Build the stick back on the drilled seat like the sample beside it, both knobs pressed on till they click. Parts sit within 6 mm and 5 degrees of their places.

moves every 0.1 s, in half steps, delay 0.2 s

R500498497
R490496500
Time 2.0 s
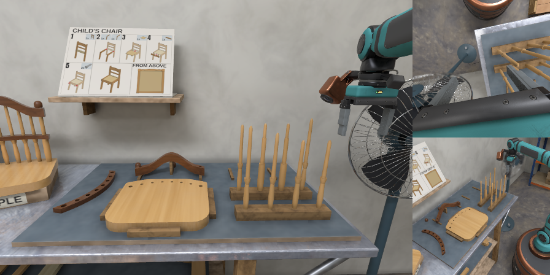C515 R610538398500600500400500492110

R476494505
R452488512506500499500
R424482519512498501500
R401474524519498501500
R384468527525496503466
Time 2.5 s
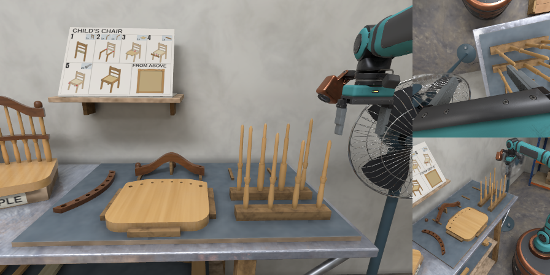C515 R607537399500600500400500492110

R374464529529496504500
R372462530532496504460
R369464533534498505460
R369468533535498506476
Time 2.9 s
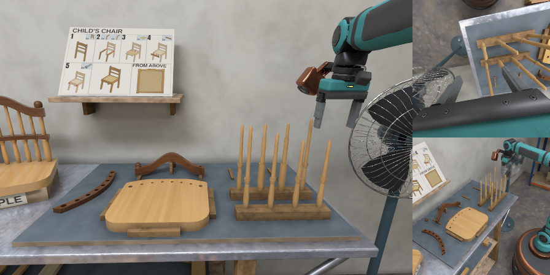C515 R589533404499599512400500491078

R370476539535496506500
R372488543535496506500
R385508549531496505500
R406528550525498503500
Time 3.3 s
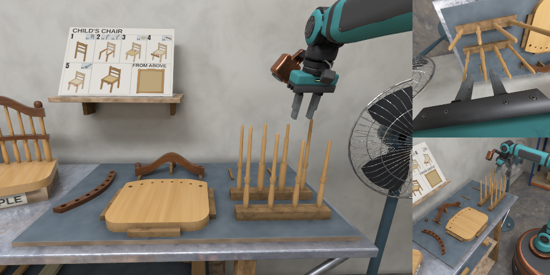C515 R568528410497595531401500489035

R435540544518498503500
R464544536
R485532521
R496520509
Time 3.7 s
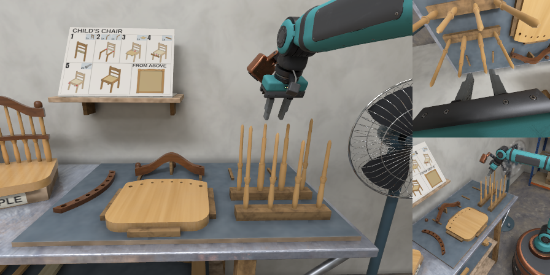C515 R552531418495590544401500488035

hold
hold
hold
hold
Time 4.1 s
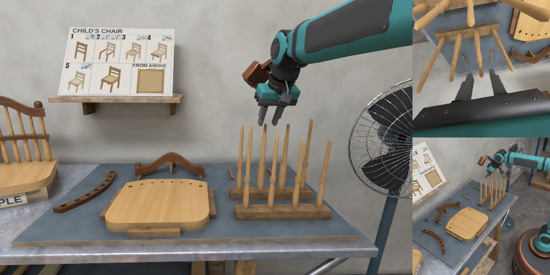C515 R550536421494589546401500487035

hold
R500496497
hold
hold
R501496498
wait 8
R499508502
R498518509
R498532516
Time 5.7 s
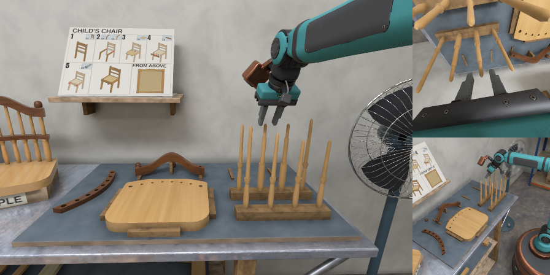C515 R550535421494589546401500487035

R499538519
R499538519
R498532516
R498522509
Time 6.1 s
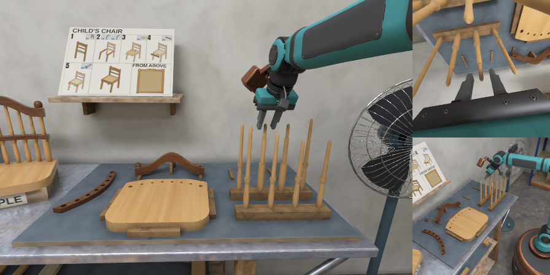C515 R549540423494589546401500487035

R499510504
hold
hold
R501498498500500500464
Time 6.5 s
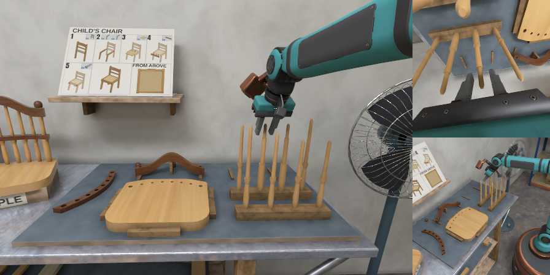C515 R549545425494589546401500487035

hold
hold
hold
hold
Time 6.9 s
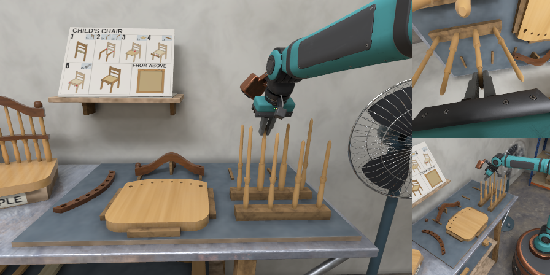C515 R549545426494589546401500487009

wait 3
R500480497
R500464497
R496442499
R488430506
R465424521
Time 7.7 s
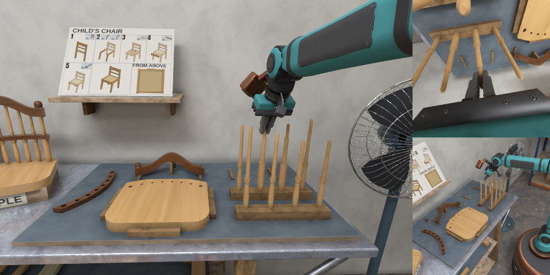C515 R549543425494589546401500487009

R436424537
R407432546
R389444547
R374458534
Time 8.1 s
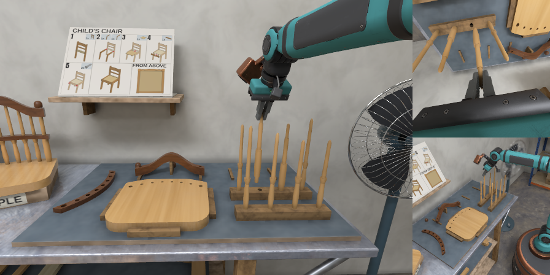C515 R544531428494589546401500487009

R366470521
R360480504
R358488495
R358494488
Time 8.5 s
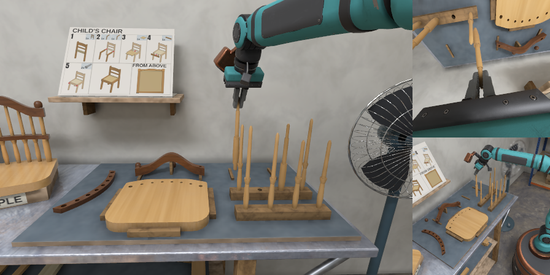C515 R525524435495589546401500488009

R357496485
R360494484
R359492486
R359490486
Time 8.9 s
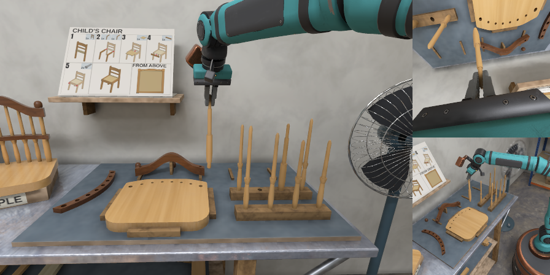C515 R501522434495589546401500488009

R359490486
R359492486
R361498487
R362508486
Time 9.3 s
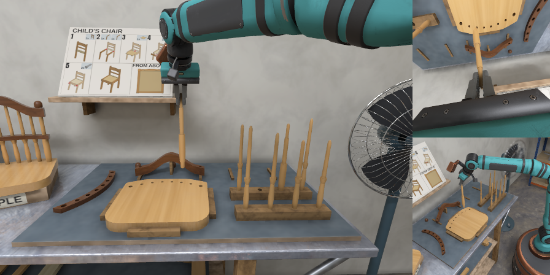C515 R477521432495589546401500488009

R363518487
R366532486
R375542488
R399552488
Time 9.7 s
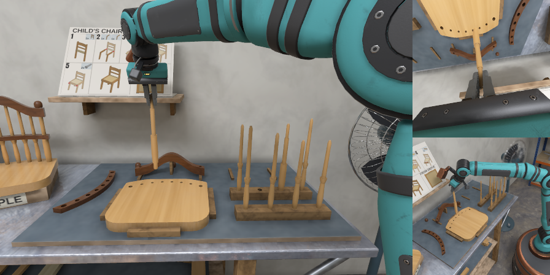C515 R454522430494589546401500488009

R430556491
R462552494
R485544497
R497528498
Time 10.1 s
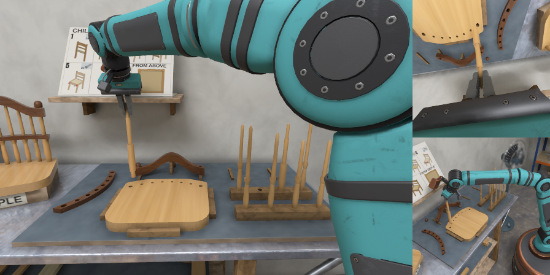C515 R436531429495589546401500488009

hold
hold
hold
R502496497
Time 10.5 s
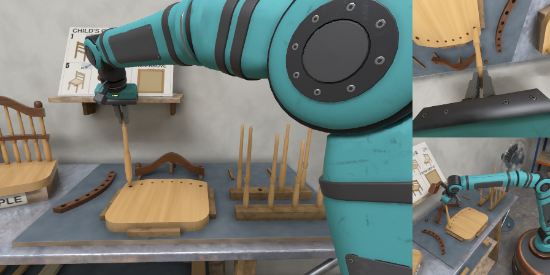C515 R433537429494589546401500487009

hold
hold
hold
hold
R504496498
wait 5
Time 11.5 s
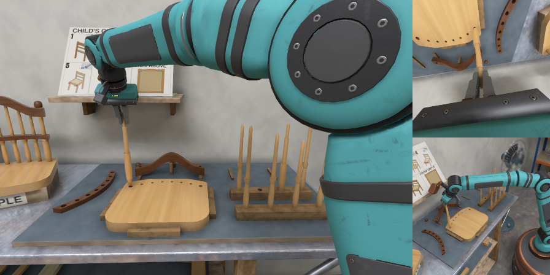C515 R434537429494589546401500487009

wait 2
R503498500
R504502501
R504508501
R503512500
R504514498
R504514498
hold
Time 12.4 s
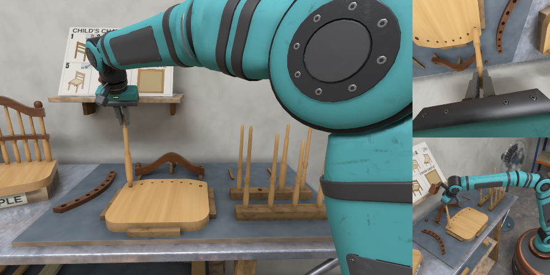C515 R434539429494589546401500487009

R501502498
R501498498
hold
hold
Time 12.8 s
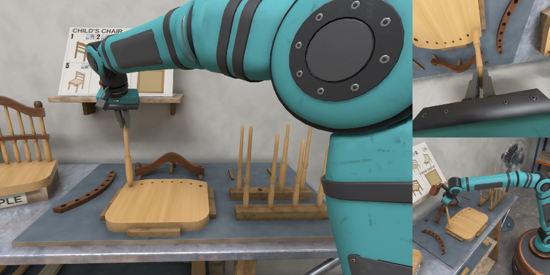C515 R434541429494589546401500487009

R501506498
R503516500
R503526500
R503526500
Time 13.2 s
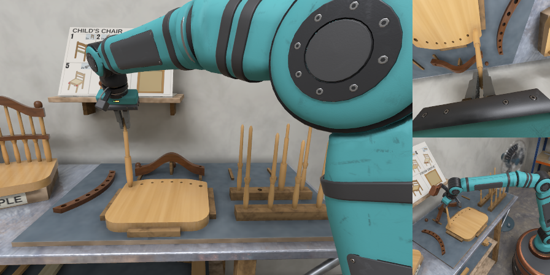C515 R434541429494589546401500487009

R501518498
hold
R501502498
R501498498
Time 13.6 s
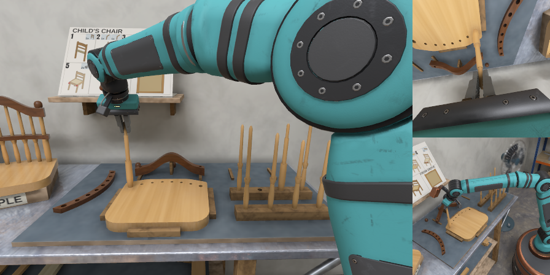C515 R434545429494588546401500487009

R501496498
hold
hold
R502496497500500500510
R502496497500500500509
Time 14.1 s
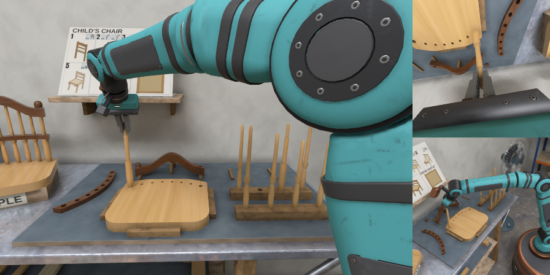C515 R434545429494588546401500487009

hold
hold
R503496500
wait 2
R503482492
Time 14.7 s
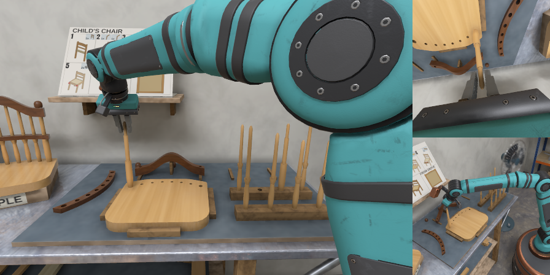C515 R434545429494589546401500487018

R503466485
R505448476
R511438471
R530440465
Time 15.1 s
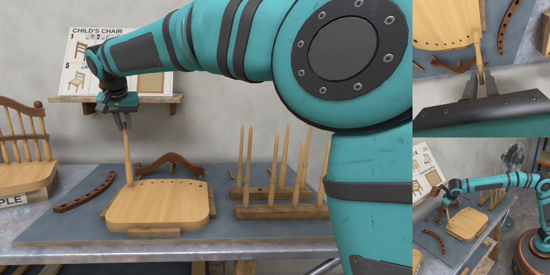C515 R434542428494588546401500487018

R556446461
R589452456503502500500
R611458453504504501500
R627466452
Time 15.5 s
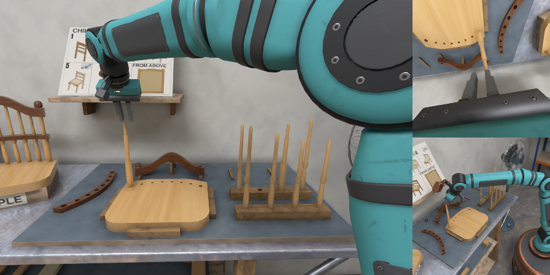C515 R439533423494588546401500487018

R633472454503504500500
R636476453503504500500
R635480455503504500500
R636486456504504501500
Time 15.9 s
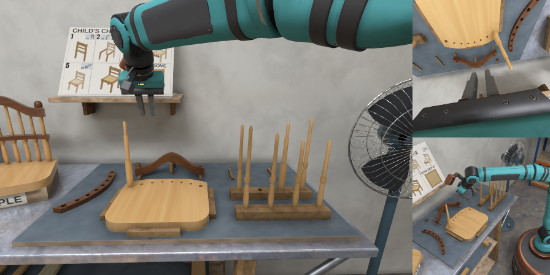C515 R460528415495587548401500489018

R638492457504504501504
R638496460503504500500
R640496461503504500506
R640498461503504500500
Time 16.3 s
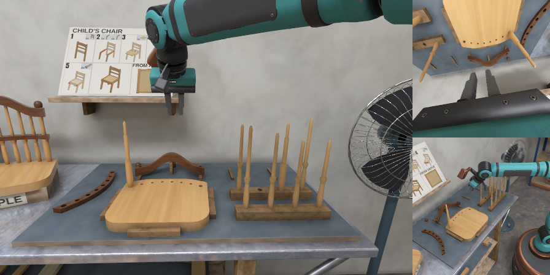C515 R482526408495586550400500491022

R640496461503504500505
R640496458506504499500
R638494460506504499504
R638496457504504498500
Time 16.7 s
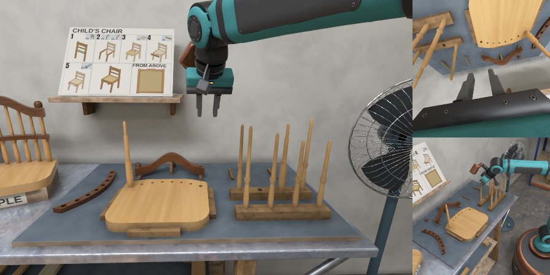C515 R505526402496585552400500493031

R637498459503506500500
R637506462503506500500
R638514467
R636526473504504498500
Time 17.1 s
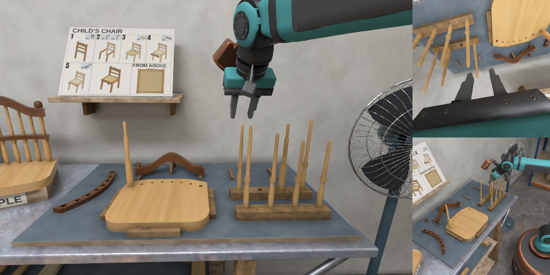C515 R528525396497584554400500496035

R636536480504504498500
R633546488504504498500
R628552495503504500500
R609556503503504500500
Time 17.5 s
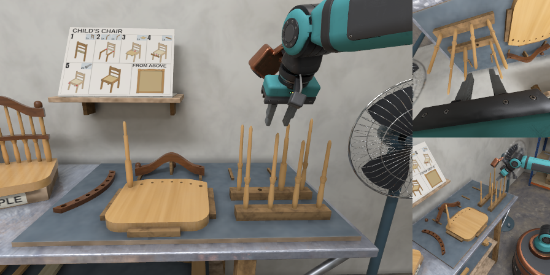C515 R550530392499583556400500498035

R585558513503504500500
R554560525
R527562535
R510556537
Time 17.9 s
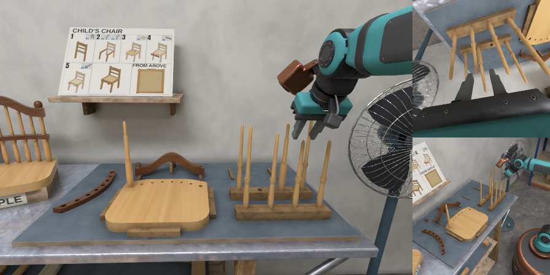C515 R567540392499582557400499500035

R504548532
R502530521
hold
hold
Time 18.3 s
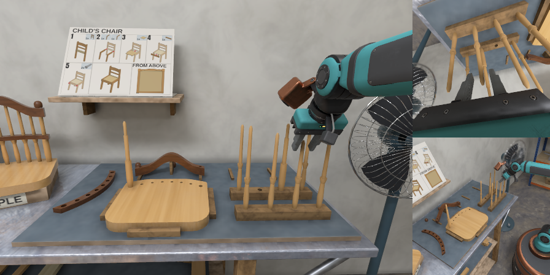C515 R569549399500582557400500500035

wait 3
R498500499
R497500498
hold
hold
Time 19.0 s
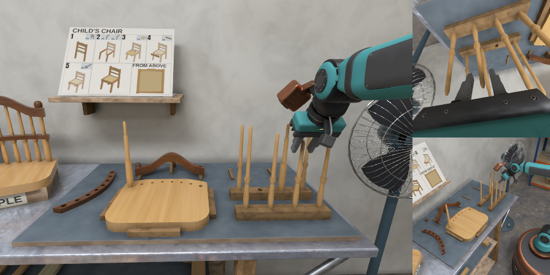C515 R570550399500582557400500500035

hold
hold
R500500500500500500464
hold
hold
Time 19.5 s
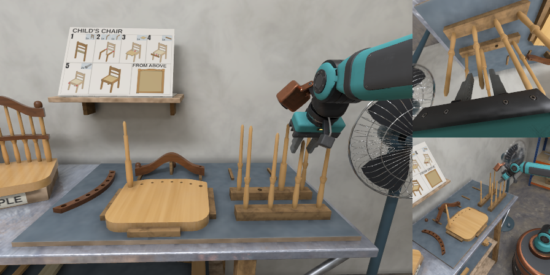C515 R569550399500582557400500500035

R500498497
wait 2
R500482497
R498464499
R494444501
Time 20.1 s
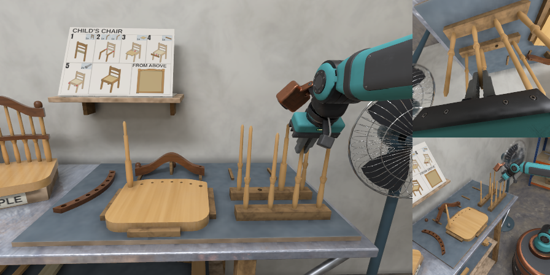C515 R569550399500582557400500500008

R486432505
R461430519
R434430533500498500500
R406438547
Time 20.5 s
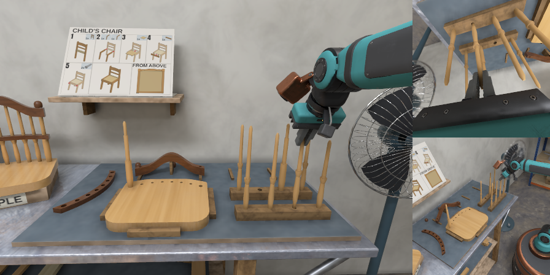C515 R568543400500582557400500500009

R388446552502496501500
R375458552502496501500
R369466547502496501500
R363478541
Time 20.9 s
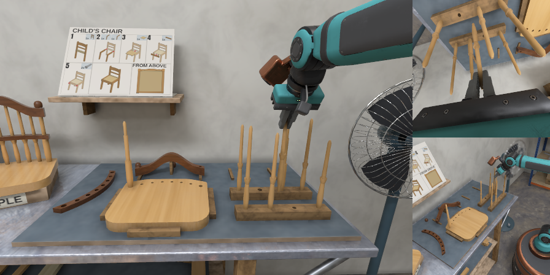C515 R555533407500582557400500500008

R361488534502496501500
R360494529
R358498528502496501500
R358496528500496500500
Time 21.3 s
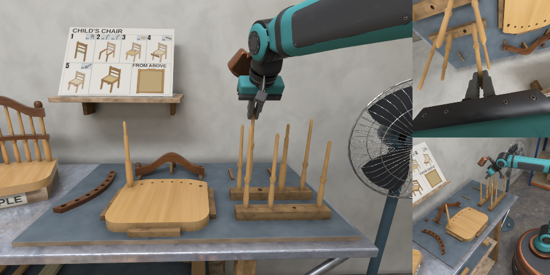C515 R533529414499582557400500498008

R358494528
R360494529499496502500
R360492529500496503500
R360492529500496503500
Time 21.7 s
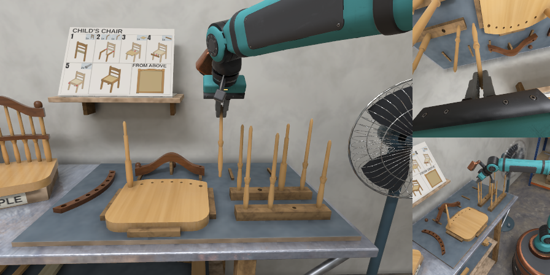C515 R510529419498582557400501496008

R360494529502496501500
R360502529
R360508529500496500500
R362516530
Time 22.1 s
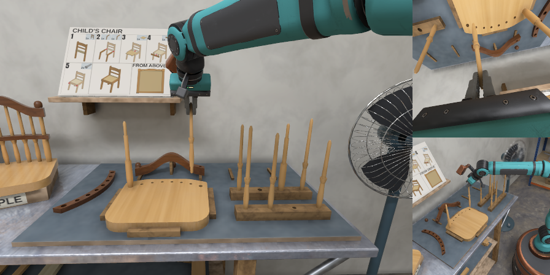C515 R486528424497582557400500494008

R363522528500496500500
R368528527502496501500
R375534525
R399540520
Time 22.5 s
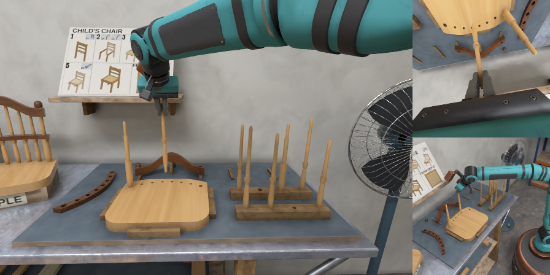C515 R463530430496582557400501493008

R428546514499498502500
R460544508
R485538504
R496526499
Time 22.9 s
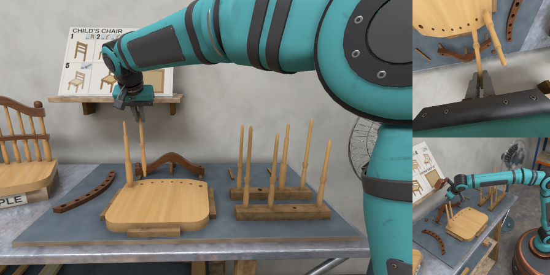C515 R445537434495582557400501491008

hold
hold
hold
hold
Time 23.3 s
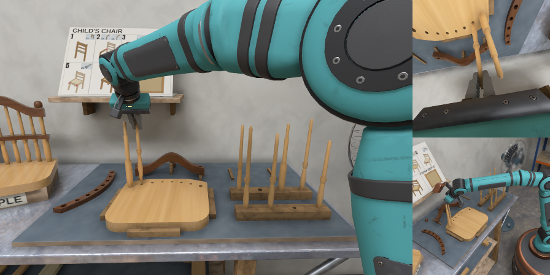C515 R442543434495582557400500491008

hold
hold
R504496498
R507496498
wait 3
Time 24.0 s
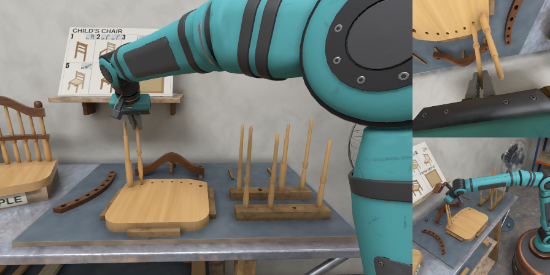C515 R443543434495582557400500491008

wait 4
R501496498
hold
R501498498
R501502498
R501506498
R501510498
R501512498
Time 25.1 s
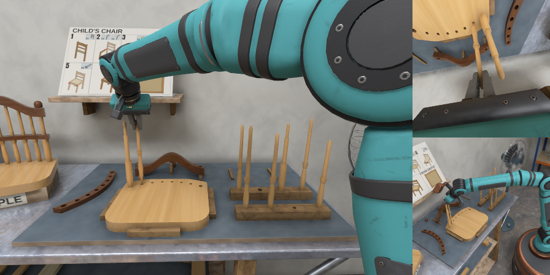C515 R443543434495582557400500491008

R501514498
R501512498
hold
hold
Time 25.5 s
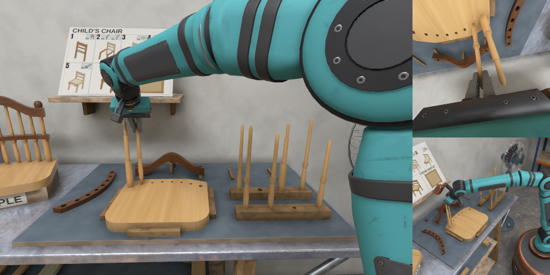C515 R442546434495582557400500491008

hold
hold
R502514501
R502524501
R502532501
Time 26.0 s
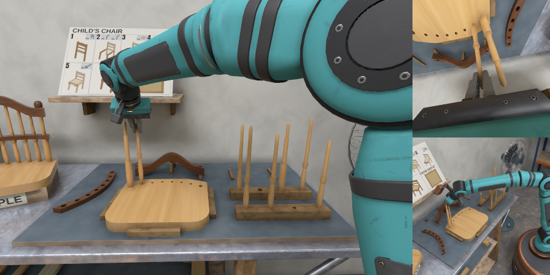C515 R442546434495582557400500491008

R502534501
R502528501
R503516500
R503504500
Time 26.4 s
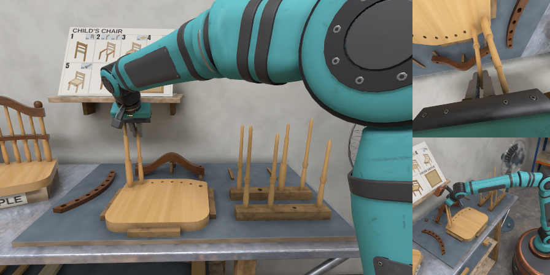C515 R442550434495582557400500491008

R502498497
hold
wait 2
R502496497500500500510
R502496497500500500509
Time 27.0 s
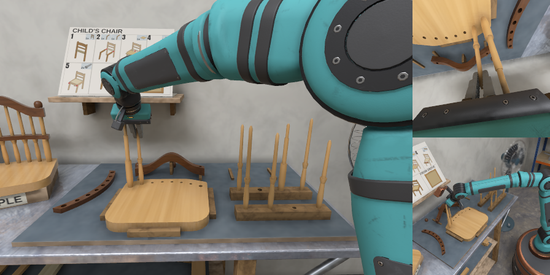C515 R442550434495582557400500491008

hold
R503496500
hold
hold
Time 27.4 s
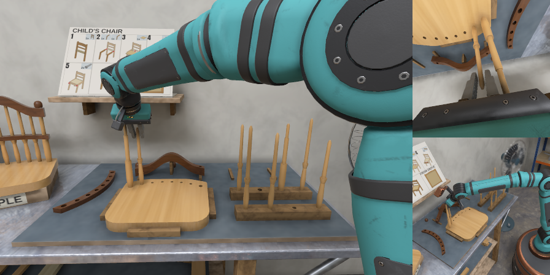C515 R442550434495582557400500491017

hold
R503482490
R504468481
R505450469
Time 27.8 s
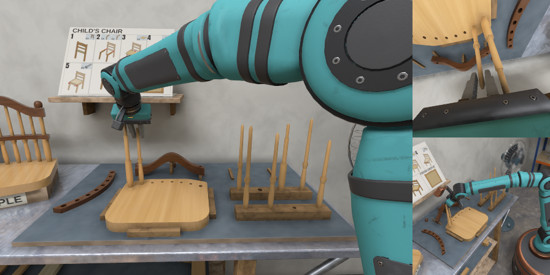C515 R443550434495582557400500491017

R510440463
R530436455
R557438450502498501500
R587446442
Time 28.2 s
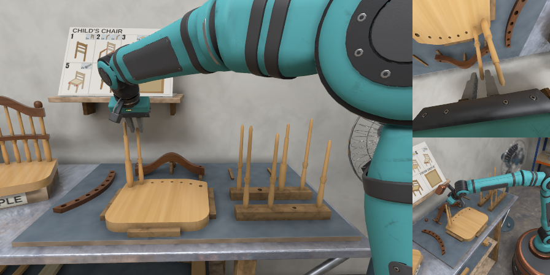C515 R443543430495582557400500491017

R607452439503498500500
R619460436503498500500
R625466438
R628472440503500500500
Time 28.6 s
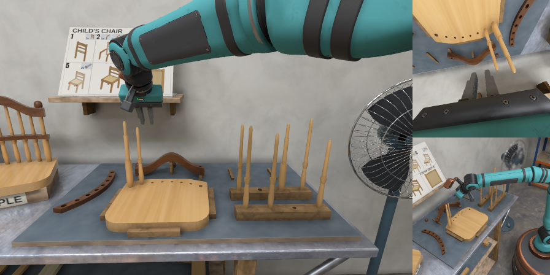C515 R457535421494581558401500490017

R629478443503500500503
R632484445503498500500
R633486447503498500508
R633488447503498500500
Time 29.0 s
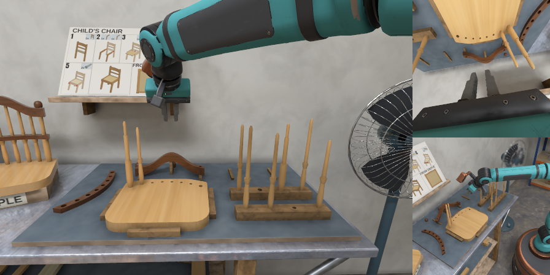C515 R478531411493580559401500489021

R632486445503498500506
R632484445
R631482443503500500503
R630482444504500501500
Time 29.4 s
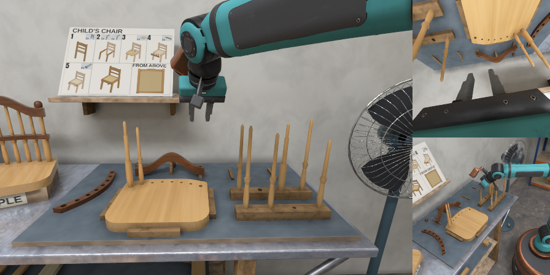C515 R499529403492579560401500487033

R632484445
R633494454503498500500
R634506462503498500500
R633522474
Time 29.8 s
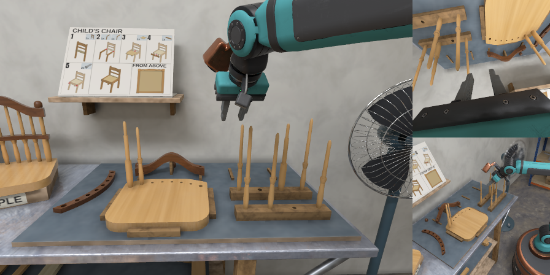C515 R521526394491578562401500487036

R629534486503500500500
R608546502503500500500
R583554516
R546558531
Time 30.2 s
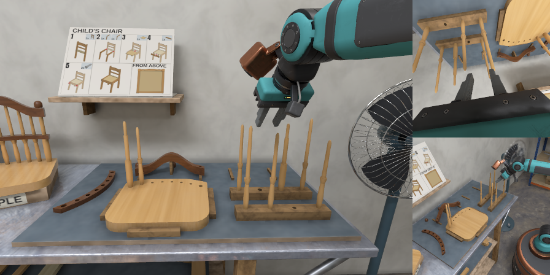C515 R543530390490577563401499486036

R520560540501500498500
R502554541
R497544535
R498526523
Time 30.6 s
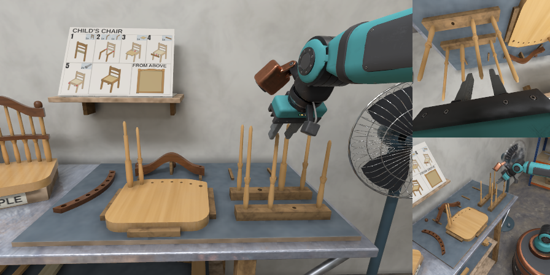C515 R551540395490577564401500485036

hold
hold
hold
hold
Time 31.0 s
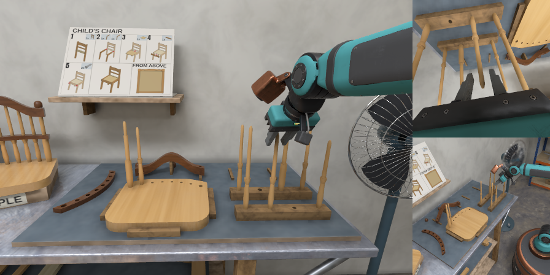C515 R550545399491577564401500485036

hold
hold
R497500498
hold
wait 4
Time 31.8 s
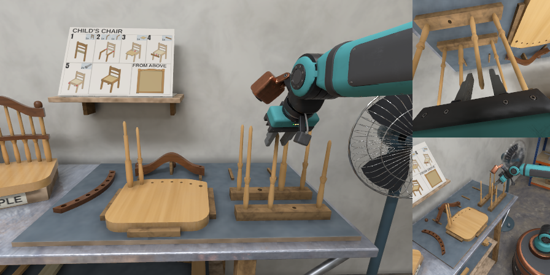C515 R550545399491577564401500485036

R501498498500500500464
hold
hold
hold
R500498497
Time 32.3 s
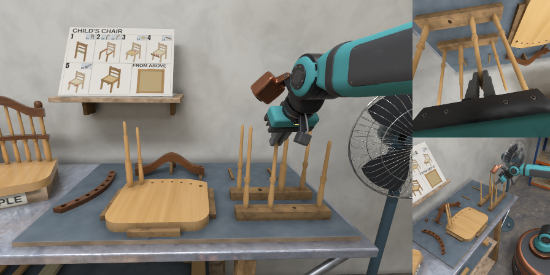C515 R550545399491577564401500485009

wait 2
R500482497
R500464497
R497444500
R488430506
R463426520
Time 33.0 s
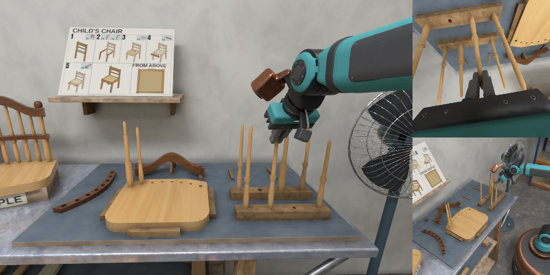C515 R550542399491577564401500485008

R435426534500502500500
R407434546
R389444553502504501500
R378456555
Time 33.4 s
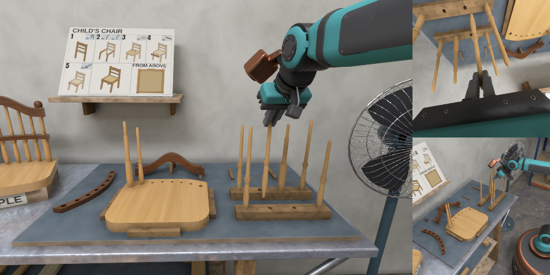C515 R543530403491577563401500486008

R372468553502502501500
R369480550502502501500
R367488546
R365492545502502501500
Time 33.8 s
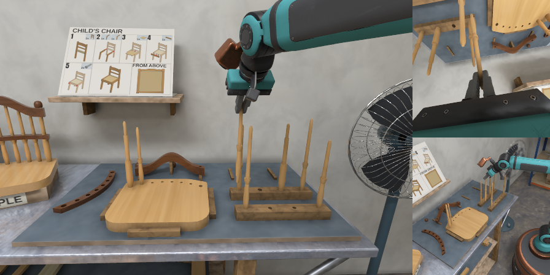C515 R523523412492577564401500488008

R365492545500502500500
R367490546500504500500
R367488546
R367490546
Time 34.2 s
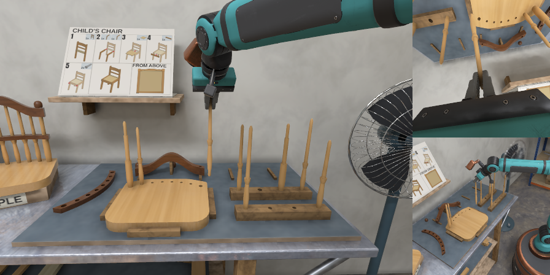C515 R501522420494577564401501490008

R367494546502502501500
R368504545
R369516543500502503500
R373530541500502503500
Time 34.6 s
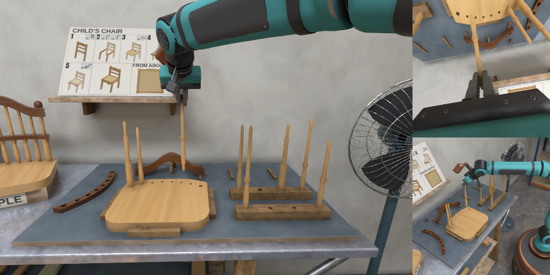C515 R479521428495577564400501491008

R382542540502502501500
R405552532502502501500
R433558523
R465554511
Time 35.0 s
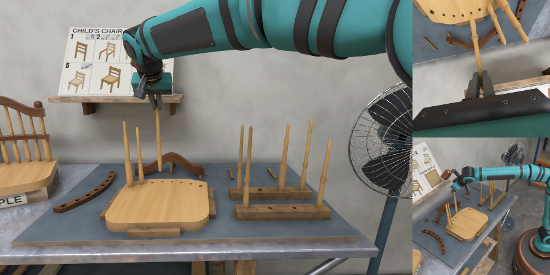C515 R458527435496577564400500493008

R485546504500500500500
R496526499
R501512498
hold
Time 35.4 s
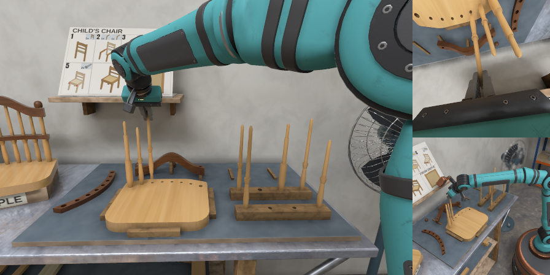C515 R451536438496576564400500493008

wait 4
R502496497
R504496498
hold
R504496498
hold
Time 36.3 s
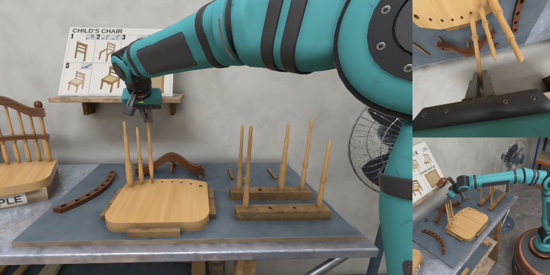C515 R451537438496576564400500493008

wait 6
R502498497
R502502497
R502508497
R502512497
R502514497
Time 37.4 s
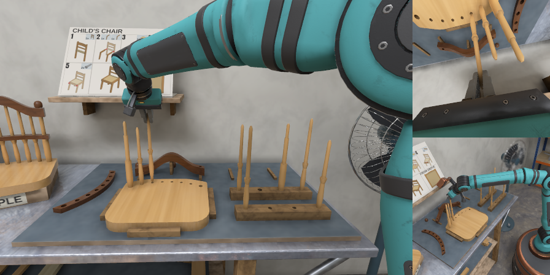C515 R451538438496576564400500493008

R501512498
R503508500
hold
R503504500
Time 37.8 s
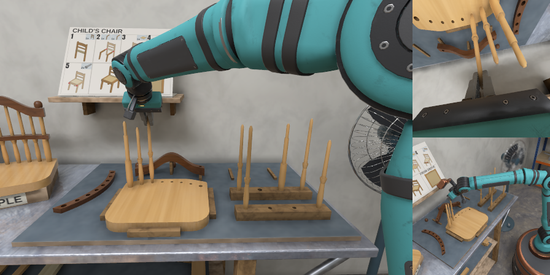C515 R452540437496576564400500493008

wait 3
R502512501
R502522501
R502532501
R502534501
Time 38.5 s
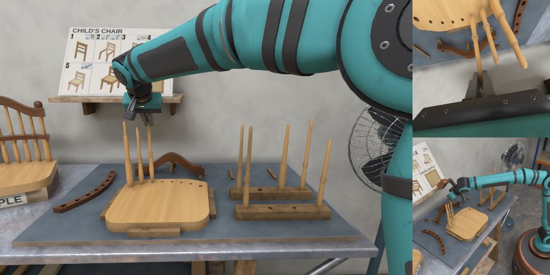C515 R452540437496576564400500493008

R500528503
R502516501
R502504501
R501496498
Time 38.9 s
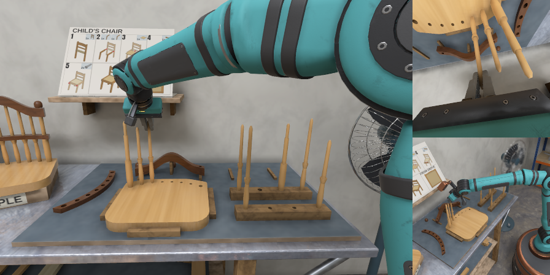C515 R452545438496577564400500493008

R501494498
hold
hold
R504494498502500501510
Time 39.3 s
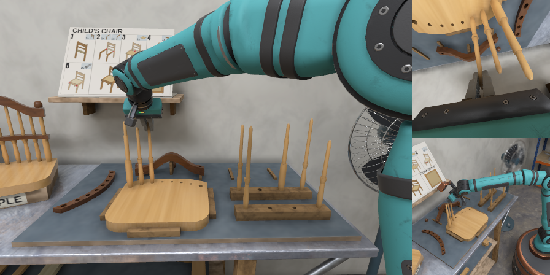C515 R451545438496577564400501493008

R504494498502500501509
hold
hold
hold
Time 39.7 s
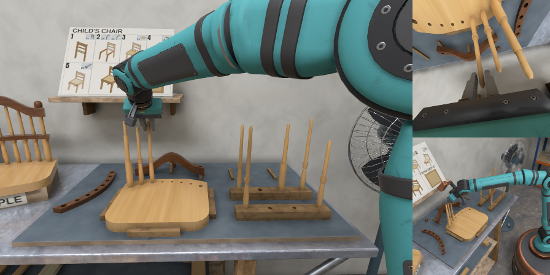C515 R452544438496576564400500493017

hold
R501484488
R503470480
R505452466
R511440458
R530436445497498500500
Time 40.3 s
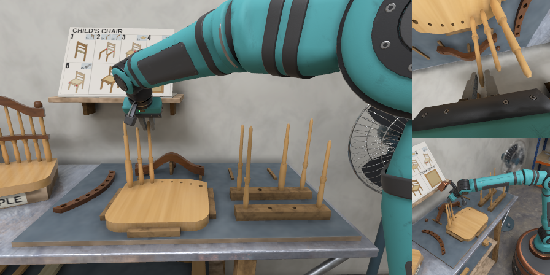C515 R452543437496576565400500493017

R554436436497496500500
R580440427497494500500
R600448424497494500500
R610458424497492500500
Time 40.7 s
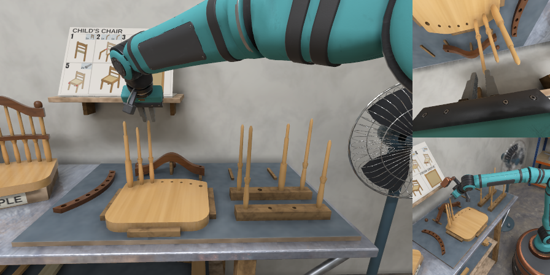C515 R455534429495577564400500492017

R616466426496492499503
R621474430496490499500
R622478431496490499509
R624480432496492499500
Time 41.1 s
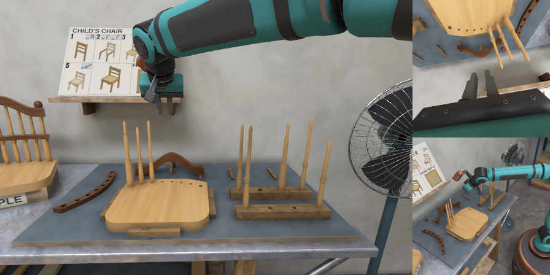C515 R472526417492578563401500488019

R624478432496492499507
R624478432496492499500
R624478432497490498500
R626484433497490498500
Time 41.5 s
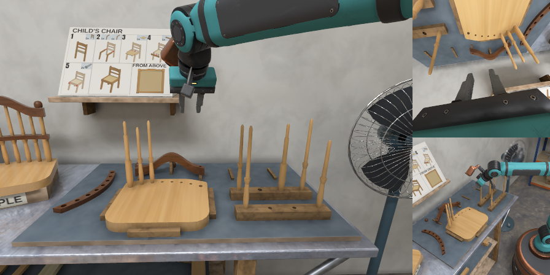C515 R492523406489579560402500483035

R625494438497490498500
R627514449496490499500
R622532463496492499500
R602550483496492499500
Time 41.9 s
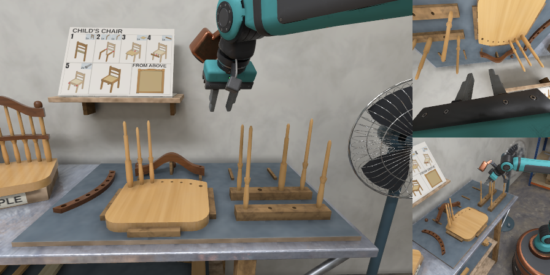C515 R513521395486580558403500477035

R574560500
R539566521
R512566531
R497558535
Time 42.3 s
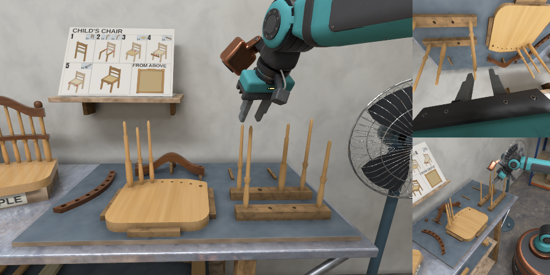C515 R530528391483582555404499472035

R493548530
R494528518
R497512508
hold
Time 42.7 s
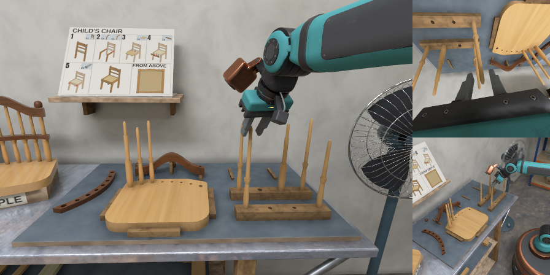C515 R532538397484582555404500472035

hold
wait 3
R500500497
hold
hold
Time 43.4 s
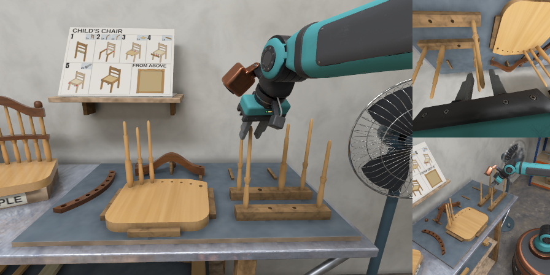C515 R531540398484582555404500472035

R498498499
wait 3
R500498497500498500465
hold
hold
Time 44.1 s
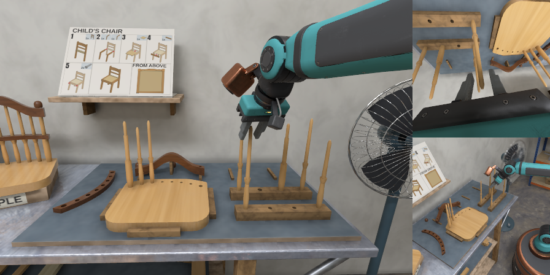C515 R531540398484582555404500472035

hold
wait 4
R501482498
R501464498
R497442500
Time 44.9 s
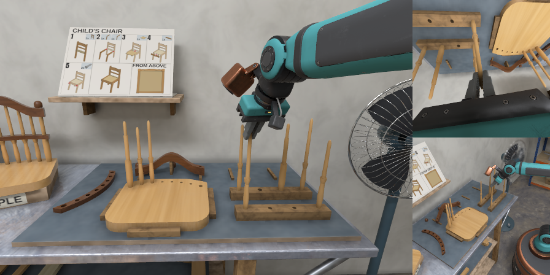C515 R531540398483582555404500471009

R489430505500502500500
R464424518500504500500
R437424536500508500500
R411434551501510498500
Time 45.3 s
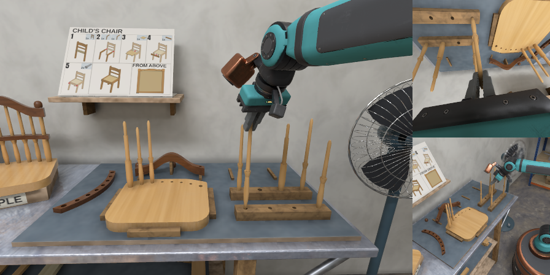C515 R530533398483582555404500471009

R395446559502510501500
R384462564502510501500
R380472566502512501500
R379482567502512501500
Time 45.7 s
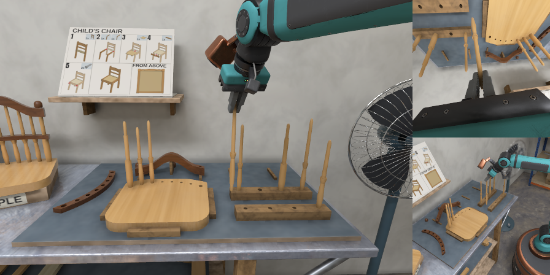C515 R518522406487582555403500476009

R378486569502512501500
R379488567502512501500
R378490569502512501500
R380498569500512500500
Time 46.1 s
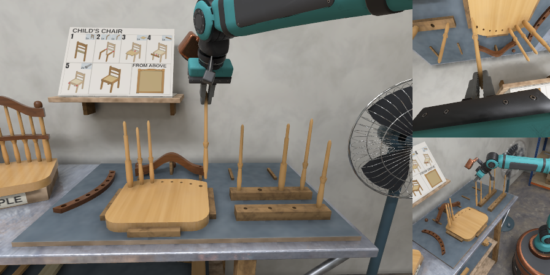C515 R498518417490582557401500483009

R382506567500512500500
R384522566500512500500
R391538561502510501500
R415552549502508501500
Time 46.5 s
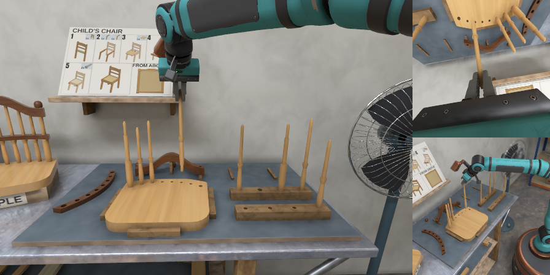C515 R478518429495582557400500490009

R441560533502506501500
R470554518
R488546506
R498528499
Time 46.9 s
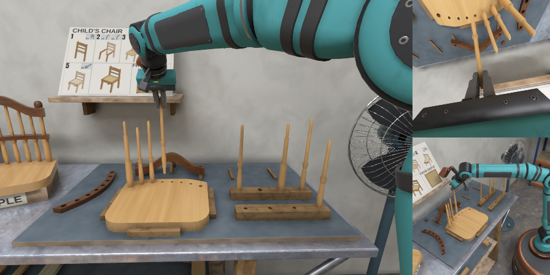C515 R462526438498582557400500496009

hold
R502502497
hold
hold
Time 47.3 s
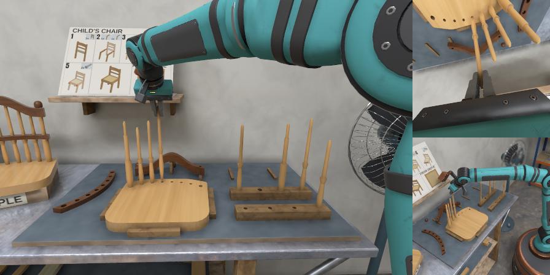C515 R460532439498582558400500496009

hold
hold
hold
R504496498
R504494498
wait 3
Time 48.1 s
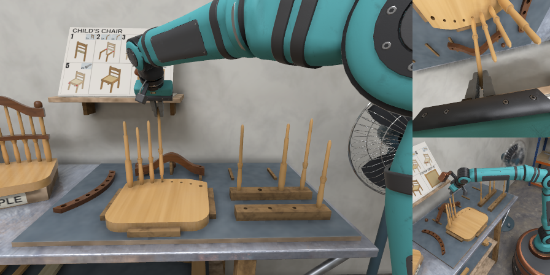C515 R460532439498582558400500496009

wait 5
R503502500
R503506500
R503512500
R503514500
R504514498
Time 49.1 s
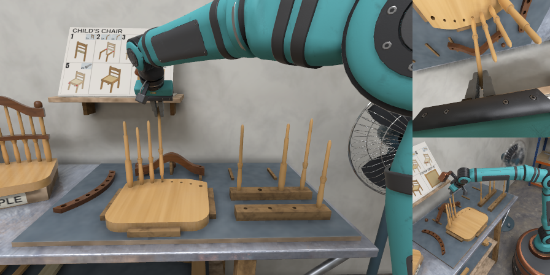C515 R461533439498582558400500496009

R502514497
hold
R501508498
hold
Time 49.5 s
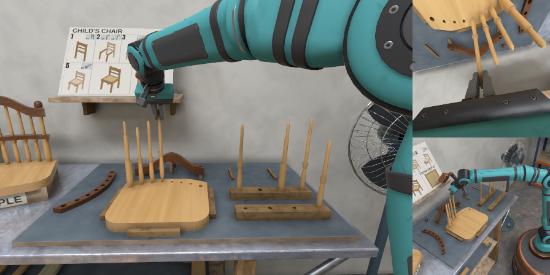C515 R461535439497582558400500496009

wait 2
R502514501
R502526501
R500534503
R500538503
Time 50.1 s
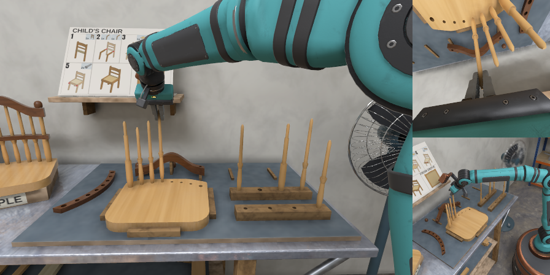C515 R461536439498581558400500496009

R502532504
R502520501
R503506500
R501498498
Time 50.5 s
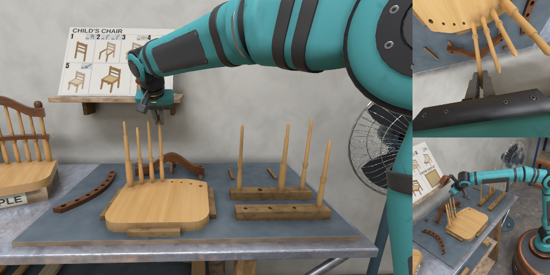C515 R461540439498582558400500496009

hold
hold
hold
R502498497500500500510
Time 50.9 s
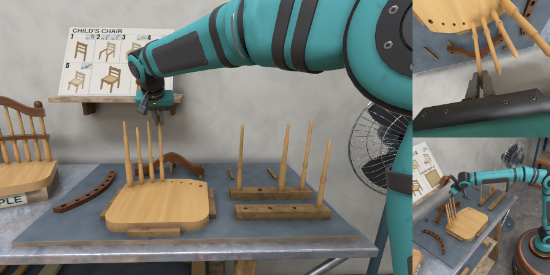C515 R461540439498582558400500496009

R502498497500500500509
hold
hold
hold
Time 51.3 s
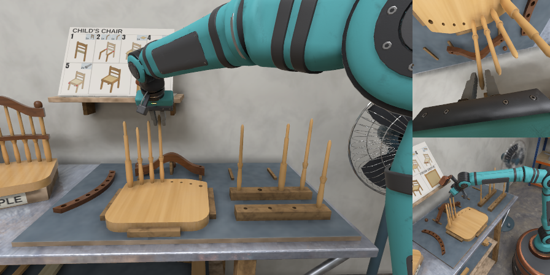C515 R461540439498582558400500496018

R503496500
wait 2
R503482490
R503468482
R504450471
R508442466
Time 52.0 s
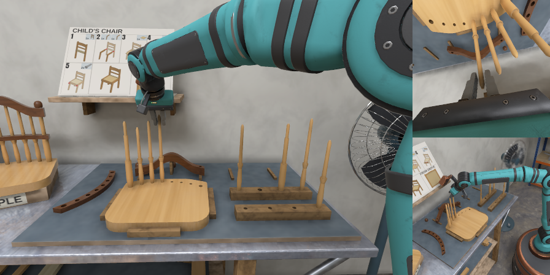C515 R461539439498582557400500496018

R529442464
R554446463500502500500
R589452463
R612458463500504500500
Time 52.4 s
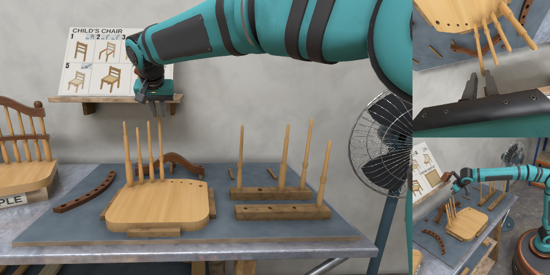C515 R463531434498582558400500496018

R628464465500504500500
R635468468500506500500
R638476470500506500500
R639482473500506500500
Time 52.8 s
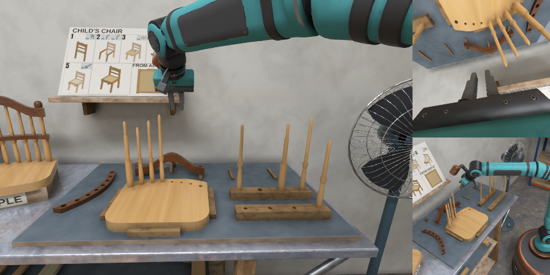C515 R481524428499582558400500498018

R641490477
R640494481501506498507
R642498482
R642498482500506500505
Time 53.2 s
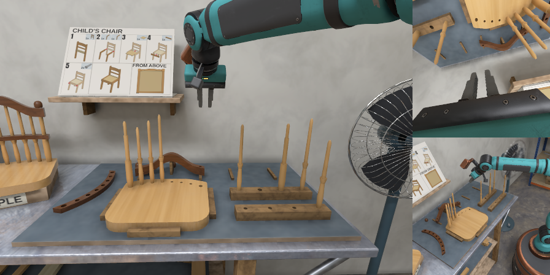C515 R503522424500582558400499501019

R642496482500506500500
R641496480500506500506
R640496481500506497500
R640496481500506497500
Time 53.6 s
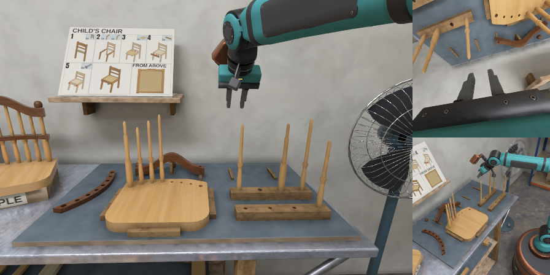C515 R527522421502582558400499504036

R641500484501506498500
R641506487500506500500
R639512493500506500500
R638518497
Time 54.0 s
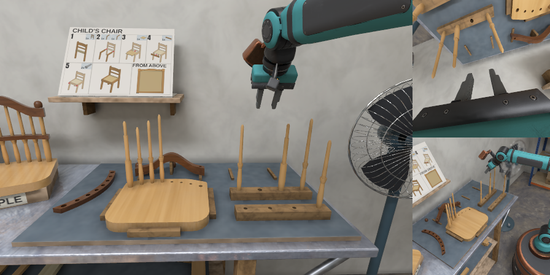C515 R550522419504582558400500507036

R638524502501506498500
R632530505
R612536513501506498500
R587540519
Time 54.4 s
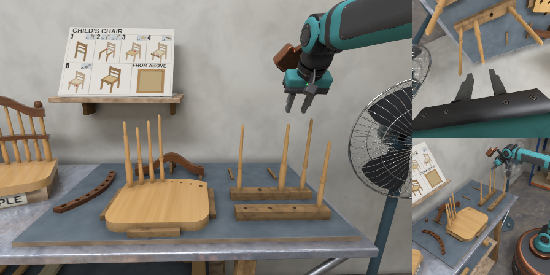C515 R573525419505582558400499509036

R553548529
R530554534
R511554535
R505546531
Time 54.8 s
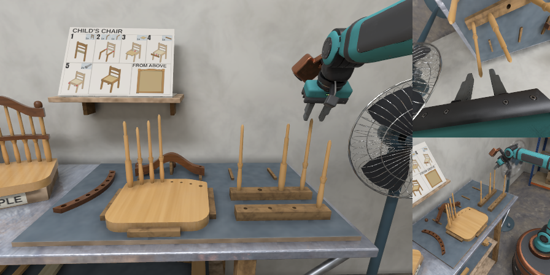C515 R586532422506581558401500511036

R501528518
hold
hold
hold
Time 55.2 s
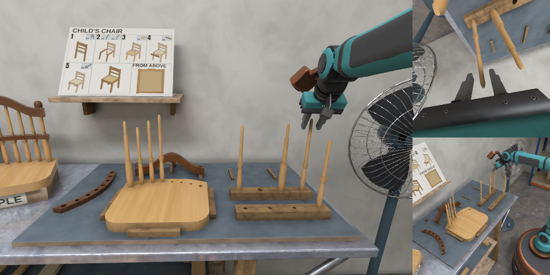C515 R588540427507581558401500512036

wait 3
R498498499
hold
hold
R496498499
R496498499500500500464
hold
hold
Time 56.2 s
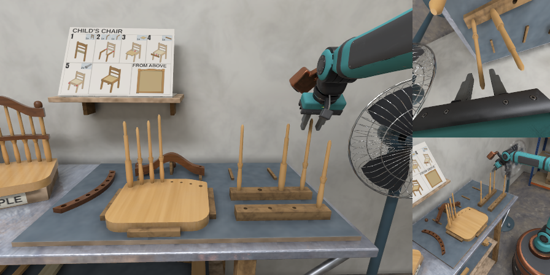C515 R587540427507581558401500512036

hold
hold
hold
R498480499
R498462499
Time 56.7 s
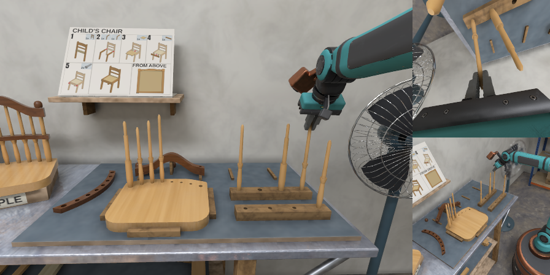C515 R587540428507581558401500512008

R496442502
R488430506500498500500
R463424523500496500500
R434424539500494500500
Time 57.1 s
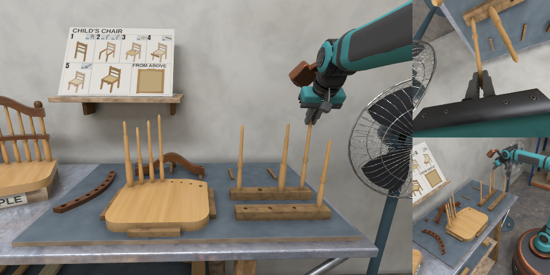C515 R587534428507581558401500512008

R405432549500492500500
R385444549500490500500
R370460539502490501500
R362472526502490501500
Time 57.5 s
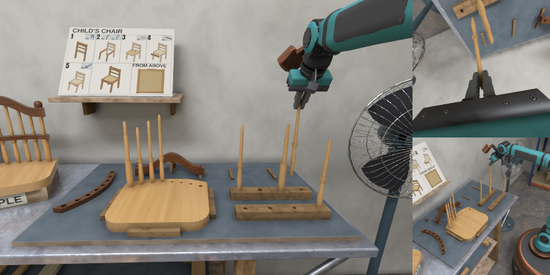C515 R576523434505582557400500508008

R357484512502488501500
R354490502502488501500
R354494500499488502500
R354496497499490502500
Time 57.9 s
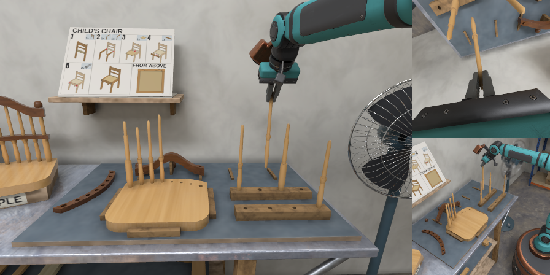C515 R553518439502582558400501502008

R354496500499490502500
R354492500502490501500
R355490498502488501500
R355490498502488501500
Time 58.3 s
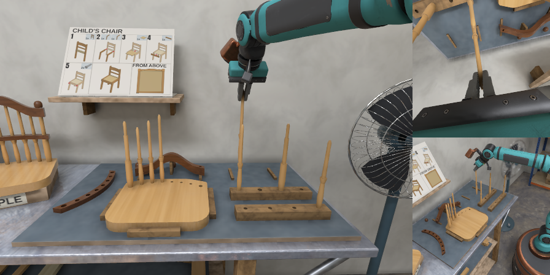C515 R529518439498582558400500497008

R355496498499488502500
R357504499499490502500
R357514499499490502500
R360522499502490501500
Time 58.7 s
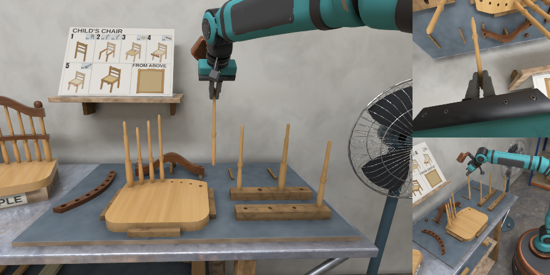C515 R505517439495582558400500490008

R362532498502490501500
R371540500502490501500
R396546500500492500500
R427550498500494500500
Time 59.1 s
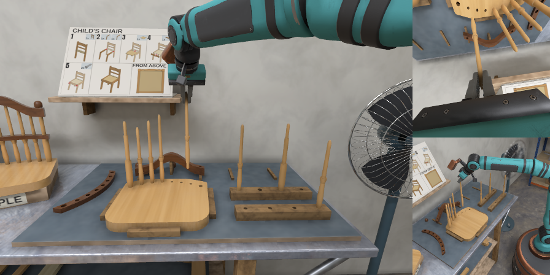C515 R481522440492582557401500485008

R460548498499496502500
R484540498
R497526498
R501514498
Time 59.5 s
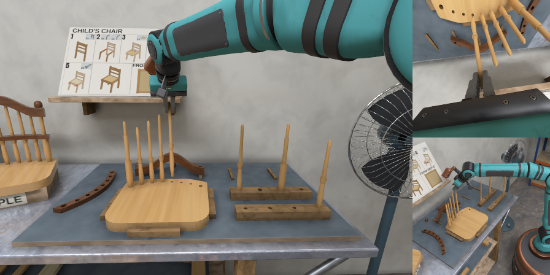C515 R469530440490582557402500482008

hold
hold
hold
hold
hold
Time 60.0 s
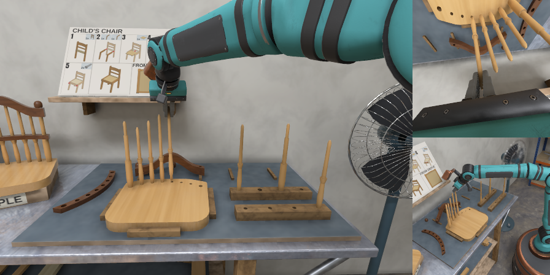C515 R469533440489582557402500482008

R504496498
hold
R505496496
hold
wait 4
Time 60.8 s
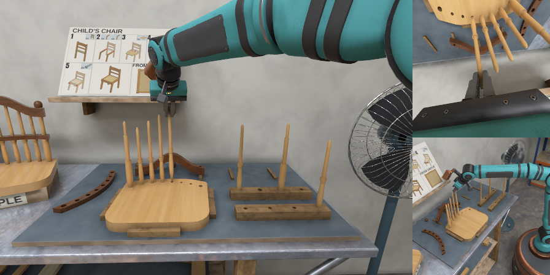C515 R469533440489582557402500482008

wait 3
R503500500
R503504500
R503508500
R501512498
R502514497
R502514497
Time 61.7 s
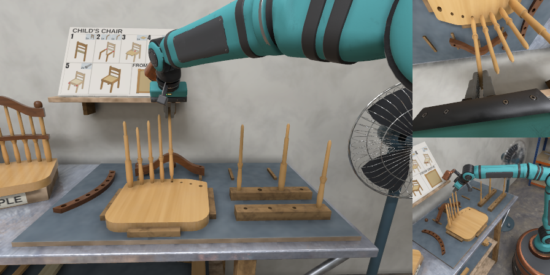C515 R469534440489582557402500482008

hold
R503506500
hold
hold
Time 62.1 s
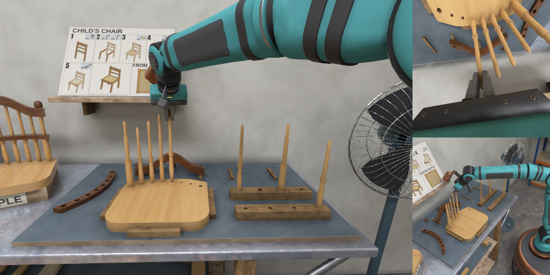C515 R469536440489582557402500481008

R501500498
hold
R501506498
R503516500
R503526500
R503532500
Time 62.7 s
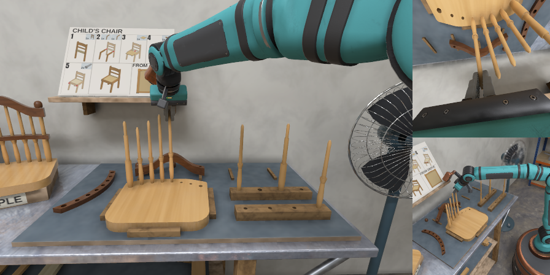C515 R469536440489582557402500481008

R503528500
R503520500
R501506498
R501500498
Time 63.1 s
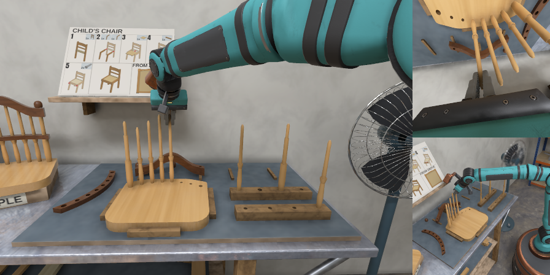C515 R469540440489582557402500481009

R501498498
hold
hold
R502498497500500500510
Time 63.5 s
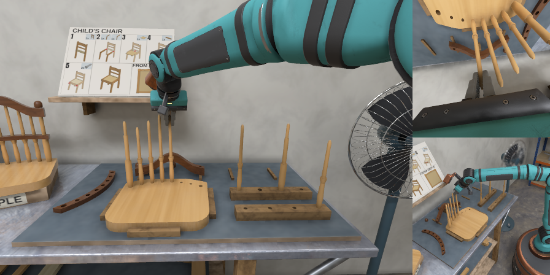C515 R469540440489581557402500482008

R502498497500500500509
hold
hold
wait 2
R504482491
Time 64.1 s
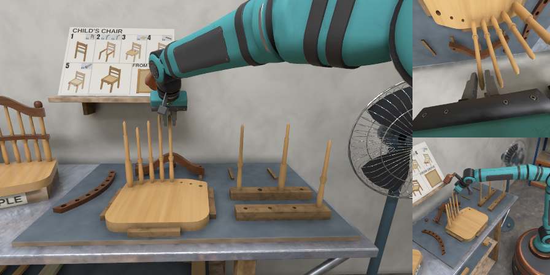C515 R469540439489582557402500482017

R505468484
R507450473
R513440465
R532436456
R553438452498498499500
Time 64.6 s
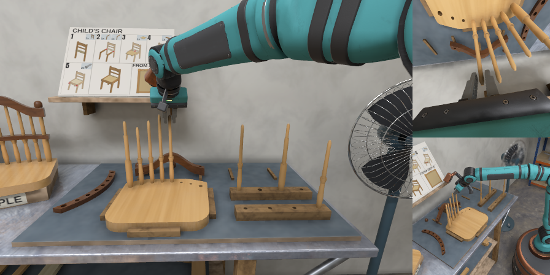C515 R469537438489581557402500481017

R582446449
R602456448496496499503
R618472450
R627482455496498499510
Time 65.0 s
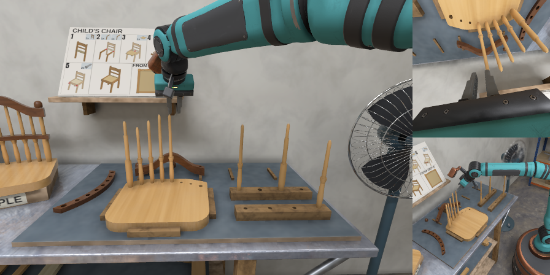C515 R476527430489582557402500481017

R631494460496498499500
R632498463496496499505
R632504465
R630512469496496499500
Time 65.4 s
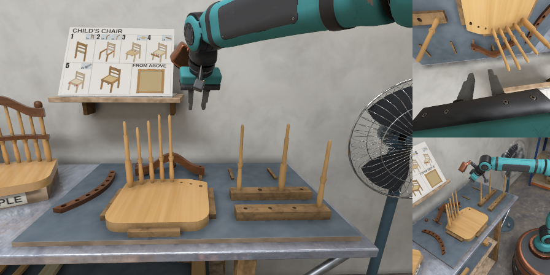C515 R496524423488583554402500479031

R628528477
R620542489497498498500
R596554504497498498500
R568562515
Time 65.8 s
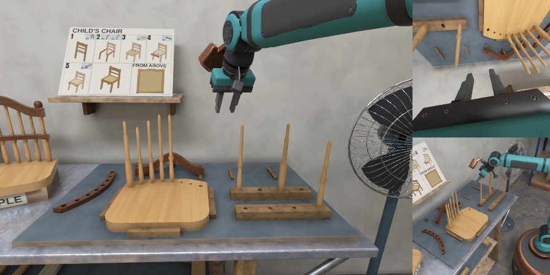C515 R518526418487584552403499477036

R535568526
R511566533
R498558530
R494546525
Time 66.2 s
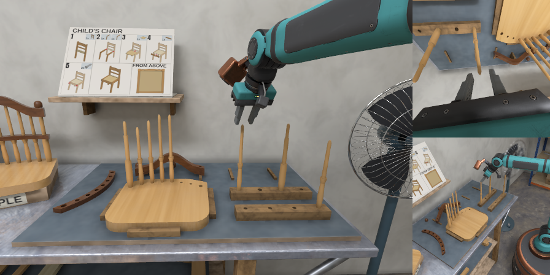C515 R531536420487585551403500476036

R497528515
hold
hold
hold
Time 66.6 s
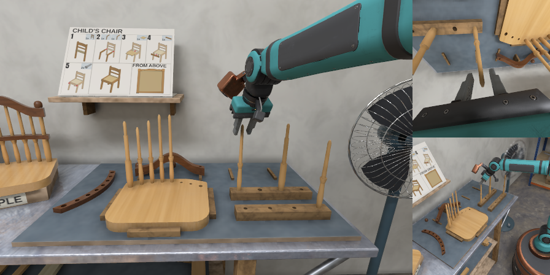C515 R530545425487585551403500476036

hold
hold
hold
R498498499
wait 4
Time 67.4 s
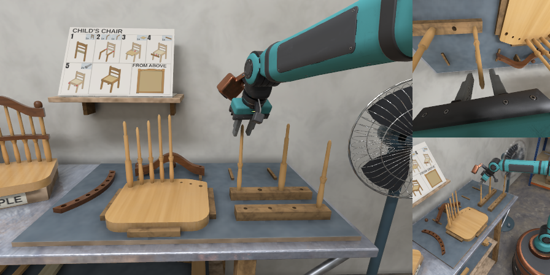C515 R530545425487585551403500476036

hold
R501498498500500500464
hold
hold
hold
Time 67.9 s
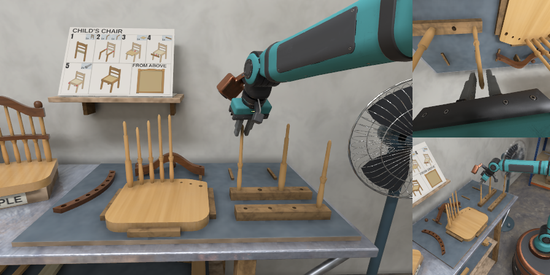C515 R530545425487585551403500476012

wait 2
R501482496
R500466497
R498444499
R492430501
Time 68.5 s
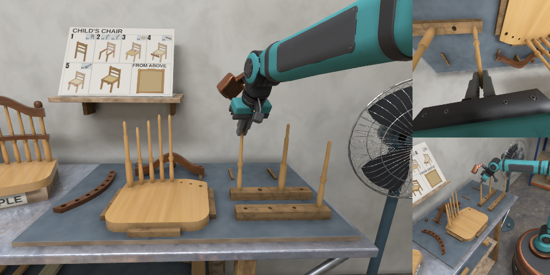C515 R530544425487585551403500476009

R468422506
R439422512500502500500
R409432520500504500500
R389446526500506500500
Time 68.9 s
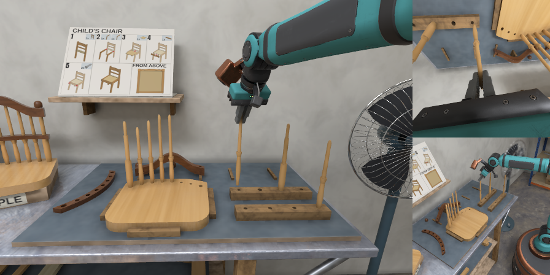C515 R527533426487585551403500476009

R377462529502506501500
R373474528502506501500
R370486529502506501500
R372496530
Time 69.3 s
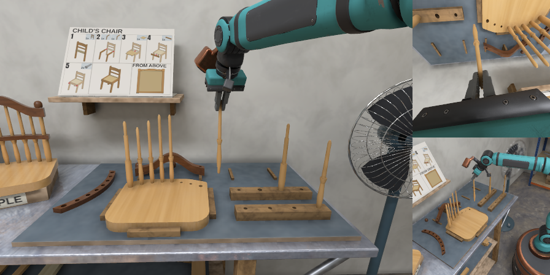C515 R509525430489585551402500479009

R376516528500504500500
R387534526500504500500
R411550519
R443556513502502501500
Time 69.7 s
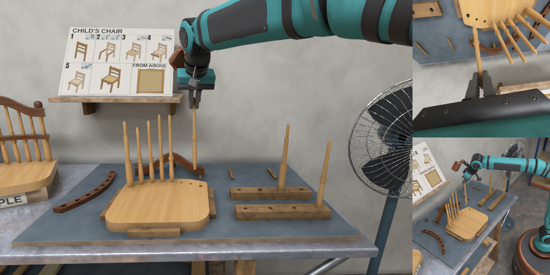C515 R488525436491585551402501482009

R472552504
R490544500
R498528499
hold
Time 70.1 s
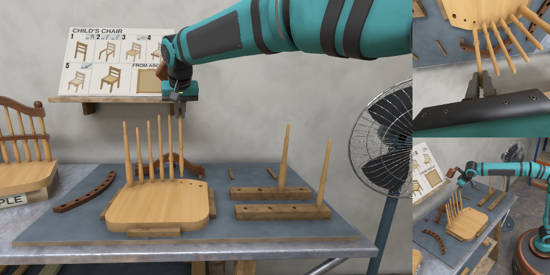C515 R478535438492585552401501483009

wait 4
R504498498
hold
R504496498
R504496498
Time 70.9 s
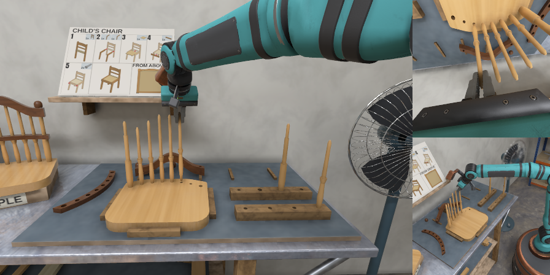C515 R478538438492585552401500483009

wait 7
R501500498
R500502497
R500508497
R501512496
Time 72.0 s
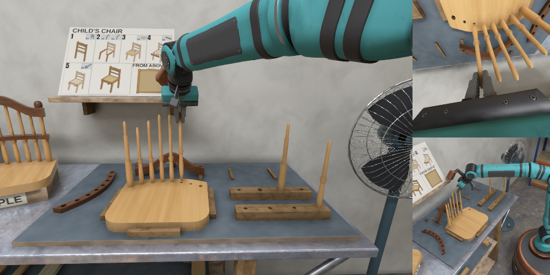C515 R478538438492585552401500483009

R502514497
R502512497
R501508498
hold
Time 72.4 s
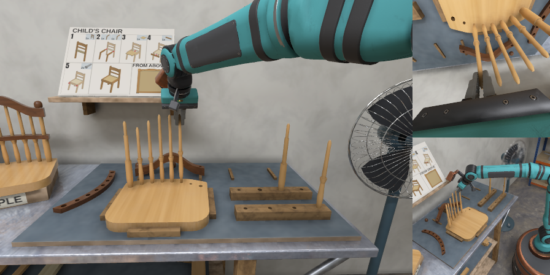C515 R478540438492585552401500483009

hold
R503504500
hold
hold
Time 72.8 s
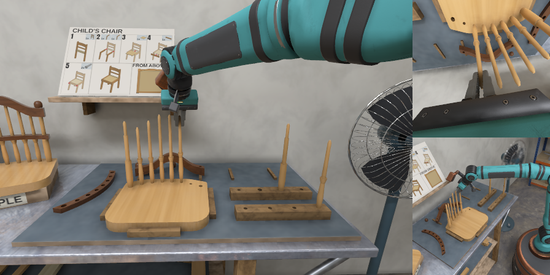C515 R478540438492585552401501483009

R502514501
R502524501
R502534504
R502536504
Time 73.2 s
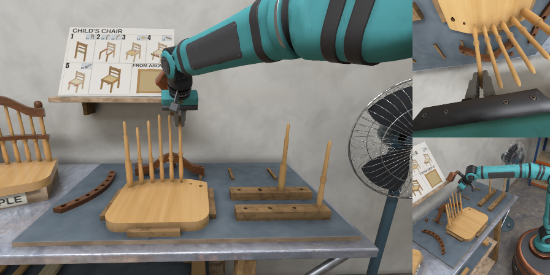C515 R478541438491585552401500483009

R502530504
R503518502
R503504500
R504496498
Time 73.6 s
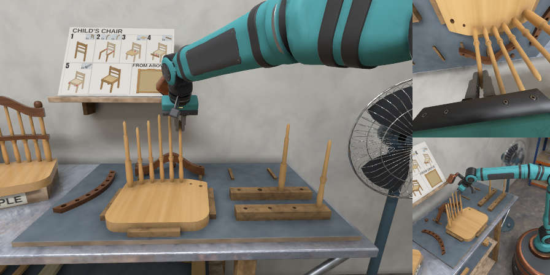C515 R478545438491585552401500483009

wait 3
R501496498500502500510
R501496498500502500509
hold
hold
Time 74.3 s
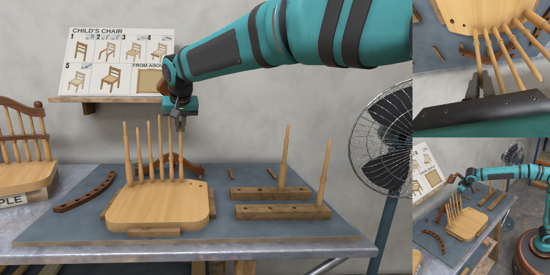C515 R478545438491585552401500484009

hold
hold
R504482491
R505466484
R507448473
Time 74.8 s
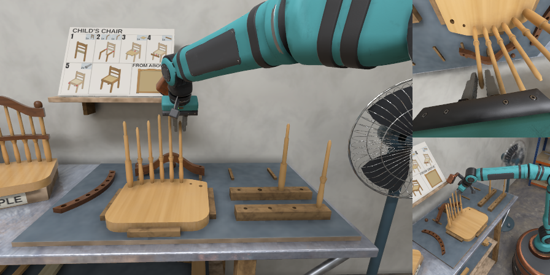C515 R478545438492585552401500484018

R512440467
R531438461
R554442453500504500500
R585452445498506499500
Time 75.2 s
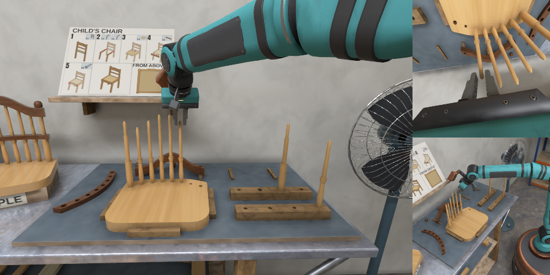C515 R479538434492585552401500484018

R605460441498508499500
R621468440497510500500
R627476439497510500500
R631484443497512500500
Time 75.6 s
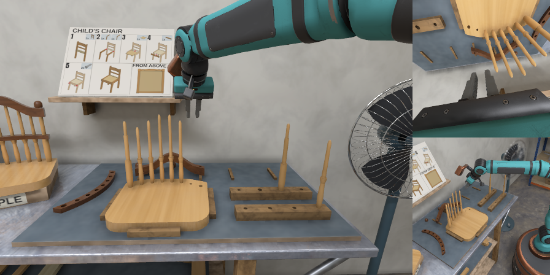C515 R493530426494586551401500487018

R632490445496512499504
R633496447497512498500
R632500448497510498510
R632502448497510498500
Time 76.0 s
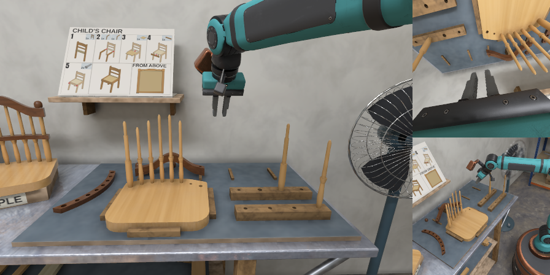C515 R514528417496586550400499494018

R632502448497512500516
R632500448497512500500
R633498447497512500508
R632500448497512498500
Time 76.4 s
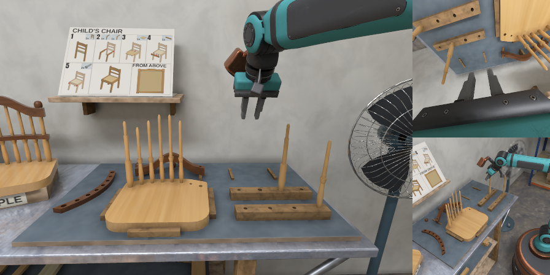C515 R536528408499587549400499500034

R633504451497512498500
R632514455497512498500
R633524461497510498500
R631534467497510498500
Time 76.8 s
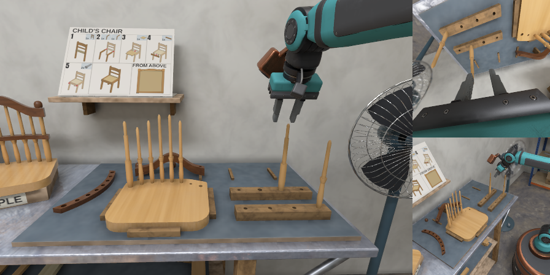C515 R558529400503588547400499506036

R626542473498510499500
R609550483497510500500
R585554495498508499500
R555560510
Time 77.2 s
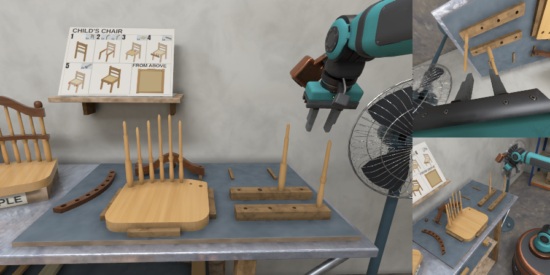C515 R579535395505589546401500512036

R528564523
R513560527
R505550524
R502530514
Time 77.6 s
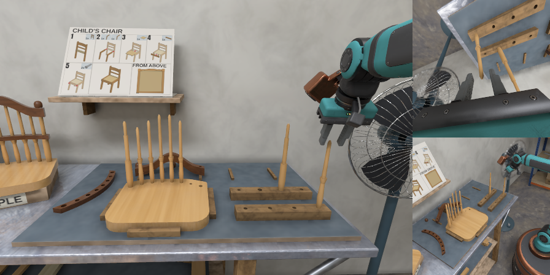C515 R588545397507589545401500514036

R501514506
hold
hold
hold
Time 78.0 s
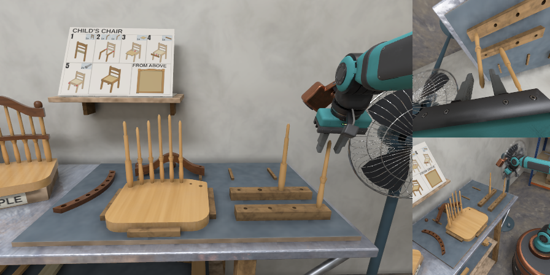C515 R588550400507589545401500515036

hold
hold
R498498499
R497498498
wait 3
R501498498500500500464
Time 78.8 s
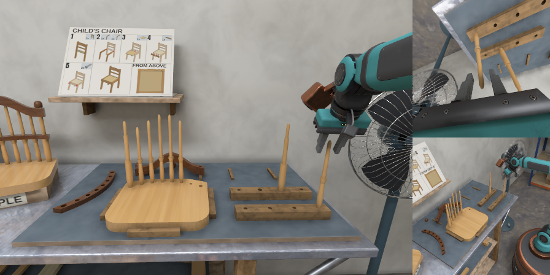C515 R588551400507589545401500515036

hold
hold
hold
hold
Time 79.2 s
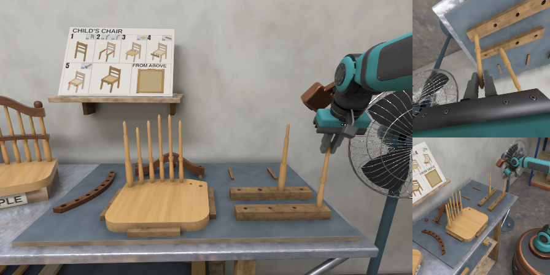C515 R588551400507589545401500515009

hold
R498482499
R498464499
R496444499
R486434502500498500500
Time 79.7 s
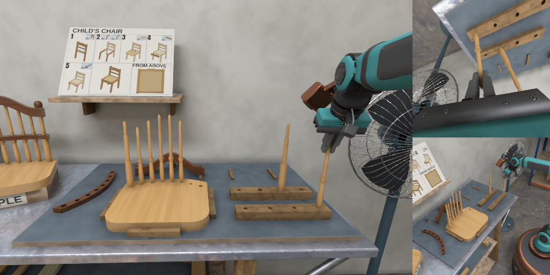C515 R588550400507589545401500515009

R459430512500494500500
R431430524500490500500
R401438534500488500500
R383446541500486500500
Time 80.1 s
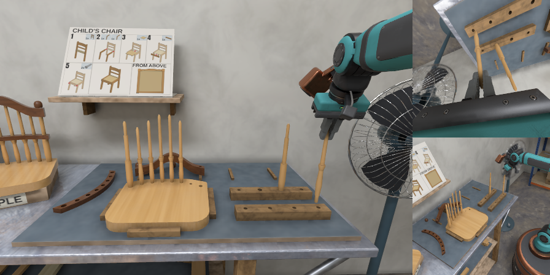C515 R584539401506589545401500513009

R372458543500484503500
R368466545500482503500
R365478545500482503500
R363486546502482501500
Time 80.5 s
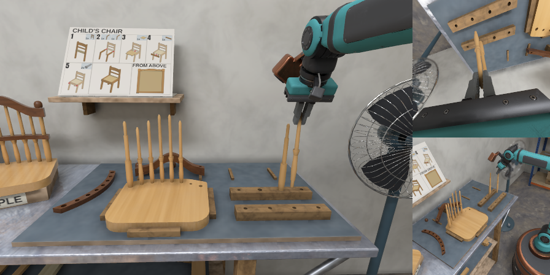C515 R566531408503589545400501505009

R363494546502482501500
R363494546502480501500
R363492546499480502500
R363488546499482502500
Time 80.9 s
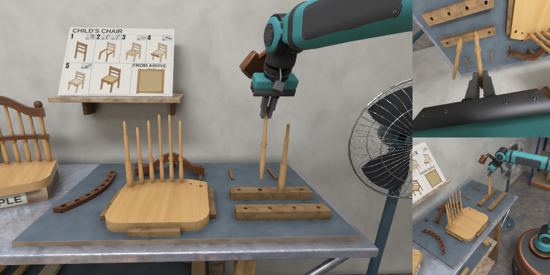C515 R543529416498589545400501495009

R364490547500482503500
R364496547502482501500
R365506545502482501500
R366518543502482501500
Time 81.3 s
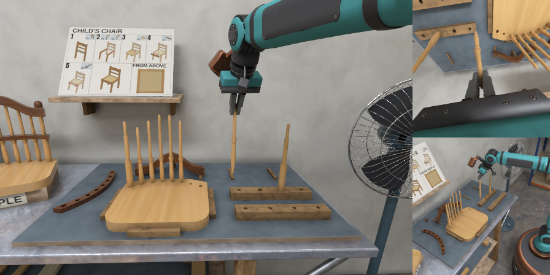C515 R521527424493589544401501484009

R371532544500482503500
R379542540499484502500
R402550532499486502500
R432556522
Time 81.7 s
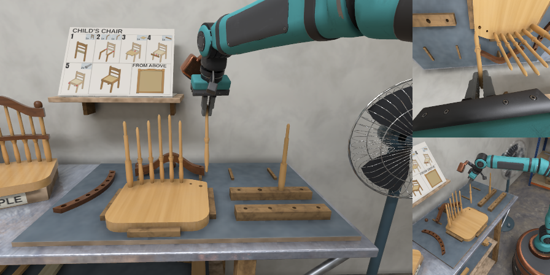C515 R499531431489589544403501475009

R463552513502494501500
R485544504
R496528499
hold
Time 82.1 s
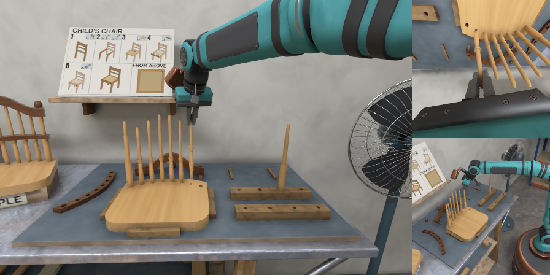C515 R487540435487589543405500470009

hold
hold
R503498500
hold
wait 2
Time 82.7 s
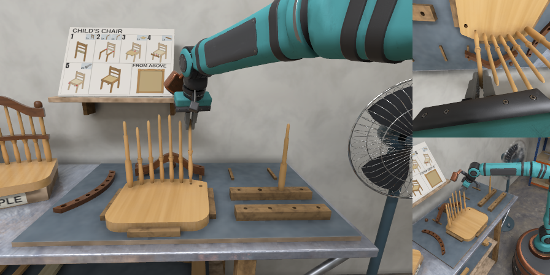C515 R487543435486589543405500469009

hold
R505496496
hold
hold
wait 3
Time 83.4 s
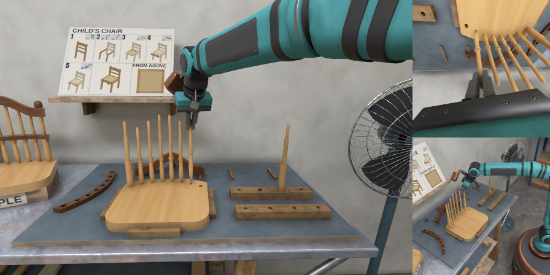C515 R487543435486589543405500469009

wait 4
R501502498
R498506499
R498510499
R501512498
R501514498
R502514497
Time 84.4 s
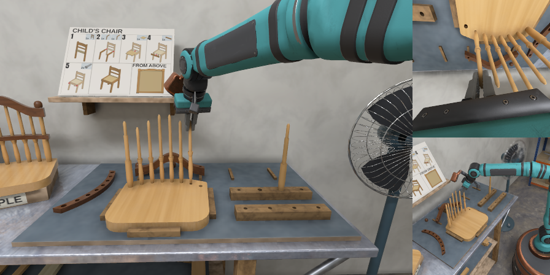C515 R487544435486589543405500469009

hold
hold
R502506501
R502506501
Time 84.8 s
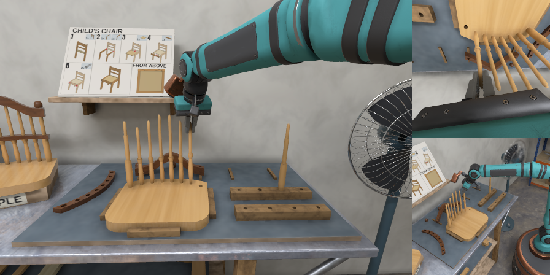C515 R487546435486589544405500469009

hold
hold
R503516500
R502526501
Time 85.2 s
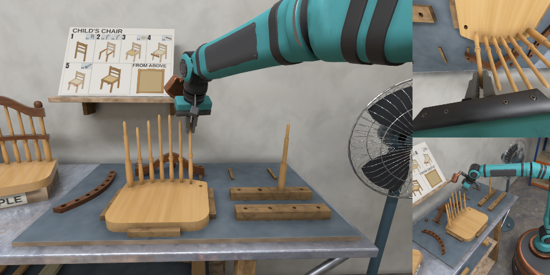C515 R487546435486589543405500469009

R502534501
R502538501
R502532501
hold
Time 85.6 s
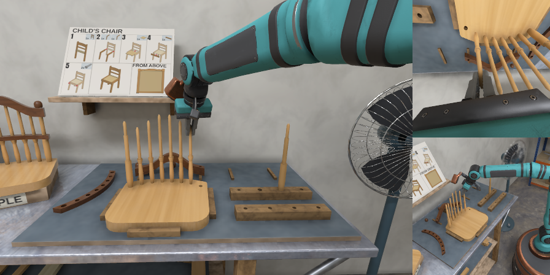C515 R487549435486589543405500469009

R501506498
R501500498
R501498498
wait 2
R502498497500500500510
R502498497500500500509
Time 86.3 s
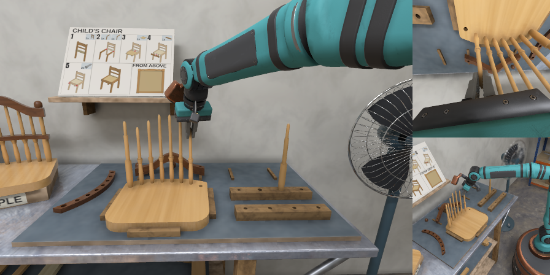C515 R487551435486589543405500469009

hold
hold
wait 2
R505482494
R507466488
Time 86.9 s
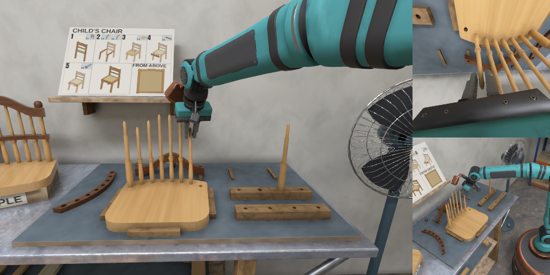C515 R487551435486589543405500469018

R508446479
R515434473
R535428469500504500500
R562428466500506500500
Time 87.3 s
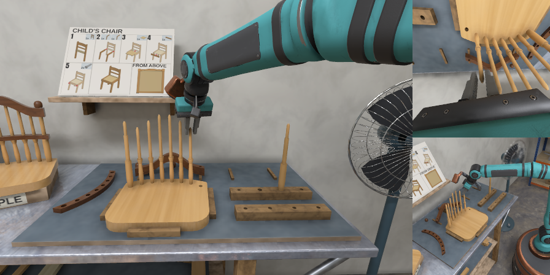C515 R488545433486589543405500469018

R592434463500510500500
R613444464500512500500
R628454467500514500500
R633464471500514500507
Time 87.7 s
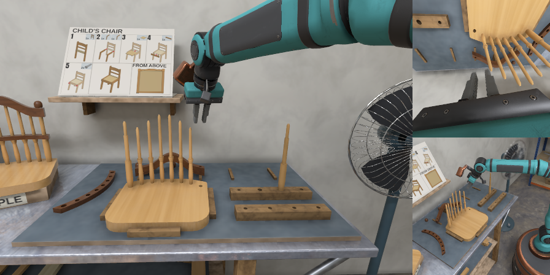C515 R498534428488589544404500473018

R636472473500514500500
R638478474500516500508
R639480476501516498500
R639482476500516497503
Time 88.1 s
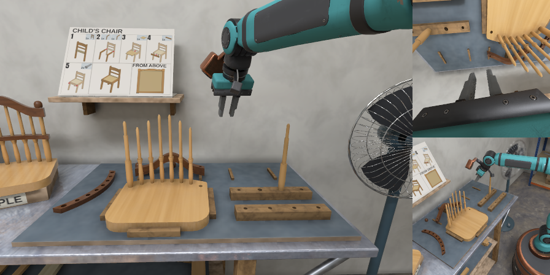C515 R520529423490589545402499480033

R640486478500516497500
R640492481498516499500
R639508490500516500500
R634524497501516498500
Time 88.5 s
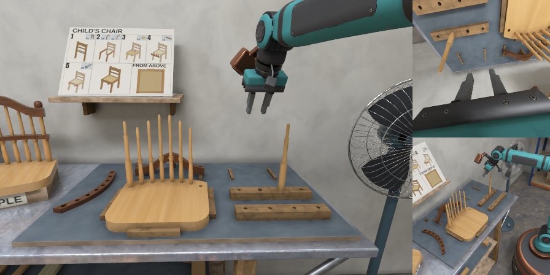C515 R543526420495589545401500489036

R613540508501514498500
R589554518500510497500
R554564527
R526568532
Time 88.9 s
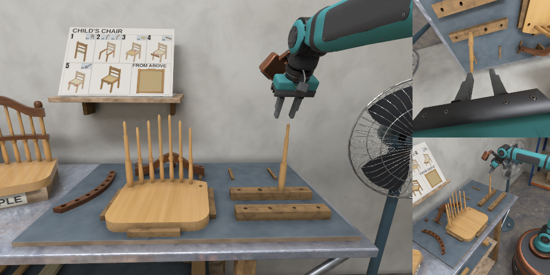C515 R563530420498589546400499497036

R508562530
R501550526
R499532514
hold
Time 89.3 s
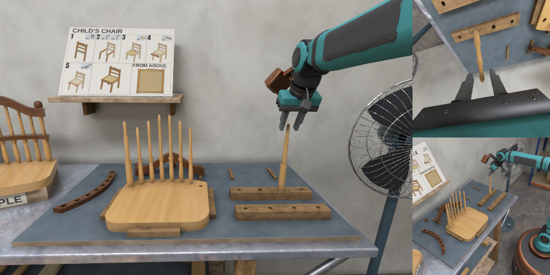C515 R568541425500589545400500499036

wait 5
R498498499
hold
hold
R498498496
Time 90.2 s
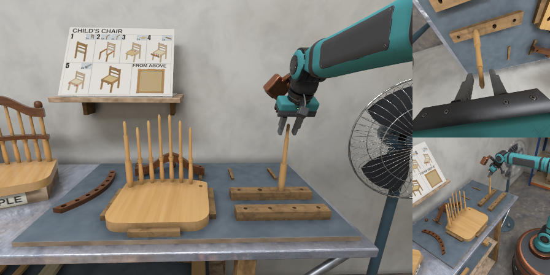C515 R568545427500589545400500499036

R498498496502500501464
hold
hold
hold
hold
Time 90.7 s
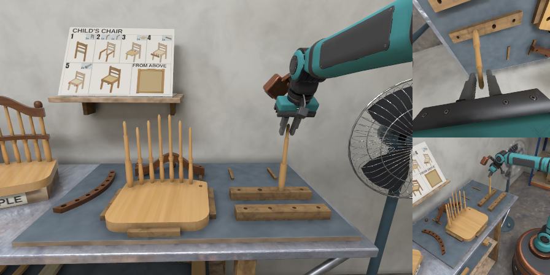C515 R568545426500589546400500499013

hold
R500482497
R498464499
R494442498
R486428499
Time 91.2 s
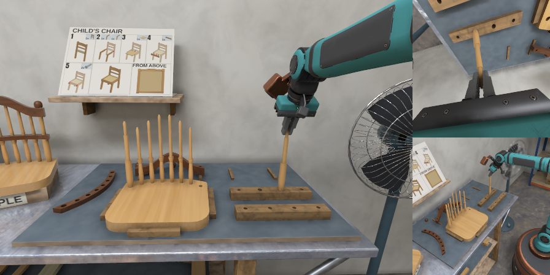C515 R568544426499589546400500499009

R457422501500496500500
R426422503500492500500
R395432505500488500500
R374446507500486500500
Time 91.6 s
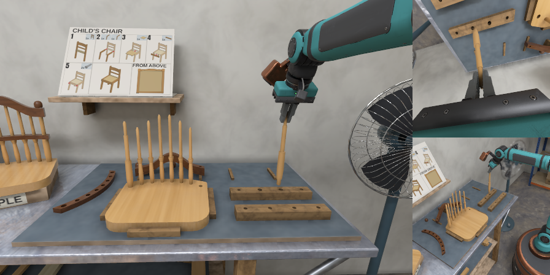C515 R564532427499589546400500498009

R364462507500484500500
R358474508499482502500
R355482508500482503500
R355488508500482503500
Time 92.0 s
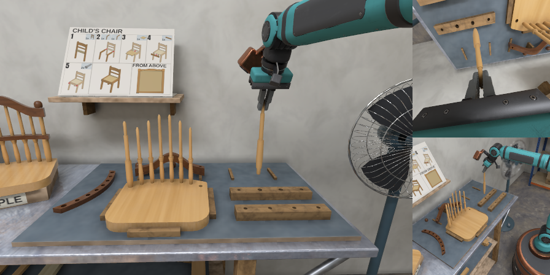C515 R544524428496589545400501490009

R354494507502484501500
R356504506500484500500
R359518506500484500500
R369536506499484502500
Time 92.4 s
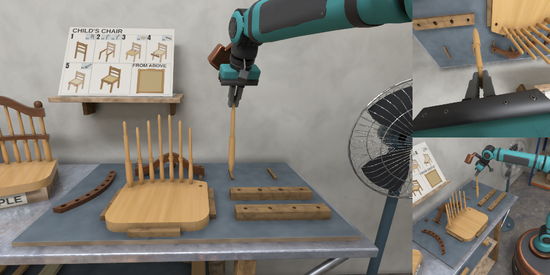C515 R520522430492589545402501481009

R396552506500488503500
R429562502500492503500
R463558500
R484548498
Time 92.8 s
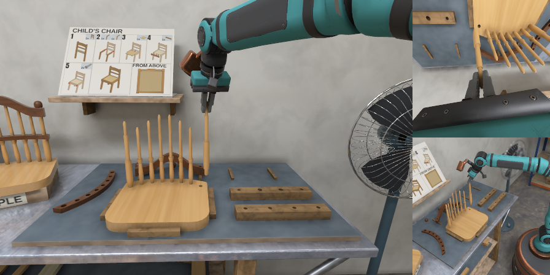C515 R499529431488589544404500473009

R497530498500498500500
hold
hold
hold
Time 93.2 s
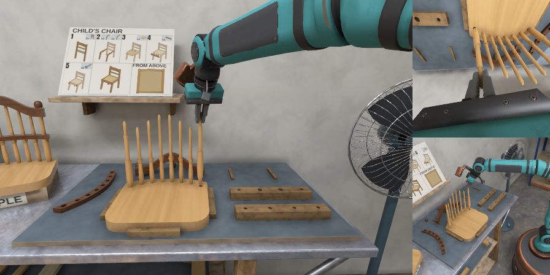C515 R496537431487589543404500472009

hold
hold
hold
hold
R504496498
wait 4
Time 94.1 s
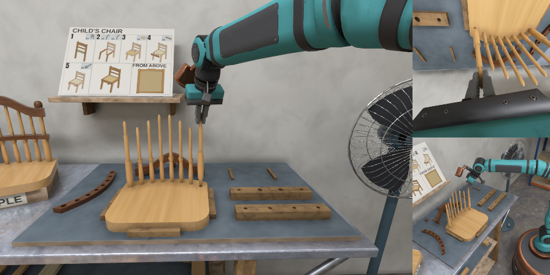C515 R496537431487589543404500471009

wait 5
R501502498
R502506501
R502510501
R503512500
R501514498
R502514497
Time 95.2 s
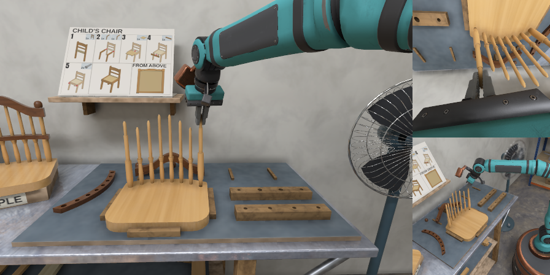C515 R496538431487589543404500471009

R501510498
hold
hold
hold
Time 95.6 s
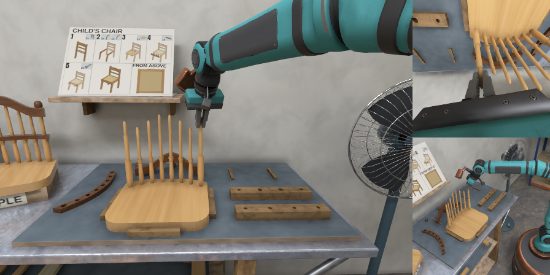C515 R496541431487589543404500471009

R501508498
R501518498
R501526498
R503526500
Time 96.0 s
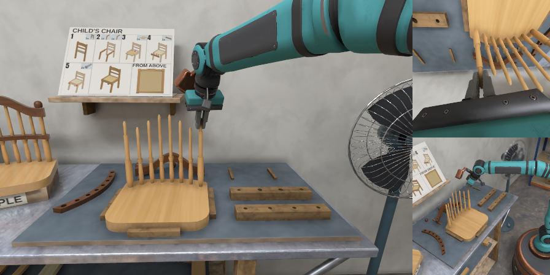C515 R496542431487589543404500471009

R503520500
R502510497
R501504498
R501500498
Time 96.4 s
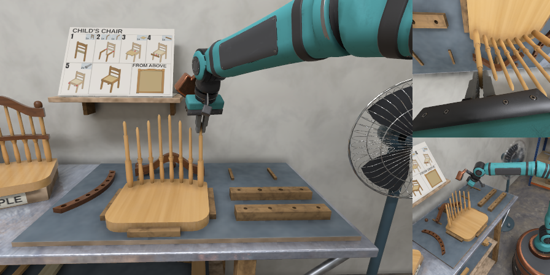C515 R496545431487589544404500471009

R501498498
R502498497
hold
hold
R502498497500500500510
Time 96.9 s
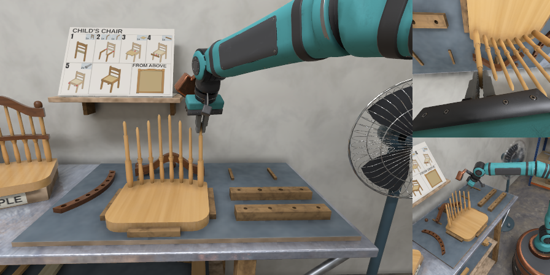C515 R496545431487589544404500471009

R502498497500500500509
hold
R501496498
hold
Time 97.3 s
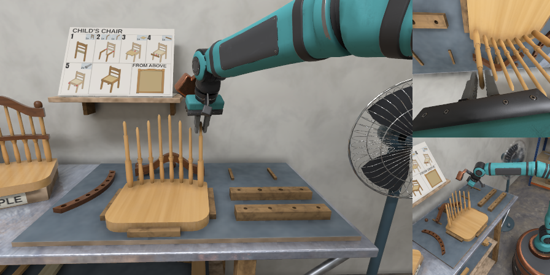C515 R496545431487589544404500471019

hold
hold
hold
hold
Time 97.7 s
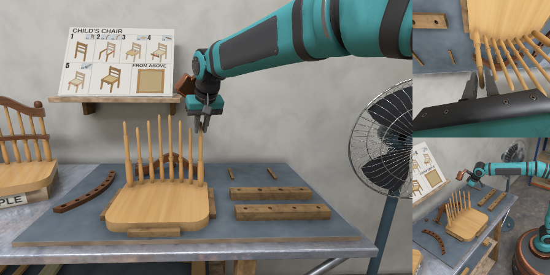C515 R496545431487589544404500471018

hold
hold
R503484492
R505468486
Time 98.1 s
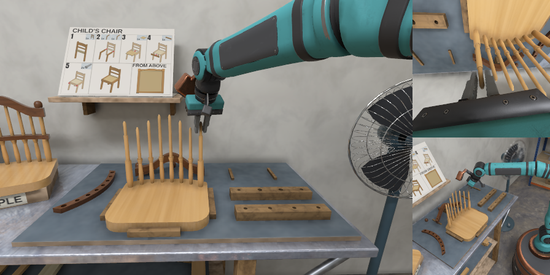C515 R496545431487589544404500471018

R508450479
R506442475
R490450470500504500500
R466466468502510501500
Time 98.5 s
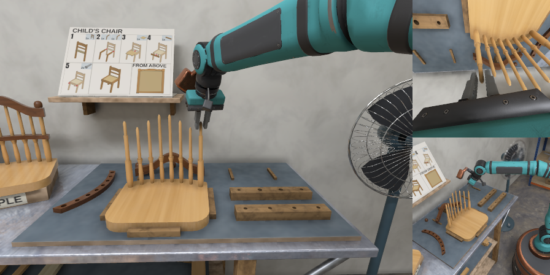C515 R497540429487589544404500471018

R434486462506518502500
R409500455509524502500
R389510451512528501500
R381516450512528501500
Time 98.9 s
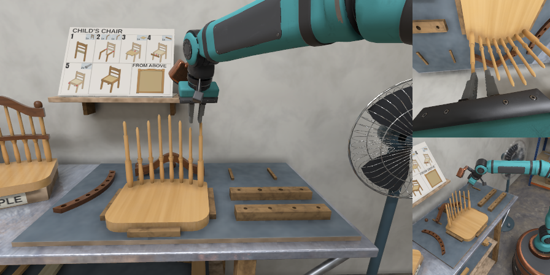C515 R490535424489588546403500478018

R378522450512528501500
R378526453510530503500
R380530454512530501500
R380534457512530501503
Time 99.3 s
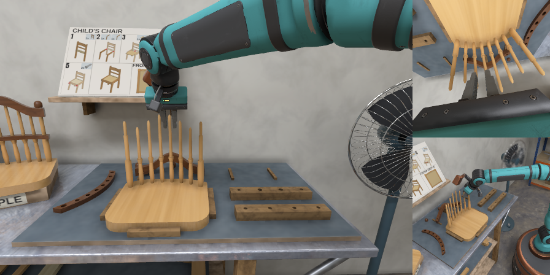C515 R471538416497585553400501494018

R382544461512528501500
R386552466512528501508
R387556472511528498500
R387558472511528498509
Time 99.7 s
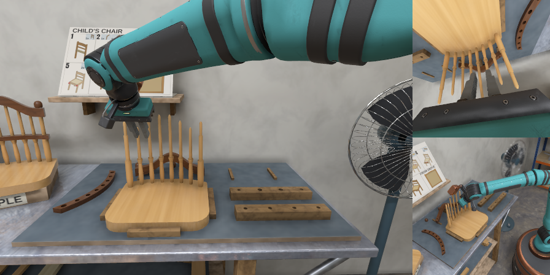C515 R451545410507581558401500511028

R385558470512528497500
R385556468512528497512
R385554468512528497500
R386556469512528497500
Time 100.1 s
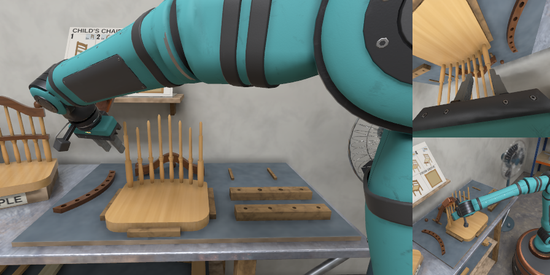C515 R432554405517577561404500527047

R390562471511528495500
R393568474511528495500
R397574479509528494500
R398578480509528494500
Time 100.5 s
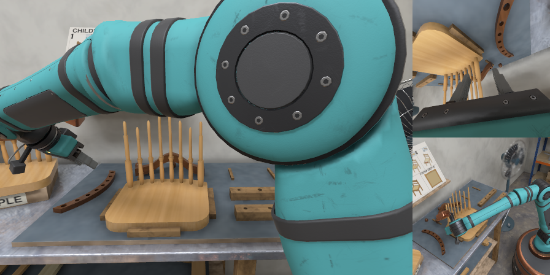C515 R413564400529572562410500543050

R403584483510528493500
R406586486510526493500
R424582492509522494500
R445574497506518495500
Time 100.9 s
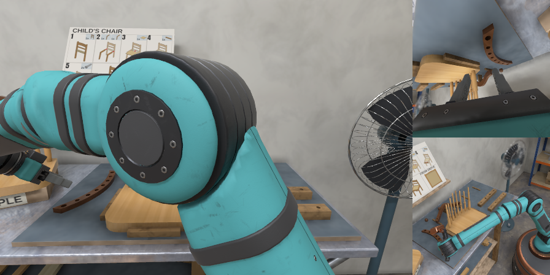C515 R395578397542568561418500557050

R475560507
R496546512
R506526509
R506510505
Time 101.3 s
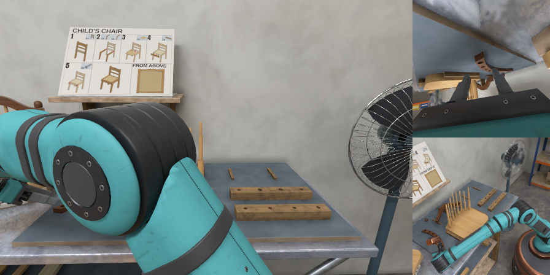C515 R386591397550564558423501564050

hold
hold
hold
hold
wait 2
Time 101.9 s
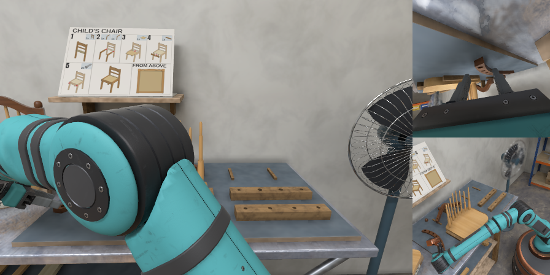C515 R387593399550564558424501564050

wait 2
R506504502
R510512507
R515524513
R518530516
R517528515
R513524512
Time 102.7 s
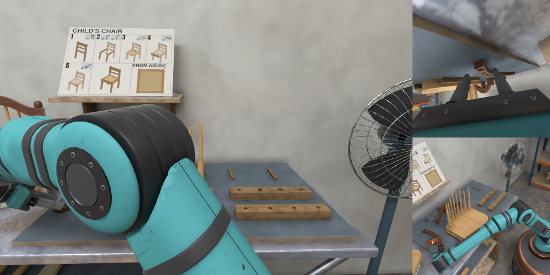C515 R389596400550564558424501564050

R510514507
hold
hold
hold
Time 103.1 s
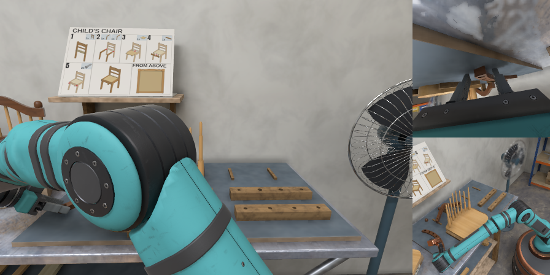C515 R390600402550564558424501564050

R503496500502500501460
R503496500502500501460
R501496498500500500460
R501496498500500500473
hold
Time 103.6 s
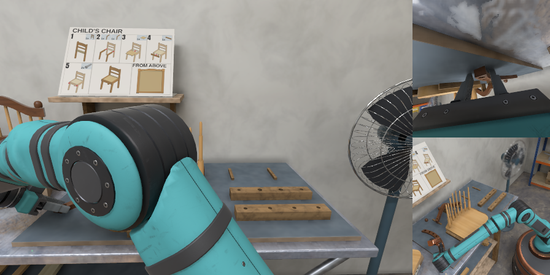C515 R391600402550564559424500564026

hold
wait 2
R501486498
R504474498500498500500
R508454499500496500500
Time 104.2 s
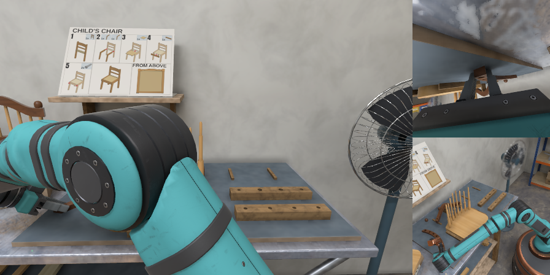C515 R391600402550564559424500565024

R516438499500490500500
R529424501502482501500
R540416502502474501500
R552408503502466501500
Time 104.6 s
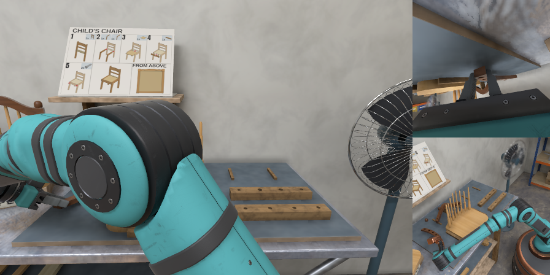C515 R391595402548564559422501563024

R556408504500462500500
R559408504500460500500
R560412502500458500500
R560414502502458501500
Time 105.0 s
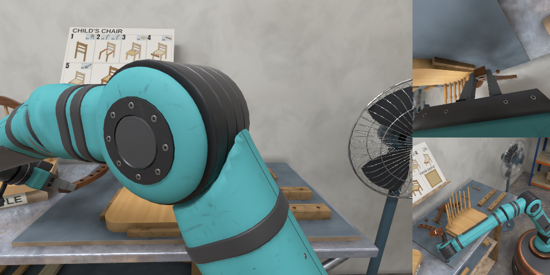C515 R399581403537564567412500548024

R560416502502458501500
R560418502500460500500
R562420501500460500500
R562422501500458500500
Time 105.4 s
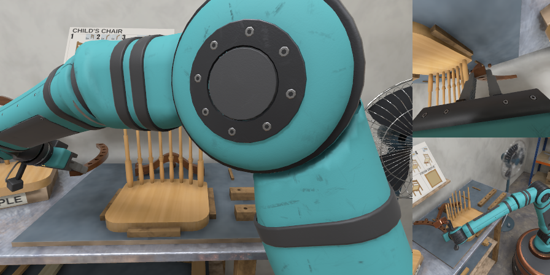C515 R408567404520565574403500526024

R562422501502458501500
R563422502502458501500
R564424500502460501500
R564424500500460500500
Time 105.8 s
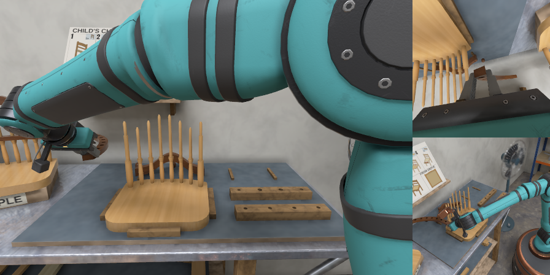C515 R418555405502565576400501502024

R564422500500460500500
R566422504500458500500
R570420506502458501500
R576424511502460501500
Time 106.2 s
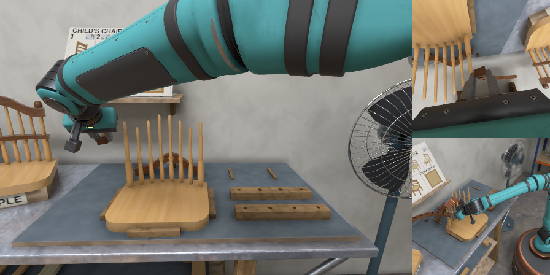C515 R428543405485565574402501479024

R584430517502460501500
R598442529500460500500
R610452539500460500500
R620460546502462501500
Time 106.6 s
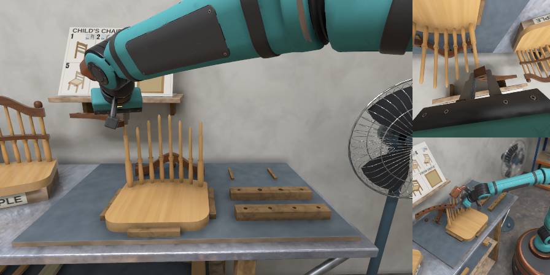C515 R440531407467565568410501456024

R623468548502462501500
R625472549502462501500
R625478552502462501500
R625480552502462501500
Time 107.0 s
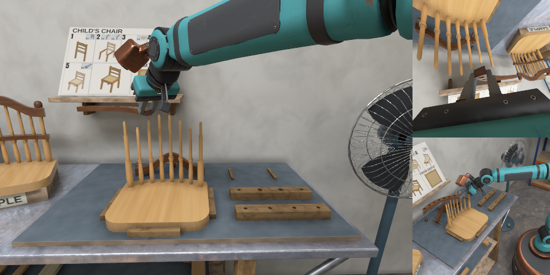C515 R459525414453566559422501437024

R622484550503464500500
R613490546503466500500
R599496540501470498500
R581506532500476500500
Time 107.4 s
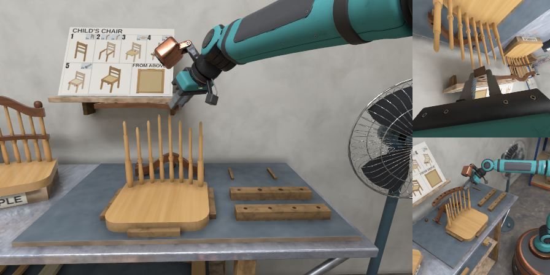C515 R479522423441565547438501422024

R561512525500482500500
R539518514
R521522505
R507518500
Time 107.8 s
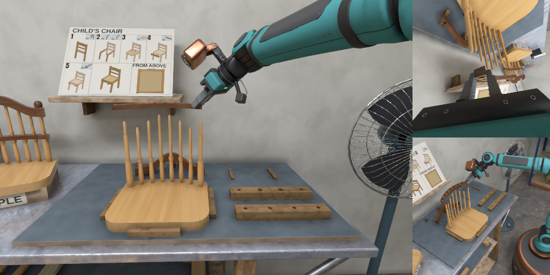C515 R494523429435565538451501413024

hold
hold
hold
R501498498500498500500
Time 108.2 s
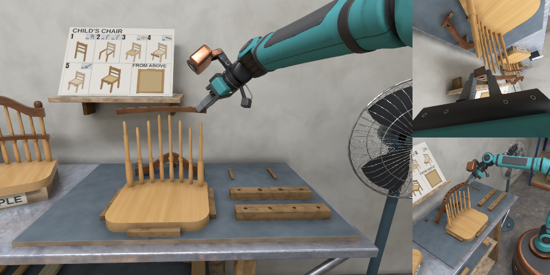C515 R496526430434565537452502412024

hold
hold
hold
hold
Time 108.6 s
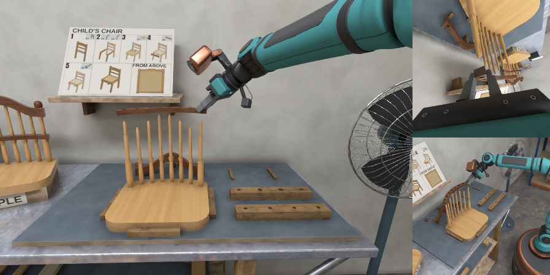C515 R496526430434566536453502412024

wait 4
R500500497500498503500
R500504497
R500514497500498503500
R500522497
R500530497
R500536497
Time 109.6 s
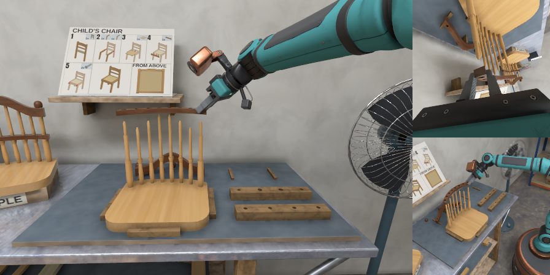C515 R496527430433565536454501411024

R501538498
R501540498
R501538498
R501538496
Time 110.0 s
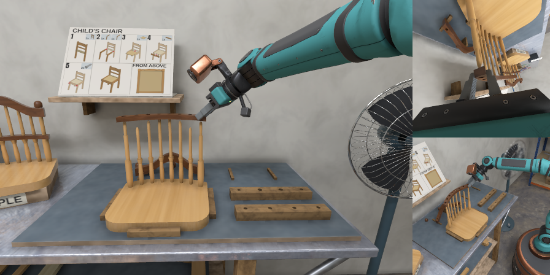C515 R496533430433565536454501411024

R501538496
R501532498
R501522498
hold
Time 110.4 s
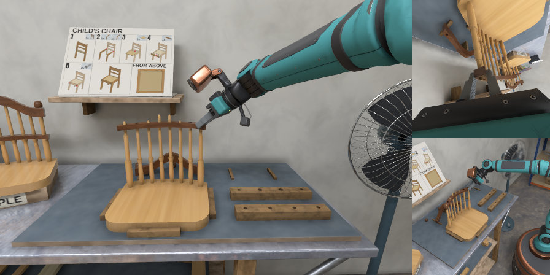C515 R496540430433565536454501411024

hold
hold
hold
hold
hold
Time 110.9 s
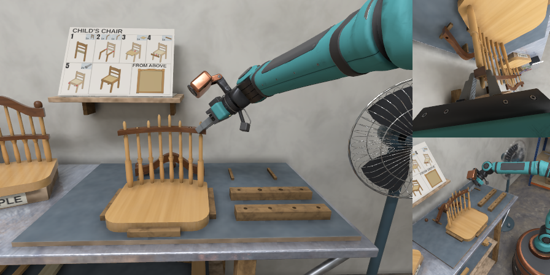C515 R496543430433565536454501411024

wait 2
R501498496
R501500496
R501502496
R501504498
R501504498
R501504498
R501502498
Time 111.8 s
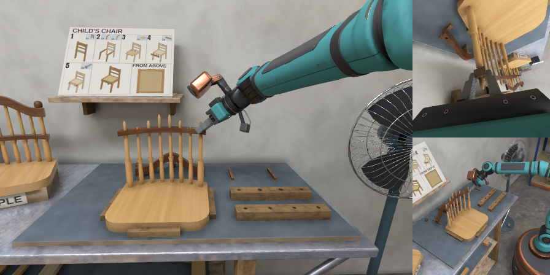C515 R496544429433565536454501411024

R500502500
R500502500
R501504498
R501506498
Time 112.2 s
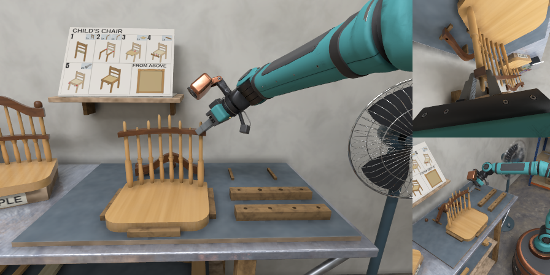C515 R496545430433565536454501411024

R501506498
hold
hold
hold
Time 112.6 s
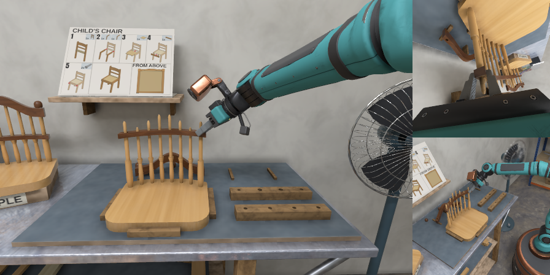C515 R496546430433565536454501411024

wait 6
R501510498
R501524498
R501540498
R501548498500500503500
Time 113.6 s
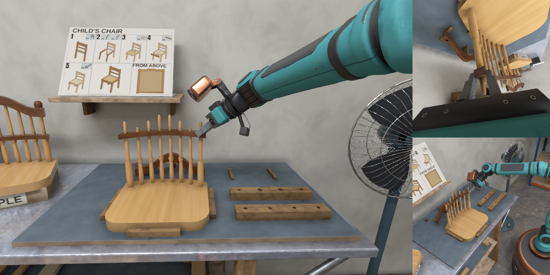C515 R496547430433565536454501411024

R502554497
R502556497
R501556496
R501554498
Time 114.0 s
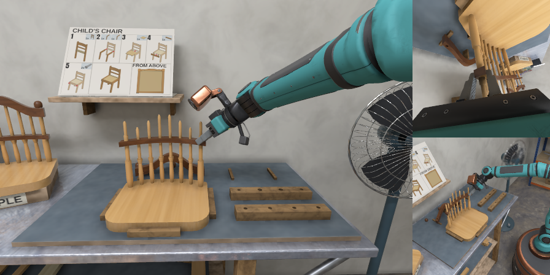C515 R496554430432564536454501411024

R501550498
R501544498499500502500
R501528498
hold
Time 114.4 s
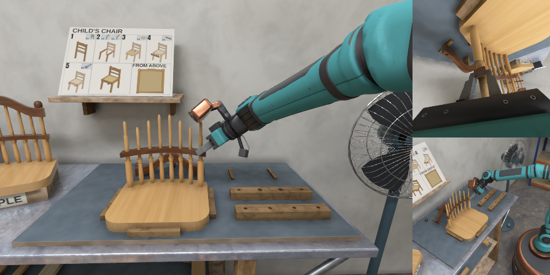C515 R496564430432564536454501411024

hold
hold
R501496498502500501516
hold
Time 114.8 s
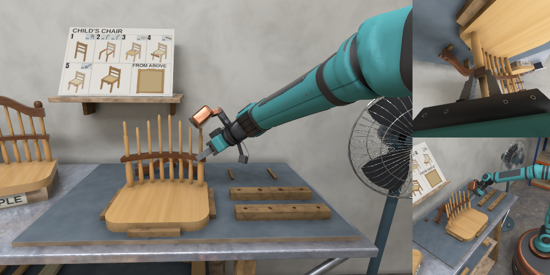C515 R496568430432564535454500411024

hold
R500498497500500500500
hold
hold
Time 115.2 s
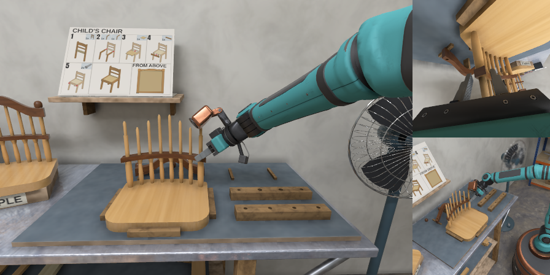C515 R496568430432564536454500411040

R501496498
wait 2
R513492492
R526486485
R545478476
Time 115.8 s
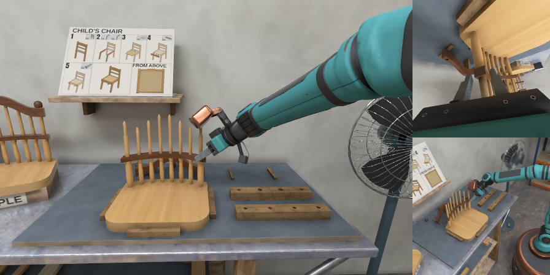C515 R496568430432564536454500411040

R556472471
R563470479500496500500
R561468495498492499500
R550472527500486497500
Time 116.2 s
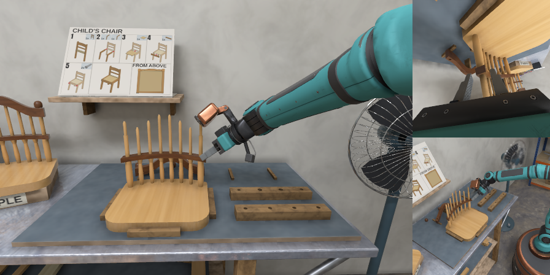C515 R502565427432564536454500411040

R533476556500480497500
R501488583500476497500
R472500599498476499504
R446514604498478499500
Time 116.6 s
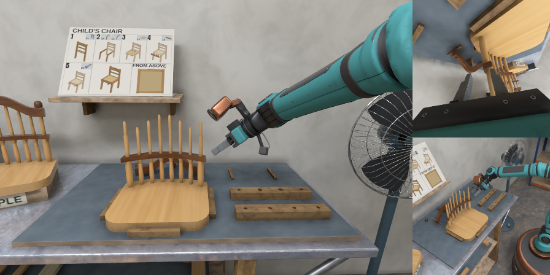C515 R510560429430564531460501408040

R430522602500480497509
R421528601500482497500
R416532597501482498500
R414536593500484500500
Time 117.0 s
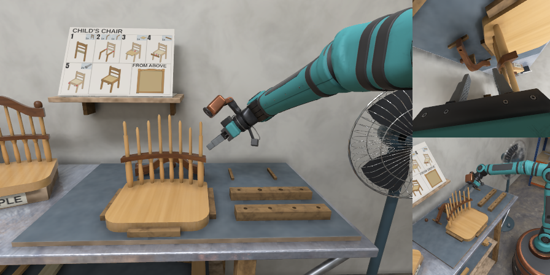C515 R504562446427566521473500404050

R413542588500486500500
R417550576500488500500
R422558562500490500500
R439554539
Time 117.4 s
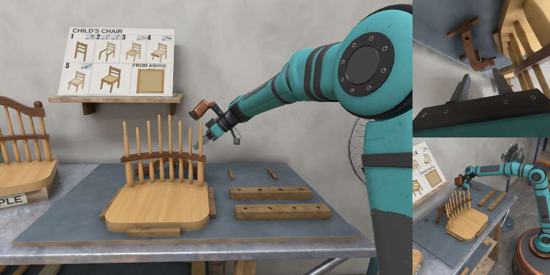C515 R490568462427567513482500402050

R457546521
R478526506
hold
R498502499
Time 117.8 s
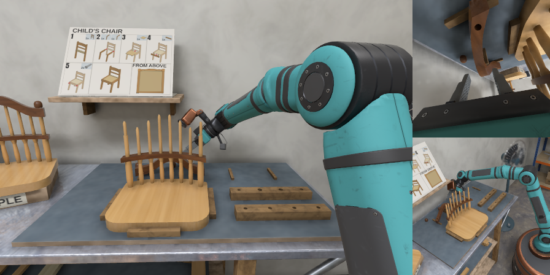C515 R479578471426567510486500401050

hold
hold
hold
hold
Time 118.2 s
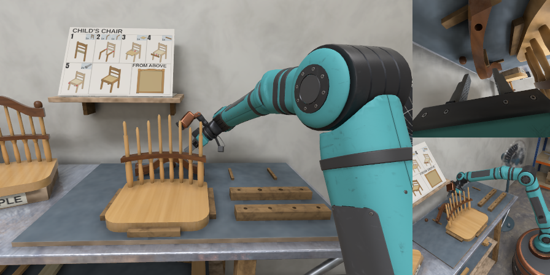C515 R477580471426567510486500401050

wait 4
R497504498
R491512498
R484524501
R480530503
R480530503
R483526500
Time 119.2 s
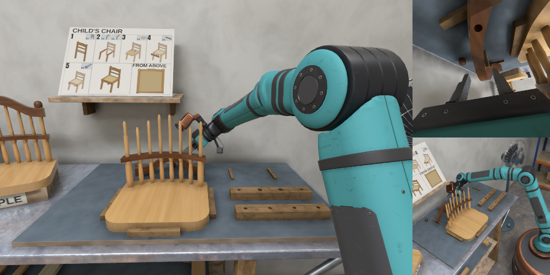C515 R476582471426567510486500401050

R490516497
hold
hold
hold
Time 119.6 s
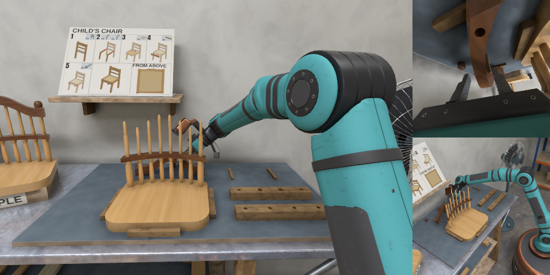C515 R473587472426567510486500401050

R501496498500500500460
R501496498500500500460
R501496498500500500460
hold
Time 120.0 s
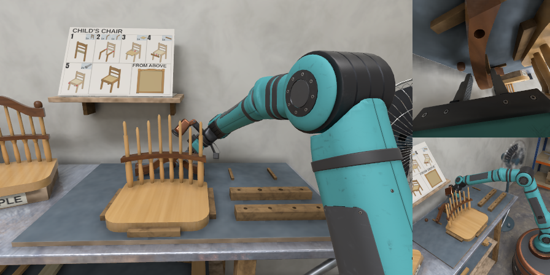C515 R473587471426567510486500401029

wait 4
R501486498
R501472498
R506454495
R513438489500502500500
R529422477502504501500
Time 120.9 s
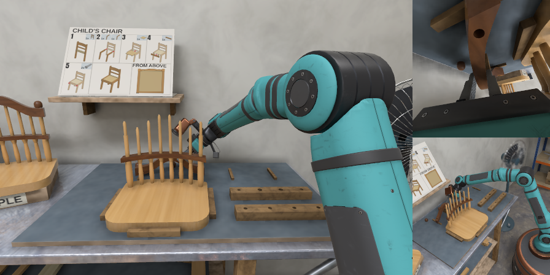C515 R473586472426567510486500401023

R547412463502506501500
R565406448502508501500
R574402440499510502500
R572400432499514502500
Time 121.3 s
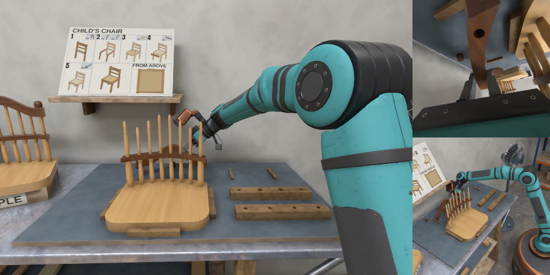C515 R476575469427567512485500401023

R564398426500516500500
R549394419500520500500
R533388418500522500500
R517384423500520500500
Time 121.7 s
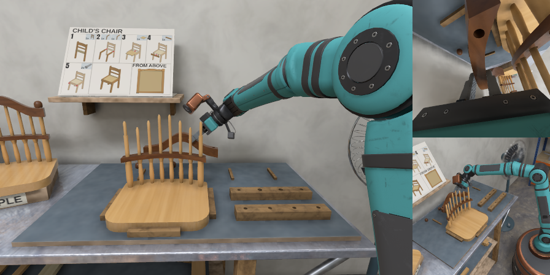C515 R488559458427567517478500403023

R504378434500518500500
R494372451500512500500
R484370468
R473380480500498503500
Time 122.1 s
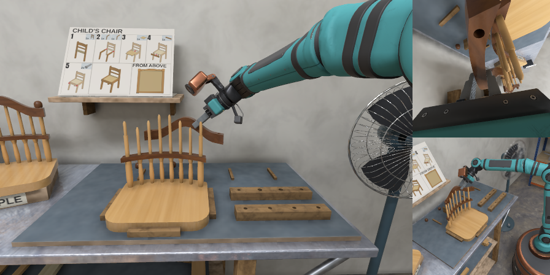C515 R492541446430567525466500406023

R462396487500490503500
R455422487500484503500
R449444485502478501500
R447470478502476501500
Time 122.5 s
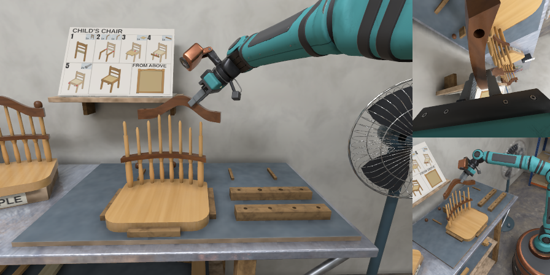C515 R488521442430567526465500406023

R446488475502474501500
R455508477499478502500
R464522481499482502500
R479530487499488502500
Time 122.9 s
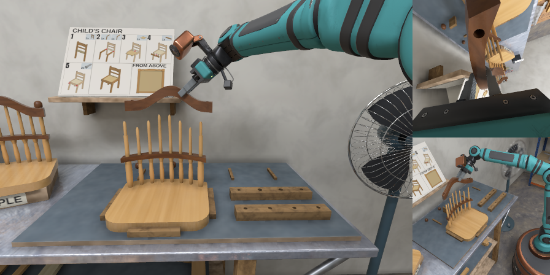C515 R479515439428567517478500403023

R492530491
R499520494
hold
hold
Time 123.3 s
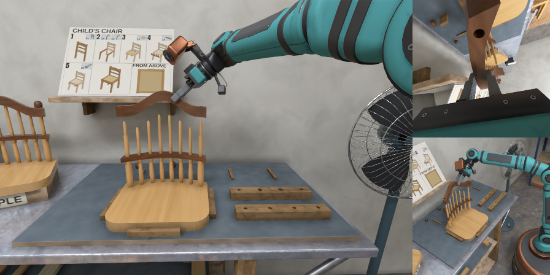C515 R474519437426567510486500401023

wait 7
R501498498
R501500498
R501510498
R501518498
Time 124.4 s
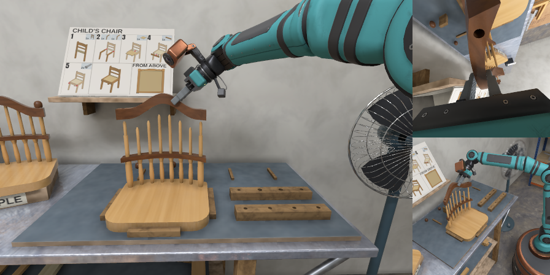C515 R474521436426567510486500401023

R503526500
R503528500
R504530498
R502530497
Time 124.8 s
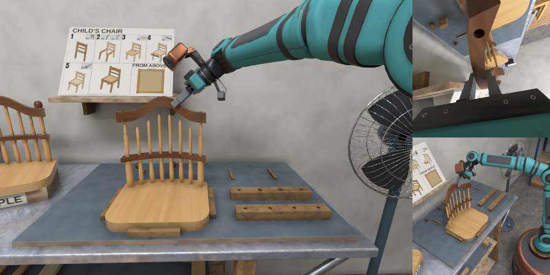C515 R474524437426566510486500401023

R502530497
R501528498
R501518498
hold
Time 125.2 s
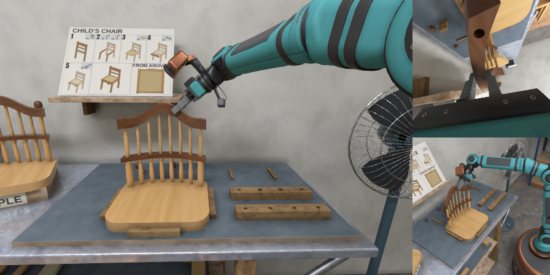C515 R474530437426566510486500401023

hold
hold
hold
hold
hold
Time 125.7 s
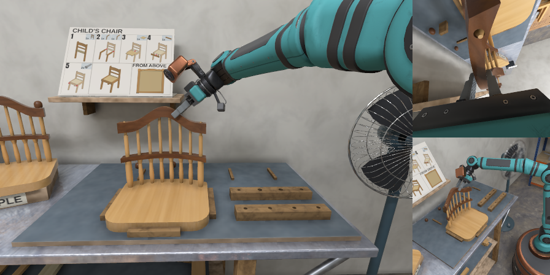C515 R474532437426567510486500401023

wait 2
R502502497
R502508497
R501514498
R501514498
R501510498
hold
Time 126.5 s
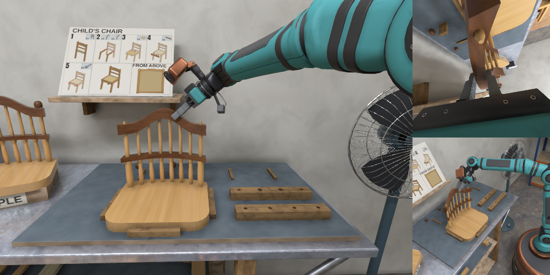C515 R474534437426566510486500401023

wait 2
R501498498
R501498498500500500519
R501496498
hold
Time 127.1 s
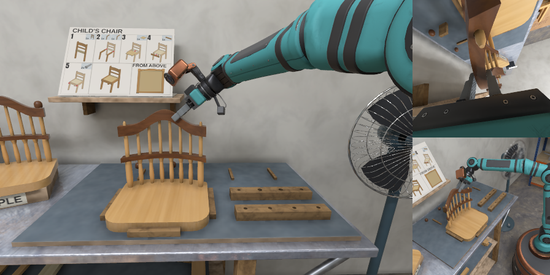C515 R474535437426566510486500401023

hold
hold
hold
R512486497
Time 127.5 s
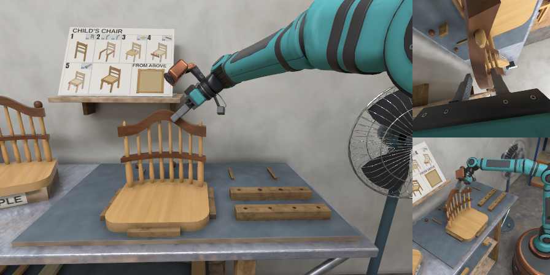C515 R474535437426566510486500401042

R521472495
R535456493
R542450496
R553456509
R560472529500498500500
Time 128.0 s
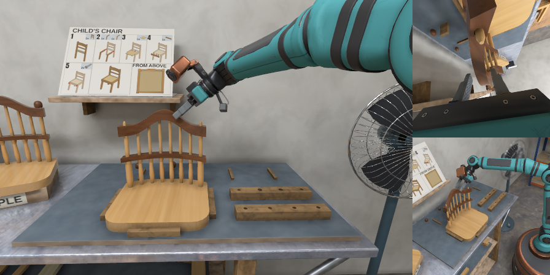C515 R477532436426566510486500401042

R565502557500494500500
R559534578500492500500
R542562588500492500500
R525584588502494501500
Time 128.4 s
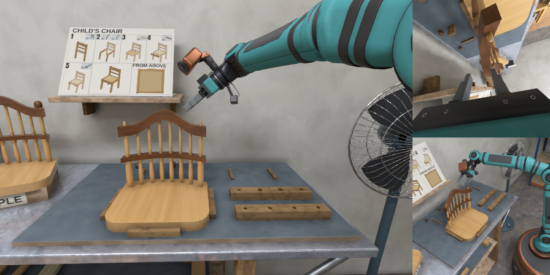C515 R486527440426566510487500401042

R506596584502494501500
R492604578502494501500
R486606577500494500500
R480606575500494500500
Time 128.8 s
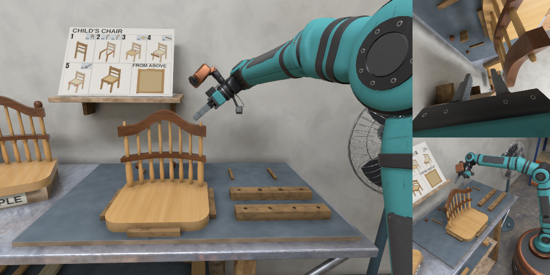C515 R491539455425566507491500400042

R474604575
R464602576500496500500
R456600574500496497500
R445598571
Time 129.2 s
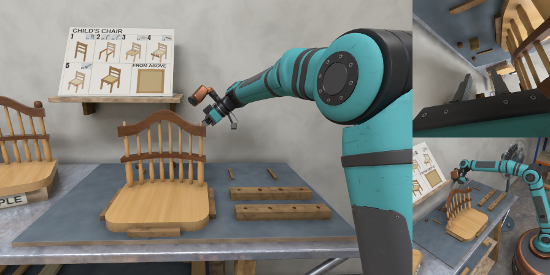C515 R488557468425566504495500400042

R438596568501498496500
R434594563502498494500
R435592554
R438586544501498496500
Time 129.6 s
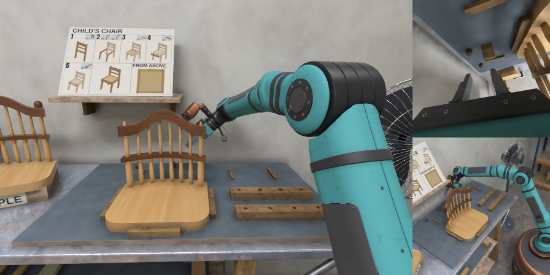C515 R479574480426567502497500400042

R449572525
R463552513
R480528503
R491512498
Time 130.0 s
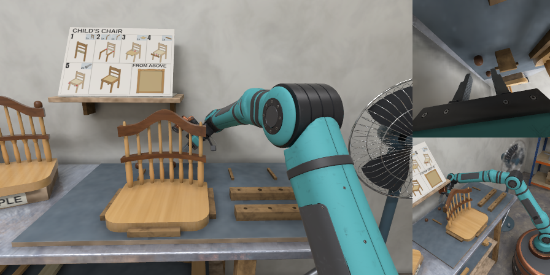C515 R469589489428569501498500400042

hold
hold
hold
hold
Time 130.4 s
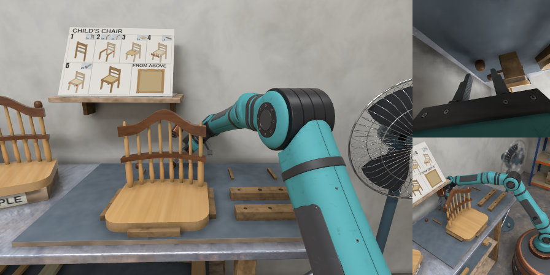C515 R466593489428569501498500400042

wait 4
R498504499
R493512500
R486524499
R481528499
R481528499
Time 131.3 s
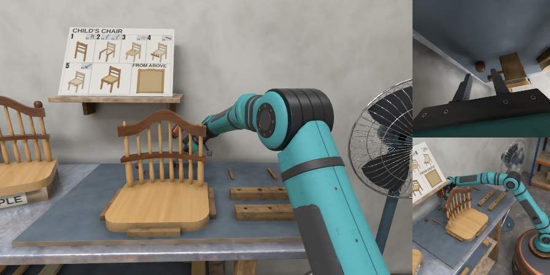C515 R465594489428569501498500400042

R484522498
R491514498
hold
hold
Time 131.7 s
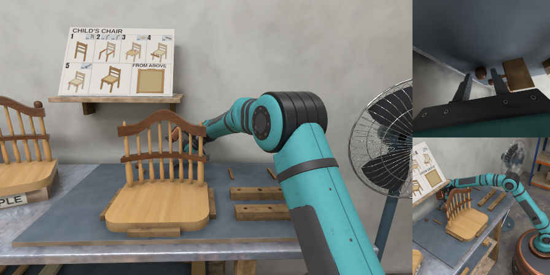C515 R462599489428569501498500400042

hold
R501496498500500500460
R501496498500500500460
R501496498500500500472
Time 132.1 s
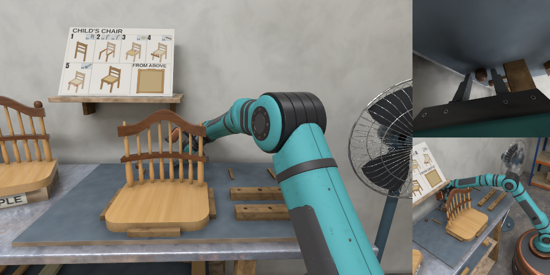C515 R462600489428569501498500400039

hold
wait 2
R501482498
R505464496500502500500
R520446490500506500500
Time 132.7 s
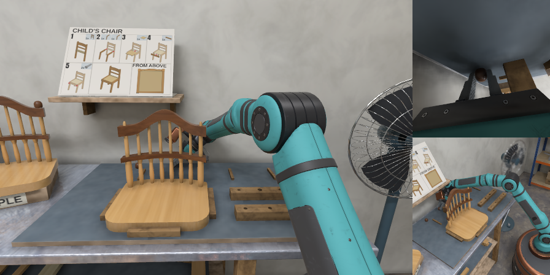C515 R462600489428569501498500400025

R541436478500510500500
R570432465500518500500
R593432451500526500500
R606428444500530500500
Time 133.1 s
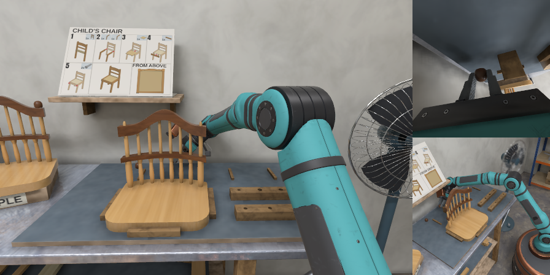C515 R465592487428569504495500400025

R608426438500532500500
R602420436500534500500
R591412433501536498500
R574398433501536498500
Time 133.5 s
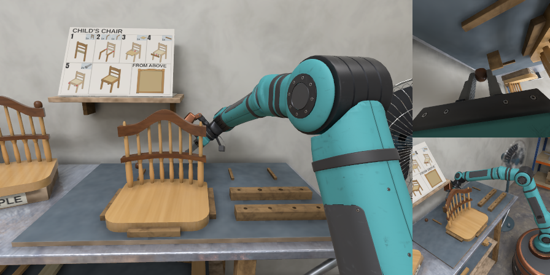C515 R482581478429569516478500403025

R558388434501536498500
R541380431500538500500
R528378428500538500500
R517376426500540500500
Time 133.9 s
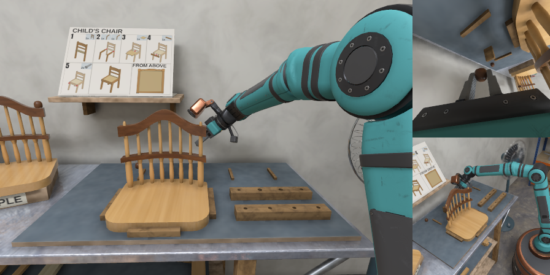C515 R494564468435569530458500409025

R513376425500540500500
R508378424500540500500
R504378424500540500500
R501386421501542498500
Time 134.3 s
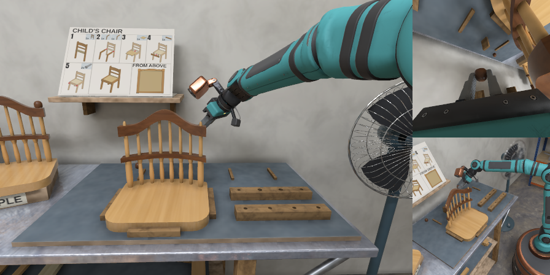C515 R497545456443569544439500421025

R499398417501544498500
R498426414502546501500
R500458416502546501500
R500496428502540501500
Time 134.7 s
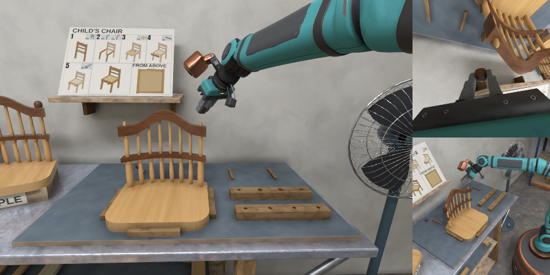C515 R497527443456570556422500438025

R500524443500530500500
R502540464500518500500
R501542481
R502530491
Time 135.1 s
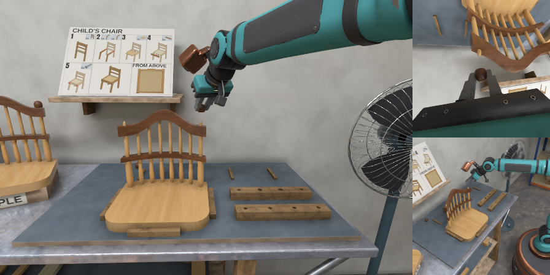C515 R497526432469569565410500456025

hold
hold
hold
hold
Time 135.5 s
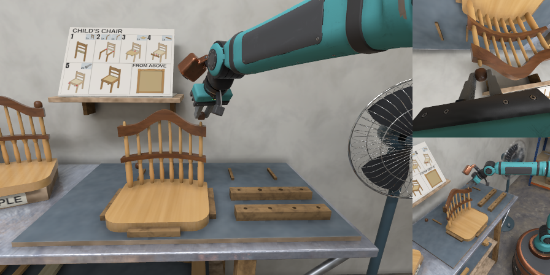C515 R497531430470569566409500458025

hold
R501498498500502500500
hold
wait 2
R501500498
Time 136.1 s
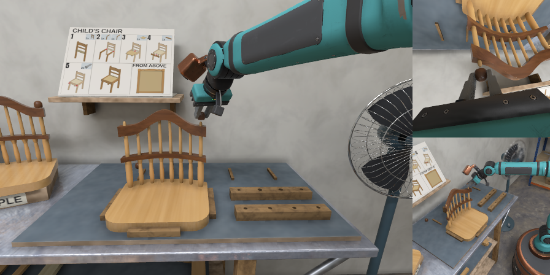C515 R497531430471569566409500459025

R500506497
R500512497
R500518497
R502520497
R502520497
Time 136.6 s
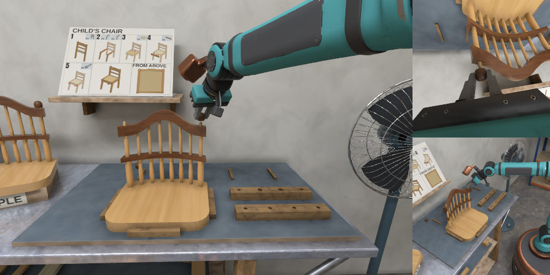C515 R497532430471569566409500459025

R501514498
R501506498
hold
hold
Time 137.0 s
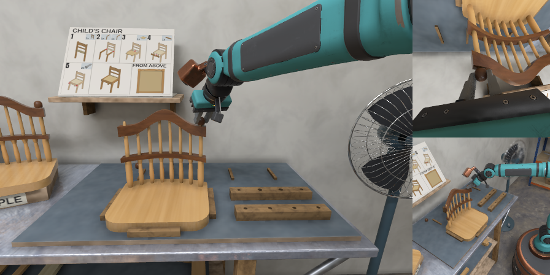C515 R497536430471569566409500459025

R501500498500500500510
R501500498500500500509
hold
hold
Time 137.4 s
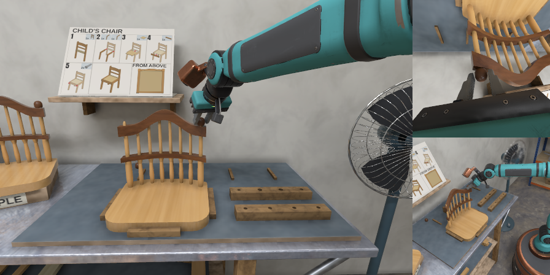C515 R497536430471569566409500459035

R501488498
R500474500
R499460502
R500452503
R500458503
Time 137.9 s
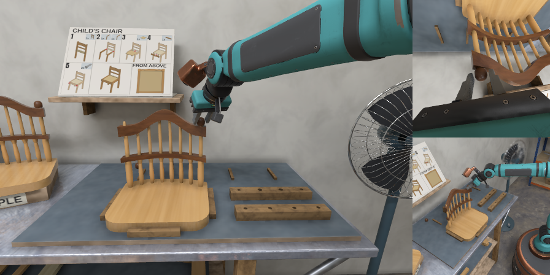C515 R497535430471569566409500459034

hold
hold
hold
R501496498500500500466
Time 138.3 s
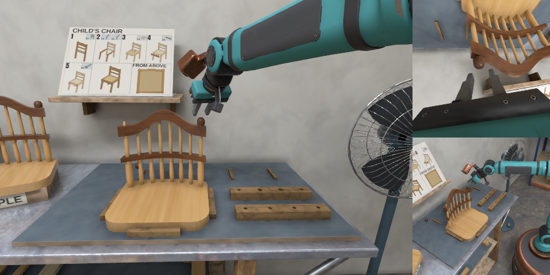C515 R496529431471569566409500459034

hold
hold
hold
hold
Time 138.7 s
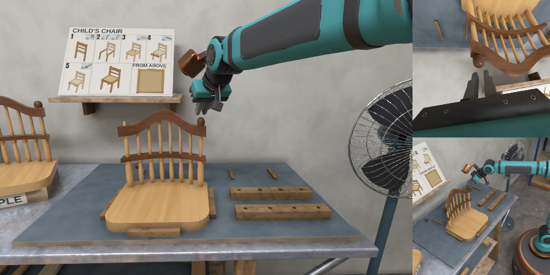C515 R496529431471569566409500459002

R500502497
R500508497
R500516500
R500520503
R500522503
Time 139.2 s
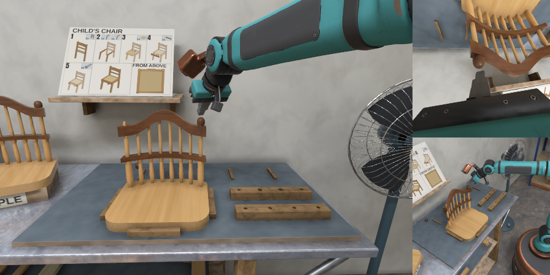C515 R496529431471569566409500459000

R500524503
R498524503
hold
hold
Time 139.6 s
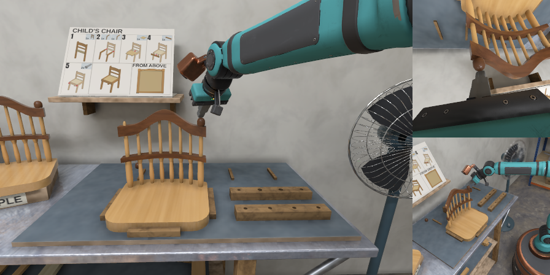C515 R496531431470568567409500459000

hold
R500508500
R501490498
R498472496
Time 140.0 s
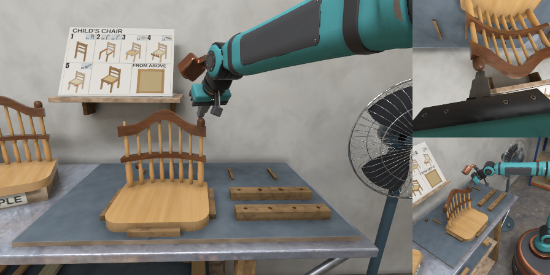C515 R496531432470568567409500459000

R490454493497502500500
R465444494502508501500
R436448500503516502500
R403460511506524502500
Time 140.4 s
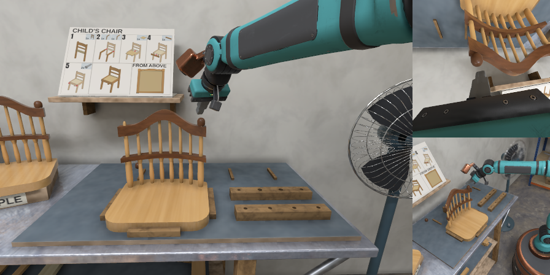C515 R495527431471569566409500460000

R382468515508528503500
R371476517509530502500
R368482517510530503500
R367492519510530503500
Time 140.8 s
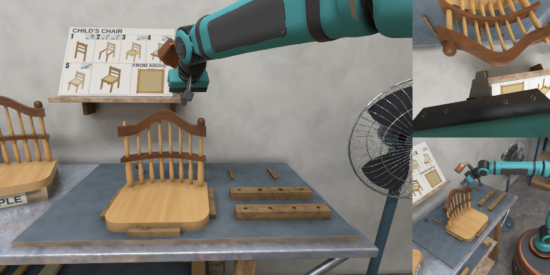C515 R479521433479567571404500472000

R369502520510530503500
R372516523510530503500
R375530522510530500510
R379546523510530500507
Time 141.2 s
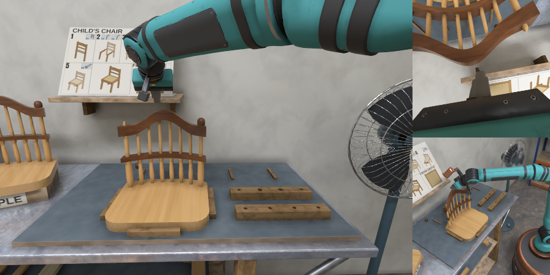C515 R457520437492563577401500489000

R385558522510530500507
R389566520512530501500
R394570516513530499520
R400580511514532498500
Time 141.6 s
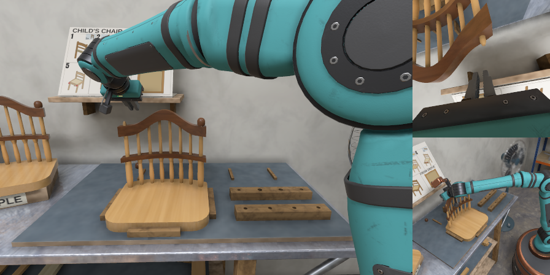C515 R437528441506559581400500507010

R410590504514532498532
R431606499515532496500
R452616497514530495500
R474624508511532495500
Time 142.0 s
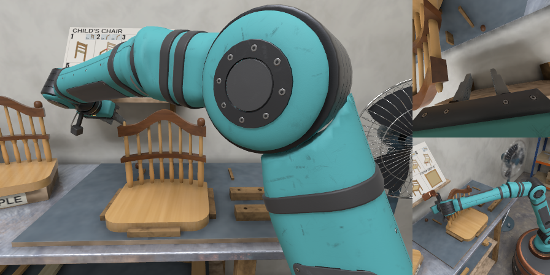C515 R420542443521553582403500525042

R491624526507532498500
R499618552503534500500
R503608574499536502500
R504594592496536502500
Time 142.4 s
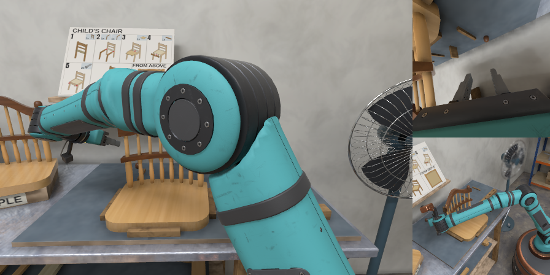C515 R415563445537547580409500542042

R503584604495536504500
R504576610494536505500
R506570611494534505500
R509566603494530505500
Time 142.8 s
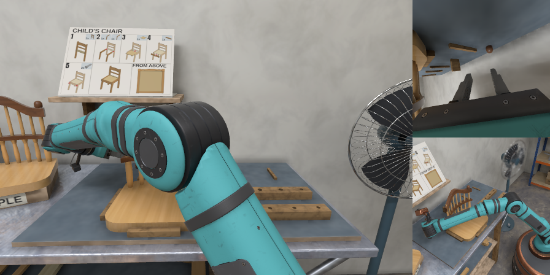C515 R416579461551550570419500559042

R514558592495524504500
R518546567
R521536545499506502500
R515520521
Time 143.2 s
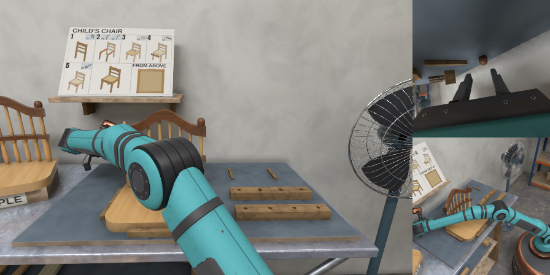C515 R417590478561554558431500572042

R511506508
hold
R503498500
hold
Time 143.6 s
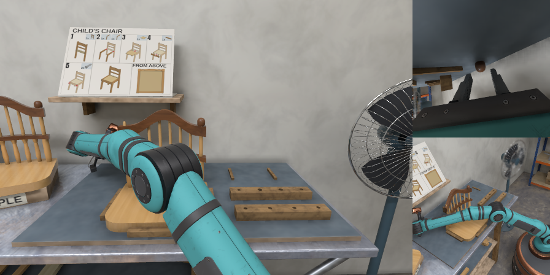C515 R419594482561554557432500573042

hold
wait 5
R509506504
R518516513
R524526518
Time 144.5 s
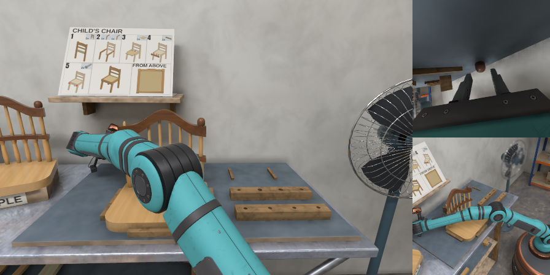C515 R419594482561554557432500573042

R526526519
R518518513
hold
hold
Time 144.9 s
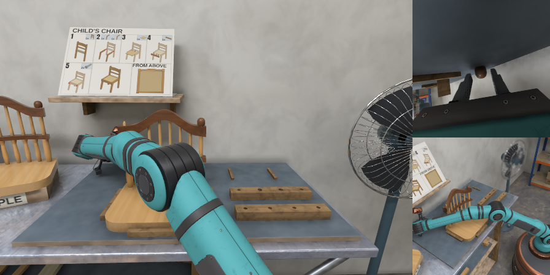C515 R422599485561554557432500573042

hold
R501498498500500500460
R501498498500500500460
R501496498500500500466
R502496497
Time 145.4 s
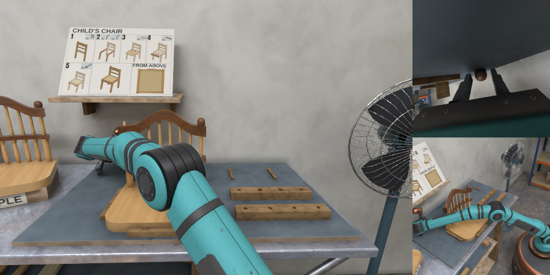C515 R423600486561554557432500573034

hold
hold
hold
R496484492
R487472483
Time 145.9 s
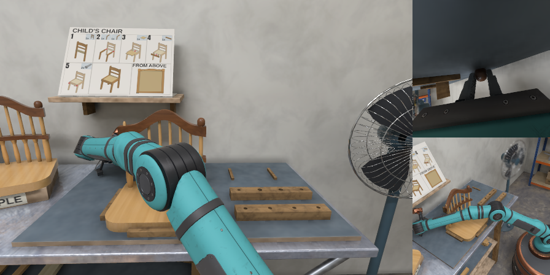C515 R423600486561554557432500573025

R478452466
R474440451500496500500
R477430426500490500500
R484426407502482501500
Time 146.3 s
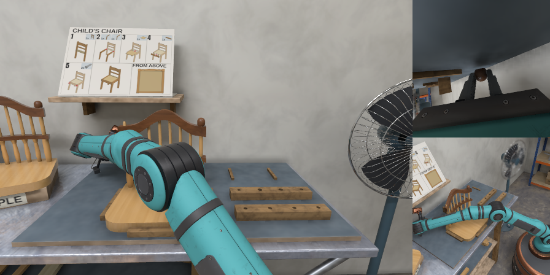C515 R420595483561554557431500573025

R492426390500478503500
R496428383499476502500
R503430384499474502500
R505428385500472500500
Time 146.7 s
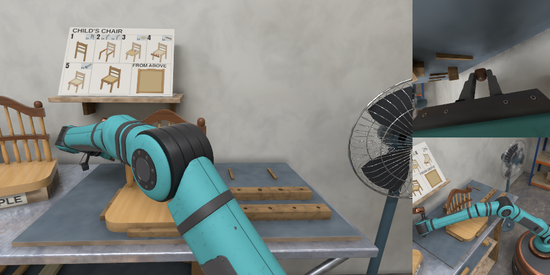C515 R417584468555554563425500566025

R509420390500472500500
R508410397500472500500
R511400411499474502500
R512388427499476502500
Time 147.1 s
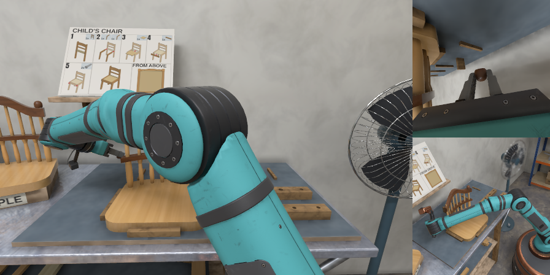C515 R418572449545554571415500553025

R513376445499480502500
R515368459500480500500
R517364470500480500500
R523366475500480500500
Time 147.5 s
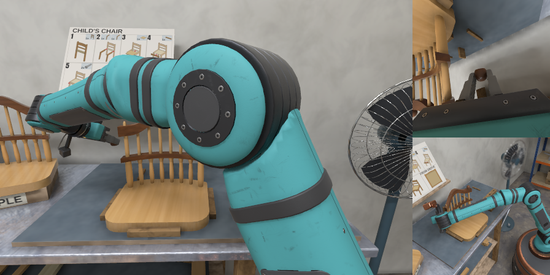C515 R420554437535554576409500541025

R532372476500478500500
R541384475500474500500
R550412472502468501500
R557444470502466501500
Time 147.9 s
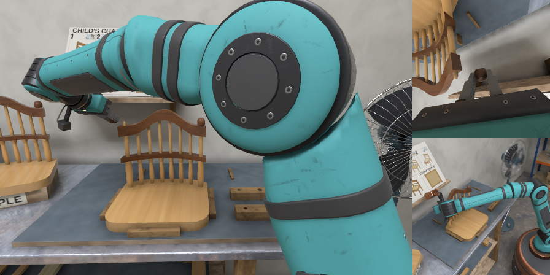C515 R423533433525555580405500530025

R553486472502470501500
R542516476500476500500
R526536485
R513538492
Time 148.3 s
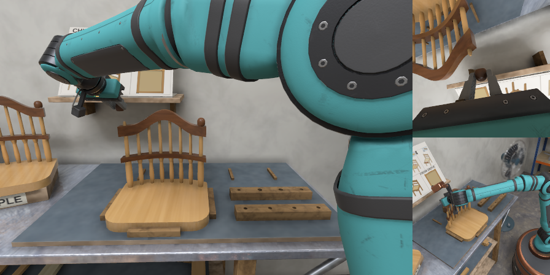C515 R432525429510554584401500512025

R505526496499496502500
hold
hold
R504498498500500500500
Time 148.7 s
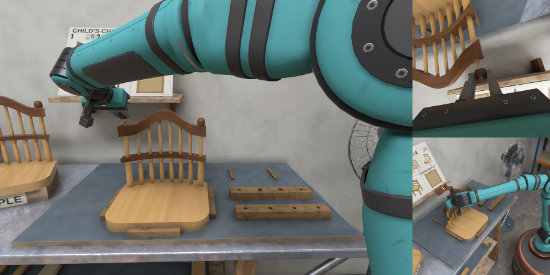C515 R433531428506554584400500508025

hold
hold
hold
hold
hold
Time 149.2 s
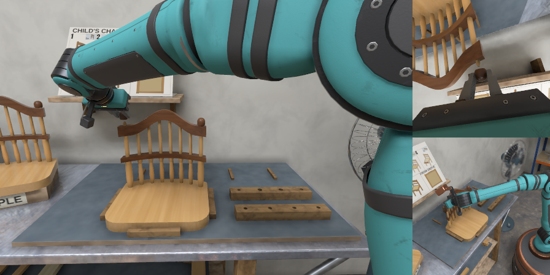C515 R434531428506554584400500507025

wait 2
R502500497
R504504495
R504510495
R504514495
R502518497
R502518497
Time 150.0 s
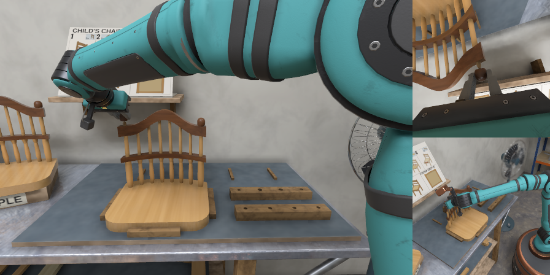C515 R434532428506554584400500507025

R502514497
hold
hold
hold
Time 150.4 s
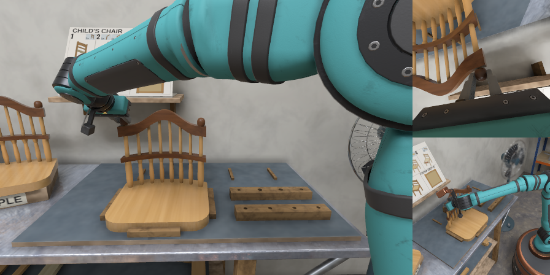C515 R434536427506554584400500507025

R501498498500500500510
R501498498500500500509
hold
hold
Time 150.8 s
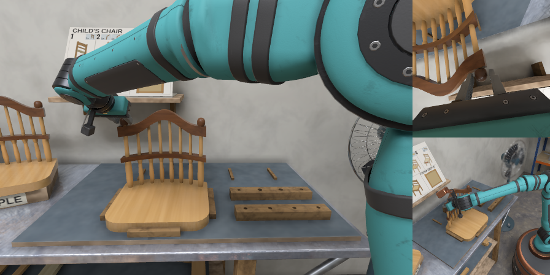C515 R434536427506554584400500507035

R503494500497500500500
R503490500494500501500
R502484501486500502500
R503476502479500502500
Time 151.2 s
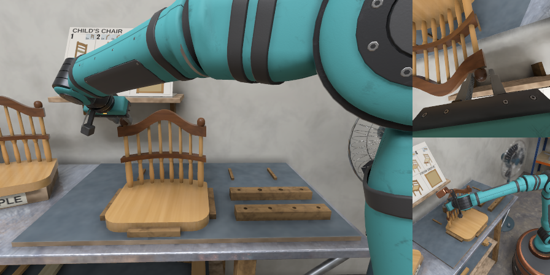C515 R434536427506555583400500507034

R502468504473500503500
R504466505469500502500
R503468502470500503500
R502474501476500502500
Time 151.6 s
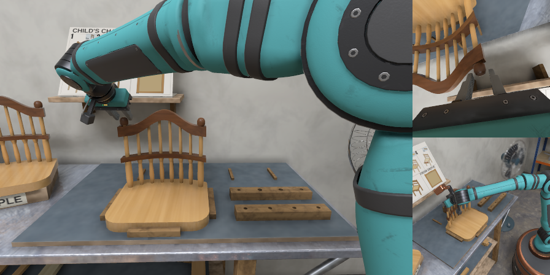C515 R434532428506564576400500508034

R503482500484500501500
hold
hold
hold
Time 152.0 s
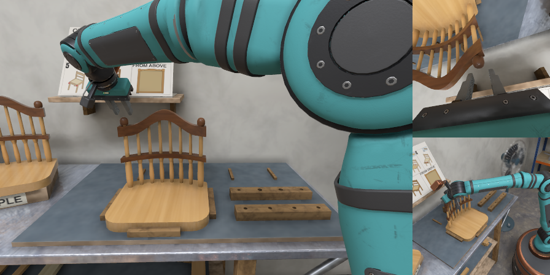C515 R434529429505574567400500508034

hold
R501496498500500500466
hold
hold
hold
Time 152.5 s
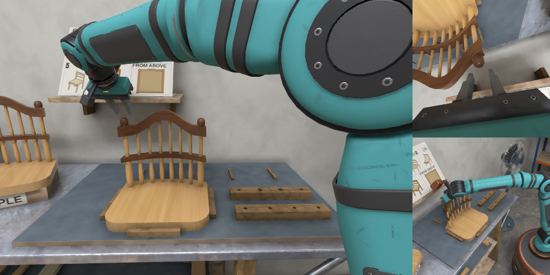C515 R434529429505574567400500507022

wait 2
R504500498
R504506498
R503512500
R503518502
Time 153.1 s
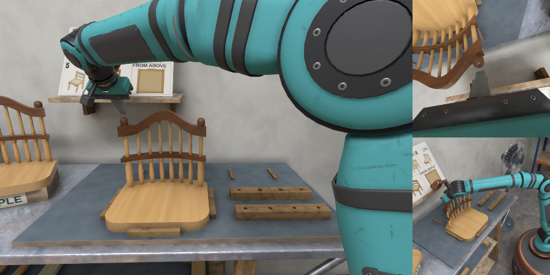C515 R434529429505574567400500507000

R502520504
R502522504
R501526506
hold
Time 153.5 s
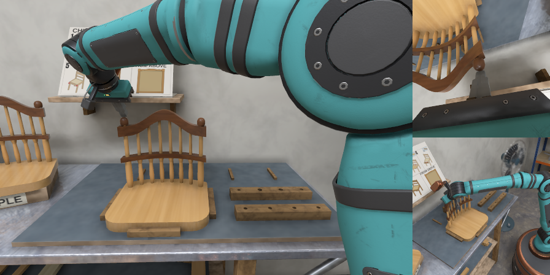C515 R434531429505574567400500507000

hold
hold
hold
R500508500
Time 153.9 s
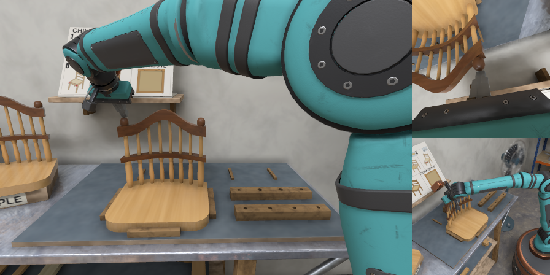C515 R434531430505573568400500507000

R501492496
R503468490
R509444482497498500500
R527426460496494502500
R546428437496488502500
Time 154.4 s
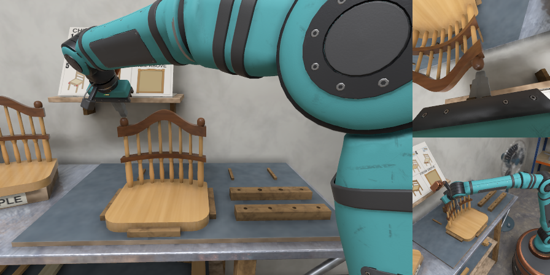C515 R434530429505574567400501507000

R564442416494484501500
R575458404493480500523
R583478400490478500500
R587490398490478500540
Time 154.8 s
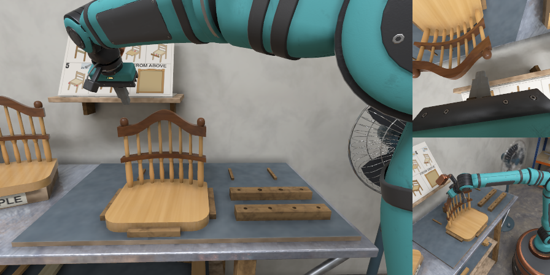C515 R441519419501576565400500501000

R591498396490478500540
R590500395491478498536
R590502395491478498500
R590504397491480498500
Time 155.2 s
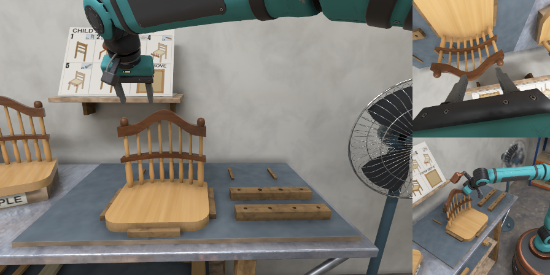C515 R455517403493579561401500488073

R588502401491482498500
R580498407491486498500
R564496426494490498500
R547494445
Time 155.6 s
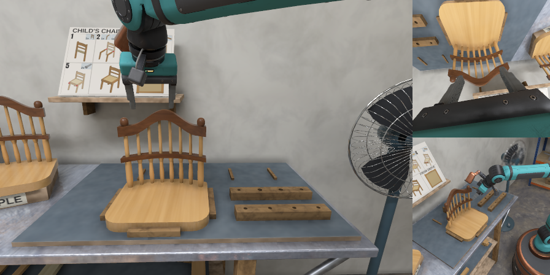C515 R470518386487582556403500476080

R528496468
hold
hold
hold
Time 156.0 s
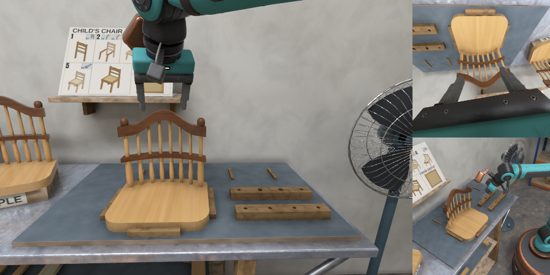C515 R477518377485583554404500473080

hold
hold
hold
hold
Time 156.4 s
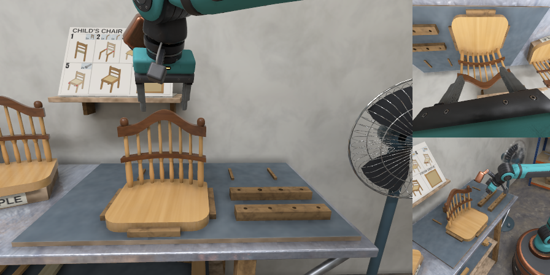C515 R477518377485583554404500473080

hold
hold
hold
hold
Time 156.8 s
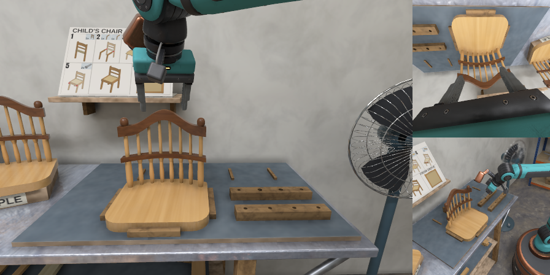C515 R477518377485583554404500473080

done
